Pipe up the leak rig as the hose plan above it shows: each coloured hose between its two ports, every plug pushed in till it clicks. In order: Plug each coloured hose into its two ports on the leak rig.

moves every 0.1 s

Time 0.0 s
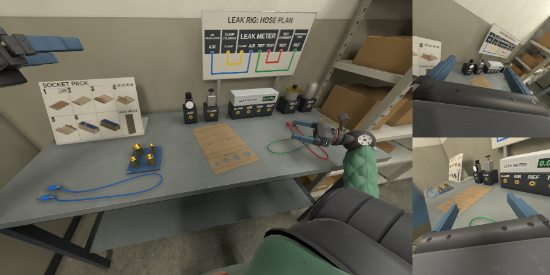C539 R598593379412507547547498588110e630670258 L426514338539507592590475463110e324598252 E474539

R500498499 L499499498
R500497499 L499497498
R499493498e501494502 L500493498e501497500
R499487498e500488501 L500488498e501491500
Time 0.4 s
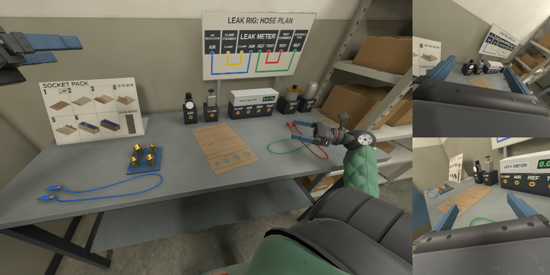C539 R598592379412507547547498588110e630670258 L427513338539507592590475463110e324598252 E474539

R500481498e500482501 L500482498e501485499
R500477499e501479502 L499477498e501481500
R500471499e503475504 L499472499e501476503
R499471499e503475504 L500471499e500475503
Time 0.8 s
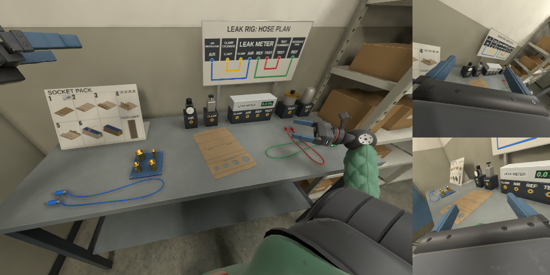C539 R598591379412507547547498588110e631671259 L426513338539507592590475464110e324599253 E474539

R499474498e502477503 L500474498e500478501
R500477498e501479502 L499477498e500481500
R500478498e500479502 L499479498e501482499
R500477499e500478502 L499477498e501481500
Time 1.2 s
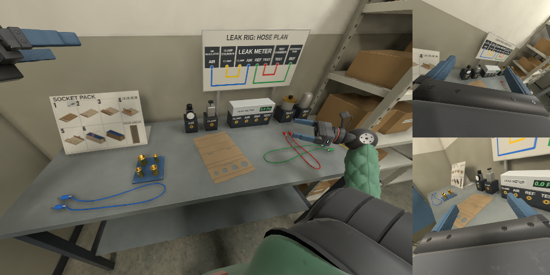C539 R598591379412507547547498588110e631670259 L426512338539507592590475464110e324598253 E474539

R499476499e501478502 L500477498e501480500
R499477499e501478502 L500477498e501481499
R500477498e500478501 L500478498e500481499
R500477498e500478501 L499477498e501481499
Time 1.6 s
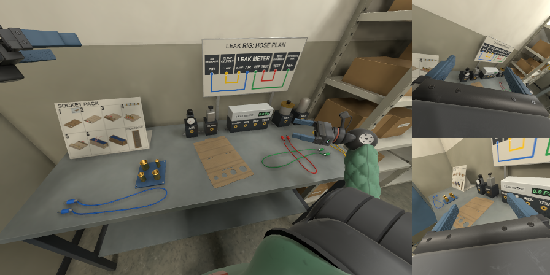C539 R598591379412507547547498588110e631670259 L427512338539507592590475463110e324598253 E474539

R499476498e501477502 L499476498e501480500
R499476499e501477502 L499477498e501480500
R500476499e501478502 L500477498e500480500
R500477499e500478502 L500478498e500481499
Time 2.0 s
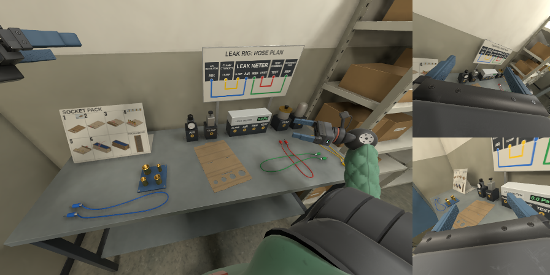C539 R598591379412507547547498588110e631670259 L427512338539507592590475463110e324598253 E474539

R500477498e500478502 L499477498e501480499
R499477498e500478501 L499478498e501481499
R499477498e500478501 L499478498e501481499
R499480498e498479500 L500480498e501483498
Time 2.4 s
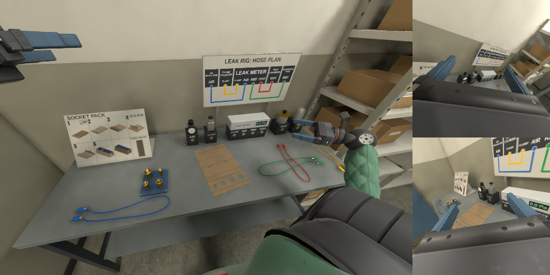C539 R598591379412507547547498588110e631671259 L426513338539507592590475463110e324598252 E474539

R500485498e497482500 L500485498e501487497
R500491499e499489501 L499491498e501494497
hold
L499498498
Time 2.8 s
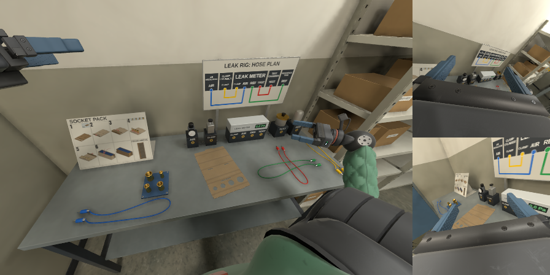C539 R598593379412507547547498588110e630670258 L426514338539507592590475463110e324598251 E474539

hold
hold
hold
B499499499
B497494497
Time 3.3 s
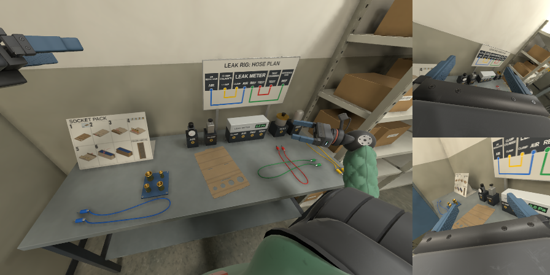C539 R598593379412507547547498588110e630670258 L427514338539507592590475463110e324598251 E474539

R500498498 B493486495
B488478491
B484471488
B480463484
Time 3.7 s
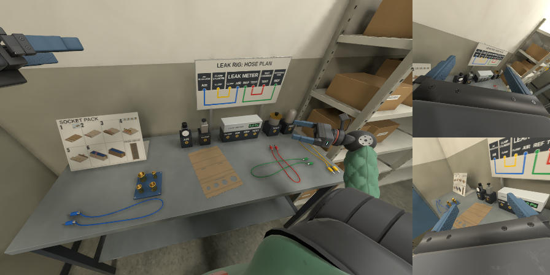C539 R599592378412507547547498588110e632670258 L427514338540507592589474463110e326598252 E474539

B477457482
B473452480
B470448478
B468444476
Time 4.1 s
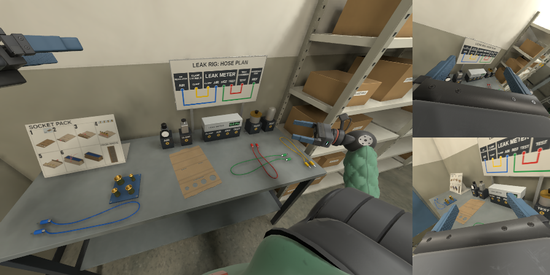C539 R598593378412507547547498588110e631670257 L427514338539507592590475463110e324598251 E474539

B468442475
B467440474
B467440474
B467441475
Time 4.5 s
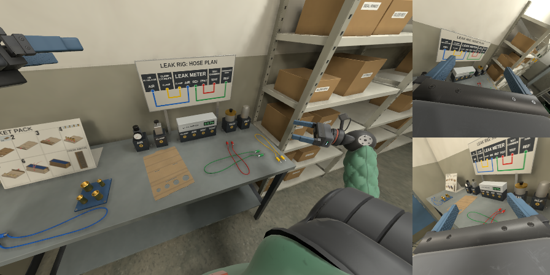C539 R598593379412507547547499588110e630670258 L427514338539507592590475463110e323598251 E474539

B468443475
B470446477
B473451479
B475456481
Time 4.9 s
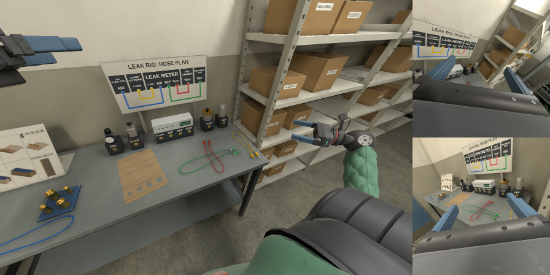C539 R597593379412507547547499588110e629670258 L426514338539507592590475464110e322598251 E474539

B478462483
B483469487
B488476490
B491484493
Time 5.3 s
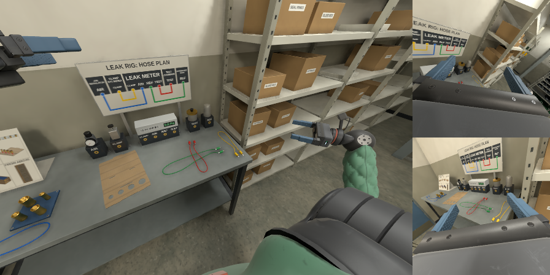C539 R597593379412507547547498588110e629670258 L425514338539507592590475464110e322598251 E474539

B496493497
hold
hold
hold
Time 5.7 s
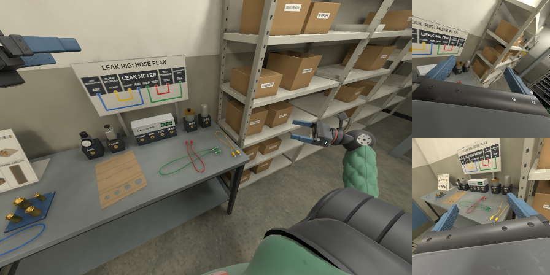C539 R597592379412507547547498588110e630670258 L425514338539507592590475464110e323598250 E474539

hold
hold
hold
hold
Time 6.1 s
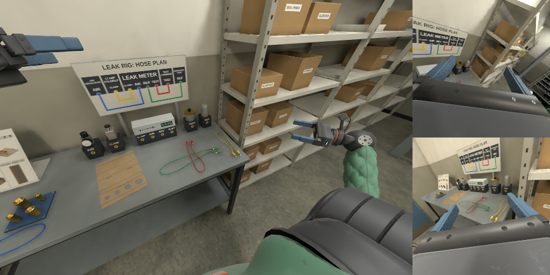C539 R598593379412507547547499588110e630670258 L427514338539507592590475463110e324598252 E474539

hold
L498499498
hold
R498500500501500499500
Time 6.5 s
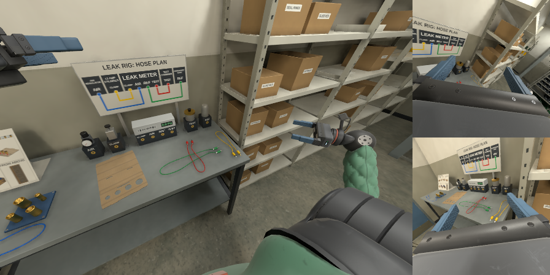C539 R598593379412507547547498588110e630670258 L426514338539507592590475463110e324598252 E474539

R496501502502499498500
R493502504504499497500
R491503506505499496500
R488505508506498495500
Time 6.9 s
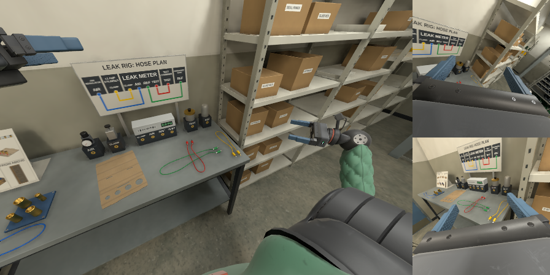C539 R595594381412508547546492588110e629670260 L427514338539507592590475463110e324598252 E474539

R485505510507498494500
R482507512509497493500
R480508513510497492500
R477509515511496491500e494503520
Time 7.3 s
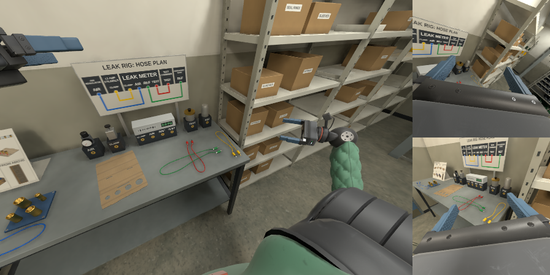C539 R589598386411511544541478588110e628671265 L427514338539507592590475464110e324598252 E474539

R474510516513496489500e494503522
R471511517514495488500e494502523
R468511518515495488500e494501524
R467511518516494487500e494501526
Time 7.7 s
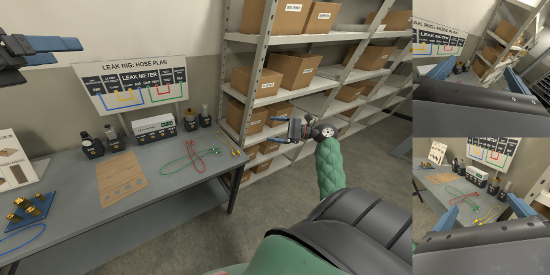C539 R577603394410517541530455584110e625672273 L427514338539507592590475464110e324598251 E474539

R464512518518493486500e493501528
R462512518519492485500e493500529
R458512519521491484500e492499530
R457513518522490483500e491498531
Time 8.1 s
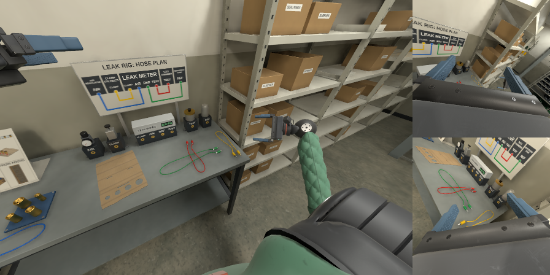C539 R561608402410525536509430570110e622672284 L427514338539507592590475464110e324598251 E474539

R455513517523489483500e491498532
R455512516524489482500e491497533
R452512515526487481500e490496535
R453512514526486481500e490495534
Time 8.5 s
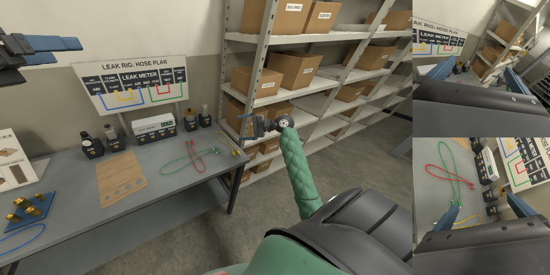C539 R542614409412536532479411541110e619671296 L427514338539507592590475464110e324598251 E474539

R452513513527485480500e489494534
R451513512528484480500e489493535
R451513510529483479500e488492535
R452513509529482479500e488491535
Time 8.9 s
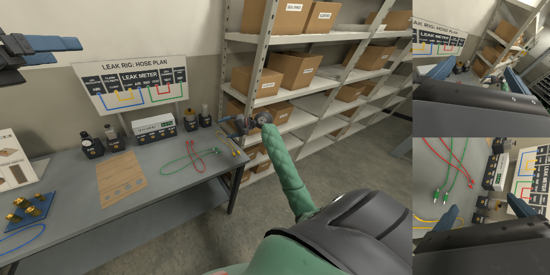C539 R523621415417548529449414498110e615669308 L427514337539507592590475464110e324598251 E474539

R453513508530480478500e488489536
R454513507530479477500e488488536
R456513506531478477500e488488535
R459512504530477477500e488487533
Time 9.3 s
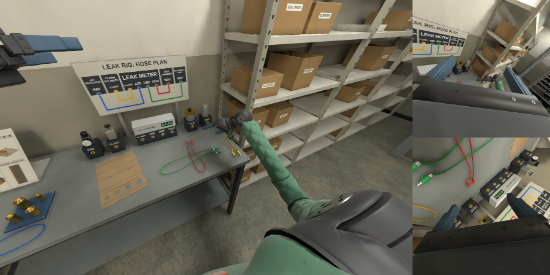C539 R504627418426560529434444449110e611664322 L427514337539507592590475464110e324597251 E474539

R461513503530477477500e488486532
R464512503529477477500e488485531
R466512503529476476500e488486531
R469511503529475475500e488484531
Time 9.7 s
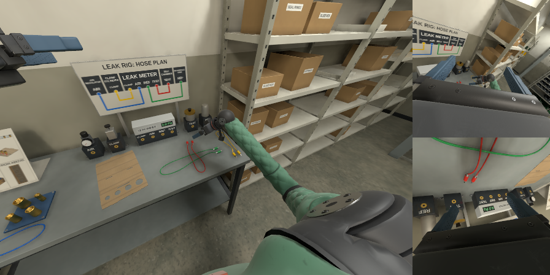C539 R489633420437570534448495415110e608658333 L427514337539507592590475464110e324597251 E474539

R472512503527475475500e489484528
R475511503526475476500e489484526
R477511502526475475500e490484525
R480510502525475475500e490483525
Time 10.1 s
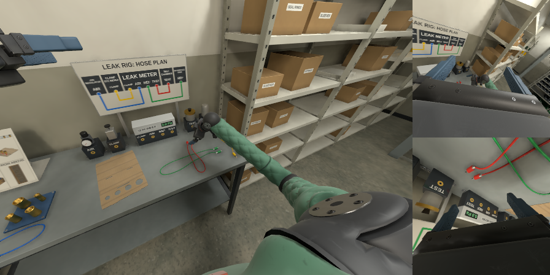C539 R478638421450576542487541410110e605652344 L427514337539507592590475464110e325597251 E474539

R483509503524476474500e491482524
R485509504523477475500e491483522
R487509503521478475500e491484520
R489508503520478475500e492484519
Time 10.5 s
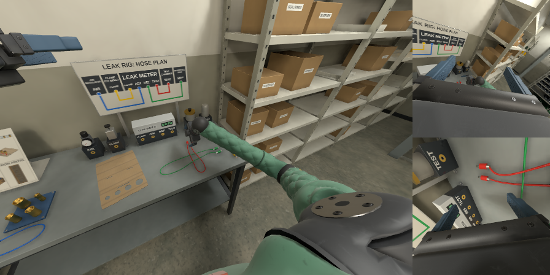C539 R471643423462576552534564431110e603644352 L427514337539507592590475464110e325597251 E474539

R492507504519479475500e493484518
R493507504519479475500e494485517
R495505504517481477500e494486515
R496504503516483478500
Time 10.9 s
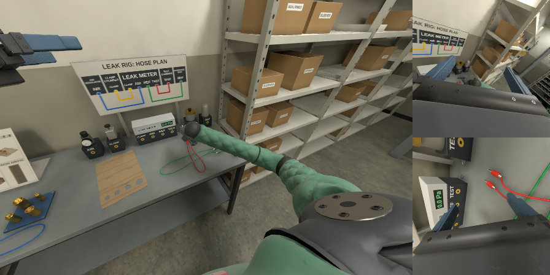C539 R468646425471572563572559464110e602637359 L427514337539507592590475464110e325597251 E474539

R497504503514484478500
R498504503514485479500
R499503504512486480500
R500503503511487482500e495490509
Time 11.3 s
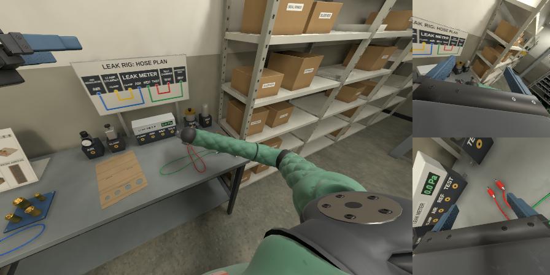C539 R467648427478567571592538492110e602631364 L427514337539507592590475464110e325597251 E474539

R500501503510489483500
R501501503509490484500
R501501503508492486500
R502501502507493488500
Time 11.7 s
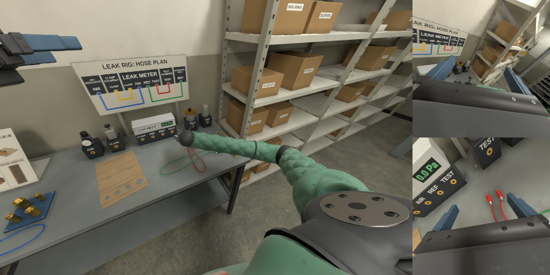C539 R467649428482562577598517510110e601627367 L427514337539507592590475463110e325597251 E474539

R501501501506494490500
R502499501505495491500
R501499501504496493500
R501499500503497495500
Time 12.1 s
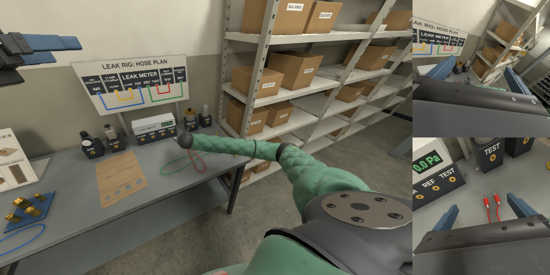C539 R467650429484558580598503518110e601624368 L427514337539507592590475463110e325597251 E474539

hold
R501499499500499499500
hold
hold
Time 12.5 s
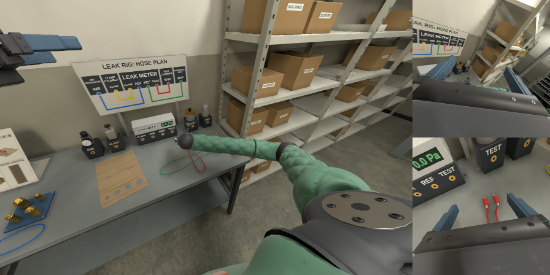C539 R468650429484558580598500520110e601624369 L427514337539507592590475463110e325597251 E474539

R500498499
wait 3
R501497498
hold
hold
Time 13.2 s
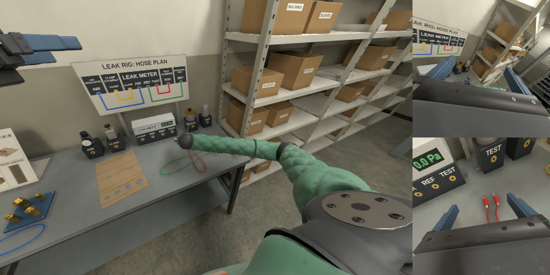C539 R468650429484558580598500520110e601624369 L427514337539507592590475463110e325597251 E474539

hold
R500507504501499500460
R500515510501497500460
R500523514500496500460
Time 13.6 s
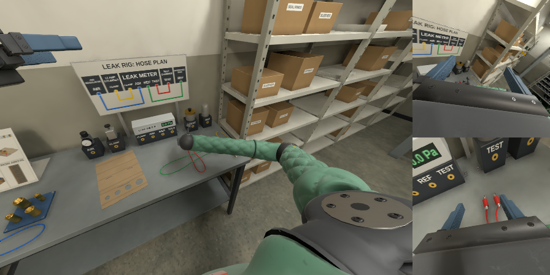C539 R467654432482557580598500522069e602624368 L427514337539507592590475463110e325597251 E474539

R500525516500496501460
R499525514500497501464
R499520511501497500500
R499516507
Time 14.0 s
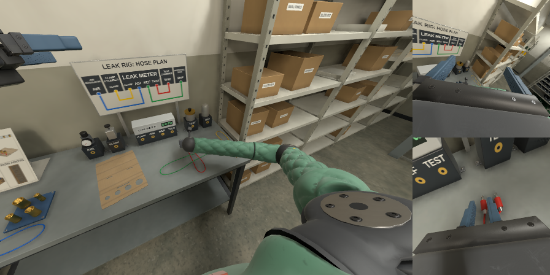C539 R467664438478557579596500526026e602626367 L427514337539507592590475464110e325597251 E474539

R500512504
R500508502
R500506501
R500503500
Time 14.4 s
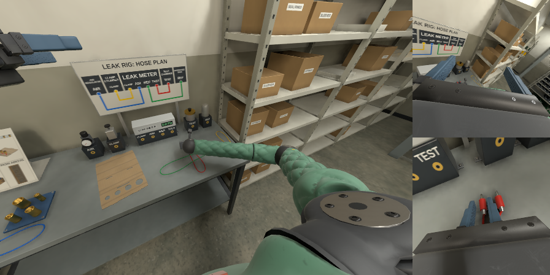C539 R466668439478557579596500527026e601627366 L427514337539507592590475463110e325597251 E474539

R501502500
hold
R501499499
hold
hold
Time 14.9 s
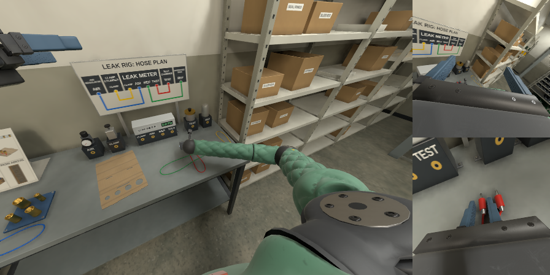C539 R466669439478557579596500527026e601628366 L427514337539507592590475463110e325597251 E474539

R500498499500500500474
hold
hold
R501499499
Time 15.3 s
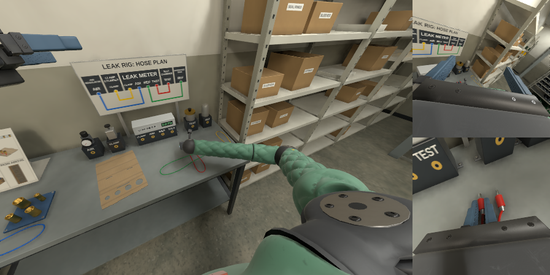C539 R466668439478557579596500527015e601628366 L427514337539507592590475463110e325597251 E474539

hold
hold
R500490499
R497480499500499500500
R489471499500497500500
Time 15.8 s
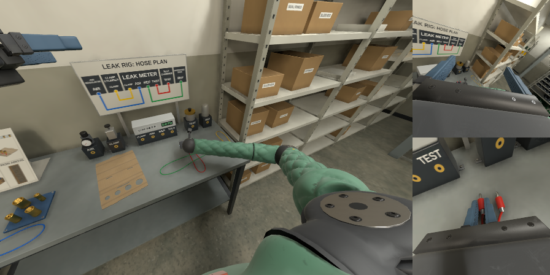C539 R466665439478557579596500527015e601626367 L427514337539507592590475463110e325597251 E474539

R480470499501495501500
R468475500501492501500
R461485501502489501500
R461492506502490501500
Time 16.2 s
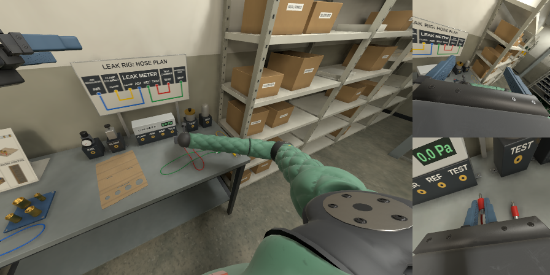C539 R454656439469556577593500537015e595624371 L427514337539507592590475464110e325597251 E474539

R470499511501493501500
R478500515501495501500
R486502515
R491502513
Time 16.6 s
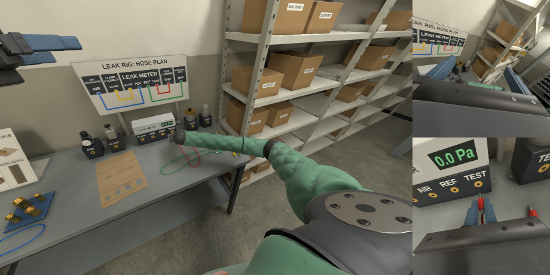C539 R444657445463554576590500544015e588624373 L427514337539507592590475464110e325597251 E474539

R494501510500499500500
R497500508
R498500506
R499500503
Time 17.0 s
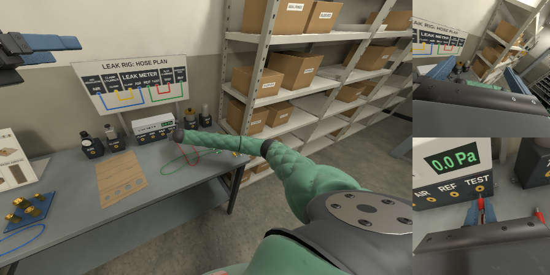C539 R442658449462554575590500545015e585623374 L427514336539507592590475463110e325597251 E474539

R500499502
hold
hold
hold
R500499501
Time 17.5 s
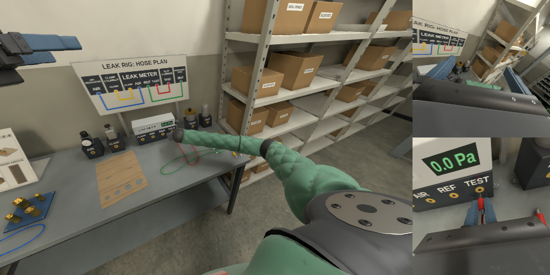C539 R442658449462554575590500545015e585623374 L427514336539507592590475463110e325597251 E474539

R498499504
R497499505
R498499505
R499499504
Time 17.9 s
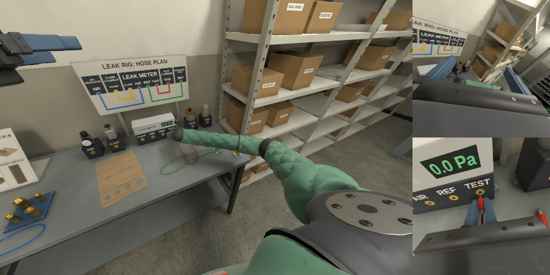C539 R441658451462554575590500545015e583623375 L427514337539507592590475463110e325597251 E474539

R499498504
R498498504
R498498504
R499498503
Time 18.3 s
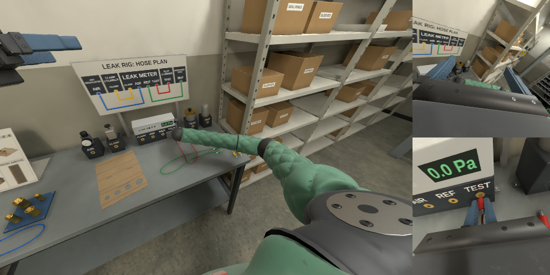C539 R440658453463554575590500544015e582623375 L427514336539507592590475463110e325597251 E474539

R498498503
R499499503
hold
hold
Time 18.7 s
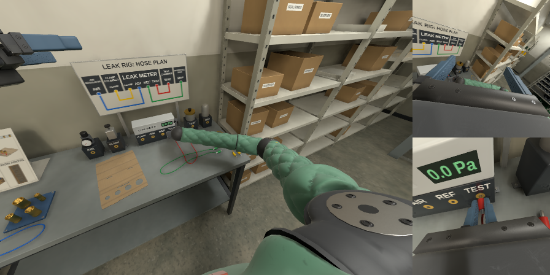C539 R440658454463554575590500544015e581623376 L427514337539507592590475463110e325597251 E474539

R498498505
R496498508
R495498509
R495498510
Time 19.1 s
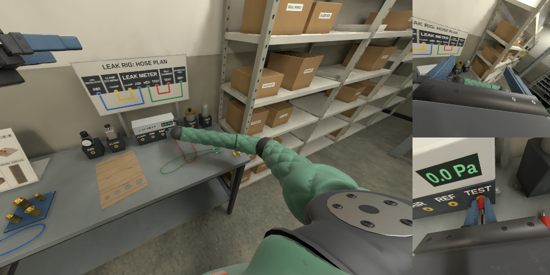C539 R439658456463555575590500544015e580622376 L427514337539507592590475463110e325597251 E474539

R495499510
R496499509
hold
hold
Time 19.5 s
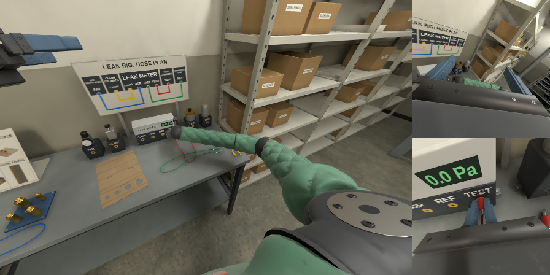C539 R438658457463555575590500544015e578622377 L427514337539507592590475463110e324597252 E474539

hold
R498498504
R500498501
R501498499
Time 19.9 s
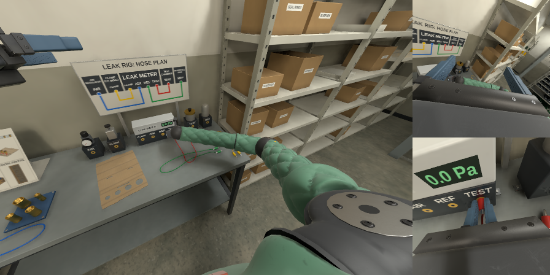C539 R438658456463555575590500544015e579622376 L427514337539507592590475464110e325597251 E474539

R501498497
R501498497
hold
hold
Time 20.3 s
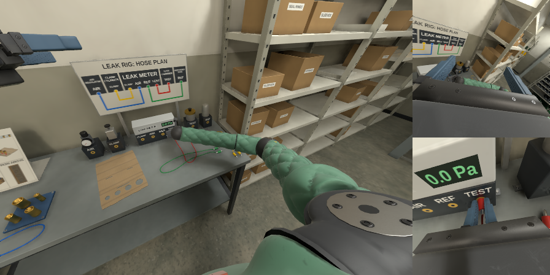C539 R439658456463554575590500544015e580623376 L427514336539507592590475464110e325597250 E474539

L502498498
hold
hold
R501498497500500500540
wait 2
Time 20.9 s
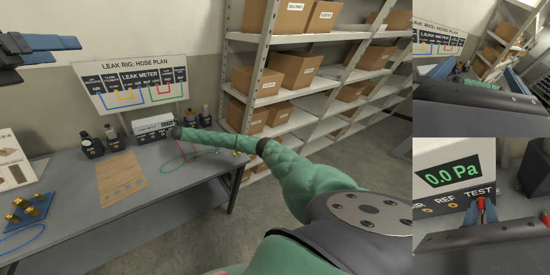C539 R439658455463554575590500544029e580623375 L428514336539507592590475463110e325597250 E474539

hold
hold
R501499500
hold
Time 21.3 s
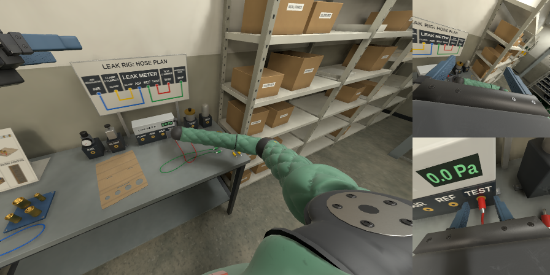C539 R439658455463554575590500544055e580623376 L427514336539507592590475463110e325597251 E474539

hold
R502493496
R505485492
R510477486
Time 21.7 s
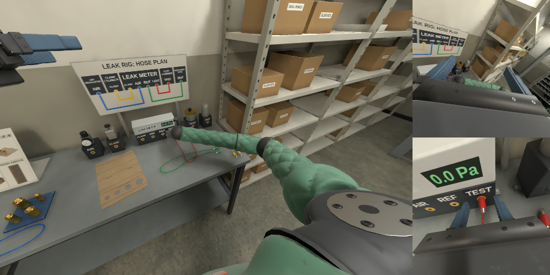C539 R439656454463554575590500544055e582622376 L427514336539507592590475463110e325597251 E474539

R516471482
R527471481500499500500
R541477485
R551489491499498500500e545490490
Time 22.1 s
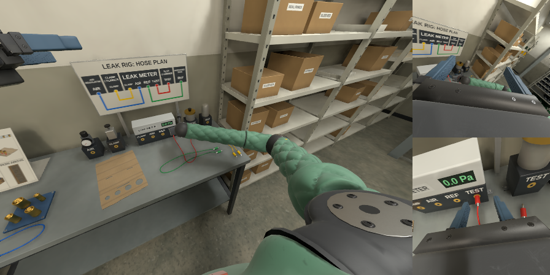C539 R450645447462554575589500545055e594617375 L428514336539507592590475463110e325597251 E474539

R555498496499498500500
R554506500499497500500
R548512503
R538515505500498499500
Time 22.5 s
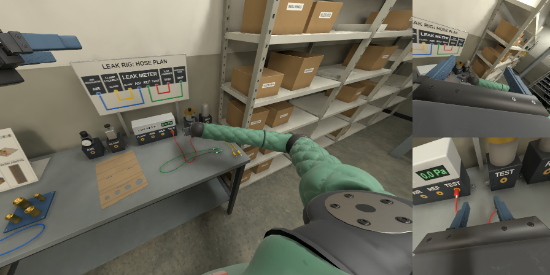C539 R470647447460555573588501548055e613612369 L427514337539507592590475463110e324597251 E474539

R526517505
R516517506
R508513505
R503509503
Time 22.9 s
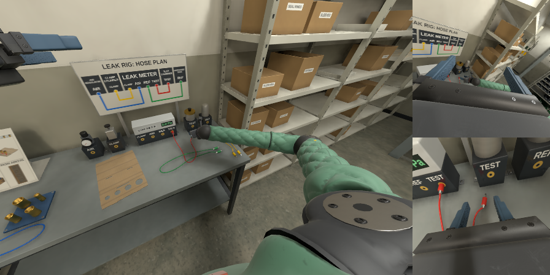C539 R478654450459555573587500549055e619611366 L427514337539507592590475463110e324597251 E474539

R502504501
R501501500
hold
hold
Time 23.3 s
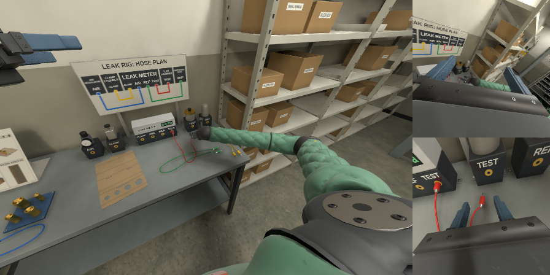C539 R479656451459555573587500549055e619612366 L427514337539507592590475463110e324597251 E474539

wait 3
R499498498
hold
hold
R500498499
hold
R500498499500500500476
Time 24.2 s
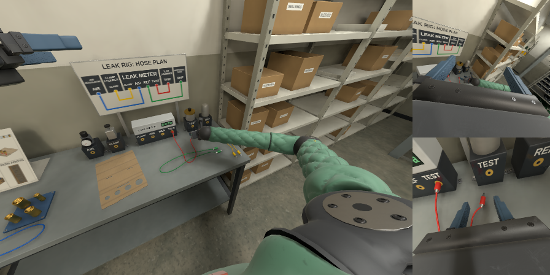C539 R479656451459555573587500549055e619612366 L427514337539507592590475463110e324597251 E474539

R498501501500503500500
R496504504500506500500
R494507507500510500500
R494509509500512500500
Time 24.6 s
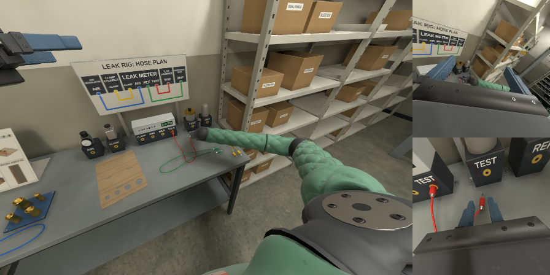C539 R477658453467555576592500540031e615615367 L427514337539507592590475464110e324597251 E474539

R492510509500512500500
R494510509500511500500
R495510507500510500500
R496510505501508500500
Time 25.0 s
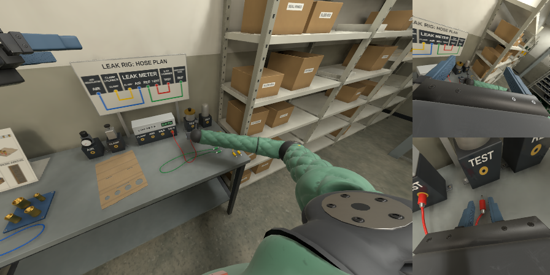C539 R475663457478556580597500526031e606621368 L427514337539507592590475464110e325597251 E474539

R497510504501505500500
R499510503500503500500
R500508502
R500505501500501500500
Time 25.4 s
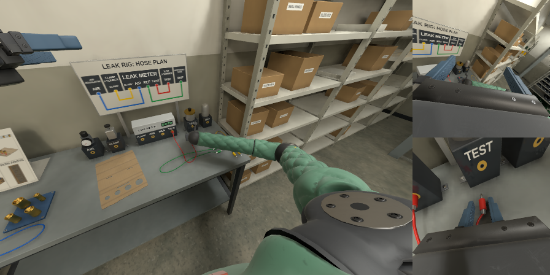C539 R474667458481555581598500522031e602624368 L427514337539507592590475463110e325597251 E474539

R500502500
R500501499
R500499499
hold
hold
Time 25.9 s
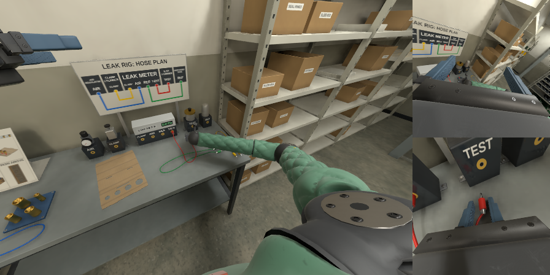C539 R474668459482555581598500522031e601625368 L427514337539507592590475463110e325597251 E474539

R500498499500500500469
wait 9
R501499499
hold
hold
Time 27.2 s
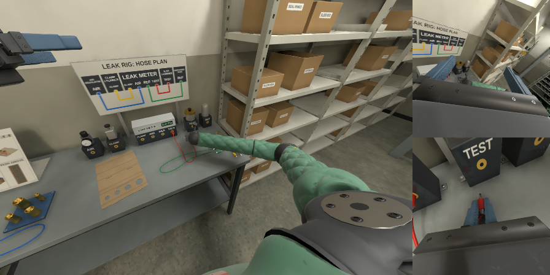C539 R474668459482555581598500522015e602625368 L427514337539507592590475463110e325597251 E474539

R502491499
R503482499500499500500
R506472498500497500500
R510470497500494500500
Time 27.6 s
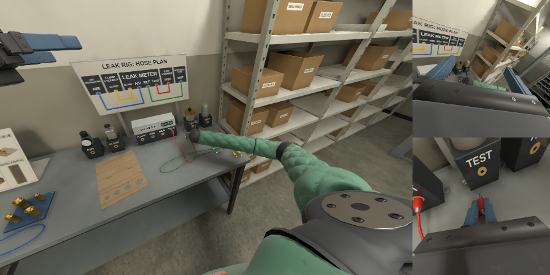C539 R475662458480555581597500524015e604622368 L427514337539507592590475463110e325597251 E474539

R516475496500490500500
R519483497500487500500
R516493504500487500500
R508498511500490500500
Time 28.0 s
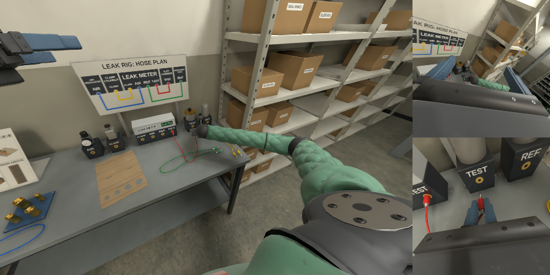C539 R481656458468555577592500538015e615614367 L427514337539507592590475463110e324597251 E474539

R500501516500493500500
R495502516
R493502512
R494501509
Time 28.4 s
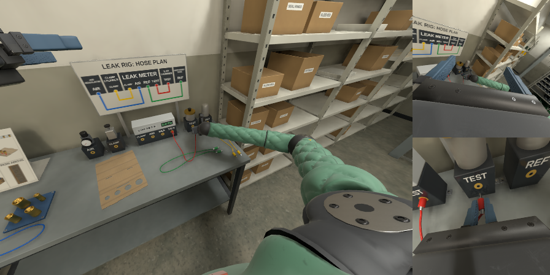C539 R480657465463556575590500544015e614612368 L427514337539507592590475464110e325597251 E474539

R496500506
R498499504
R499499502
R499499501
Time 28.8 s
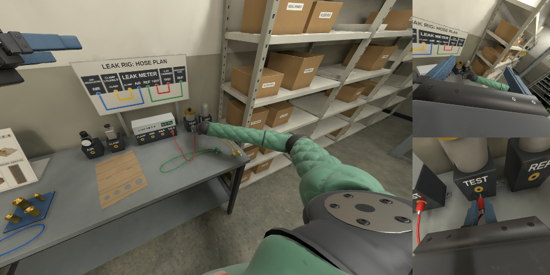C539 R479657467464555575590500544015e612613369 L427514337539507592590475463110e324597251 E474539

hold
hold
hold
R498498500
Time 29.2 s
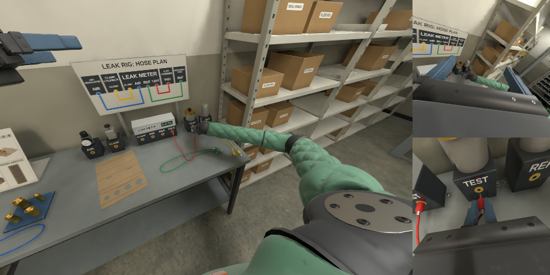C539 R479658468464555575590500544015e612613369 L427514337539507592590475463110e325597251 E474539

R497498501
R496498502
R497498503
R497498504
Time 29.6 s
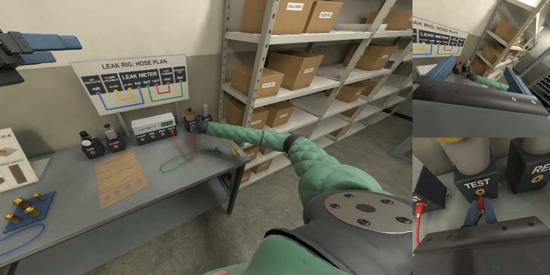C539 R477658469464555575590500544015e610613370 L427514337539507592590475464110e325597251 E474539

R497498504
R498498504
R498497503
R498498503
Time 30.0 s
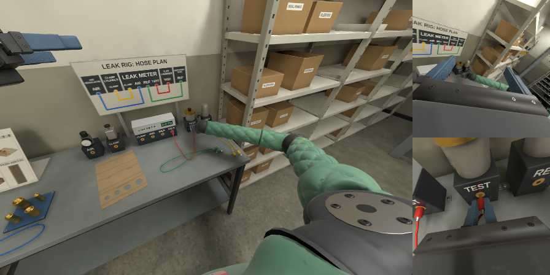C539 R477658471464556575590500544015e608613371 L427514337539507592590475463110e324597251 E474539

R497498503500499500500
hold
hold
hold
R497498504
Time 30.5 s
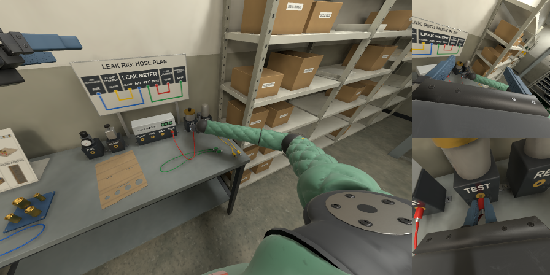C539 R476658472464556574590500544015e608613372 L427514337539507592590475463110e324597251 E474539

R495498507
R494498508
R494498508
R494498509
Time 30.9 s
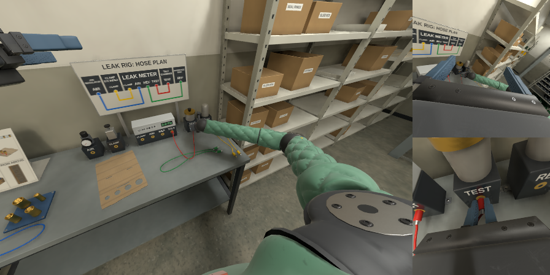C539 R475658474464557574590500544015e606613373 L427514337539507592590475463110e324597251 E474539

R495498508
R496498506
hold
hold
R497498503
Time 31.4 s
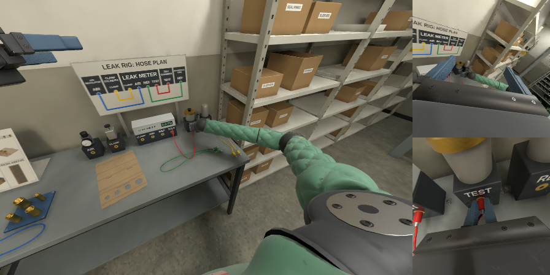C539 R475658475464557574590500544015e605613374 L427514337539507592590475463110e324597252 E474539

R498498501
R499498499
R500498497
hold
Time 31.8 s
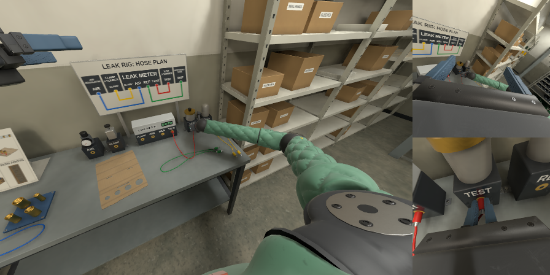C539 R476658474464556575590500544015e606613372 L427514337539507592590475464110e325597251 E474539

hold
hold
hold
hold
R500498497500500500540
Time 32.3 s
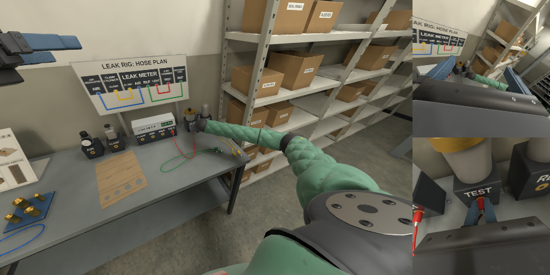C539 R475658474463556575590500544015e607613372 L427514336539507592590475464110e325597250 E474539

hold
hold
hold
hold
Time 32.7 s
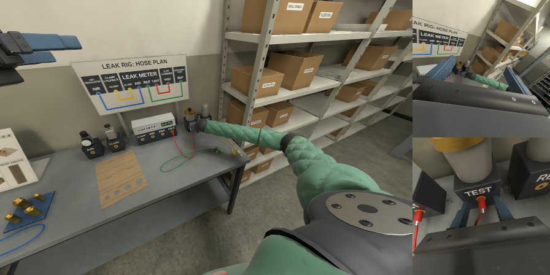C539 R475658473463556575590500544055e607613372 L427514336539507592590475463110e325597251 E474539

hold
hold
hold
R500496498
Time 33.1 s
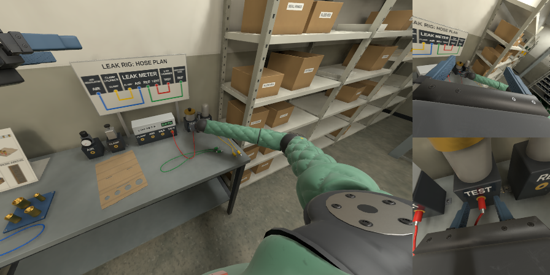C539 R475658473463556574590500544055e607613372 L427514337539507592590475463110e325597251 E474539

R502489493
R505482488
R510475481500504500500
R514472476500508500500
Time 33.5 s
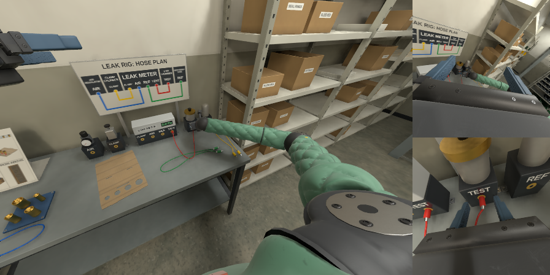C539 R478650468466556576591500541055e610611371 L427514336539507592590475463110e325597251 E474539

R515476473500513500500
R515482474500517500500
R514489475499519500500
R514492477499519500500
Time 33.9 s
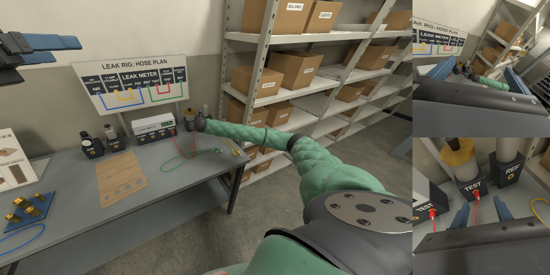C539 R484644458483556581598501520055e612612370 L427514337539507592590475463110e324597251 E474539

R514494478500519500500
R514495478500520499500
R513497478499521499500
R512498479499520500500
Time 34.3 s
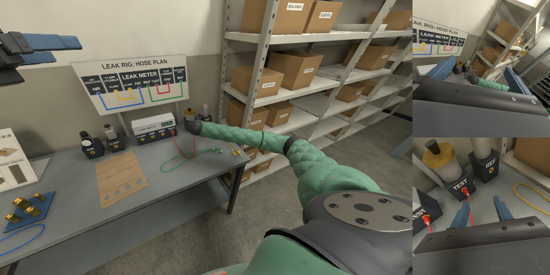C539 R490643450506557582600500492055e609615370 L427514337539507592590475463110e325597251 E474539

R512499479500520500500
R512500480500520500500
R512500480499520500500
R512501479499520500500
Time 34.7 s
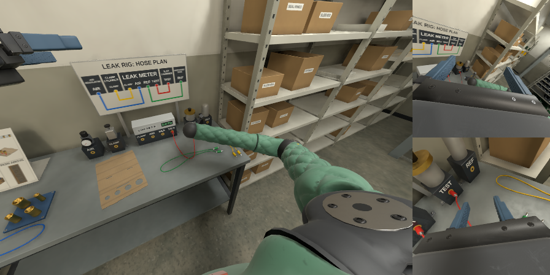C539 R495643442528558577594501466055e603620370 L427514337539507592590475463110e325597251 E474539

R512501479499520500500
R510502479499518500500
R505501483499514500500e485486513
R505501488500510500500e493456526
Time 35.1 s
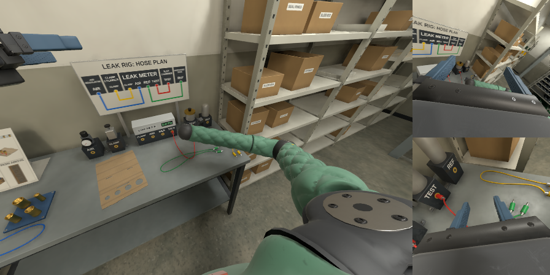C539 R498645434543559569584501446055e598622371 L427514337539507592590475463110e325597251 E474539

R506499492500509500500e496438532
R506501491499508500500e493439529
R508500491499509500500e489440526
R511502488499511500500e486441523
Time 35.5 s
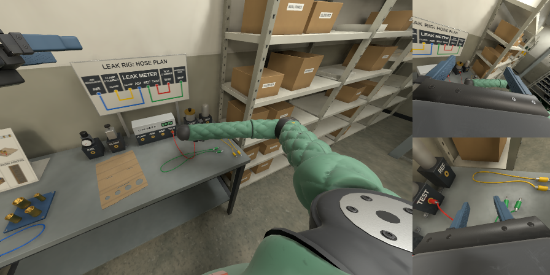C539 R501646431552558563577501436055e597597382 L427514337539507592590475464110e325597251 E474539

R512504485499514501500e481443521
R512504483499516501500e477449518
R512507482499516501500e479462513
R513511483499514500500e482475509
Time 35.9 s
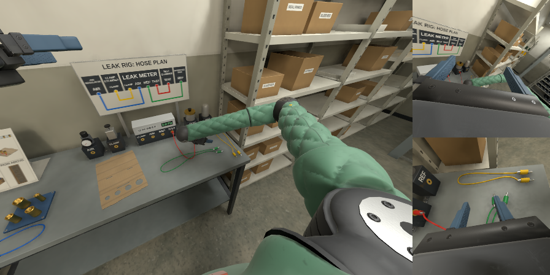C539 R506649424563559551562501422055e592576389 L427514337539507592590475464110e325597251 E474539

R513515485499511500500e487490505
R511515490499508501500e492501502
R509513494499505501500e494503501
R506510496e492499502
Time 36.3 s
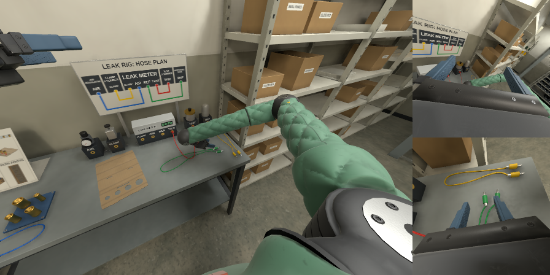C539 R510655421568559544554500416055e590573389 L427514336539507592590475463110e325597251 E474539

R503505497500501500500e491495503
R502502498500501500500e491495503
hold
hold
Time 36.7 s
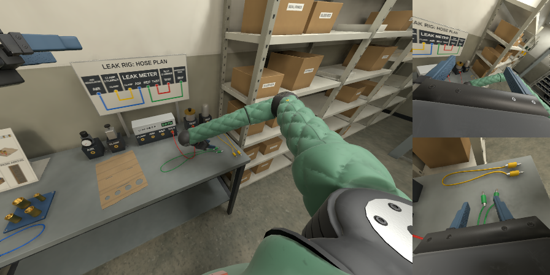C539 R511656421568559543553500416055e589571390 L427514336539507592590475463110e325597251 E474539

hold
R505503501500501500475e494496502
R510508504500502500500e491492503
R514513507500503500500e494495502
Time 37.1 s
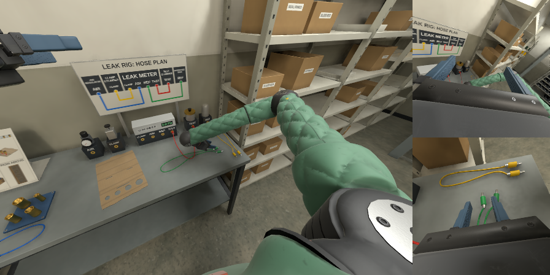C539 R513659422569559542552500415034e588569391 L427514336539507592590475463110e325597251 E474539

R515515507500503500500
R514515506
R510514504500501500500
R506511503
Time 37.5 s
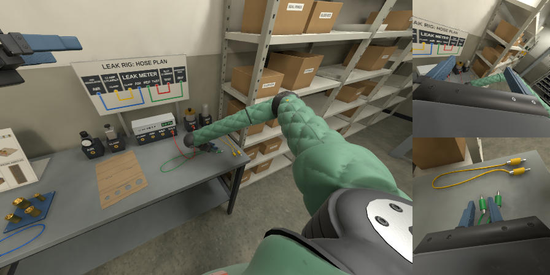C539 R518666425570559540550500413030e589570390 L427514336539507592590475463110e325597250 E474539

R504509501500501500500
R502506499
R502504499
R501502499
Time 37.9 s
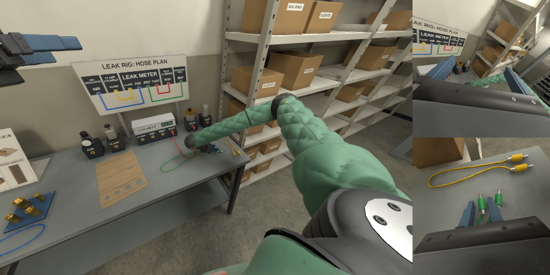C539 R519668425570559540549500413030e589572390 L427514336539507592590475463110e325597250 E474539

hold
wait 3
R500499500500500500470
hold
hold
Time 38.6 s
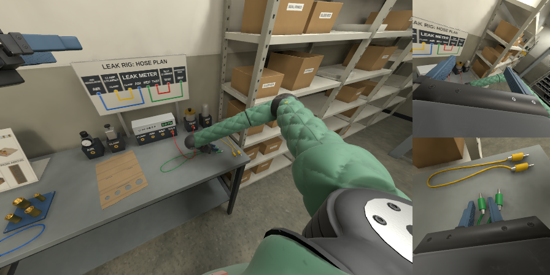C539 R519669425570559540549500413024e589572390 L427514336539507592590475463110e325597251 E474539

R501498499
hold
hold
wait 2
R500489499500499500500
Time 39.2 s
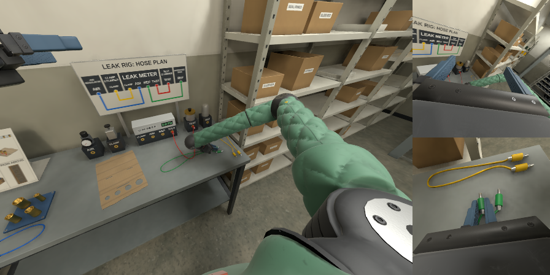C539 R519669425570559540549500413015e589572390 L427514336539507592590475463110e325597251 E474539

R500477499500498500500
R498465497500496501500
R496458494500493500500e506479500
R489454488500488500500e502474501
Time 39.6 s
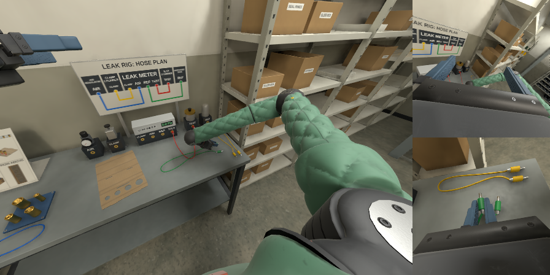C539 R518657424567560544554500416015e593566389 L428514336539507592590475463110e325597250 E474539

R482458482500485500500
R474467479500482500500
R468476481500482499500
R462484485500481499500
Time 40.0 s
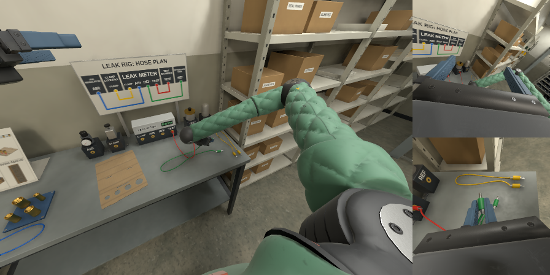C539 R508642417555560558573500431015e592556390 L427513337539507592590475463110e324596251 E474539

R459489490500481500500e473490507
R455492492500481501500
R453493494500481501500
R453495495500481500500
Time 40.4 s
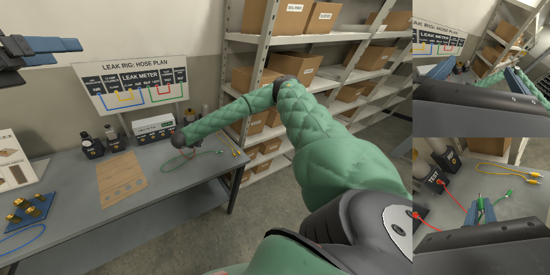C539 R490641414538560571588500453015e582554392 L427515337539507592590475463110e325598250 E474539

R452495497501480500500
R452497499501480501500e470495504
R452498500500480501500e471494503
R453500503500480501500e476495503
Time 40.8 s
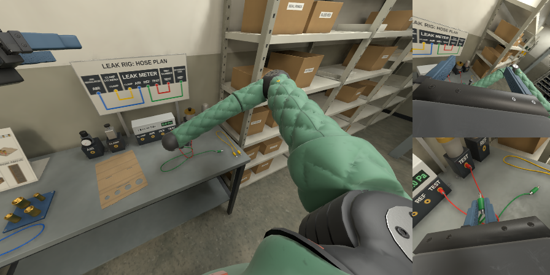C539 R470638414517559579598500479015e572549394 L427513337539507592590475464110e325596251 E474539

R455500506500481501500
R457504509500481501500
R458508512500480500500
R460510518500480500500
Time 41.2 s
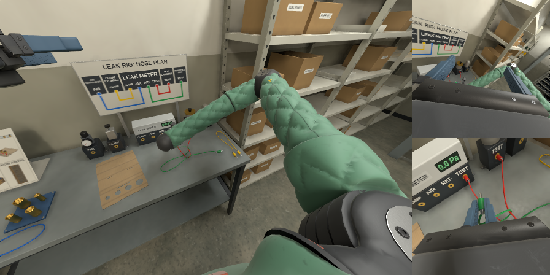C539 R451641417495559581600500506015e564550395 L427514336539507592590475463110e325597251 E474539

R463512523500480501500
R465516527500481501500e488508501
R468518528500483501500e486509501
R473518528500486501500
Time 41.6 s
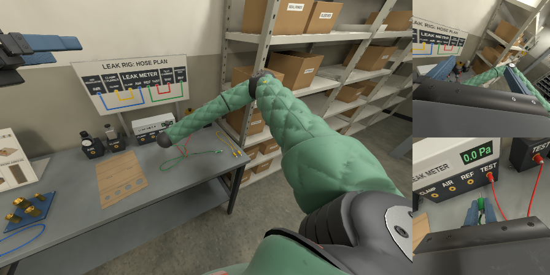C539 R436647427475559577595500531015e559551395 L428514336539507592590475464110e325597251 E474539

R479517525500489501500
R485515521500492500500
R489513518500495500500
R494511514
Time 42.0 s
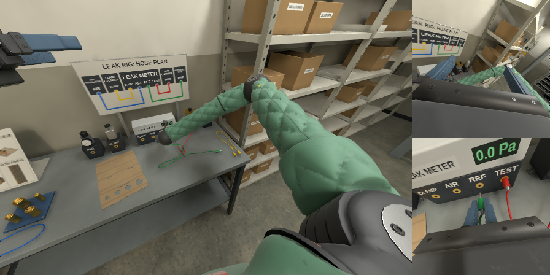C539 R428654436466559573590500543015e556555395 L428514336539507592590475464110e325597250 E474539

R496509511500499501500
R498505508500499501500
R499503505
R500501503
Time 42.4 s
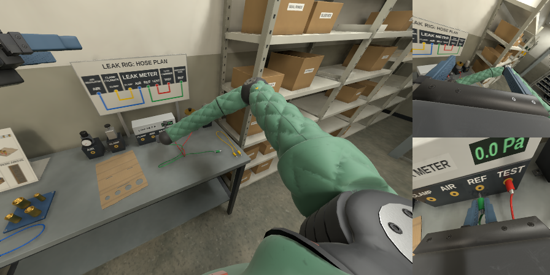C539 R427657440464559572590501544015e555557395 L428514336539507592590475463110e325597250 E474539

R500500502
hold
hold
hold
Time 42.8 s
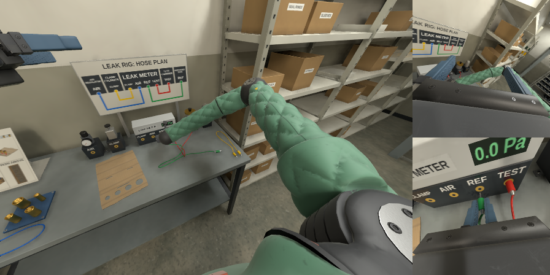C539 R426658441464559572590501544015e554558395 L428514336539507592590475463110e325597251 E474539

R501499499
hold
R502499499
hold
hold
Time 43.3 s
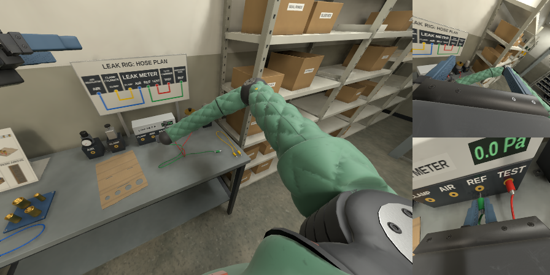C539 R427658441464559572590501544015e554558395 L428514336539507592590475463110e325597251 E474539

hold
R501499500
R501500502
R500500504
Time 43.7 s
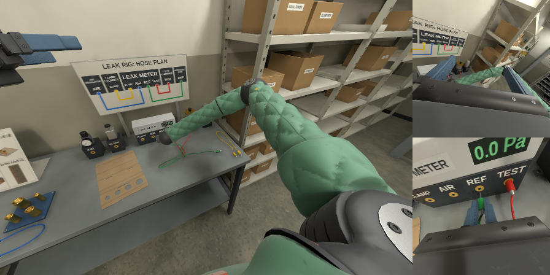C539 R426658441464559572590501544015e554558395 L428514336539507592590475463110e325597251 E474539

R499500505
R499499505
R499498505
R499498505
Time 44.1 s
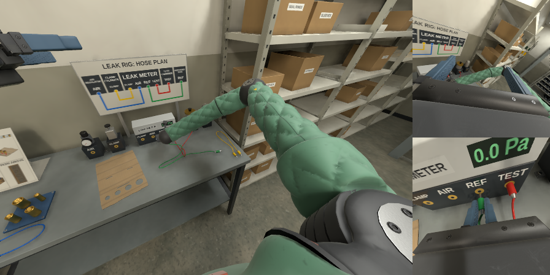C539 R426658444464559572590501544015e553558395 L428514336539507592590475463110e325597250 E474539

R499498504
R500498504
R500498504
R500498503
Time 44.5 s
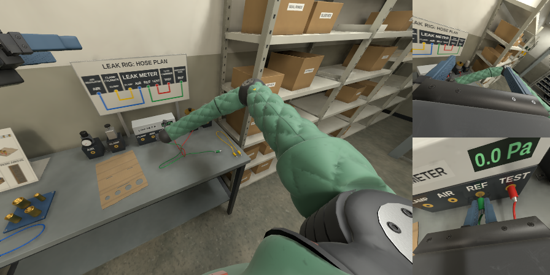C539 R425658445464559572590501544015e552559395 L428514336539507592590475463110e325597251 E474539

R500498503500500500500
R501498502
hold
hold
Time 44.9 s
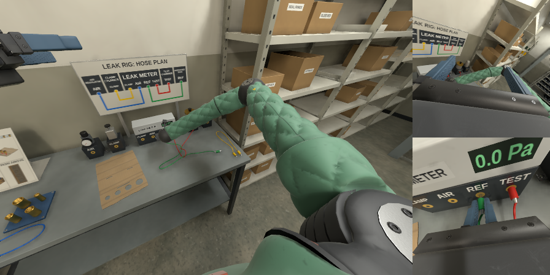C539 R424658446464560572590501545015e552558395 L428514336539507592590475463110e325597251 E474539

R500498505e489503500
R498498508
R497498510
R497498509
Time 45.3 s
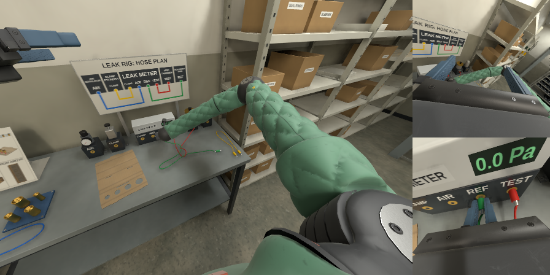C539 R424657447464560572590500544015e550557395 L427512336539507592590475463110e325596252 E474539

R497498510
R497498510
hold
hold
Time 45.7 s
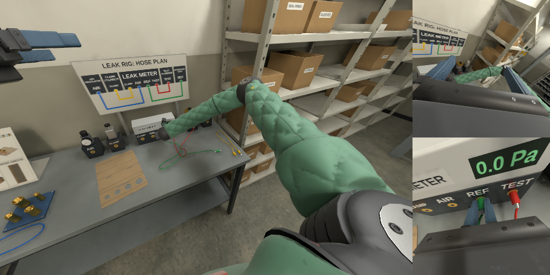C539 R423657449464560571590501544015e549557395 L427513337539507592590475463110e325596252 E474539

hold
R500498504
R501498502
R502498500
R502498498
hold
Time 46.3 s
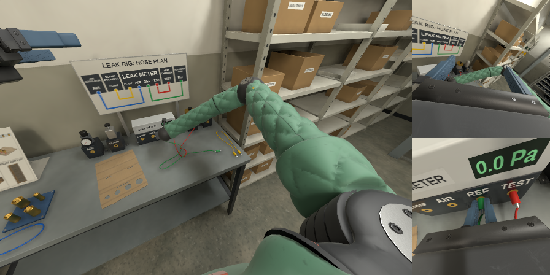C539 R423657448464559572590501544015e551557395 L428513337539507592590475464110e325596251 E474539

R502498498
hold
hold
hold
R502498498500500500540
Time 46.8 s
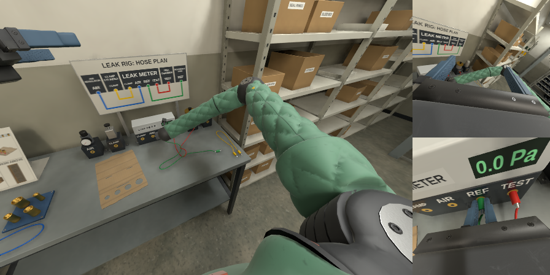C539 R423657448464559572590501544015e551557395 L428513336539507592590475463110e325596251 E474539

hold
hold
hold
hold
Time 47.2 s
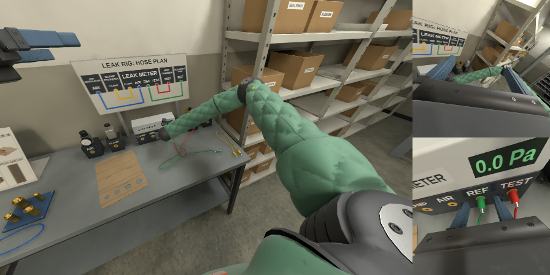C539 R423657448464559572590501544055e551557395 L428513336539507592590475463110e325596251 E474539

hold
hold
hold
R502497499
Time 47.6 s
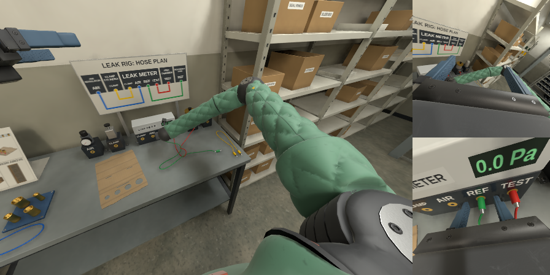C539 R423657448464559572590500544055e551557395 L428513336539507592590475463110e325596251 E474539

R505489494
R508480488500501500500
R516473482500504500500
R524472480500509500500
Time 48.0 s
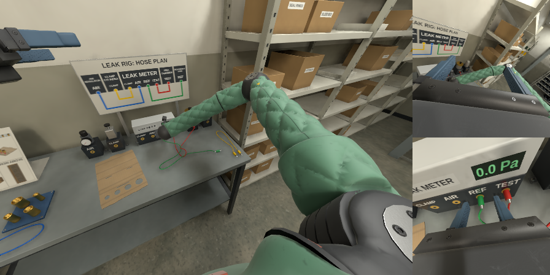C539 R428649442467559573591500541055e555553395 L428513336539507592590475463110e325596251 E474539

R531476481500514500500
R536481483500518500500e506492499
R537489485500520500500e503498500 Le501506499
R537492487500521500500e500501500
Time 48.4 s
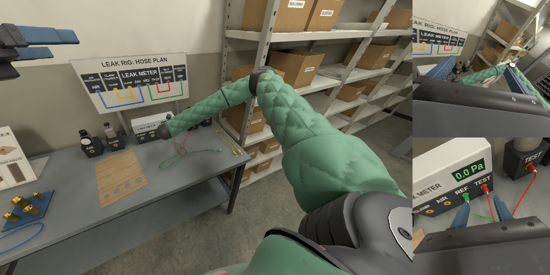C539 R442642436486559579598501517055e560548395 L427512336539507592590475463110e325596252 E474539

R536494489500521500500e501505501
R536497489500521500500e500508500
R536497489500522500500
R536500489499521499500
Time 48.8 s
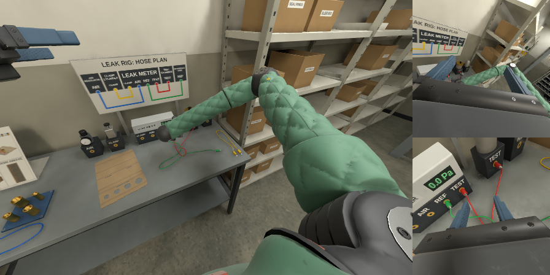C539 R456640432509559580599501488055e562548395 L427511336539507592590475463110e325595252 E474539

R536497490499521499500
R535499490500521500500
R535499490500522500500
R535499489500522500500
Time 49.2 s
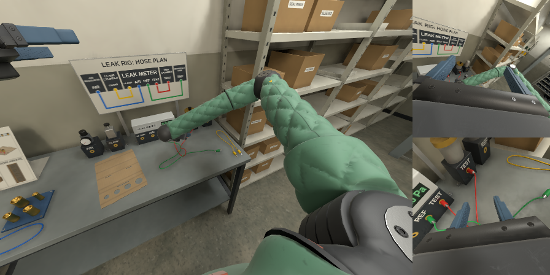C539 R469640428532560574592501460055e565551395 L428512336539507592590475463110e325595252 E474539

R536500489500522499500e502510501
R535499488500521499500e503510500
R534499488500521500500e506511500
R535503487499521500500e504505500 Le501507499
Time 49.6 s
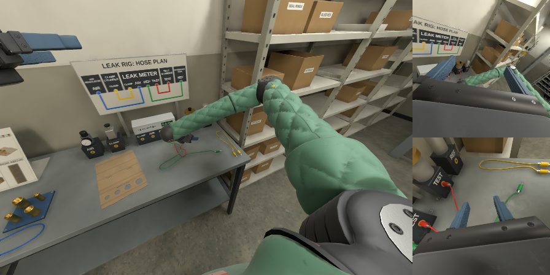C539 R483643423552560561576501435055e569556394 L428514336539507592590475463110e325597251 E474539

R535500489500521500500e501494500 Le500503499
R535502488500521500500e498489500
R536505487500521500500e501492499 Le502506502
R535506488500520500500e502493499
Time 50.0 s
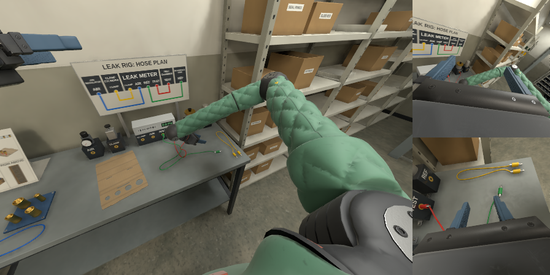C539 R497644419567560544554501416055e572551394 L428513336539507592590475463110e325596250 E474539

R535512488499519500500e503497499
R532511490499517500500e506502499
R527515493500513500500e505511500
R522520495500509500500
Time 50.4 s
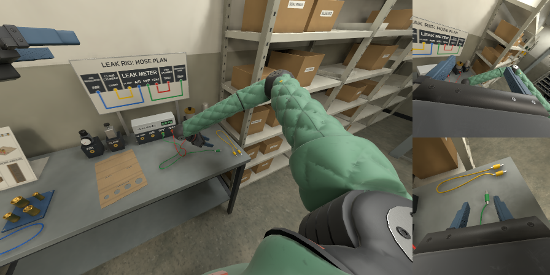C539 R509650415575560528535500406055e577551393 L427512336539507592590475463110e325596252 E474539

R515516497500505500500
R510513498500503500500
R505506499
R503503499
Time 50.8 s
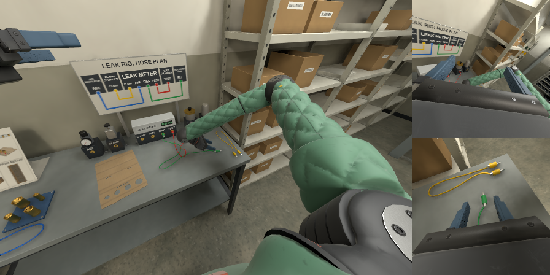C539 R513655415576560525531500405055e579555393 L427513336539507592590475464110e325596251 E474539

hold
hold
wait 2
R508506501500501500476
R515514503499502500500
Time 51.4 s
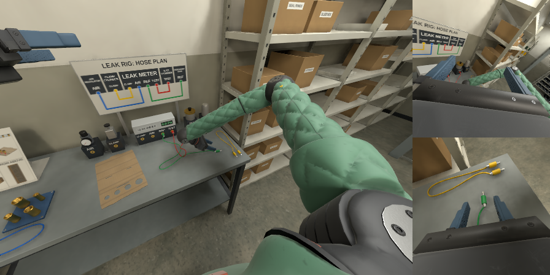C539 R514656415576560525531500405055e579555393 L427513336539507592590475463110e325596251 E474539

R518519503499502500500
R516518503500502501500
R512515502
R508513501500501500500e495507501
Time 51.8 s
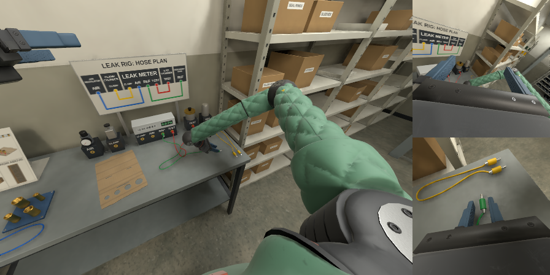C539 R520664417576561522528500404031e583559392 L427513336539507592590475463110e325596251 E474539

R504510500
R502506500
R502504499
hold
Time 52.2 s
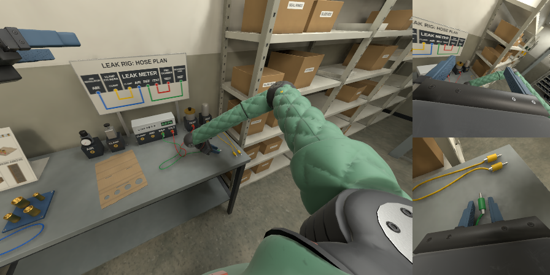C539 R521667417577560522528499404031e582560392 L427513336539507592590475463110e325596251 E474539

R501500499
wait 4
R500498499
hold
R500498499
R500498499
hold
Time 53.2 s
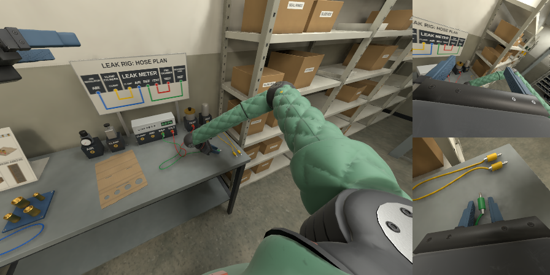C539 R521667417577560522528500404031e582561392 L427513336539507592590475463110e325596251 E474539

hold
R501499499500500500470
hold
hold
hold
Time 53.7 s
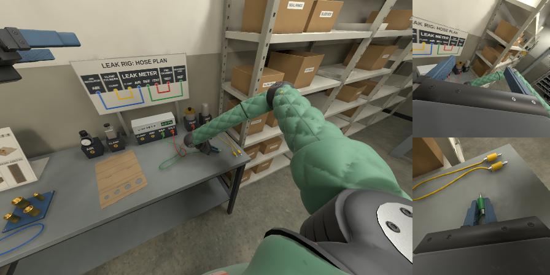C539 R521667417577560522528499404015e582561392 L427513336539507592590475463110e325596251 E474539

hold
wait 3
R500488502500498500500
R500478505500496500500
R500473511501491501500
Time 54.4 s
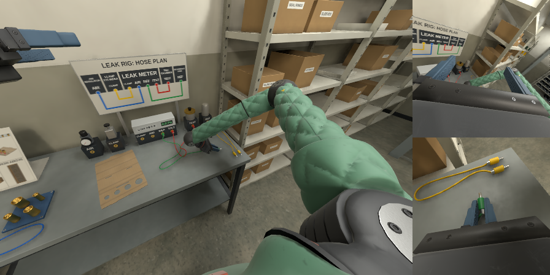C539 R521663418576560524531499405014e583558392 L427513336539507592590475463110e325596251 E474539

R500477516501487500500
R500481521500483500500
R499486523500481499500e502484499
R499490523500480500500e501485499
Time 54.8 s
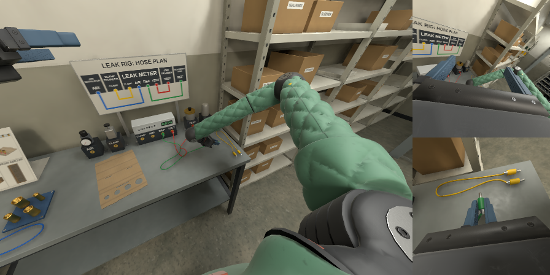C539 R521656426569560540551500414014e587550391 L427512336539507592590475463110e325596252 E474539

R498492523501480500500e506490498
R498493523500479500500e516502496
R498496522500479500500e524517494
R499495523501479500500e527519493
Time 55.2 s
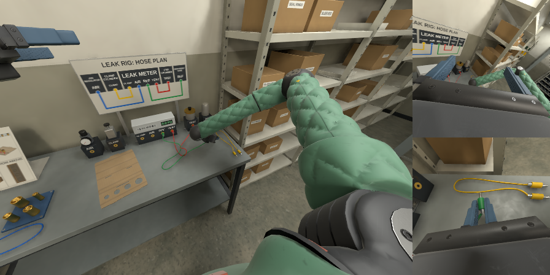C539 R520653436554560558573499432014e595549389 L427511336539507592590475463110e325595252 E474539

R498496521501480501500e524517493
R497497521501480501500e523514492 Le501504496
R497499521500479500500e522512492
R497498521500479500500e523514491
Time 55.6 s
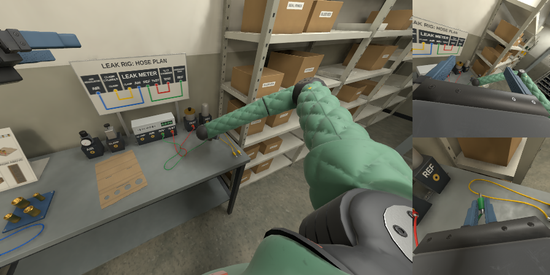C539 R518653445536560571590500456014e606555385 L427513337539507592590475463110e324596251 E474539

R497497521501480500500e521511491 Le502505501
R497498521501479501500
R496498521501479501500
R496499521500479500500
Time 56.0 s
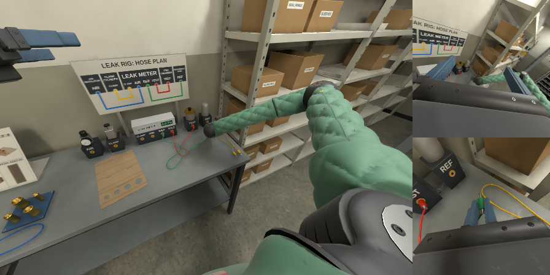C539 R517653454514560579598500483014e615557381 L427512337539507592590475463110e324596251 E474539

R495499521500479500500
R495499522500479500500
R495499522500480501500e509504496
R494499522500480501500e508509496
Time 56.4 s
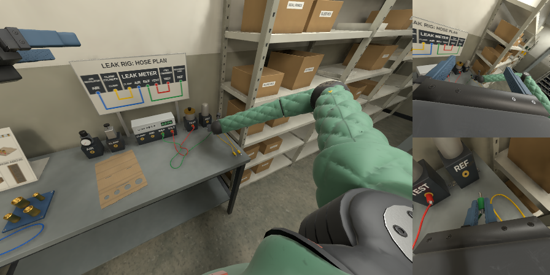C539 R514653464491560579599499512014e621556378 L427513337539507592590475463110e324596251 E474539

R494500521500482501500e504508498 Le502505501
R494500520500484500500
R493500519500485500500
R493502517500488500500
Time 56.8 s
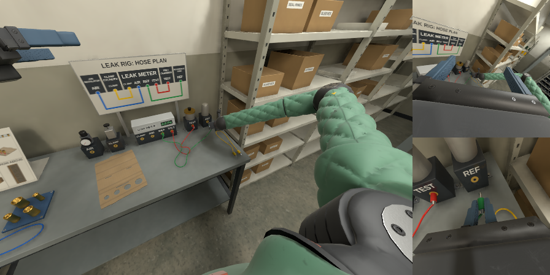C539 R512654473473560575594499535014e623557377 L427512337539507592590475464110e324596251 E474539

R492502516500491501500
R492501515500494501500
R493502512500497500500
R495501509500498500500
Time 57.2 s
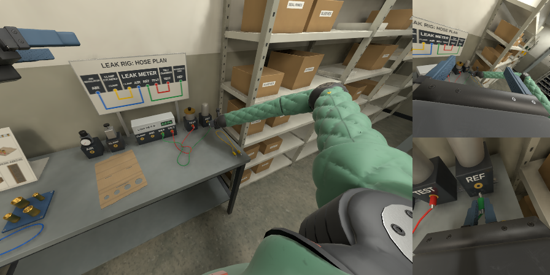C539 R509656479465560572590500543014e619557379 L427512337539507592590475464110e324596251 E474539

R496501506
R498500503
R498499501
hold
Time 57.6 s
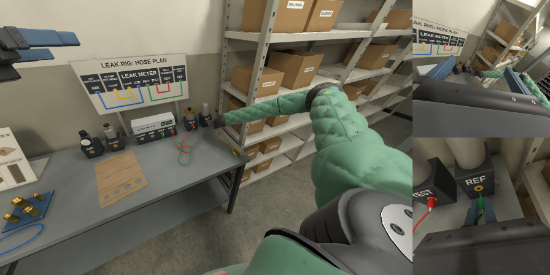C539 R508656481464560572590500544014e618558379 L427512336539507592590475464110e324596251 E474539

hold
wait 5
R498498499
R497498501
R497498503
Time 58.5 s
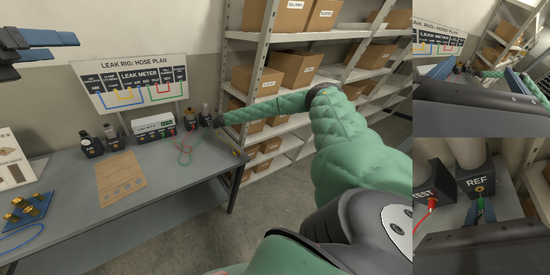C539 R507656482464560572590500544014e617558380 L427512337539507592590475463110e324596251 E474539

R497498504
R497498503
R497498503
R497498503
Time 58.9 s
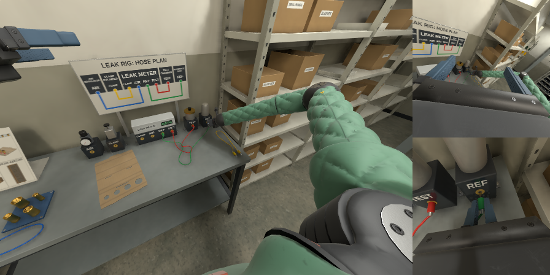C539 R506657484464560572590501544014e615558381 L427512337539507592590475464110e324596251 E474539

R497498503
R498498503
R498497502
hold
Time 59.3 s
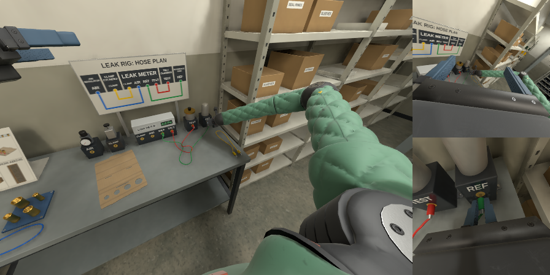C539 R505657485464560571590501544014e614558382 L427512336539507592590475463110e324596252 E474539

hold
R499498501
hold
hold
R497498504
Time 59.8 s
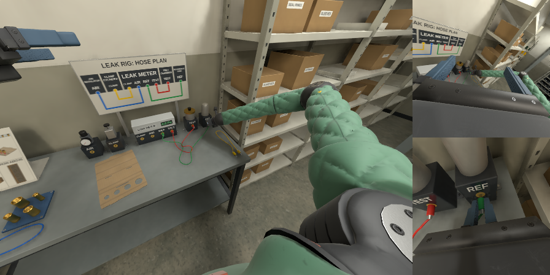C539 R505657486465560571590501544014e613557382 L427512337539507592590475463110e324596252 E474539

R496497507
R495498509
R495498508
R495498509
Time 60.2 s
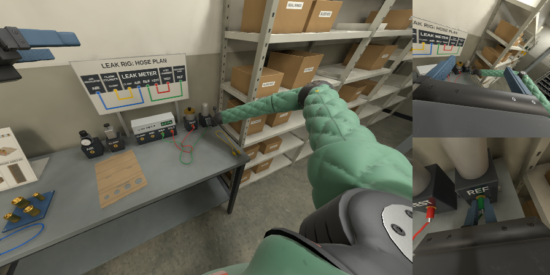C539 R504657488465561571590501544014e611557383 L427512337539507592590475463110e324596252 E474539

R495498509
hold
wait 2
R498497503
R499497500
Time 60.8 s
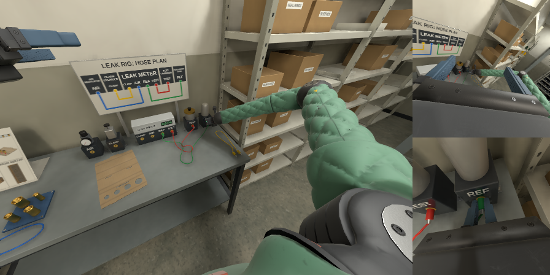C539 R504657489465561571590500544014e610557384 L427512337539507592590475463110e324596252 E474539

R500497498
R500497497
hold
R499497496
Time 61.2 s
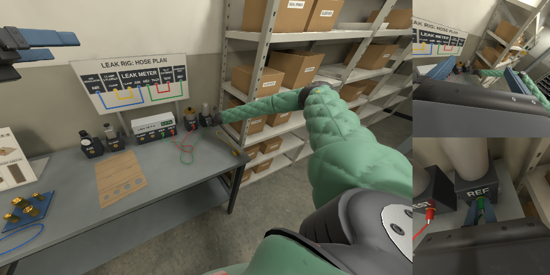C539 R505657487465560571590500544014e612557382 L427512336539507592590475464110e324596251 E474539

hold
hold
R500497496500499500540
hold
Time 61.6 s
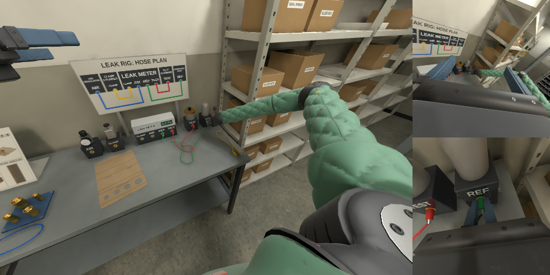C539 R504657487465560572590500544014e612558382 L427512336539507592590475464110e324596251 E474539

hold
R500498498
hold
hold
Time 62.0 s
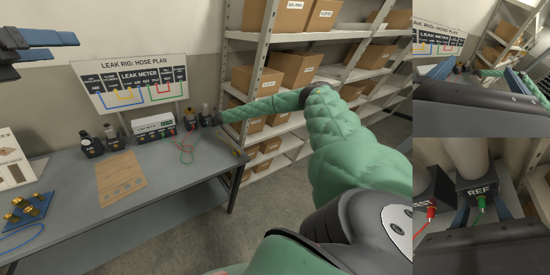C539 R505656487464560571589500545054e612558382 L427512336539507592590475463110e324596252 E474539

hold
hold
R500496497
R502488493
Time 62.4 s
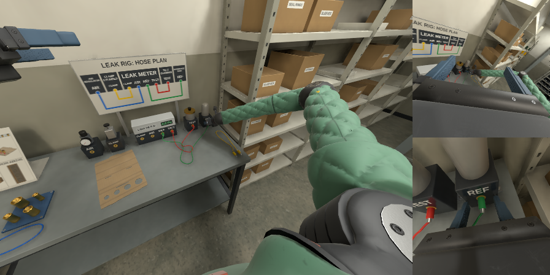C539 R505656487464560571589500545054e612557382 L427512336539507592590475463110e324596251 E474539

R505480487
R505472479500497500500
R502467471500492500500e518485490
R497468466502487501500e523493487
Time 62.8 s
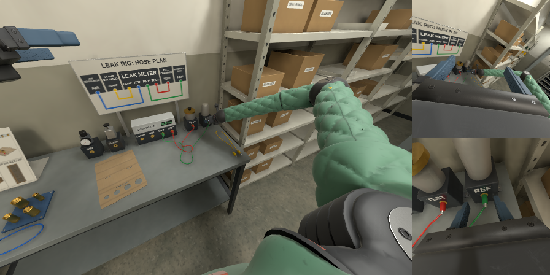C539 R506647479461560570587500549054e620552378 L427512336539507592590475463110e324596251 E474539

R492472464503483502500e522498487
R488476465504480503500e514495491
R486480467504479503500e508490494
R485483468503479503500e503488497
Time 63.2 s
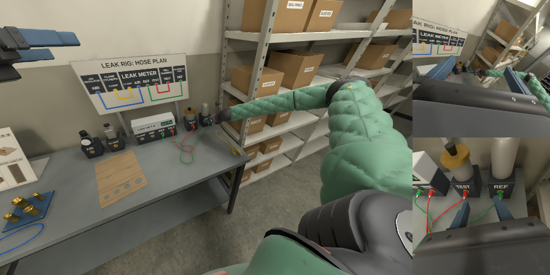C539 R502637466442555560572500569054e630549372 L427512337539507592590475463110e324596252 E474539

R485485468502479503500
R485486469502480503500
R486487469502480503500
R486488469502479503500
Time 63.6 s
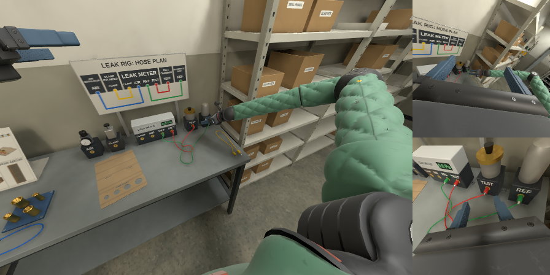C539 R496632453425551543550500587054e632542370 L427512337539507592590475463110e324596251 E474539

R487488470501479503500
R488489469501479502500
R490490468501479502500e488489506
R493491468500479502500e494499504
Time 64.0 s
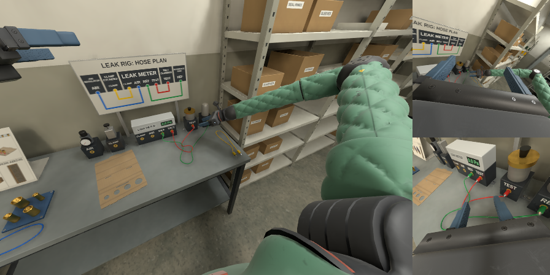C539 R492628441414547520523499597054e629535370 L427512337539507592590475463110e324596252 E474539

R495492468500480501500e496506504
R497493468500479501500e495508505
R499494468500479500500e496513505
R501495469499479500500e498515504
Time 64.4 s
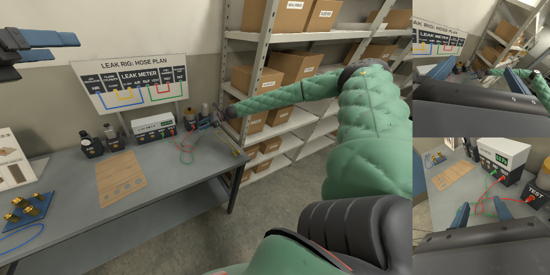C539 R490626429411546495494499600054e631537370 L427512337539507592590475463110e324596252 E474539

R503496469500480500500e500518503
R506497469500479500500e500520503
R509498469500479499500e500522503
R512499470500480498500e499520503
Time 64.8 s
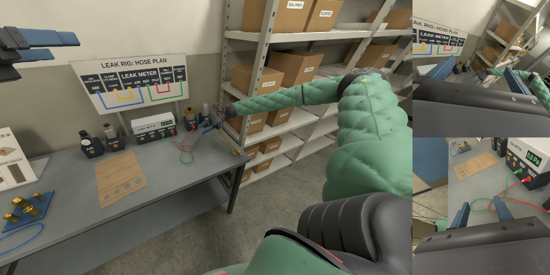C539 R493625417417546470466500594054e634544369 L427512337539507592590475463110e324596252 E474539

R515501469501479498500e499521503
R517502471501479498500
R518503473501479498500
R518504476501480498500
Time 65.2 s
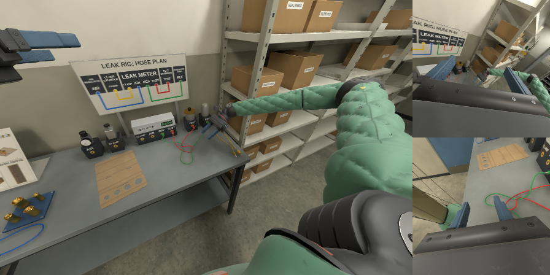C539 R500627406430549448441500580054e635549368 L427513337539507592590475463110e324597251 E474539

R519505481502480498500
R520505485503480497500e488508509
R520505489503480497500
R521507492503479497500
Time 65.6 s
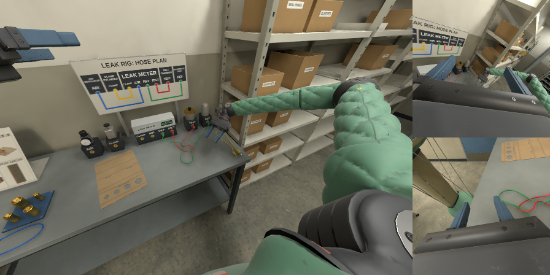C539 R508629400448554433421500561054e633550370 L427512337539507592590475464110e324596252 E474539

R521506496503480498500
R521508499504480498500
R521508503505480498500e477497515
R520508507505480498500e476495515
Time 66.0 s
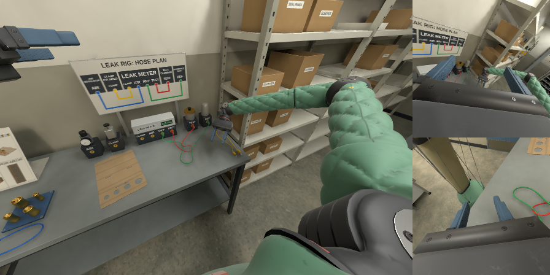C539 R517633399470558425407499536054e629550373 L427512337539507592590475464110e324596251 E474539

R521508511505480498500e474497516
R522511514506480498500
R522511517506480498500
R522512518507480499500
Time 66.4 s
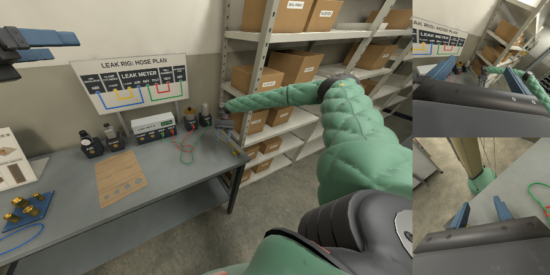C539 R526638406493565424400500510054e622549377 L427512337539507592590475464110e324596252 E474539

R521512518507480500500e478499512
R522513517507480500500
R522514517507480500500
R521515515505482500500
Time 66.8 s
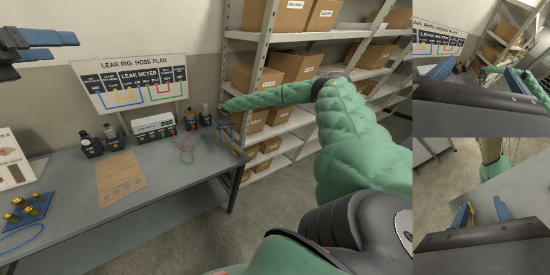C539 R535644413513571431402500482054e618549379 L427512336539507592590475464110e324596251 E474539

R519515512503484500500
R516516508501487500500
R514516504501489500500e485506508
R510513501501492500500
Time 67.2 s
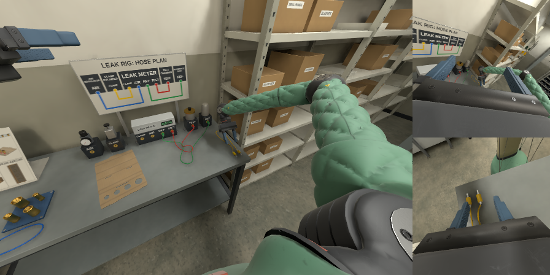C539 R542651417525573436407500463054e615551380 L427512337539507592590475464110e324596251 E474539

R506509499501494500500
R504507498
R502503498500498500500
hold
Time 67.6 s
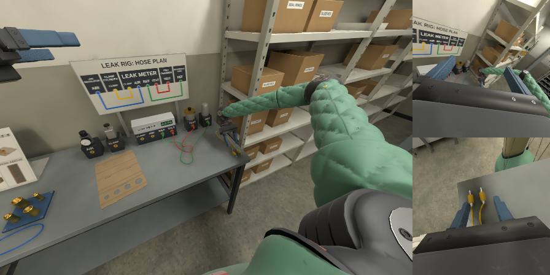C539 R545655418529573438409500457054e614552381 L427512336539507592590475464110e324596251 E474539

hold
hold
R502506492501499500472
R505513485501498500500e501513500
R507518482500497500500e504521499
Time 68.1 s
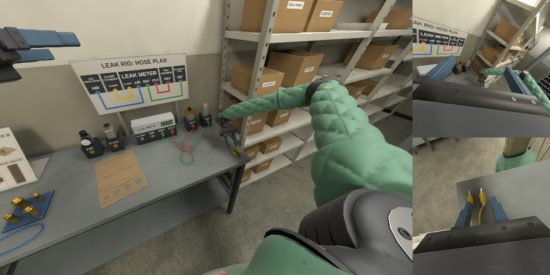C539 R546658415530573439410500456031e616553380 L427512336539507592590475463110e325596251 E474539

R506517485500498500500
R504516488
R502513492
R501509495
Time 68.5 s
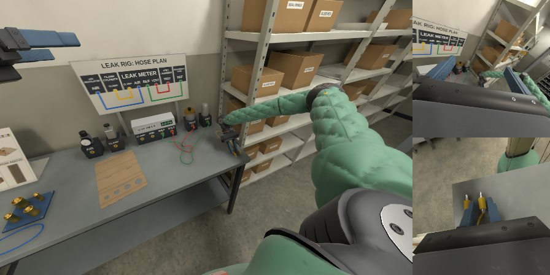C539 R547665410531573440411500454026e618558379 L427512337539507592590475463110e324596251 E474539

R500506497
R500503498
R500501498
hold
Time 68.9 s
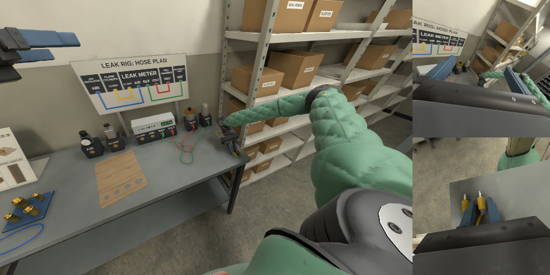C539 R548668410531573440411500454026e618560379 L427512337539507592590475464110e324596251 E474539

hold
hold
R500499499500499500474
hold
hold
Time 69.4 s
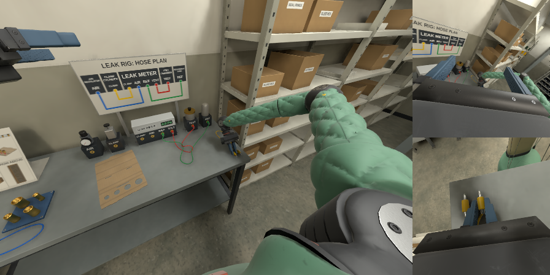C539 R548668410532573440412500453015e618560379 L427512337539507592590475463110e324596251 E474539

hold
hold
hold
hold
hold
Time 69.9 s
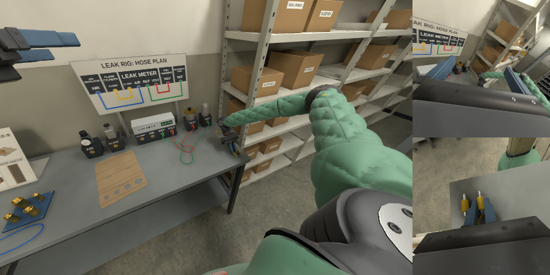C539 R548668410532573440411500453015e618560379 L427512337539507592590475463110e324596251 E474539

R499487498500503500500
R497476498500505500500
R492464497501509500500
R484460495500513499500e501489499
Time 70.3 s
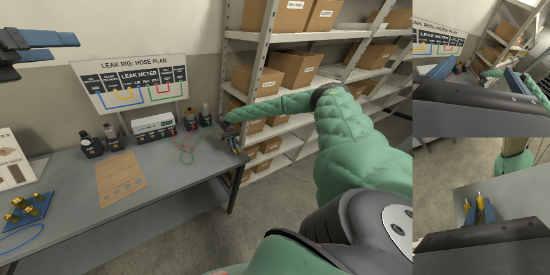C539 R546658409526574438408500462015e621557377 L427512336539507592590475463110e324596251 E474539

R474460494500517500500e496488502
R463464494500519500500
R457470493500520500500
R454474493499520500500
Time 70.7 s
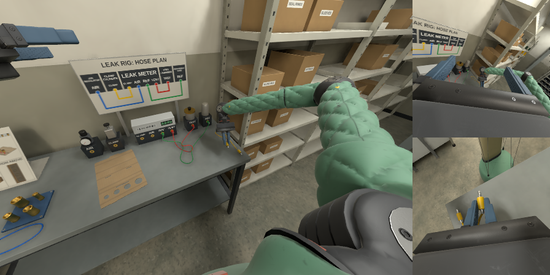C539 R531644407509574433401501487015e622552377 L427512337539507592590475464110e324596252 E474539

R454479493499520500500e485496508
R452481492500521501500
R452482491501521501500
R451484490500520501500e485499508
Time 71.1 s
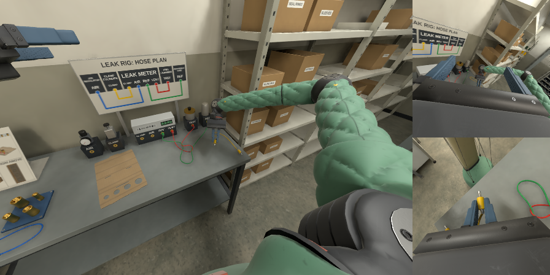C539 R512637404490574433401501516015e619550379 L427512337539507592590475463110e324596252 E474539

R450486489500521500500e485499508
R451488488500521500500e484498508
R452491486501521501500e486501507
R452491486501520501500e486501507
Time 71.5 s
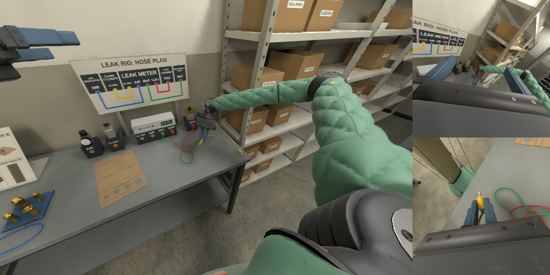C539 R492633400471574439410501543015e616549380 L427512337539507592590475464110e325596252 E474539

R452492485500520501500e484500508
R451494484500521501500e483498508
R451495483501521500500e480497509
R453496482501521500500e478494509
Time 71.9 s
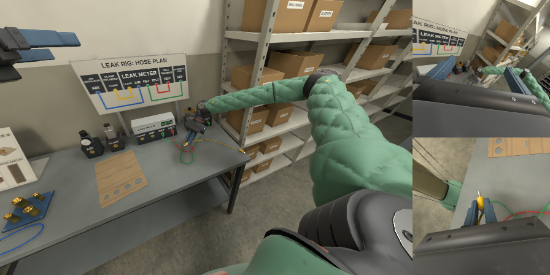C539 R472631394455574449426501567015e611547382 L427512337539507592590475463110e325596252 E474539

R451497482501521501500e475492510
R452498482501521501500e473490510
R453497483500520500500e468484511
R453497482500521500500e461477511
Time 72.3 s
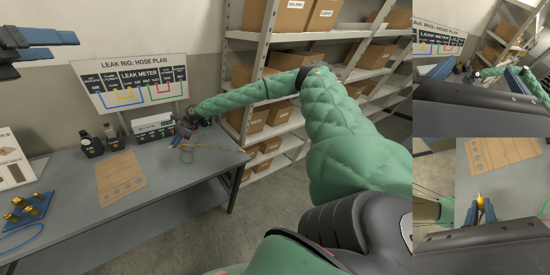C539 R453630387443574464448501585015e601541386 L427512337539507592590475464110e325596252 E474539

R453496483501520500500e452470511
R454497483501520500500e443458508
R460496485501518500500e440453504
R466497487501515500500e439455500
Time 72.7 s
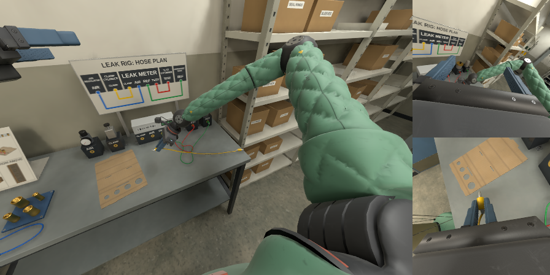C539 R436630381435574481473501596015e581523388 L427512337539507592590475464110e325596252 E474539

R471496488501513500500e435452494
R479498491501510500500e443461492
R488498494501506500500e460476493
R493498496500504500500
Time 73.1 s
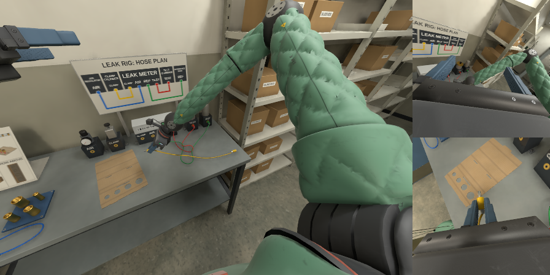C539 R428629378433574490485500599015e560503384 L428512336539507592590475463110e326596252 E474539

R494498496500504500500
R493499496500504500500
R491498495500504500500
R491498495500504500500e481499499
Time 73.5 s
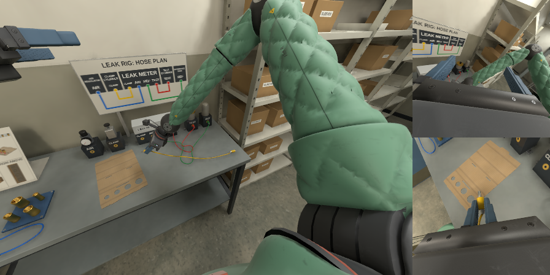C539 R424629377433574493490500600015e547494379 L427512336539507592590475464110e325596252 E474539

R492498496500504500500e486504501
R493498497500505501500e489508503
R491498497501505501500e486507502
R481499495501510500500e468500496
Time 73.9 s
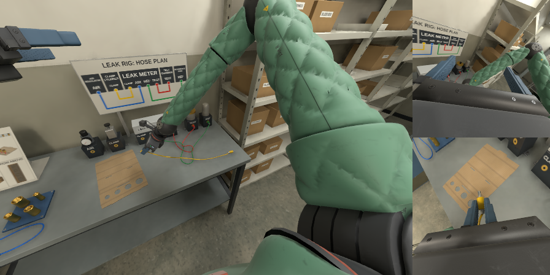C539 R420629376432573498497500600015e542493378 L428512337539507592590475463110e325596252 E474539

R467500493500516500500
R459502494500520500500
R458503496501520500500e431496479
R460505500501520500500e436501479
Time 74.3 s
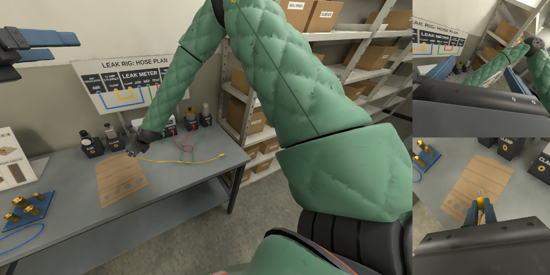C539 R404631374434574516523499597015e520489371 L427513336539507592590475464110e326596252 E474539

R462507506500521500500e438506479
R464510511500521500500e440512479
R464511515501521501500e443516480
R465513518501521501500e446523483
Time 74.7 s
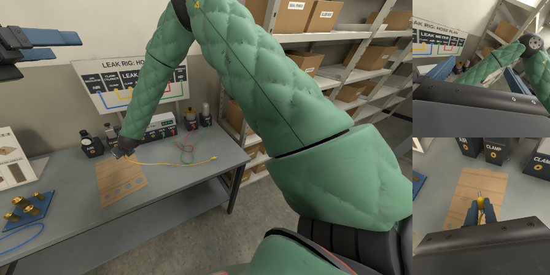C539 R388635379442574534551500586015e498491362 L428512337539507592590475463110e326596253 E474539

R464515521501521500500e450528486
R465517524501520500500e458536493
R465519527500521501500e467548503
R467519529500520501500e480560516
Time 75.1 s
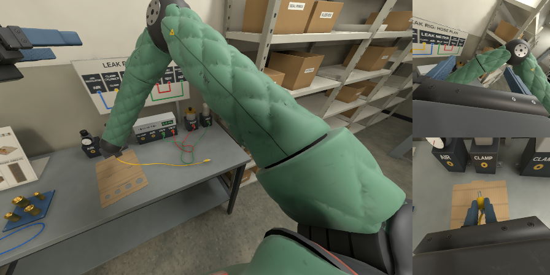C539 R374643389454574549573500568015e483503360 L428512337539507592590475464110e327596254 E474539

R470519529501519501500e488569522
R475519528501516501500e493572523
R479519526501514501500e496572520
R484515523501510501500e498563515
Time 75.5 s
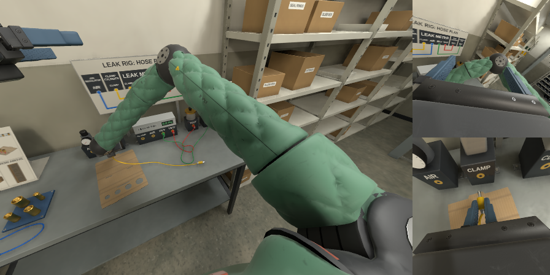C539 R363652399466574558586499551015e481527367 L429512337539507592590475464110e327595253 E474539

R489513519500508501500e497555510
R493509516500505501500e499544507
R496508513501504500500e497537503
R498506510501502500500e498531502
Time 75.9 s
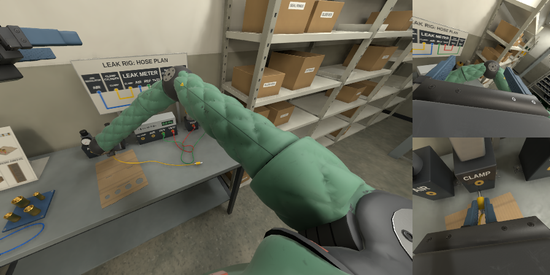C539 R359656406470573561589499545015e481542371 L429512336539507592590475463110e327595253 E474539

R499504506e498528502
R500501505500501501500e499524502
R501500502e500522502
Re497517500
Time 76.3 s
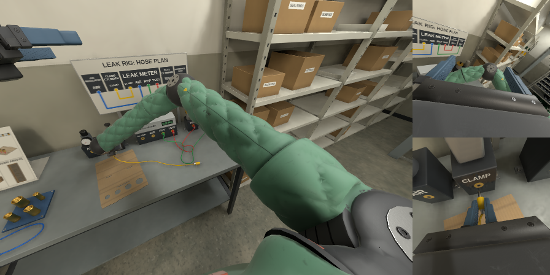C539 R359658408470573561590500544015e483548373 L429512337539507592590475463110e327595253 E474539

hold
hold
R501498499
hold
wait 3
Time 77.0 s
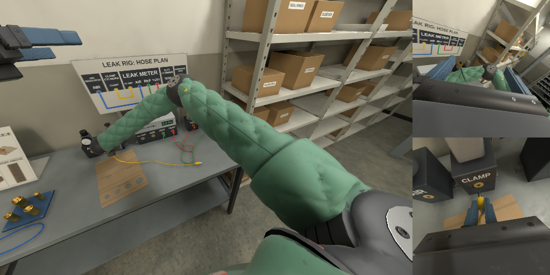C539 R359658408470573561590500544015e483548373 L428512337539507592590475463110e327595253 E474539

R503498500
hold
hold
hold
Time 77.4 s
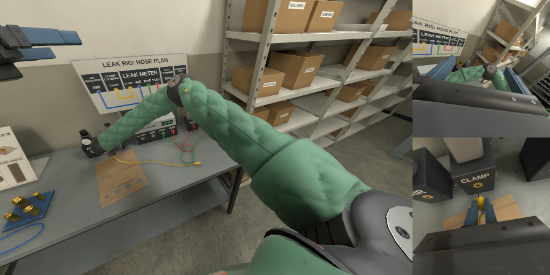C539 R359657408470573561590500544015e484548373 L428512337539507592590475463110e326595253 E474539

R501497502 Le500506490
R500497504e497518500
R499497505e499522501
R500500505e499525501
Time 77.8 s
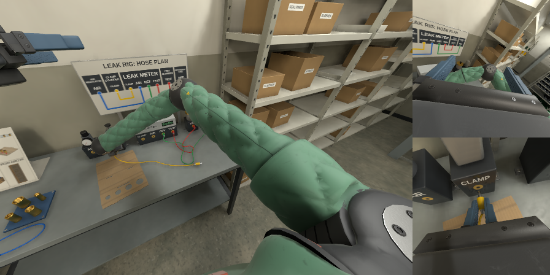C539 R358659410470573561590500544015e485553374 L428514337539507592590475464110e327597252 E474539

R499496506e497518499
R500499505e495516498
R499498504e493512496
R499496504
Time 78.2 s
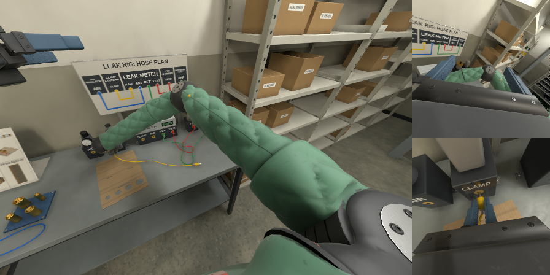C539 R357659412470573561590500544015e485555375 L428514336539507592590475463110e327597252 E474539

R500498503
R500498504
hold
hold
hold
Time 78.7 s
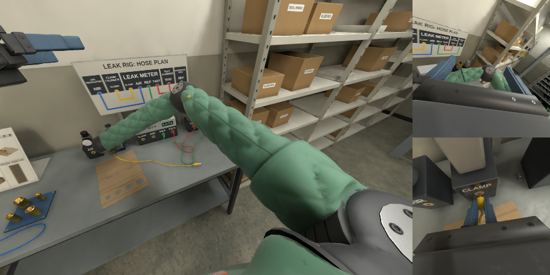C539 R357659413470574561590500544015e485556375 L428514337539507592590475463110e326597252 E474539

R499498506
R498498509
R497498510
R497498510
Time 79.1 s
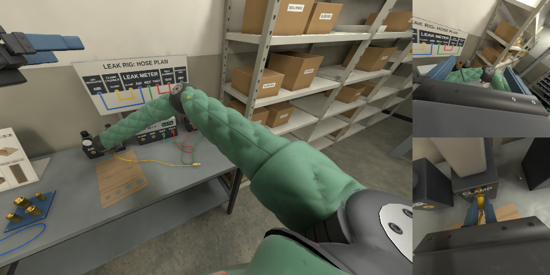C539 R356659414471574560590500544015e484556375 L428514337539507592590475463110e326597253 E474539

R497498511
R497498510
hold
R499498508502500501500
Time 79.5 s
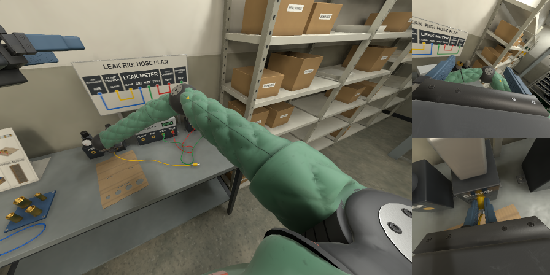C539 R355659415471575560590500544015e483557375 L428514337539507592590475463110e326597253 E474539

hold
hold
R500498505
R501498503
R502498500
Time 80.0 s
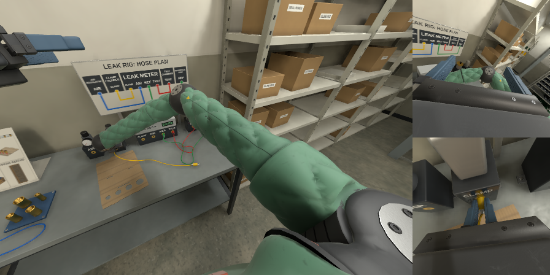C539 R356659415471574561590499544015e484557374 L428514337539507592590475463110e326597252 E474539

R503498499
hold
R503498499
hold
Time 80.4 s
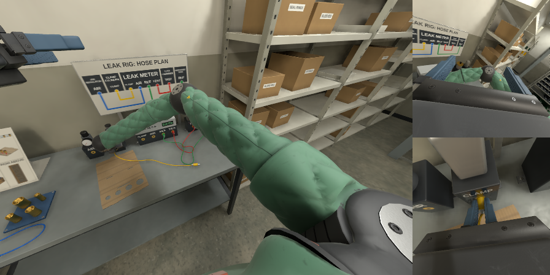C539 R356659414470573561590500544015e485557374 L429514336539507592590475463110e327597252 E474539

hold
hold
R503498499500501500540
hold
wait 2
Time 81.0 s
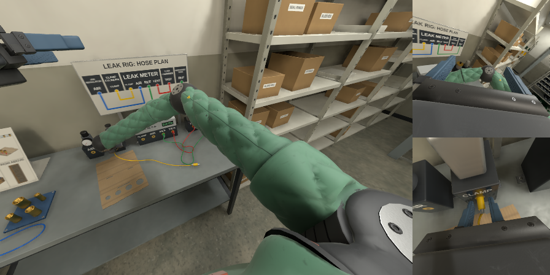C539 R356659414470573561590500544042e485557374 L429514336539507592590475463110e327597252 E474539

hold
hold
hold
hold
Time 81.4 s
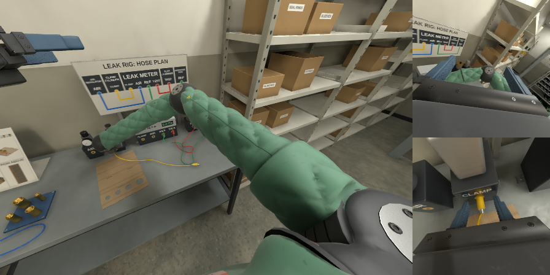C539 R356659414471573561590500543055e484557374 L428514337539507592590475463110e327597252 E474539

R502497498
R504489494
R508480489
R515471484500502500500e504482502
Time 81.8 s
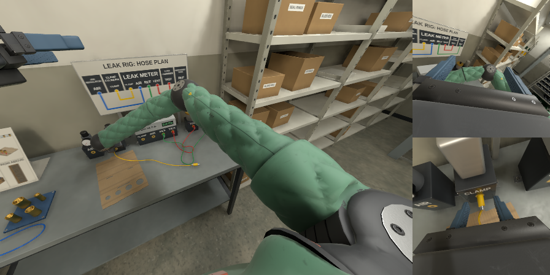C539 R358654412471573561590500543055e486554375 L429514336539507592590475463110e327597252 E474539

R522467481500506500500
R532466482501512500500
R541469485501517500500
R545475488501519500500
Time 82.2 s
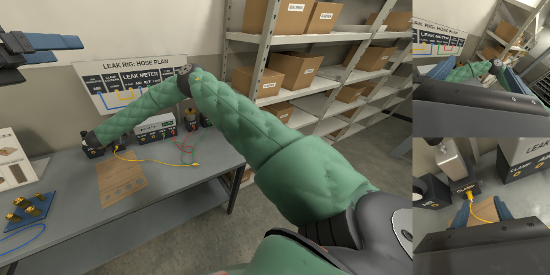C539 R371641405482572567596500527055e492541378 L428514336539507592590475463110e326597252 E474539

R544480491501520500500e507488502
R544483493501520500500
R543483493501521500500
R544486494501521499500
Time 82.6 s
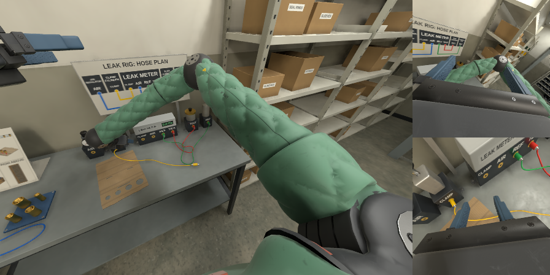C539 R388635402500571570600500499055e498534380 L428514337539507592590475463110e326597252 E474539

R543487494501520499500
R544489495502521499500e506497502
R544491494502521499500
R542493493501520499500
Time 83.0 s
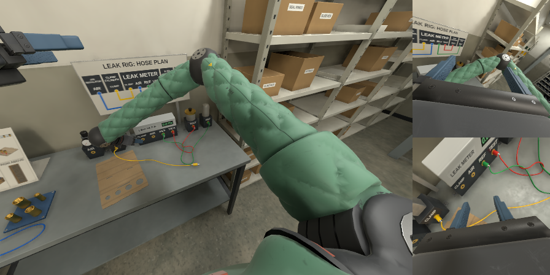C539 R405631400520570569596500472055e503531381 L428514337539507592590475463110e326597252 E474539

R543494493501520499500
R544496493501521499500
R543498493501521499500e509507505
R542501493501521499500
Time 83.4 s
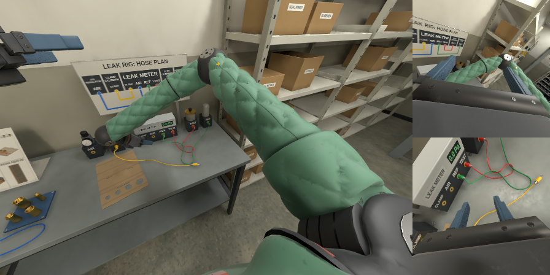C539 R422630398539568562584500446055e509531384 L428514337539507592590475463110e326597252 E474539

R541502492501520499500
R542505491501521499500
R542506492501521499500
R542510491501520499500e513516507
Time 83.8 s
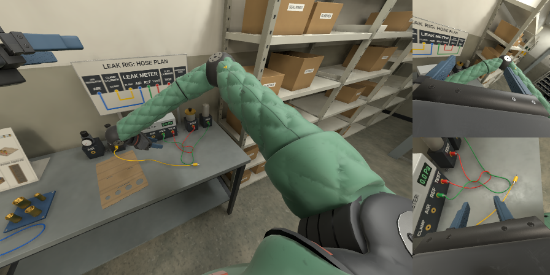C539 R438633395556567549566500425055e517534387 L428514337539507592590475463110e326597252 E474539

R542511491501520498500e510506504
R542513491500520498500e505498501
R540514491500520499500e510503503
R542516490501521499500
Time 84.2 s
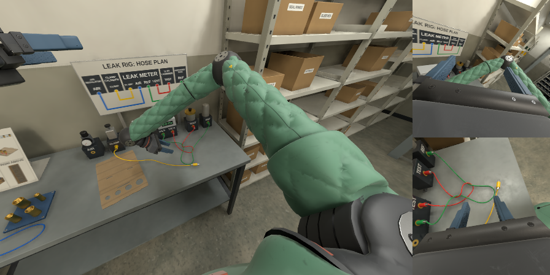C539 R454639391568566532543500410055e522534389 L428514336539507592590475463110e326597251 E474539

R543520490500520499500
R542523492500518499500
R537525494500515499500
R529524495500512499500
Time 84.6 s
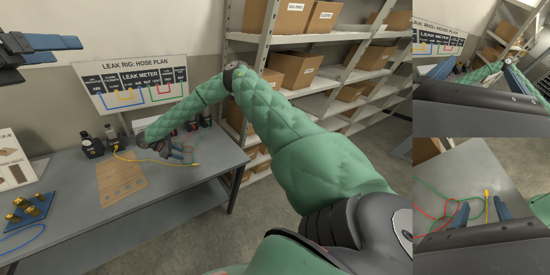C539 R470648388575564515520500402055e533542392 L428514336539507592590475463110e326597251 E474539

R521521496500508499500e507519503
R513516497500504500500e499513501
R510512498500502500500e500512501
R507507499e500511501
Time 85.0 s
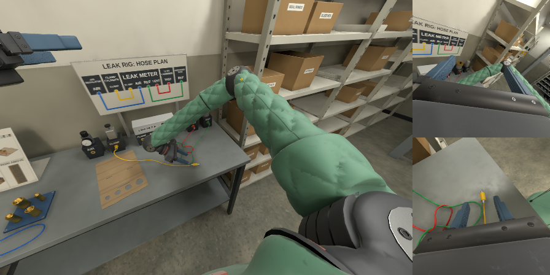C539 R475655387576564511514500401055e536546393 L428514336539507592590475463110e326597251 E474539

R505504500e496508500
hold
hold
hold
hold
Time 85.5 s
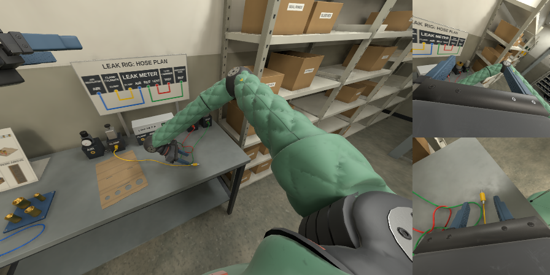C539 R475656388576564511514500401055e537547393 L428514336539507592590475463110e326597251 E474539

R507504500500500500469
R514509500
R520514501500499501500
R521516501
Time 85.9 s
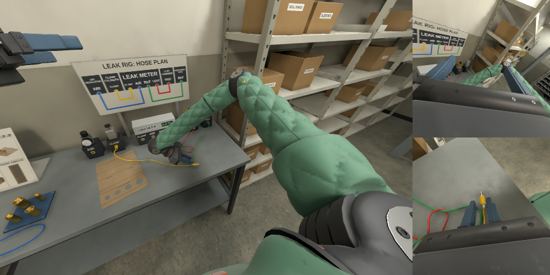C539 R481660388576565511515500401024e540549394 L428514336539507592590475463110e326597251 E474539

R519516501
R514514500
R508512498
R504510496
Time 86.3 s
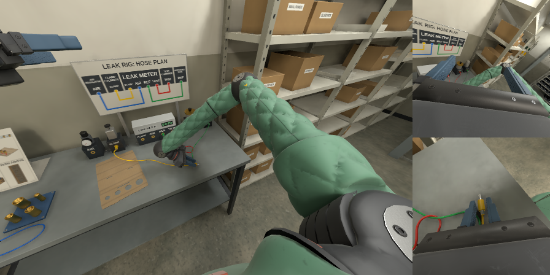C539 R485667388576565511515500401024e543553394 L428514336539507592590475463110e325597251 E474539

R503507496
R502504497
R502502497
hold
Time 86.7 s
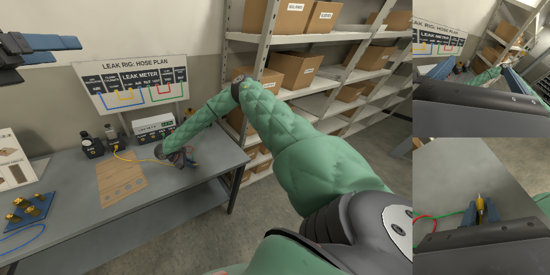C539 R486669387576565512515500401024e543554394 L428514336539507592590475463110e325597251 E474539

hold
hold
hold
hold
hold
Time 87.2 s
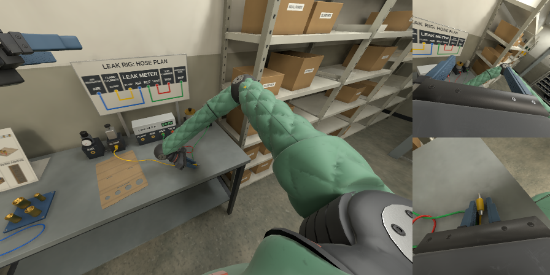C539 R485669387576565512515500401024e543555394 L428514336539507592590475463110e325597251 E474539

R501500499
hold
hold
hold
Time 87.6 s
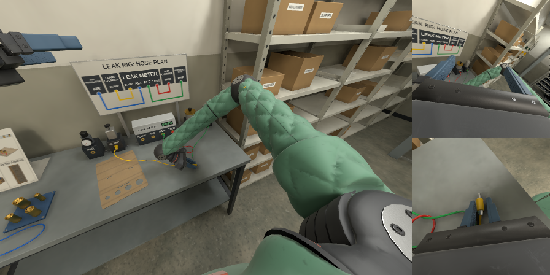C539 R485669387576565511515500401024e543555394 L428514336539507592590475463110e325597251 E474539

R501499499500499500476
hold
hold
hold
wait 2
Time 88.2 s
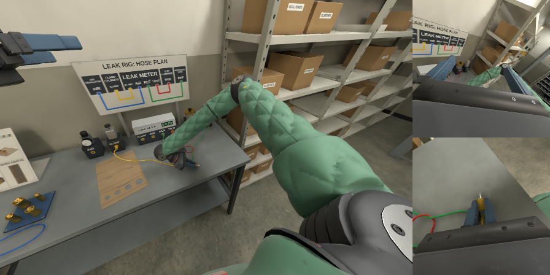C539 R485669387576564512516500401014e542555394 L428514336539507592590475463110e325597251 E474539

R499489501e493494499
R496478502500498500500e494487499
R491466504501495500500e492480498
R487462505500491500500
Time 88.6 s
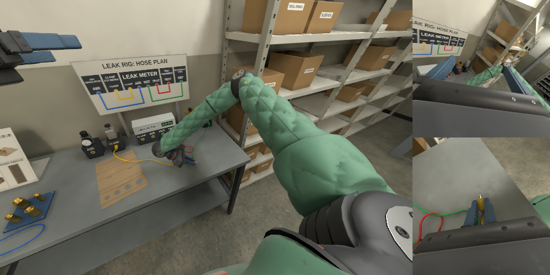C539 R483662387575564515519500402014e542548394 L428513336539507592590475463110e325597251 E474539

R479462508500487500500
R473465511500483500500
R471473512500481499500
R471479512500481499500
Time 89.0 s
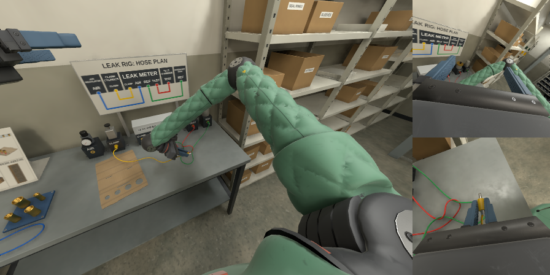C539 R473647392570564531540500409014e536538392 L428513336539507592590475463110e325596252 E474539

R472484512501481500500e475486494
R472486512501480501500
R472488511500481501500
R472491511500481500500
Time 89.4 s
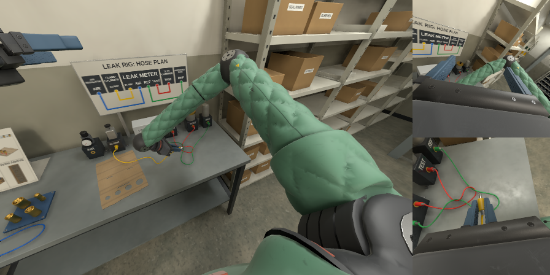C539 R461643397560564548563500422014e529532390 L428514336539507592590475463110e326597251 E474539

R470492512500480500500
R471494511500481500500
R470495511500480501500e483496495
R471497510501481501500e484496495
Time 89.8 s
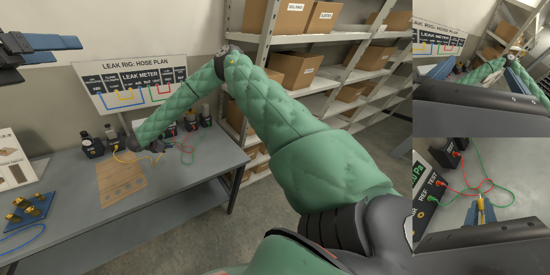C539 R448641402545564563582499442014e523529388 L428514337539507592590475463110e326597251 E474539

R470498510501480500500e485499496
R471500509500481500500e494512501
R471501510500481501500e500518504
R471504510500481501500e500519504
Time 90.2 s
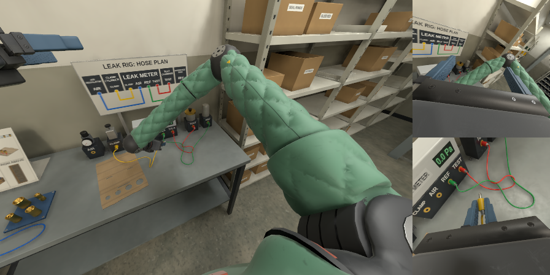C539 R436641406526564573594500466014e521530388 L428514337539507592590475463110e326597252 E474539

R471505510500480500500e500521504
R471506509500480500500e502525505
R471508509500481501500e501522504
R469509509500480501500e494516501
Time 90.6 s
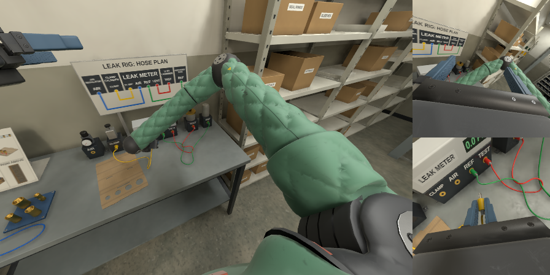C539 R423644410506564577600499493014e522536389 L428514336539507592590475463110e326597251 E474539

R469510510500480501500
R470511510500480501500e499523503
R471512511500481501500e504531505
R473512513500483501500e500527503
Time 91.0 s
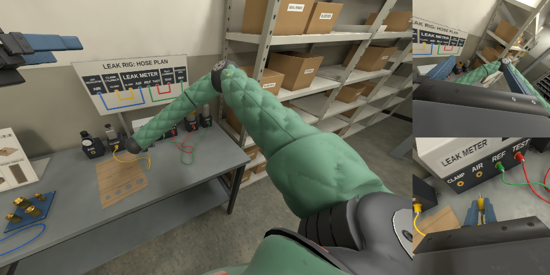C539 R410649414485564575598499521014e522542390 L428514336539507592590475463110e326597252 E474539

R475512514500485501500e496521501
R477511515500487501500e491516499
R481511515500489500500e492516499
R486510515500492500500e492517499
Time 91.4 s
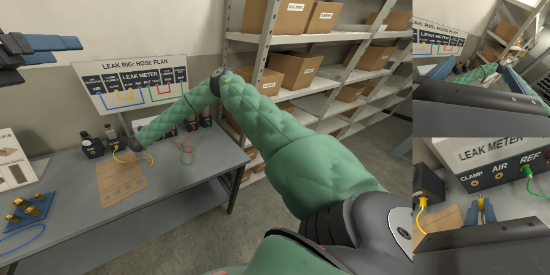C539 R399654420471564571592499539014e521547390 L428514336539507592590475463110e326597251 E474539

R492508514500495501500e492515499
R495506511
R498504508
R499502505500499500500
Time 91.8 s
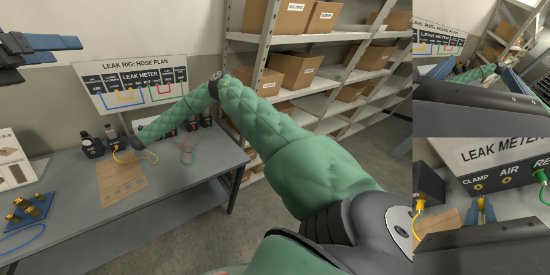C539 R396657425467563570590500543014e520550390 L428514336539507592590475463110e326597251 E474539

R500501503
R500500501
R501499501
hold
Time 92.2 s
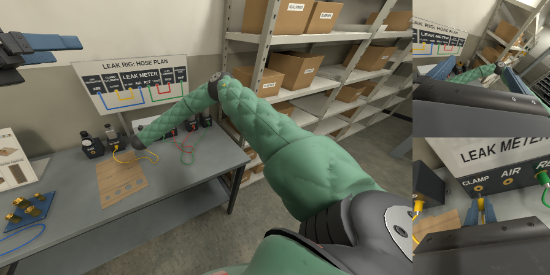C539 R396658426466564570590500544014e519551390 L428514336539507592590475463110e326597251 E474539

hold
hold
hold
R499499500
R497499502
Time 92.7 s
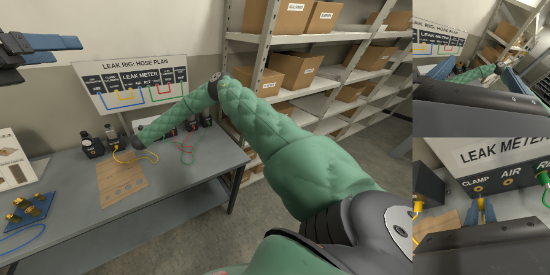C539 R395658427466564570590500544014e519551390 L428514336539507592590475463110e326597251 E474539

R497499504
R499498505
R499498505e495511499
R499498504e498516500
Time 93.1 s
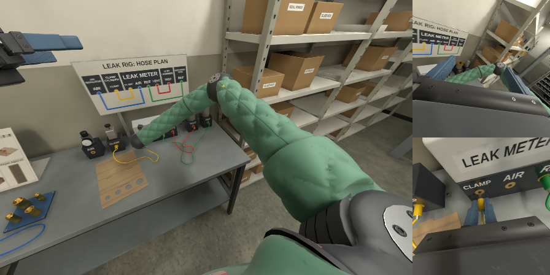C539 R394658429467564570590500544014e518552390 L428514336539507592590475463110e326597251 E474539

R499499504e500520501
R499498504e499518500
R500499504e496513499
R499499504e494509499
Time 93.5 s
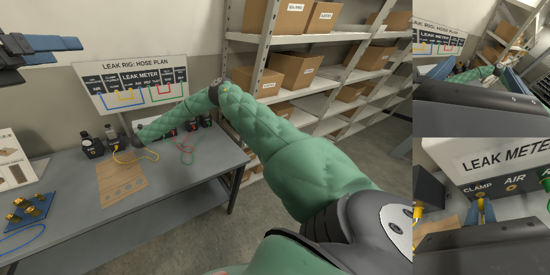C539 R393659431466564570590500544014e520556390 L428514336539507592590475463110e326597251 E474539

Re494508498
hold
hold
hold
R499498503
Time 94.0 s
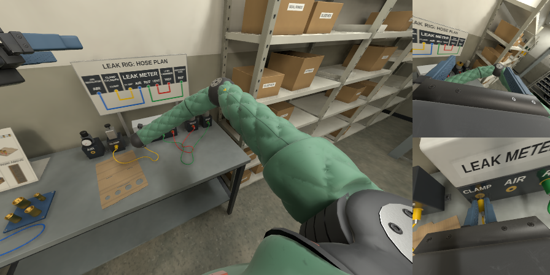C539 R393658431467564570590500543014e520556390 L428514336539507592590475463110e326597251 E474539

R498498506
R496498508
R496498509
R497498508
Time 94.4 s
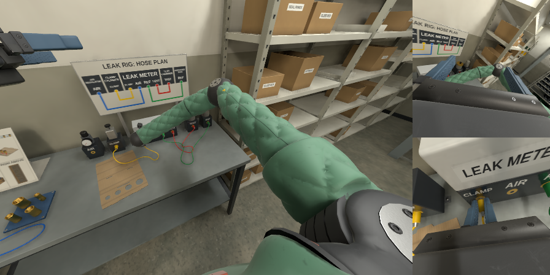C539 R392658433467564569590499543014e519557390 L428514337539507592590475463110e326597252 E474539

R497498508
hold
R498498505
hold
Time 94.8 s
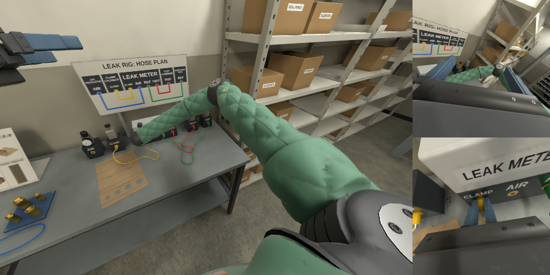C539 R391658434467564569590500544014e518557390 L428514337539507592590475463110e326597252 E474539

hold
hold
hold
R499498503
R500498501
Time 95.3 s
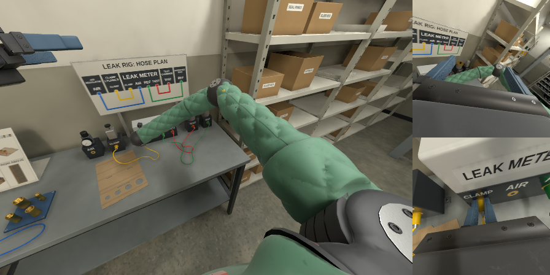C539 R391658434467564569590500544014e518557390 L428514337539507592590475463110e325597252 E474539

R501498499
R502498497
hold
hold
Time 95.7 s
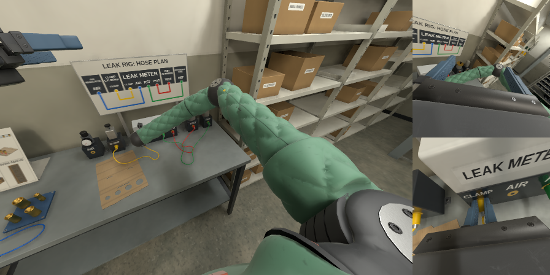C539 R392658433467563570590500543014e520557390 L428514336539507592590475464110e326597251 E474539

hold
hold
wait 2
E508500
E532500
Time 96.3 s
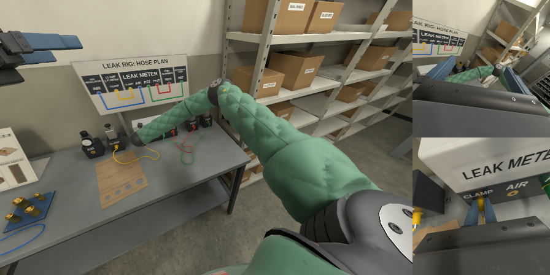C539 R393658434467563570590500543014e520557390 L429514336540507591589475463110e326597252 E474539

E565500
E599500
E621500
E625500
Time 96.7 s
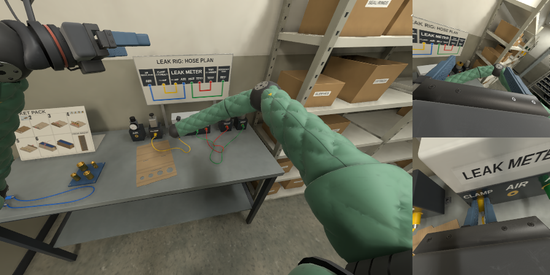C539 R464658458491563577599500511014e571557375 L467514354567507574573475436110e342597308 E493539

E611500
E580500
hold
hold
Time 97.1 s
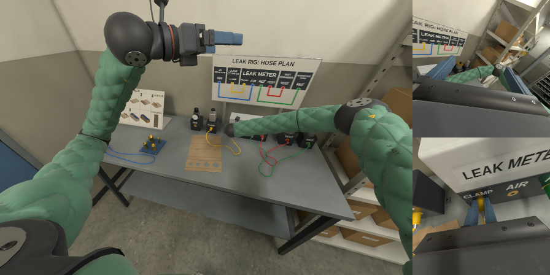C539 R554658455521563574596500473014e620557338 L516514358590507542543475413110e383597363 E516539

hold
hold
hold
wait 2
R499498496500500500540 L501498498500500500460
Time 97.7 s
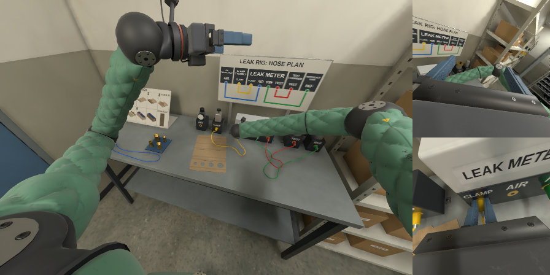C539 R559658454523563574596500470014e623557335 L519514358591507540541475412110e387597366 E517539

L501498498500500500460
L501498497500500500460
R500498497 L501498497500500500460
L501499498500500500473
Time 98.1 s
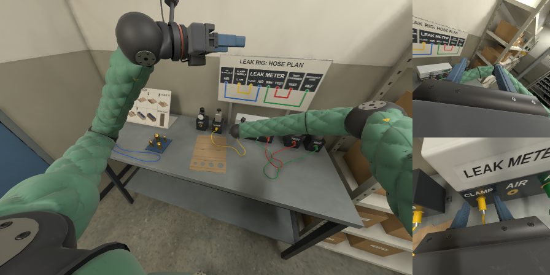C539 R559658453523563574596500470054e623557335 L519513358591507540541475412056e387597366 E517539

hold
hold
hold
hold
hold
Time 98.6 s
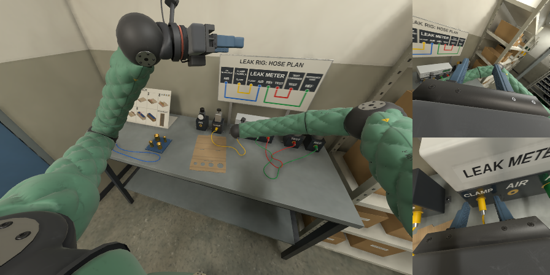C539 R559658453523564574596500470054e623557335 L519514358591507540541474412055e387597366 E517539

R500494496 L500500503501499500500
R498486491 L496504512501497501500
R499477484501499500500 L492509523500495502500
R500469476 L487513533500493502500
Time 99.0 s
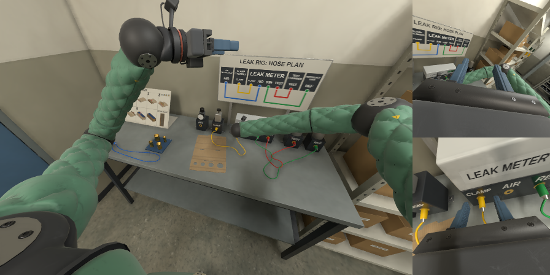C539 R558652449523563574596500471054e625553334 L517517365589508544545475414055e383598363 E517539

R507468468501499500500e519479488 L481517538500491502500
R516468462501498500500 L473523540499488504500
R524472458 L466526538498487505500
R530477458500498500500 L463528533498486506500e460505469
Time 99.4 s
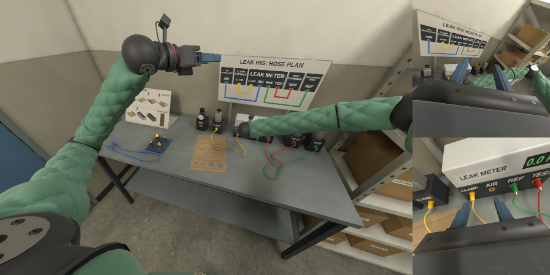C539 R565641434521562576596500473054e638543325 L505527382580514558559477423055e371603354 E517539

R535481458 L459530531497485507500e459501468
R537484458500499500500 L456531529497484507500e459499466
R537485458501499500500 L454532527496484506500e462499465
R537486459501498500500 L454531524496484506500e465497466
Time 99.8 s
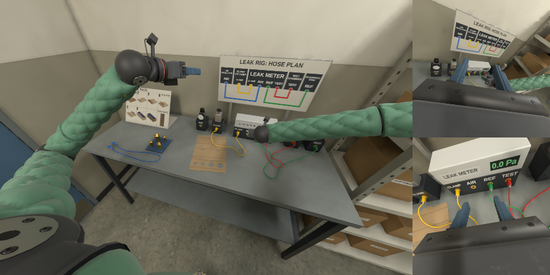C539 R579634418519561577597500475054e654537311 L486540394565523573576479439055e353602340 E517539

R539486459 L453533523496484506500e467495466
R538486459501499500500e537504456 L453532520496484506500e469493467
R538486458501499500500e540513450 L451534518495483506500e470490467
R537487459500498500500e535510450 L452532514495483505500
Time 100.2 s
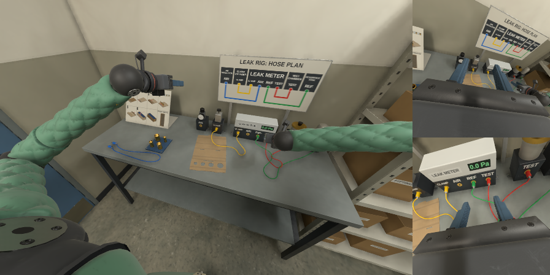C539 R595629402518560578597500477054e671537292 L467554403545533583589483459055e339597325 E517539

R538486460e531502449 L451533513495483504500
R537486460501499500500e530509446 L450534510495483504500
R535487461501499500500e530517442 L451533507495484504500
R534488463501498499500 L454532504495484503500
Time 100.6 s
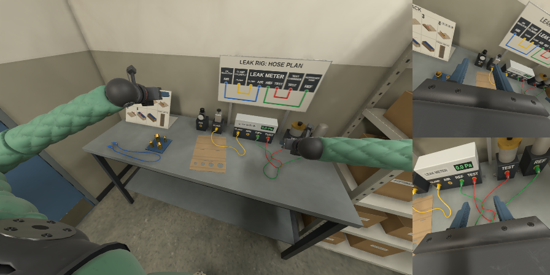C539 R609624386516560578598500479054e685540268 L447568408524540588597486480055e326587310 E517539

R531489467 L457530502496485503500
R522491476501499500500 L467522500497488502500e491491485
R516494483 L475516499498491501500e496496491
R512496487 L481512498498493501500e497494495
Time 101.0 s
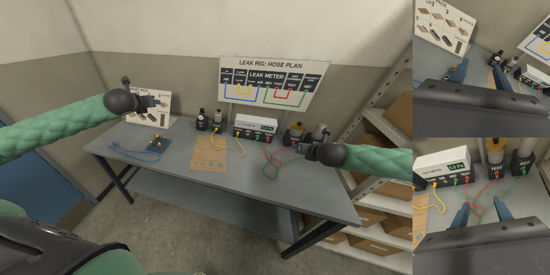C539 R618621378515559579598500481054e691543251 L435577409509544589599487496055e320579302 E517539

R511495488 L481511498498494501500e493480492
R511495487e505509481 L486511496498495501500e495483495
R511494486e506515479 L493507496500497499500
R519493478501499500500e507513466 L477516494499492501500e499509492
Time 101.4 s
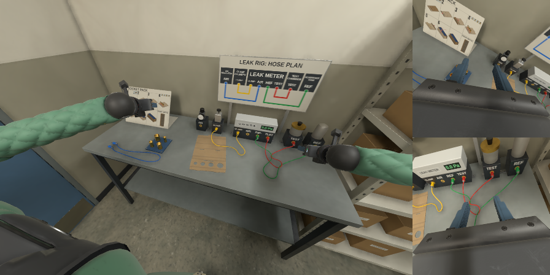C539 R622619373515559579598500481054e693546241 L430581408504545589599487502055e319574299 E517539

R529489469 L459528493497486502500
R536486461501498500500 L446539494496481502500e495508480
R536485458 L447539500496481501500
R534485462501499500500 L450535509497482502500e500505495
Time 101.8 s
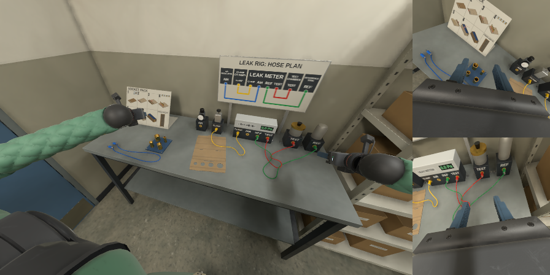C539 R636614358514558580599500483054e696550215 L410596409482550585596490526055e318585291 E517539

R530490467501499500500 L450538515497482502500e504518499
R523492476 L453534519498483502500e498487505
R517494483500499500500 L452534519498483502500e492436515
R509496490 L453533517499483501500
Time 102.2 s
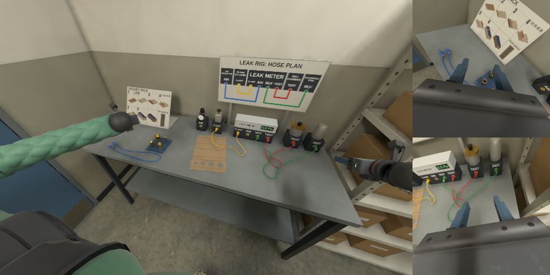C539 R645611349512557581599500485054e694556195 L392610416462551577588493547055e317583290 E517539

L452534517499483501500e500468517
L452532516499483501500
L452533515499484501500
L452531514499484502500e506473524
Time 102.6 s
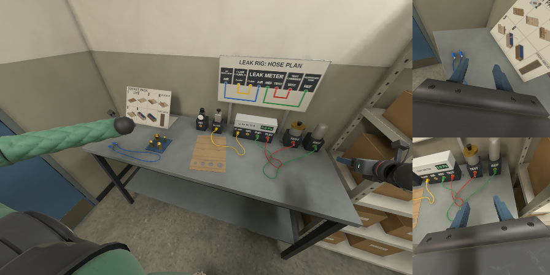C539 R645611348512558581599500485054e694557192 L373625423445552566575495566055e317571297 E517539

L453532513498484502500
L448535515498481502500
L444546517498479501500
L451545516498481501500e515560512
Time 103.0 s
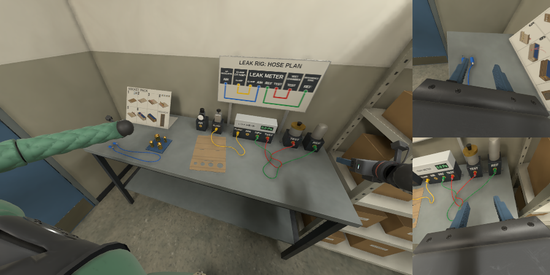C539 R645611348512557581599500485054e694557193 L354638429431552550558498582055e320578301 E517539

L462540512498485500500e515547512
L473531509498488499500e514536512
L481528505498490498500e513533510
R502499497 L488520502499492499500e512528509
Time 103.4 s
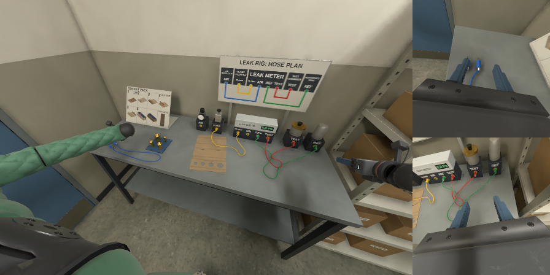C539 R645611348512558581599500485054e694557192 L344651433425554537544499590055e325591304 E517539

L492516500499494499500e510521508
L495509500
L496505500500498500500
hold
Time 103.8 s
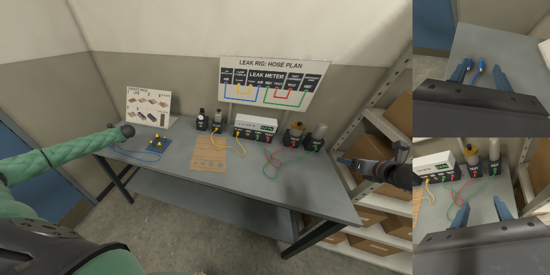C539 R645611348512557581599500485054e694557192 L341656433423555533539500592055e326595306 E517539

L500500499
hold
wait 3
L501497498
L501496497
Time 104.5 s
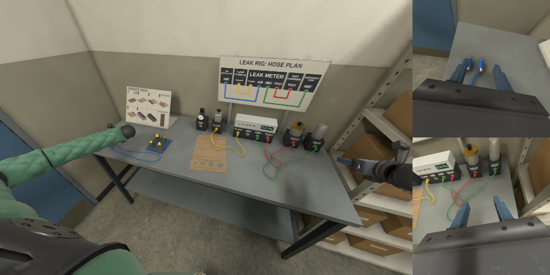C539 R645611348512558581599500485054e694557192 L341656433423555533539500592055e327596306 E517539

hold
hold
hold
L496503502500498500475
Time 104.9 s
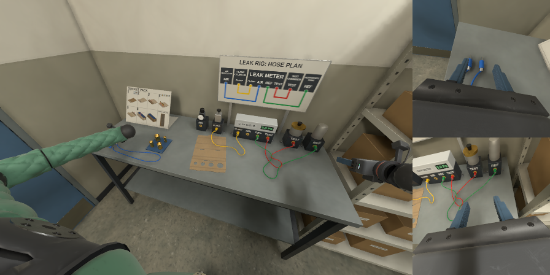C539 R645611348512557581599500485054e694557192 L341656433423555533539500592055e326595306 E517539

L492509505500496500500e510515510
L489515508500494499500e512517513
L487516508500493500500e513515515
L489516506500494500500e512514513
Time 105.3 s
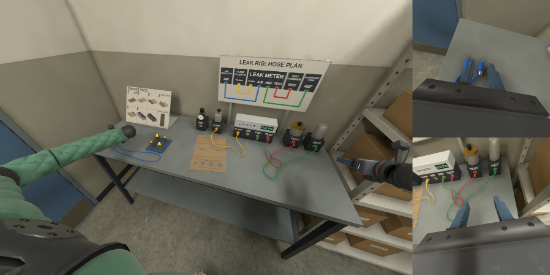C539 R646611348512558581599500485054e694557192 L336662436420555525531500595030e330600309 E517539

L492513504500496500500e510511511
L494510502e507508507
L496508500e506507506
L499506499e505506504
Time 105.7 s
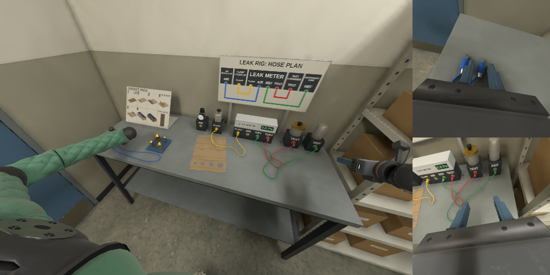C539 R645611348512557581599500485054e694557192 L334667437420555523528500596030e332602312 E517539

L500504499
L500502499
hold
L500499499
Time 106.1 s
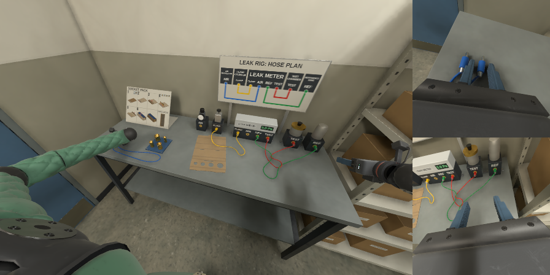C539 R645611348512558581599500485054e694557192 L334669438420555524528500596030e332603312 E517539

hold
hold
hold
L500498499500500500470
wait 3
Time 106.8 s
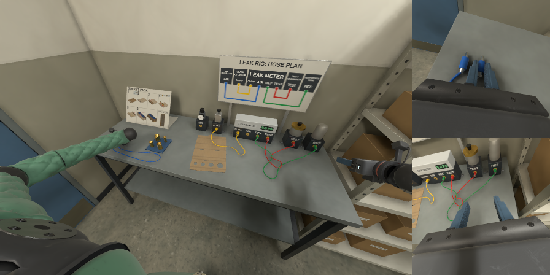C539 R645611348512558581599500485054e694557192 L334669438420555524528500596015e332603312 E517539

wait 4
L501488499500502500500
L501476499500505500500
L504463499501509500500
L510457498500512500500
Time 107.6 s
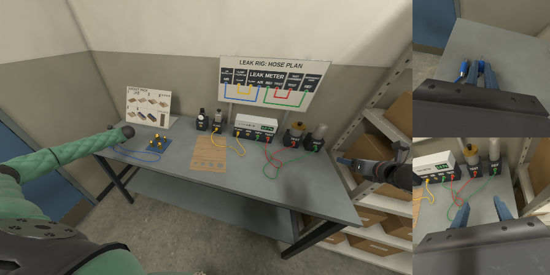C539 R645611348512558581599500485054e694557191 L335662438422555529535500594015e329596310 E517539

L521453496500515500500
L531453495500518500500
L539456494500520500500
L544461493500520500500
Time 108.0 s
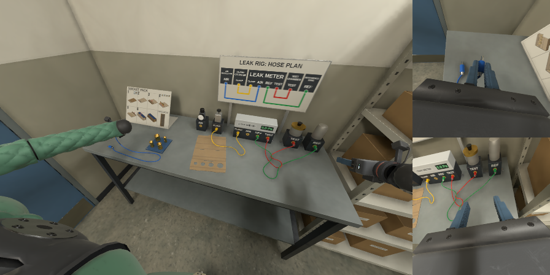C539 R646611348512557581599500485054e694557192 L346644437431555547556500583015e322580305 E517539

L547467491500520499500
L549470491500520499500
L552474491500520500500
L555477491500520500500
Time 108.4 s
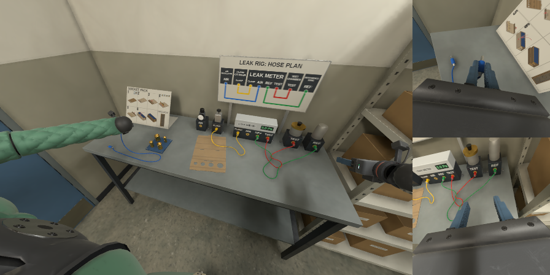C539 R646611348512557581599500485054e694557192 L366632434446555564577500564015e319569302 E517539

L557480491501520500500
L558482492501520499500
L559486492500519499500
L560489492500519500500
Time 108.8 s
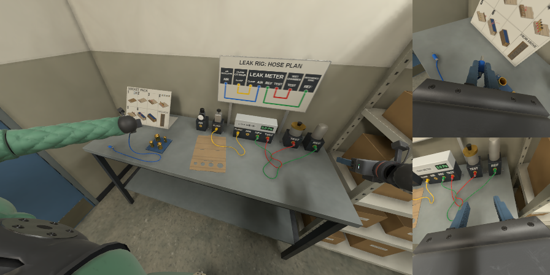C539 R645611348512557581599500485054e694557192 L389625431466555576591500541015e319568302 E517539

L560492492500519500500
L559493493500518500500
L561495494500518499500e511531515
L560497495501518499500
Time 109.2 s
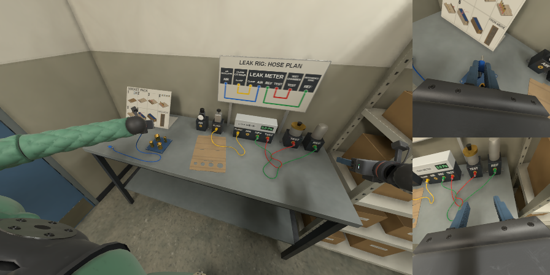C539 R645611348512558581599500485054e694557192 L414623428486556582599500517015e322577306 E517539

L561500499501518500500
L560505503500516500500
L558511509500514500500
L555514514500512500500
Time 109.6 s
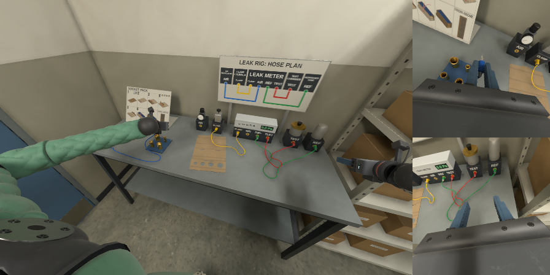C539 R645611348512558581599500485054e694557192 L438625430505555583600500494015e330594315 E517539

L551519518500510500500
L547521522501509499500e537541528
L543525525501507499500
L539526527500505500500
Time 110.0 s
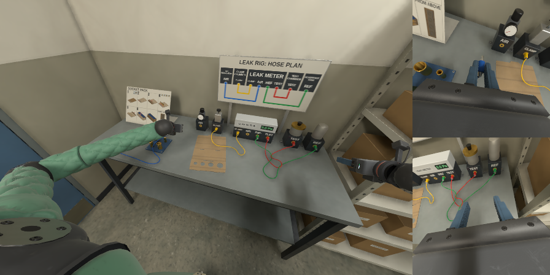C539 R645611348512558581599500485054e693557192 L458634439516555582598500481015e343611325 E517539

L538528529500505500500
R499498499 L537527530500504500500
L534526530500504500500e540525523
L532525530500503500500e539521522
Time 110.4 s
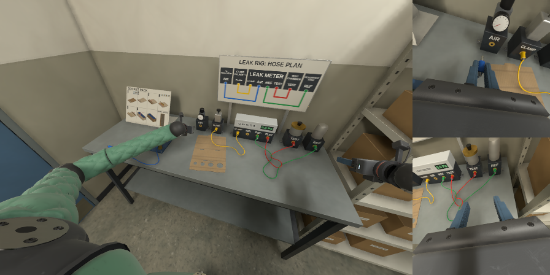C539 R645611348512558581599500485054e693557191 L474646451521556580597500475015e359624334 E517539

L525521528501503499500e534516518
L520518524e530514515
L513515522500501500500
L509511519500501500500
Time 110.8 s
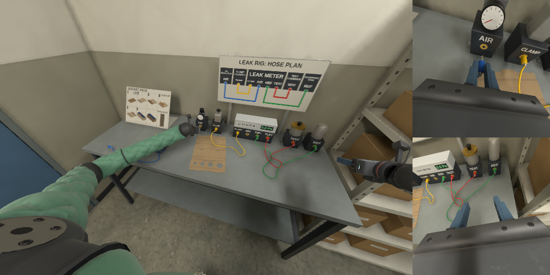C539 R645611348512558581599500485054e693557191 L483654462523555580596500472015e370629340 E517539

L505508516
L503506512
L502504509
L500502506
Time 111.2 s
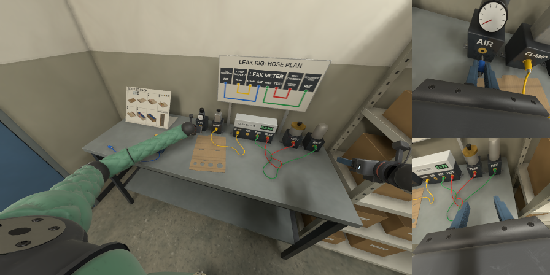C539 R645611348512558581599500485054e693557191 L485657468524555580596500471015e375631342 E517539

L499501504
L499500502
hold
hold
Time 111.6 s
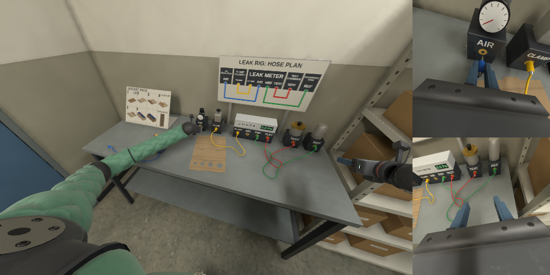C539 R645611348512557581599500485054e693557191 L486658469524555580596500471015e376631343 E517539

hold
hold
hold
L498499500
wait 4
L499499501
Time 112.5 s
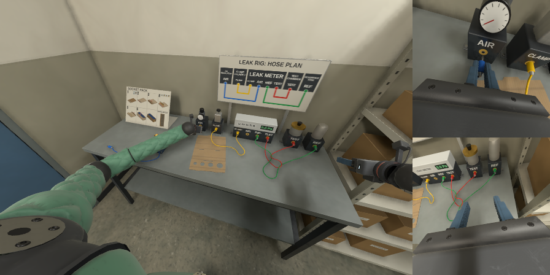C539 R645611348512557581599500485054e693557191 L485658469524555580596500471015e376631343 E517539

L499499503
L500499505
L501499505
L501499505
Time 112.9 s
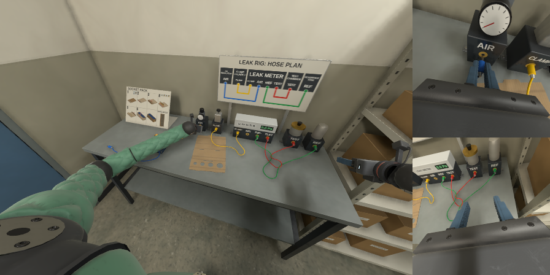C539 R645611348512557581599500485054e693557191 L486658472524555580596500471015e377631344 E517539

L500499504
L500498504
L500498504
L500498504
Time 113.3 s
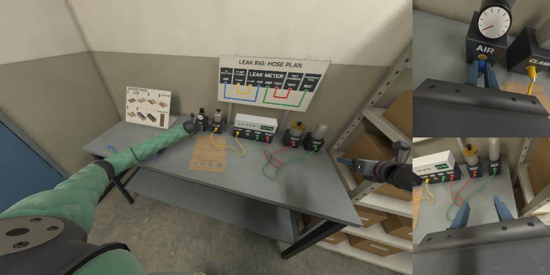C539 R645611348512557581599500485054e693557191 L487658473524556580596500471015e379631345 E517539

L499498504
hold
hold
hold
L500498505
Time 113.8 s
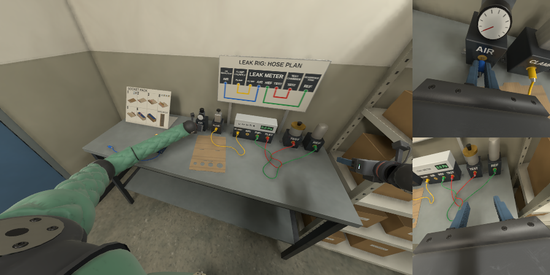C539 R645611348512557581599500485054e693557191 L487658474524556579596500471015e379631345 E517539

L501498509
L501498511
L501498510
L501498511
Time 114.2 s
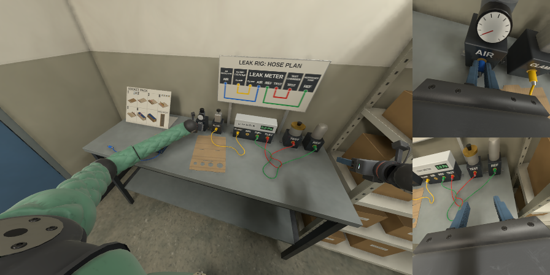C539 R645611348512557581599500485054e693557192 L488658477524556579596500471015e381631347 E517539

L501498510
hold
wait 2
L499498505
L498498502
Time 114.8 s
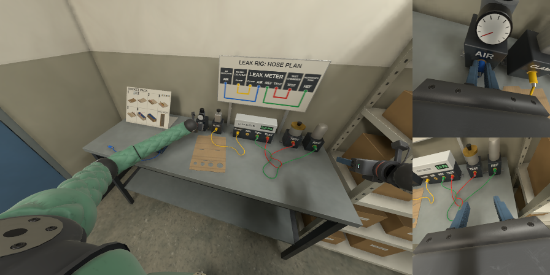C539 R645611348512557581599500485054e693557192 L488658477524557579596500471015e382631348 E517539

L498498500
L498498498
L498498498
hold
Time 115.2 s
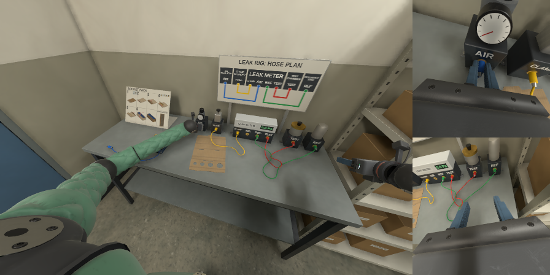C539 R645611347512558581599500485054e693557191 L487658476524555580596500471015e381631346 E517539

hold
hold
hold
L498498498500500500540
hold
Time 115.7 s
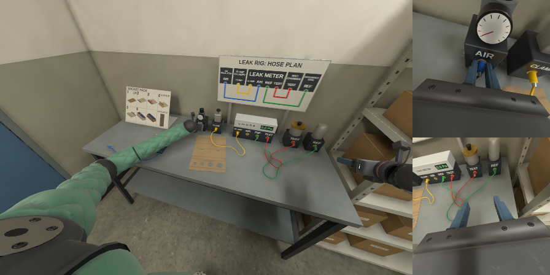C539 R645611347512557581599500485054e693557191 L487658476524555580596500471029e381631346 E517539

hold
hold
hold
hold
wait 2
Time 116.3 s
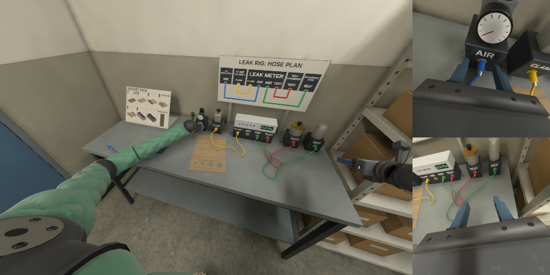C539 R645611348512558581599500485054e693557191 L487658476524555580596500471055e381631346 E517539

L498493496e501497503
L496486491e496494502
L491477486500499500500e490492499
L484471480500497500500e485491496
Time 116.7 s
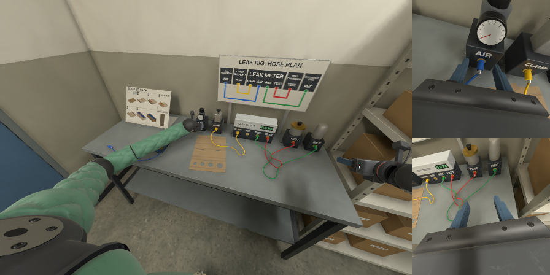C539 R645611347512557581599500485054e693557191 L486654473524555580596500471055e377629345 E517539

L475467478500495500500
L464469478500492500500
L454473479500489500500
L447478481500487500500
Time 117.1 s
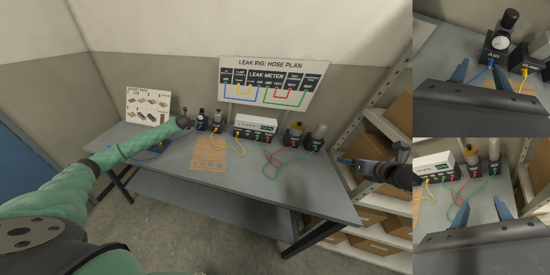C539 R645611348512557581599500485054e693557191 L473642464515555582598500482055e366624340 E517539

L444482483500485500500e473488485
L443485484500484500500e472481487
L442485485500484500500e470471489
L441486485500484500500e469466489
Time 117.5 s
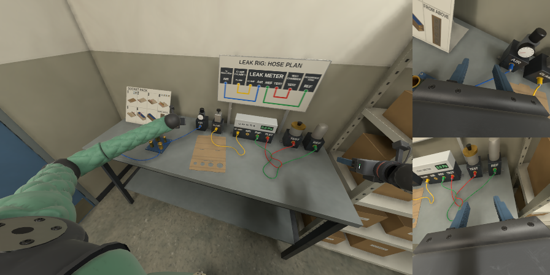C539 R645611348512557581599500485054e693557191 L451635457498555583600500503055e353615333 E517539

L441486485500484500500e472470488
L443487484500485500500e477478486
L442488485500485500500e479481484
L441491484499484500500e479481483
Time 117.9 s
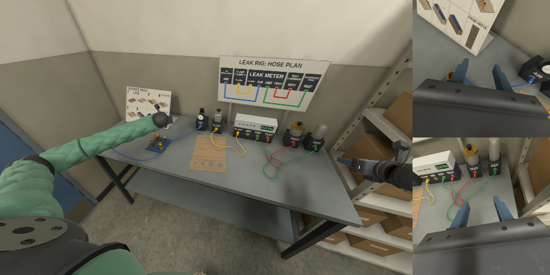C539 R645611348512557581599500485054e693557191 L428630451480555581597500524055e341603326 E517539

L441495483499483500500e481481484
L443497482500484500500
L443501482500484500500
L443503482500484500500
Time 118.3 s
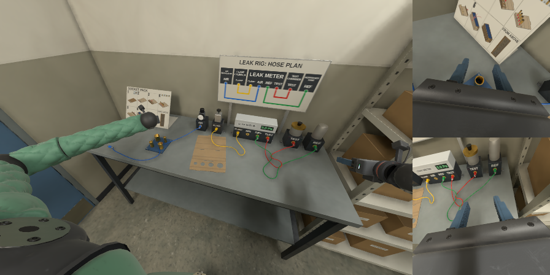C539 R645611348512557581599500485054e694557192 L404629444462555574589500545055e332593318 E517539

L444506482500484500500
L443509481500484500500
L445511481500485500500
L445511480499484500500
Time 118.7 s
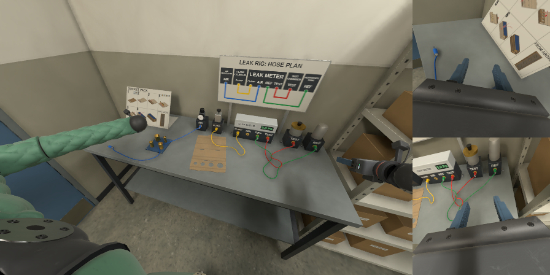C539 R645611348512557581599500485054e694557192 L381633437447555565577499564055e325584310 E517539

L445512480499484500500
L446514481500484500500
L447516481500485501500
L448518482500485501500
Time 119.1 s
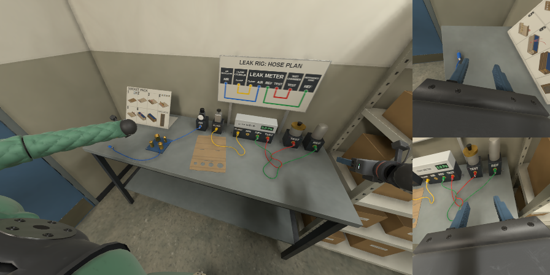C539 R645611348512557581599500485054e694557192 L359639430434555551561500579055e321575305 E517539

L451521484500487500500
L457523487500489500500
L466523491500491500500
L476522494499494500500
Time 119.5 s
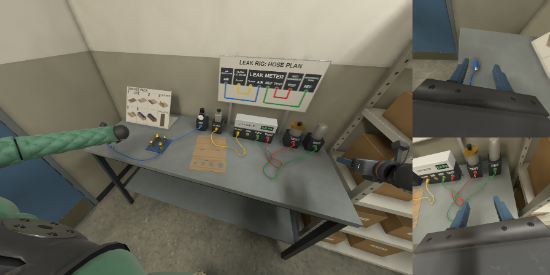C539 R646611348512557581599500485054e694557192 L341649425427555540548500588055e320572302 E517539

L485518497500496500500
L491513498500498500500
L495508498500499500500
L497503499500499500500
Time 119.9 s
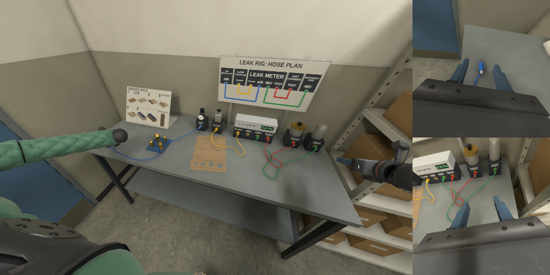C539 R646611348512558581599500485054e694557192 L336656424425555537544500590055e320575302 E517539

L499500499
hold
hold
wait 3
L502498498
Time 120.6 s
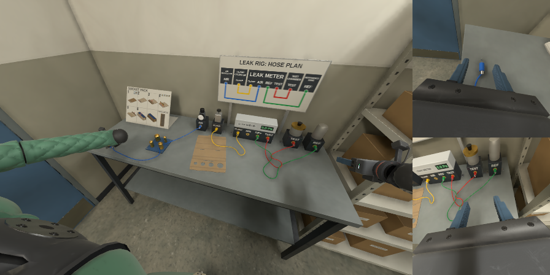C539 R645611348512558581599500485054e694557192 L336656424425556536544500590055e320575303 E517539

hold
hold
L500497499
hold
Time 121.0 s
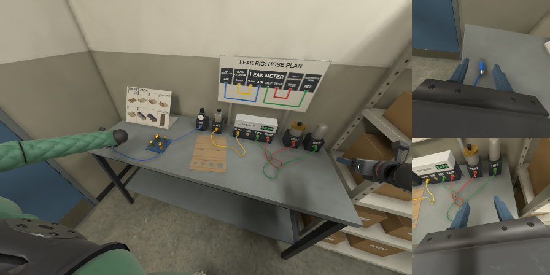C539 R645611348512558581599500485054e694557192 L336656424425556536544500590055e320575303 E517539

L500498499500500500475
L498502501500497500500
L496507504500495500500
L494512507500493500500
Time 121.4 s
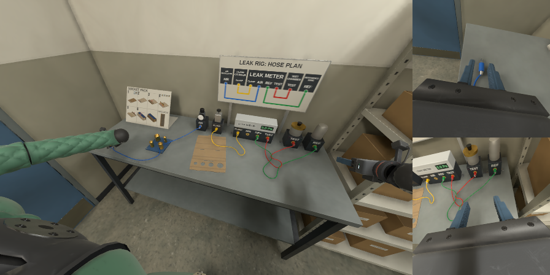C539 R645611348512557581599500485054e694557192 L335659426424556533539500592030e321579304 E517539

L492515508500492501500
L493516507500492501500e512529512
L494514505501494500500
L496510502501497500500
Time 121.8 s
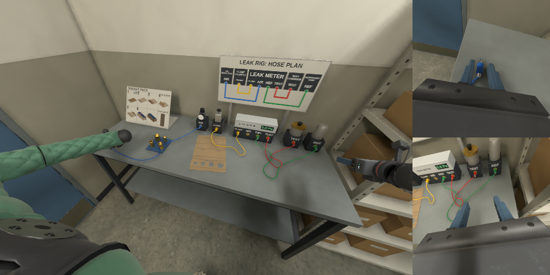C539 R645611348512558581599500485054e694557192 L332665429421555525530500595030e325588307 E517539

L498509500
L499506499
L498503499
L499501499
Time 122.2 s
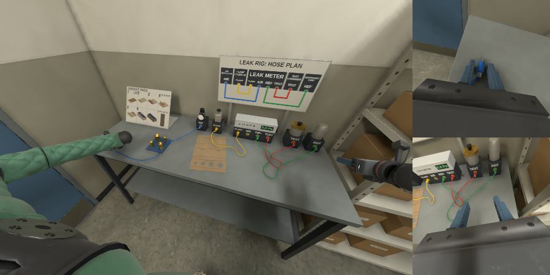C539 R645611348512557581599500485054e694557192 L331668429420555525530500595030e326590308 E517539

L500501499500499500500
hold
L501498499500500500500
hold
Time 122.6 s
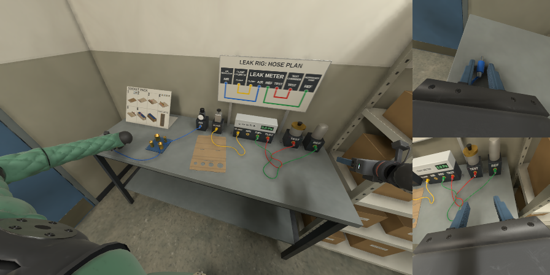C539 R645611348512558581599500485054e694557192 L331669429420555525530500596030e326591308 E517539

hold
hold
L500498499500500500470
hold
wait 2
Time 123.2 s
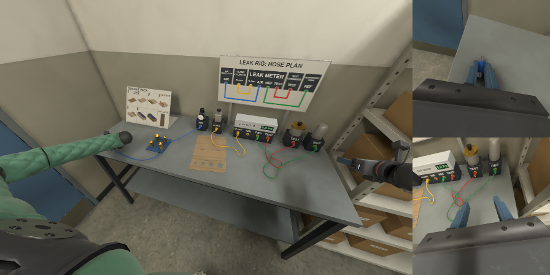C539 R645611348512558581599500485054e694557192 L331669429420555525530500596015e326591308 E517539

hold
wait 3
L501487498
L501475498
L502462498
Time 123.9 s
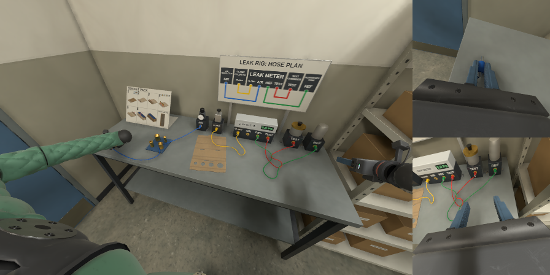C539 R645611348512558581599500485054e694557192 L331664429420555525530500595015e325588308 E517539

L504456496500501500500
L508447494
L511441491500502500500
L514442489500503500500
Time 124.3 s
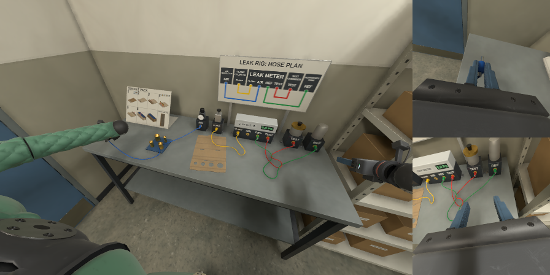C539 R646611348512557581599500485054e694557192 L334645427421555526532500595015e322577305 E517539

L515442488500503500500
L517442488500503500500
L518443487500503500500
L518444486500504500500
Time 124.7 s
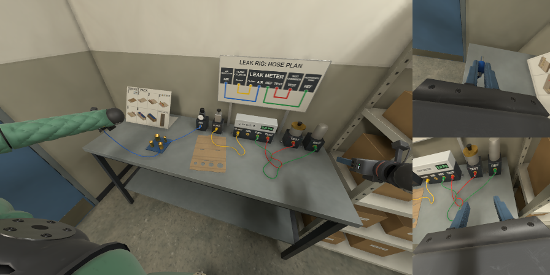C539 R645611348512557581599500485054e694557192 L340622423422555530536500593015e319563301 E517539

L518442486500504500500
L518443486500504500500
L519443486500504500500
L519444487500504500500
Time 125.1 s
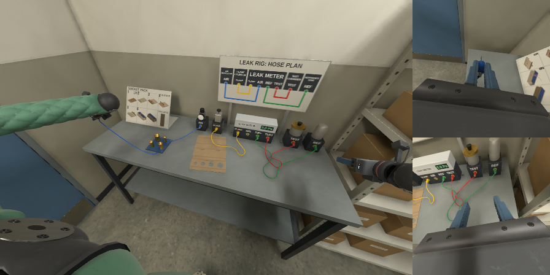C539 R645611348512557581599500485054e694557192 L348600418424555535542500591015e317551296 E517539

L519444488500505500500
L519444488500506500500
L520443488500507500500
L520443488500508500500
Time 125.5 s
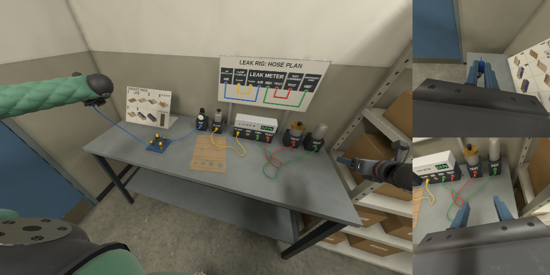C539 R645611348512558581599500485054e694557192 L356577413428556541549500587015e316544292 E517539

L520443489500509500500
L521445490500510500500
L521445491501510500500
L520448492501509501500
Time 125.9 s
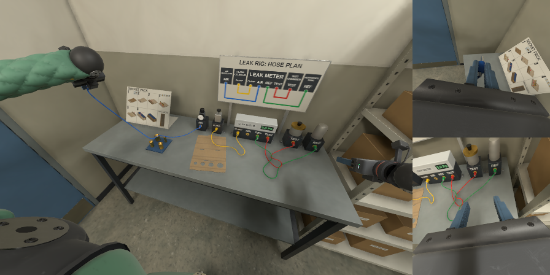C539 R645611348512557581599500485054e694557192 L365555410434556550560500580015e316541290 E517539

L518453492500509501500
L514463494500507500500
L510469494500506500500
L507479495500504500500
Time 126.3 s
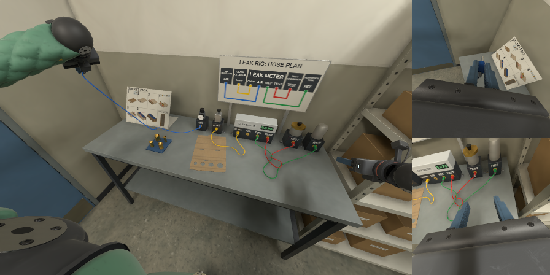C539 R646611348512558581599500485054e694557192 L371539408439555557569500573015e316547294 E517539

L505485496500503500500
L503490497
L501494497
hold
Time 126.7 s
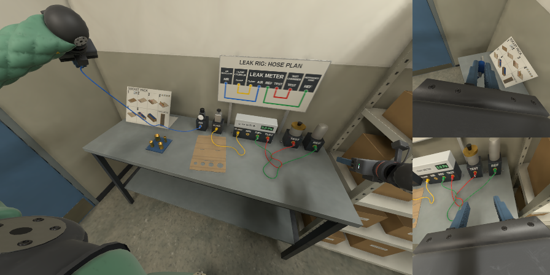C539 R645611348512558581599500485054e694557192 L373534407441556559571500571015e317552298 E517539

hold
hold
hold
hold
L498500497
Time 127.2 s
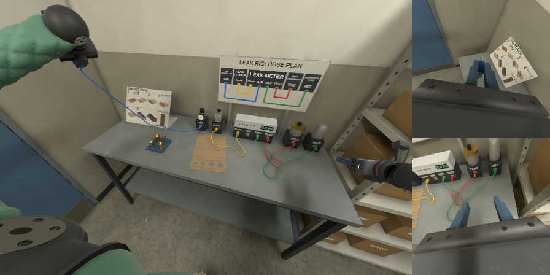C539 R645611348512557581599500485054e694557192 L373534407441555559571500571015e317552298 E517539

hold
hold
L499499497
hold
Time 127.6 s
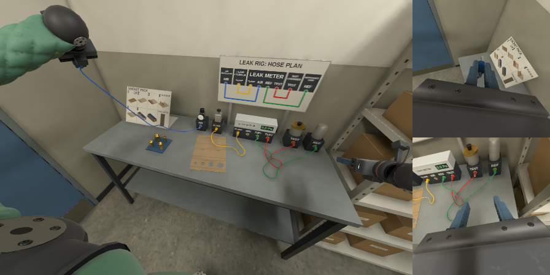C539 R645611348512557581599500485054e694557192 L373534407441555559570500571015e317550297 E517539

hold
L507499497500503500500
L518498496500507500500
L530496496501511500500e508532525
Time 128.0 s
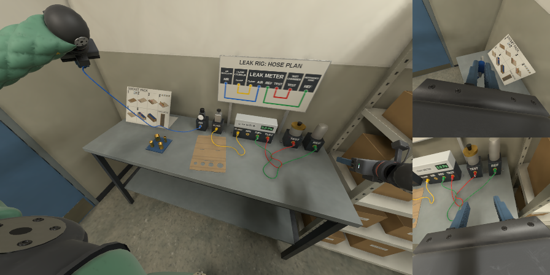C539 R646611348512558581599500485054e694557192 L377534406445555562575500566015e317552298 E517539

L540495495501514500500e514537534
L549495495500517500500
L555494494500519500500
L559495494500520500500
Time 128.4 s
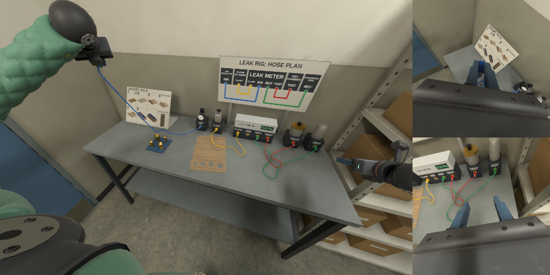C539 R646611348512558581599500485054e694557192 L398533405462555574589500546014e323567312 E517539

L560495493500520500500e523521539
L562496493500520500500e519504532
L563498492501519500500e521501532
L563502493500518500500e522501533
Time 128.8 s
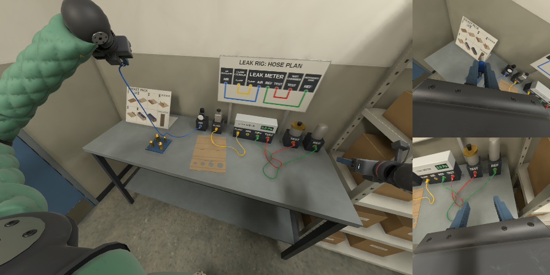C539 R645611348512557581599500485054e694557192 L424532403482555582598500521014e332571326 E517539

L562506495500516500500e525504535
L560508496500514499500
L561512496500513499500e532507537
L560515496500512500500e532506535
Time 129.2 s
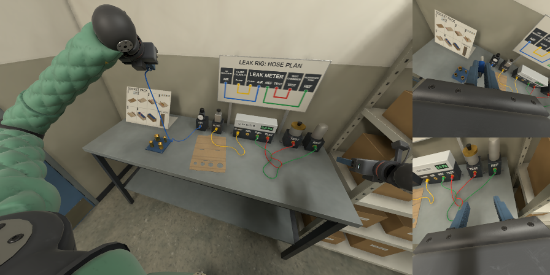C539 R645611348512558581599500485054e693557192 L449536401498555584600501502014e343573340 E517539

L556516496500510500500e535509534
L557518495500509499500e537511534
L556519496500508499500e534503530
L557519496500508500500e538503531
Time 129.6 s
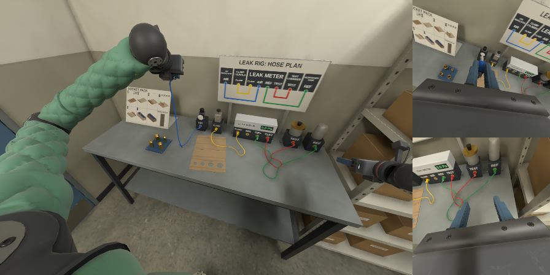C539 R645611348512558581599500485054e693557191 L472544400509555583599500489014e356575353 E517539

L555519496500508500500e542510530
L556521497500508500500e544517529
L554521498500507499500
L553524499500507499500
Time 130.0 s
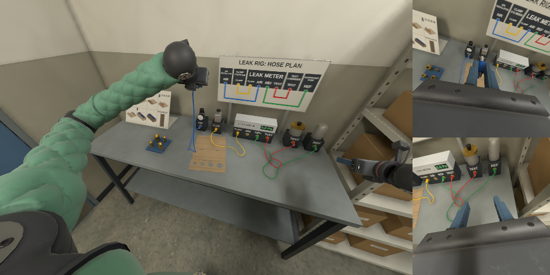C539 R645611348512558581599500485054e693557191 L496553399518555582598500479014e373579365 E517539

L552528501500506500500
L547531504500505500500
L545535506500505500500
L540538509
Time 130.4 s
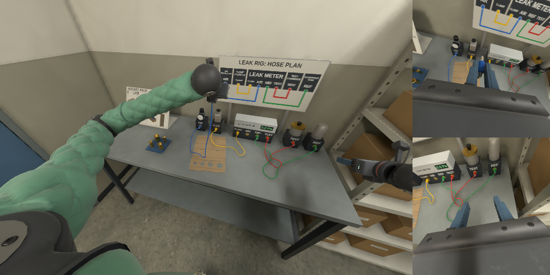C539 R645611348512558581599500485054e693557191 L515567402523555580596501472014e388588371 E517539

L538542511500503499500e527523505
L534545513
L531546515
L528545516
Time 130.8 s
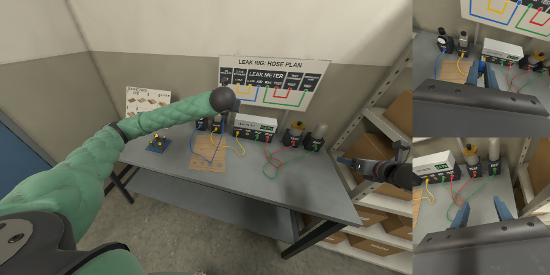C539 R645611348512558581599500485054e693557191 L530586408525556579596500470014e398597373 E517539

L528547516
L527546515
L528548516e523523498
L528547516e524520498
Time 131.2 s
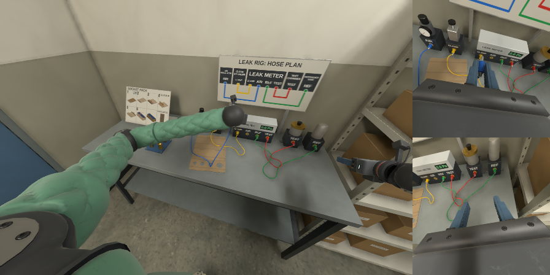C539 R645611348512558581599500485054e692557191 L542605415524555580596500470014e406607372 E517539

L528547517e522507503
L528547516e520488510
L527546516e521472516
L528547517e526466518
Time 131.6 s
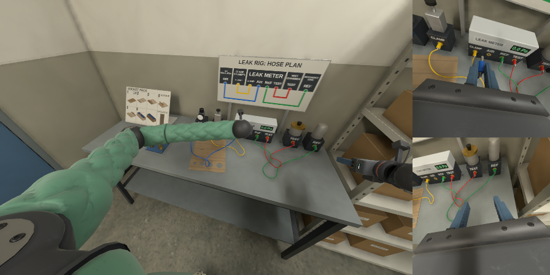C539 R644611348512557581599500485054e692557191 L554626422524555580596500471014e413605375 E517539

L528546518e531469517
L525543519e534475514
L524541519e535481511
L520537520e534486508
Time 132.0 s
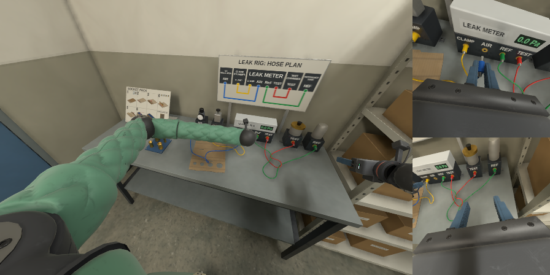C539 R644611347512558581599500485054e692557191 L565645430525555580595500470014e425594380 E517539

L516532520e532491506
L511524519e525497503
L508518517e523499502
L505513514500500500500e519500501
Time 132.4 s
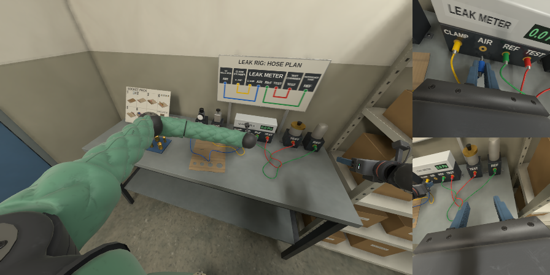C539 R644611347512557581599500485054e692557191 L570655438525555580596500470014e434591382 E517539

L503509512
L502507508
L501504506
L500502504
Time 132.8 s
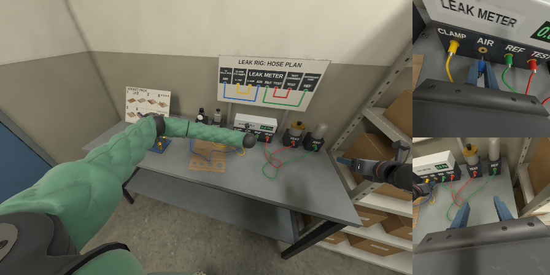C539 R644611347512557581599500485054e692557191 L571658441525555580595500470014e437592382 E517539

hold
L499499500
L499498500
hold
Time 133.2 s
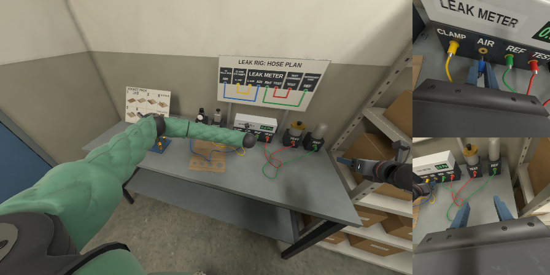C539 R644611347512557581599500485054e692557191 L572658442525555580595500470014e437592382 E517539

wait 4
L498498500
hold
hold
L499498500
hold
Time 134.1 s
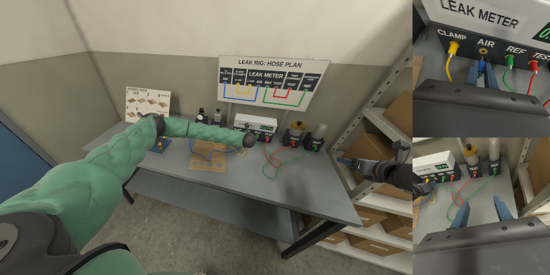C539 R644611347512557581599500485054e692557191 L571658442525555580595500470014e437592382 E517539

L499498500
L500498503
L501498505
L502498506e512498501
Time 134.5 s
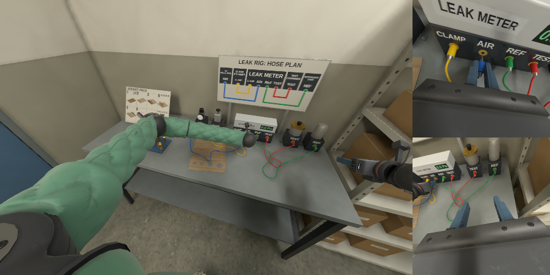C539 R644611347512557581599500485054e692557191 L572658443525555580595500470014e437592382 E517539

L501499506e512498501
L501498505e510501500
L500499504
L500498504
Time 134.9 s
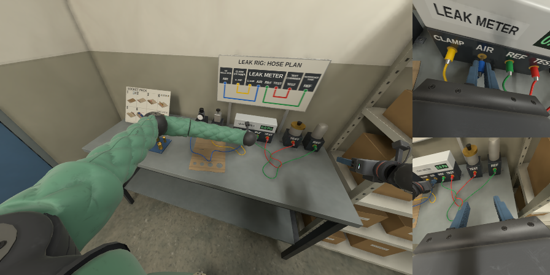C539 R644611347512557581599500485054e692557191 L573658446525555580595500470014e439591382 E517539

L500498504
L501498503
L501498503
L500498503
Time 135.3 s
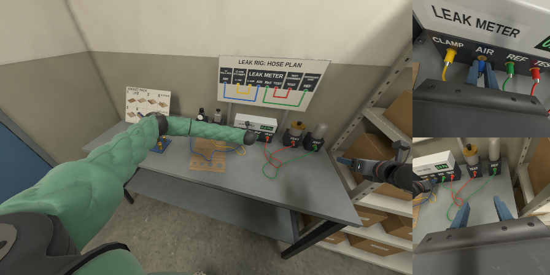C539 R644611347512557581599500485054e692557191 L573658447524556579596500470014e440591383 E517539

hold
hold
L501498505
L502498509
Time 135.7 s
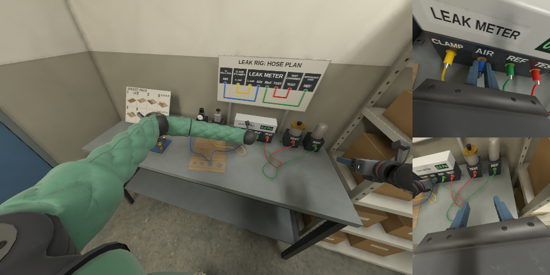C539 R644611348512557581599500485054e692557191 L574658448524556579596500471014e440591383 E517539

L502498509
L502498510
L503498511
L502498510
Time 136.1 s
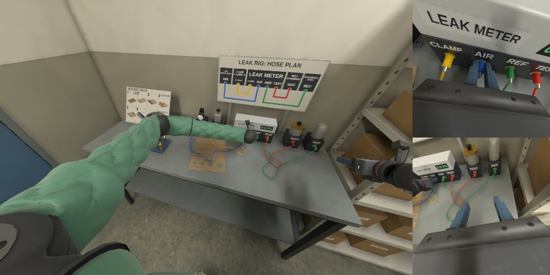C539 R644611348512557581599500485054e692557192 L574658450524556579596501471014e442591383 E517539

hold
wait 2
L501498505
L500498502
L499498500
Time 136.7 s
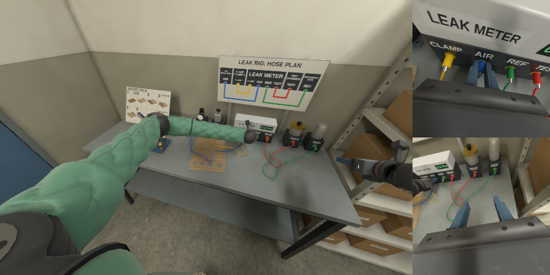C539 R644611348512558581599500485054e692557192 L574658450524556579596500471014e441591383 E517539

L499498498
hold
hold
hold
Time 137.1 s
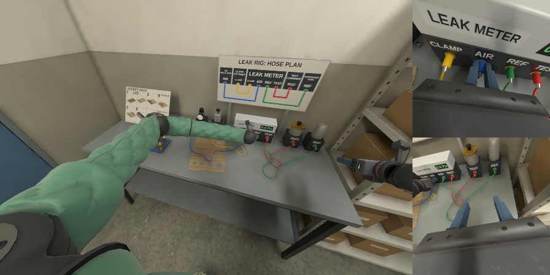C539 R644611347512558581599500485054e692557191 L574658449524555580596500471014e441592382 E517539

hold
hold
L499498498500500500540
hold
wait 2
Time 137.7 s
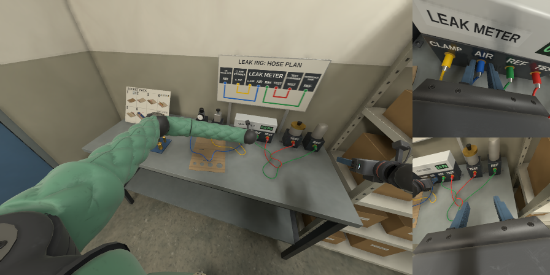C539 R644611347512557581599500485054e692557191 L574658449524555580596500471038e441592382 E517539

hold
hold
hold
hold
L498497498
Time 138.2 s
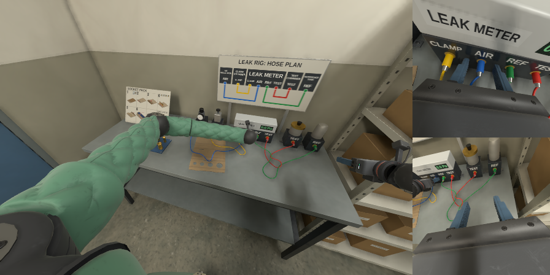C539 R644611347512557581599500485054e692557191 L574658449524555580596500471054e441592382 E517539

L497490494e503495501
L495481489e499491502
L493473482e495487503
L492469475
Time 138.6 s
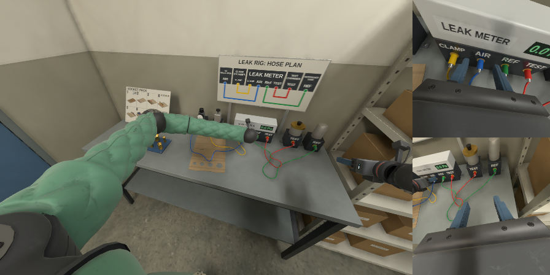C539 R644611347512557581599500485054e692557191 L572651444524555580596500471054e438588383 E517539

L490463469
L488462465
L487463462e488485502
L486463460e489484502
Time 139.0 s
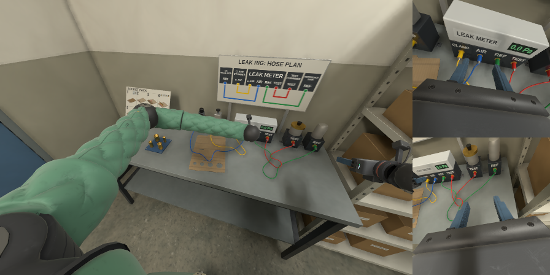C539 R644611347512557581599500485054e692557191 L568636430525555580596500470054e431581384 E517539

L486465459e491487501
L486466459500500500500e491488501
L487469462e494488501
L488472464e496490501
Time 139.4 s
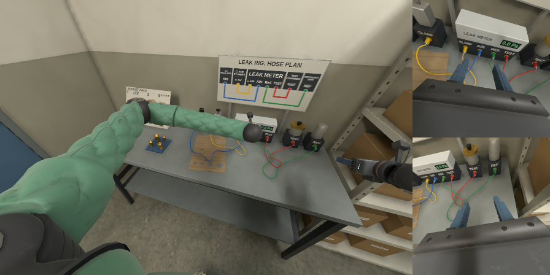C539 R644611347512557581599500485054e692557191 L563624414525555580595500470054e425575385 E517539

L490477471e499491501
L492481477e500494501
L495487484
L496490488
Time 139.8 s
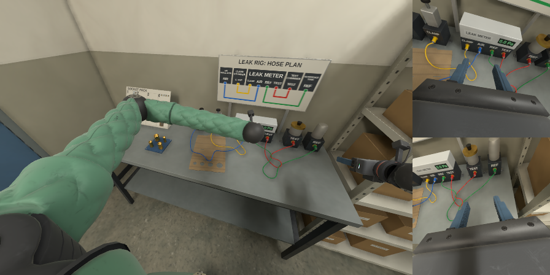C539 R644611348512557581599500485054e692557191 L560617406525555580595500470054e423572385 E517539

L497494493
L497496495
hold
hold
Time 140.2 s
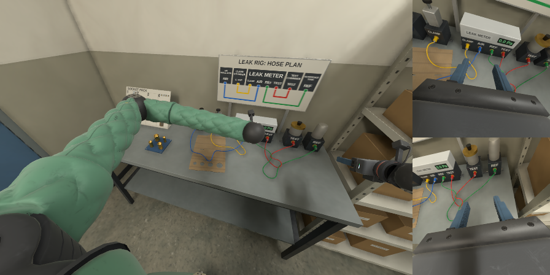C539 R644611348512557581599500485054e692557191 L560616404524555580596500470054e423571385 E517539

hold
hold
hold
hold
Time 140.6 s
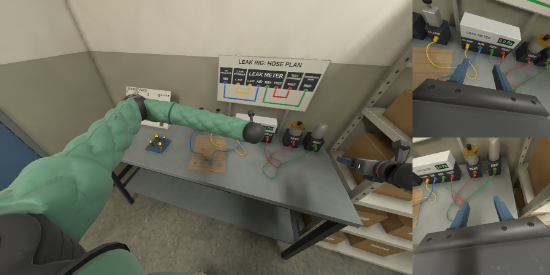C539 R644611348512557581599500485054e692557191 L560616404524555580596500470054e423571385 E517539

hold
hold
hold
hold
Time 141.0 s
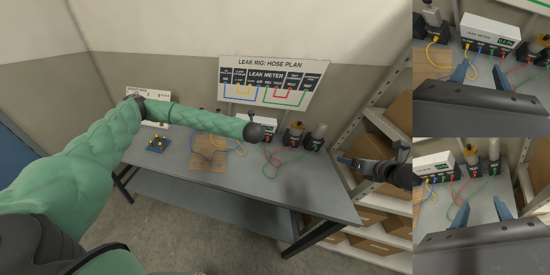C539 R644611348512557581599500485054e692557191 L560616404524555580596500470054e423571385 E517539

done
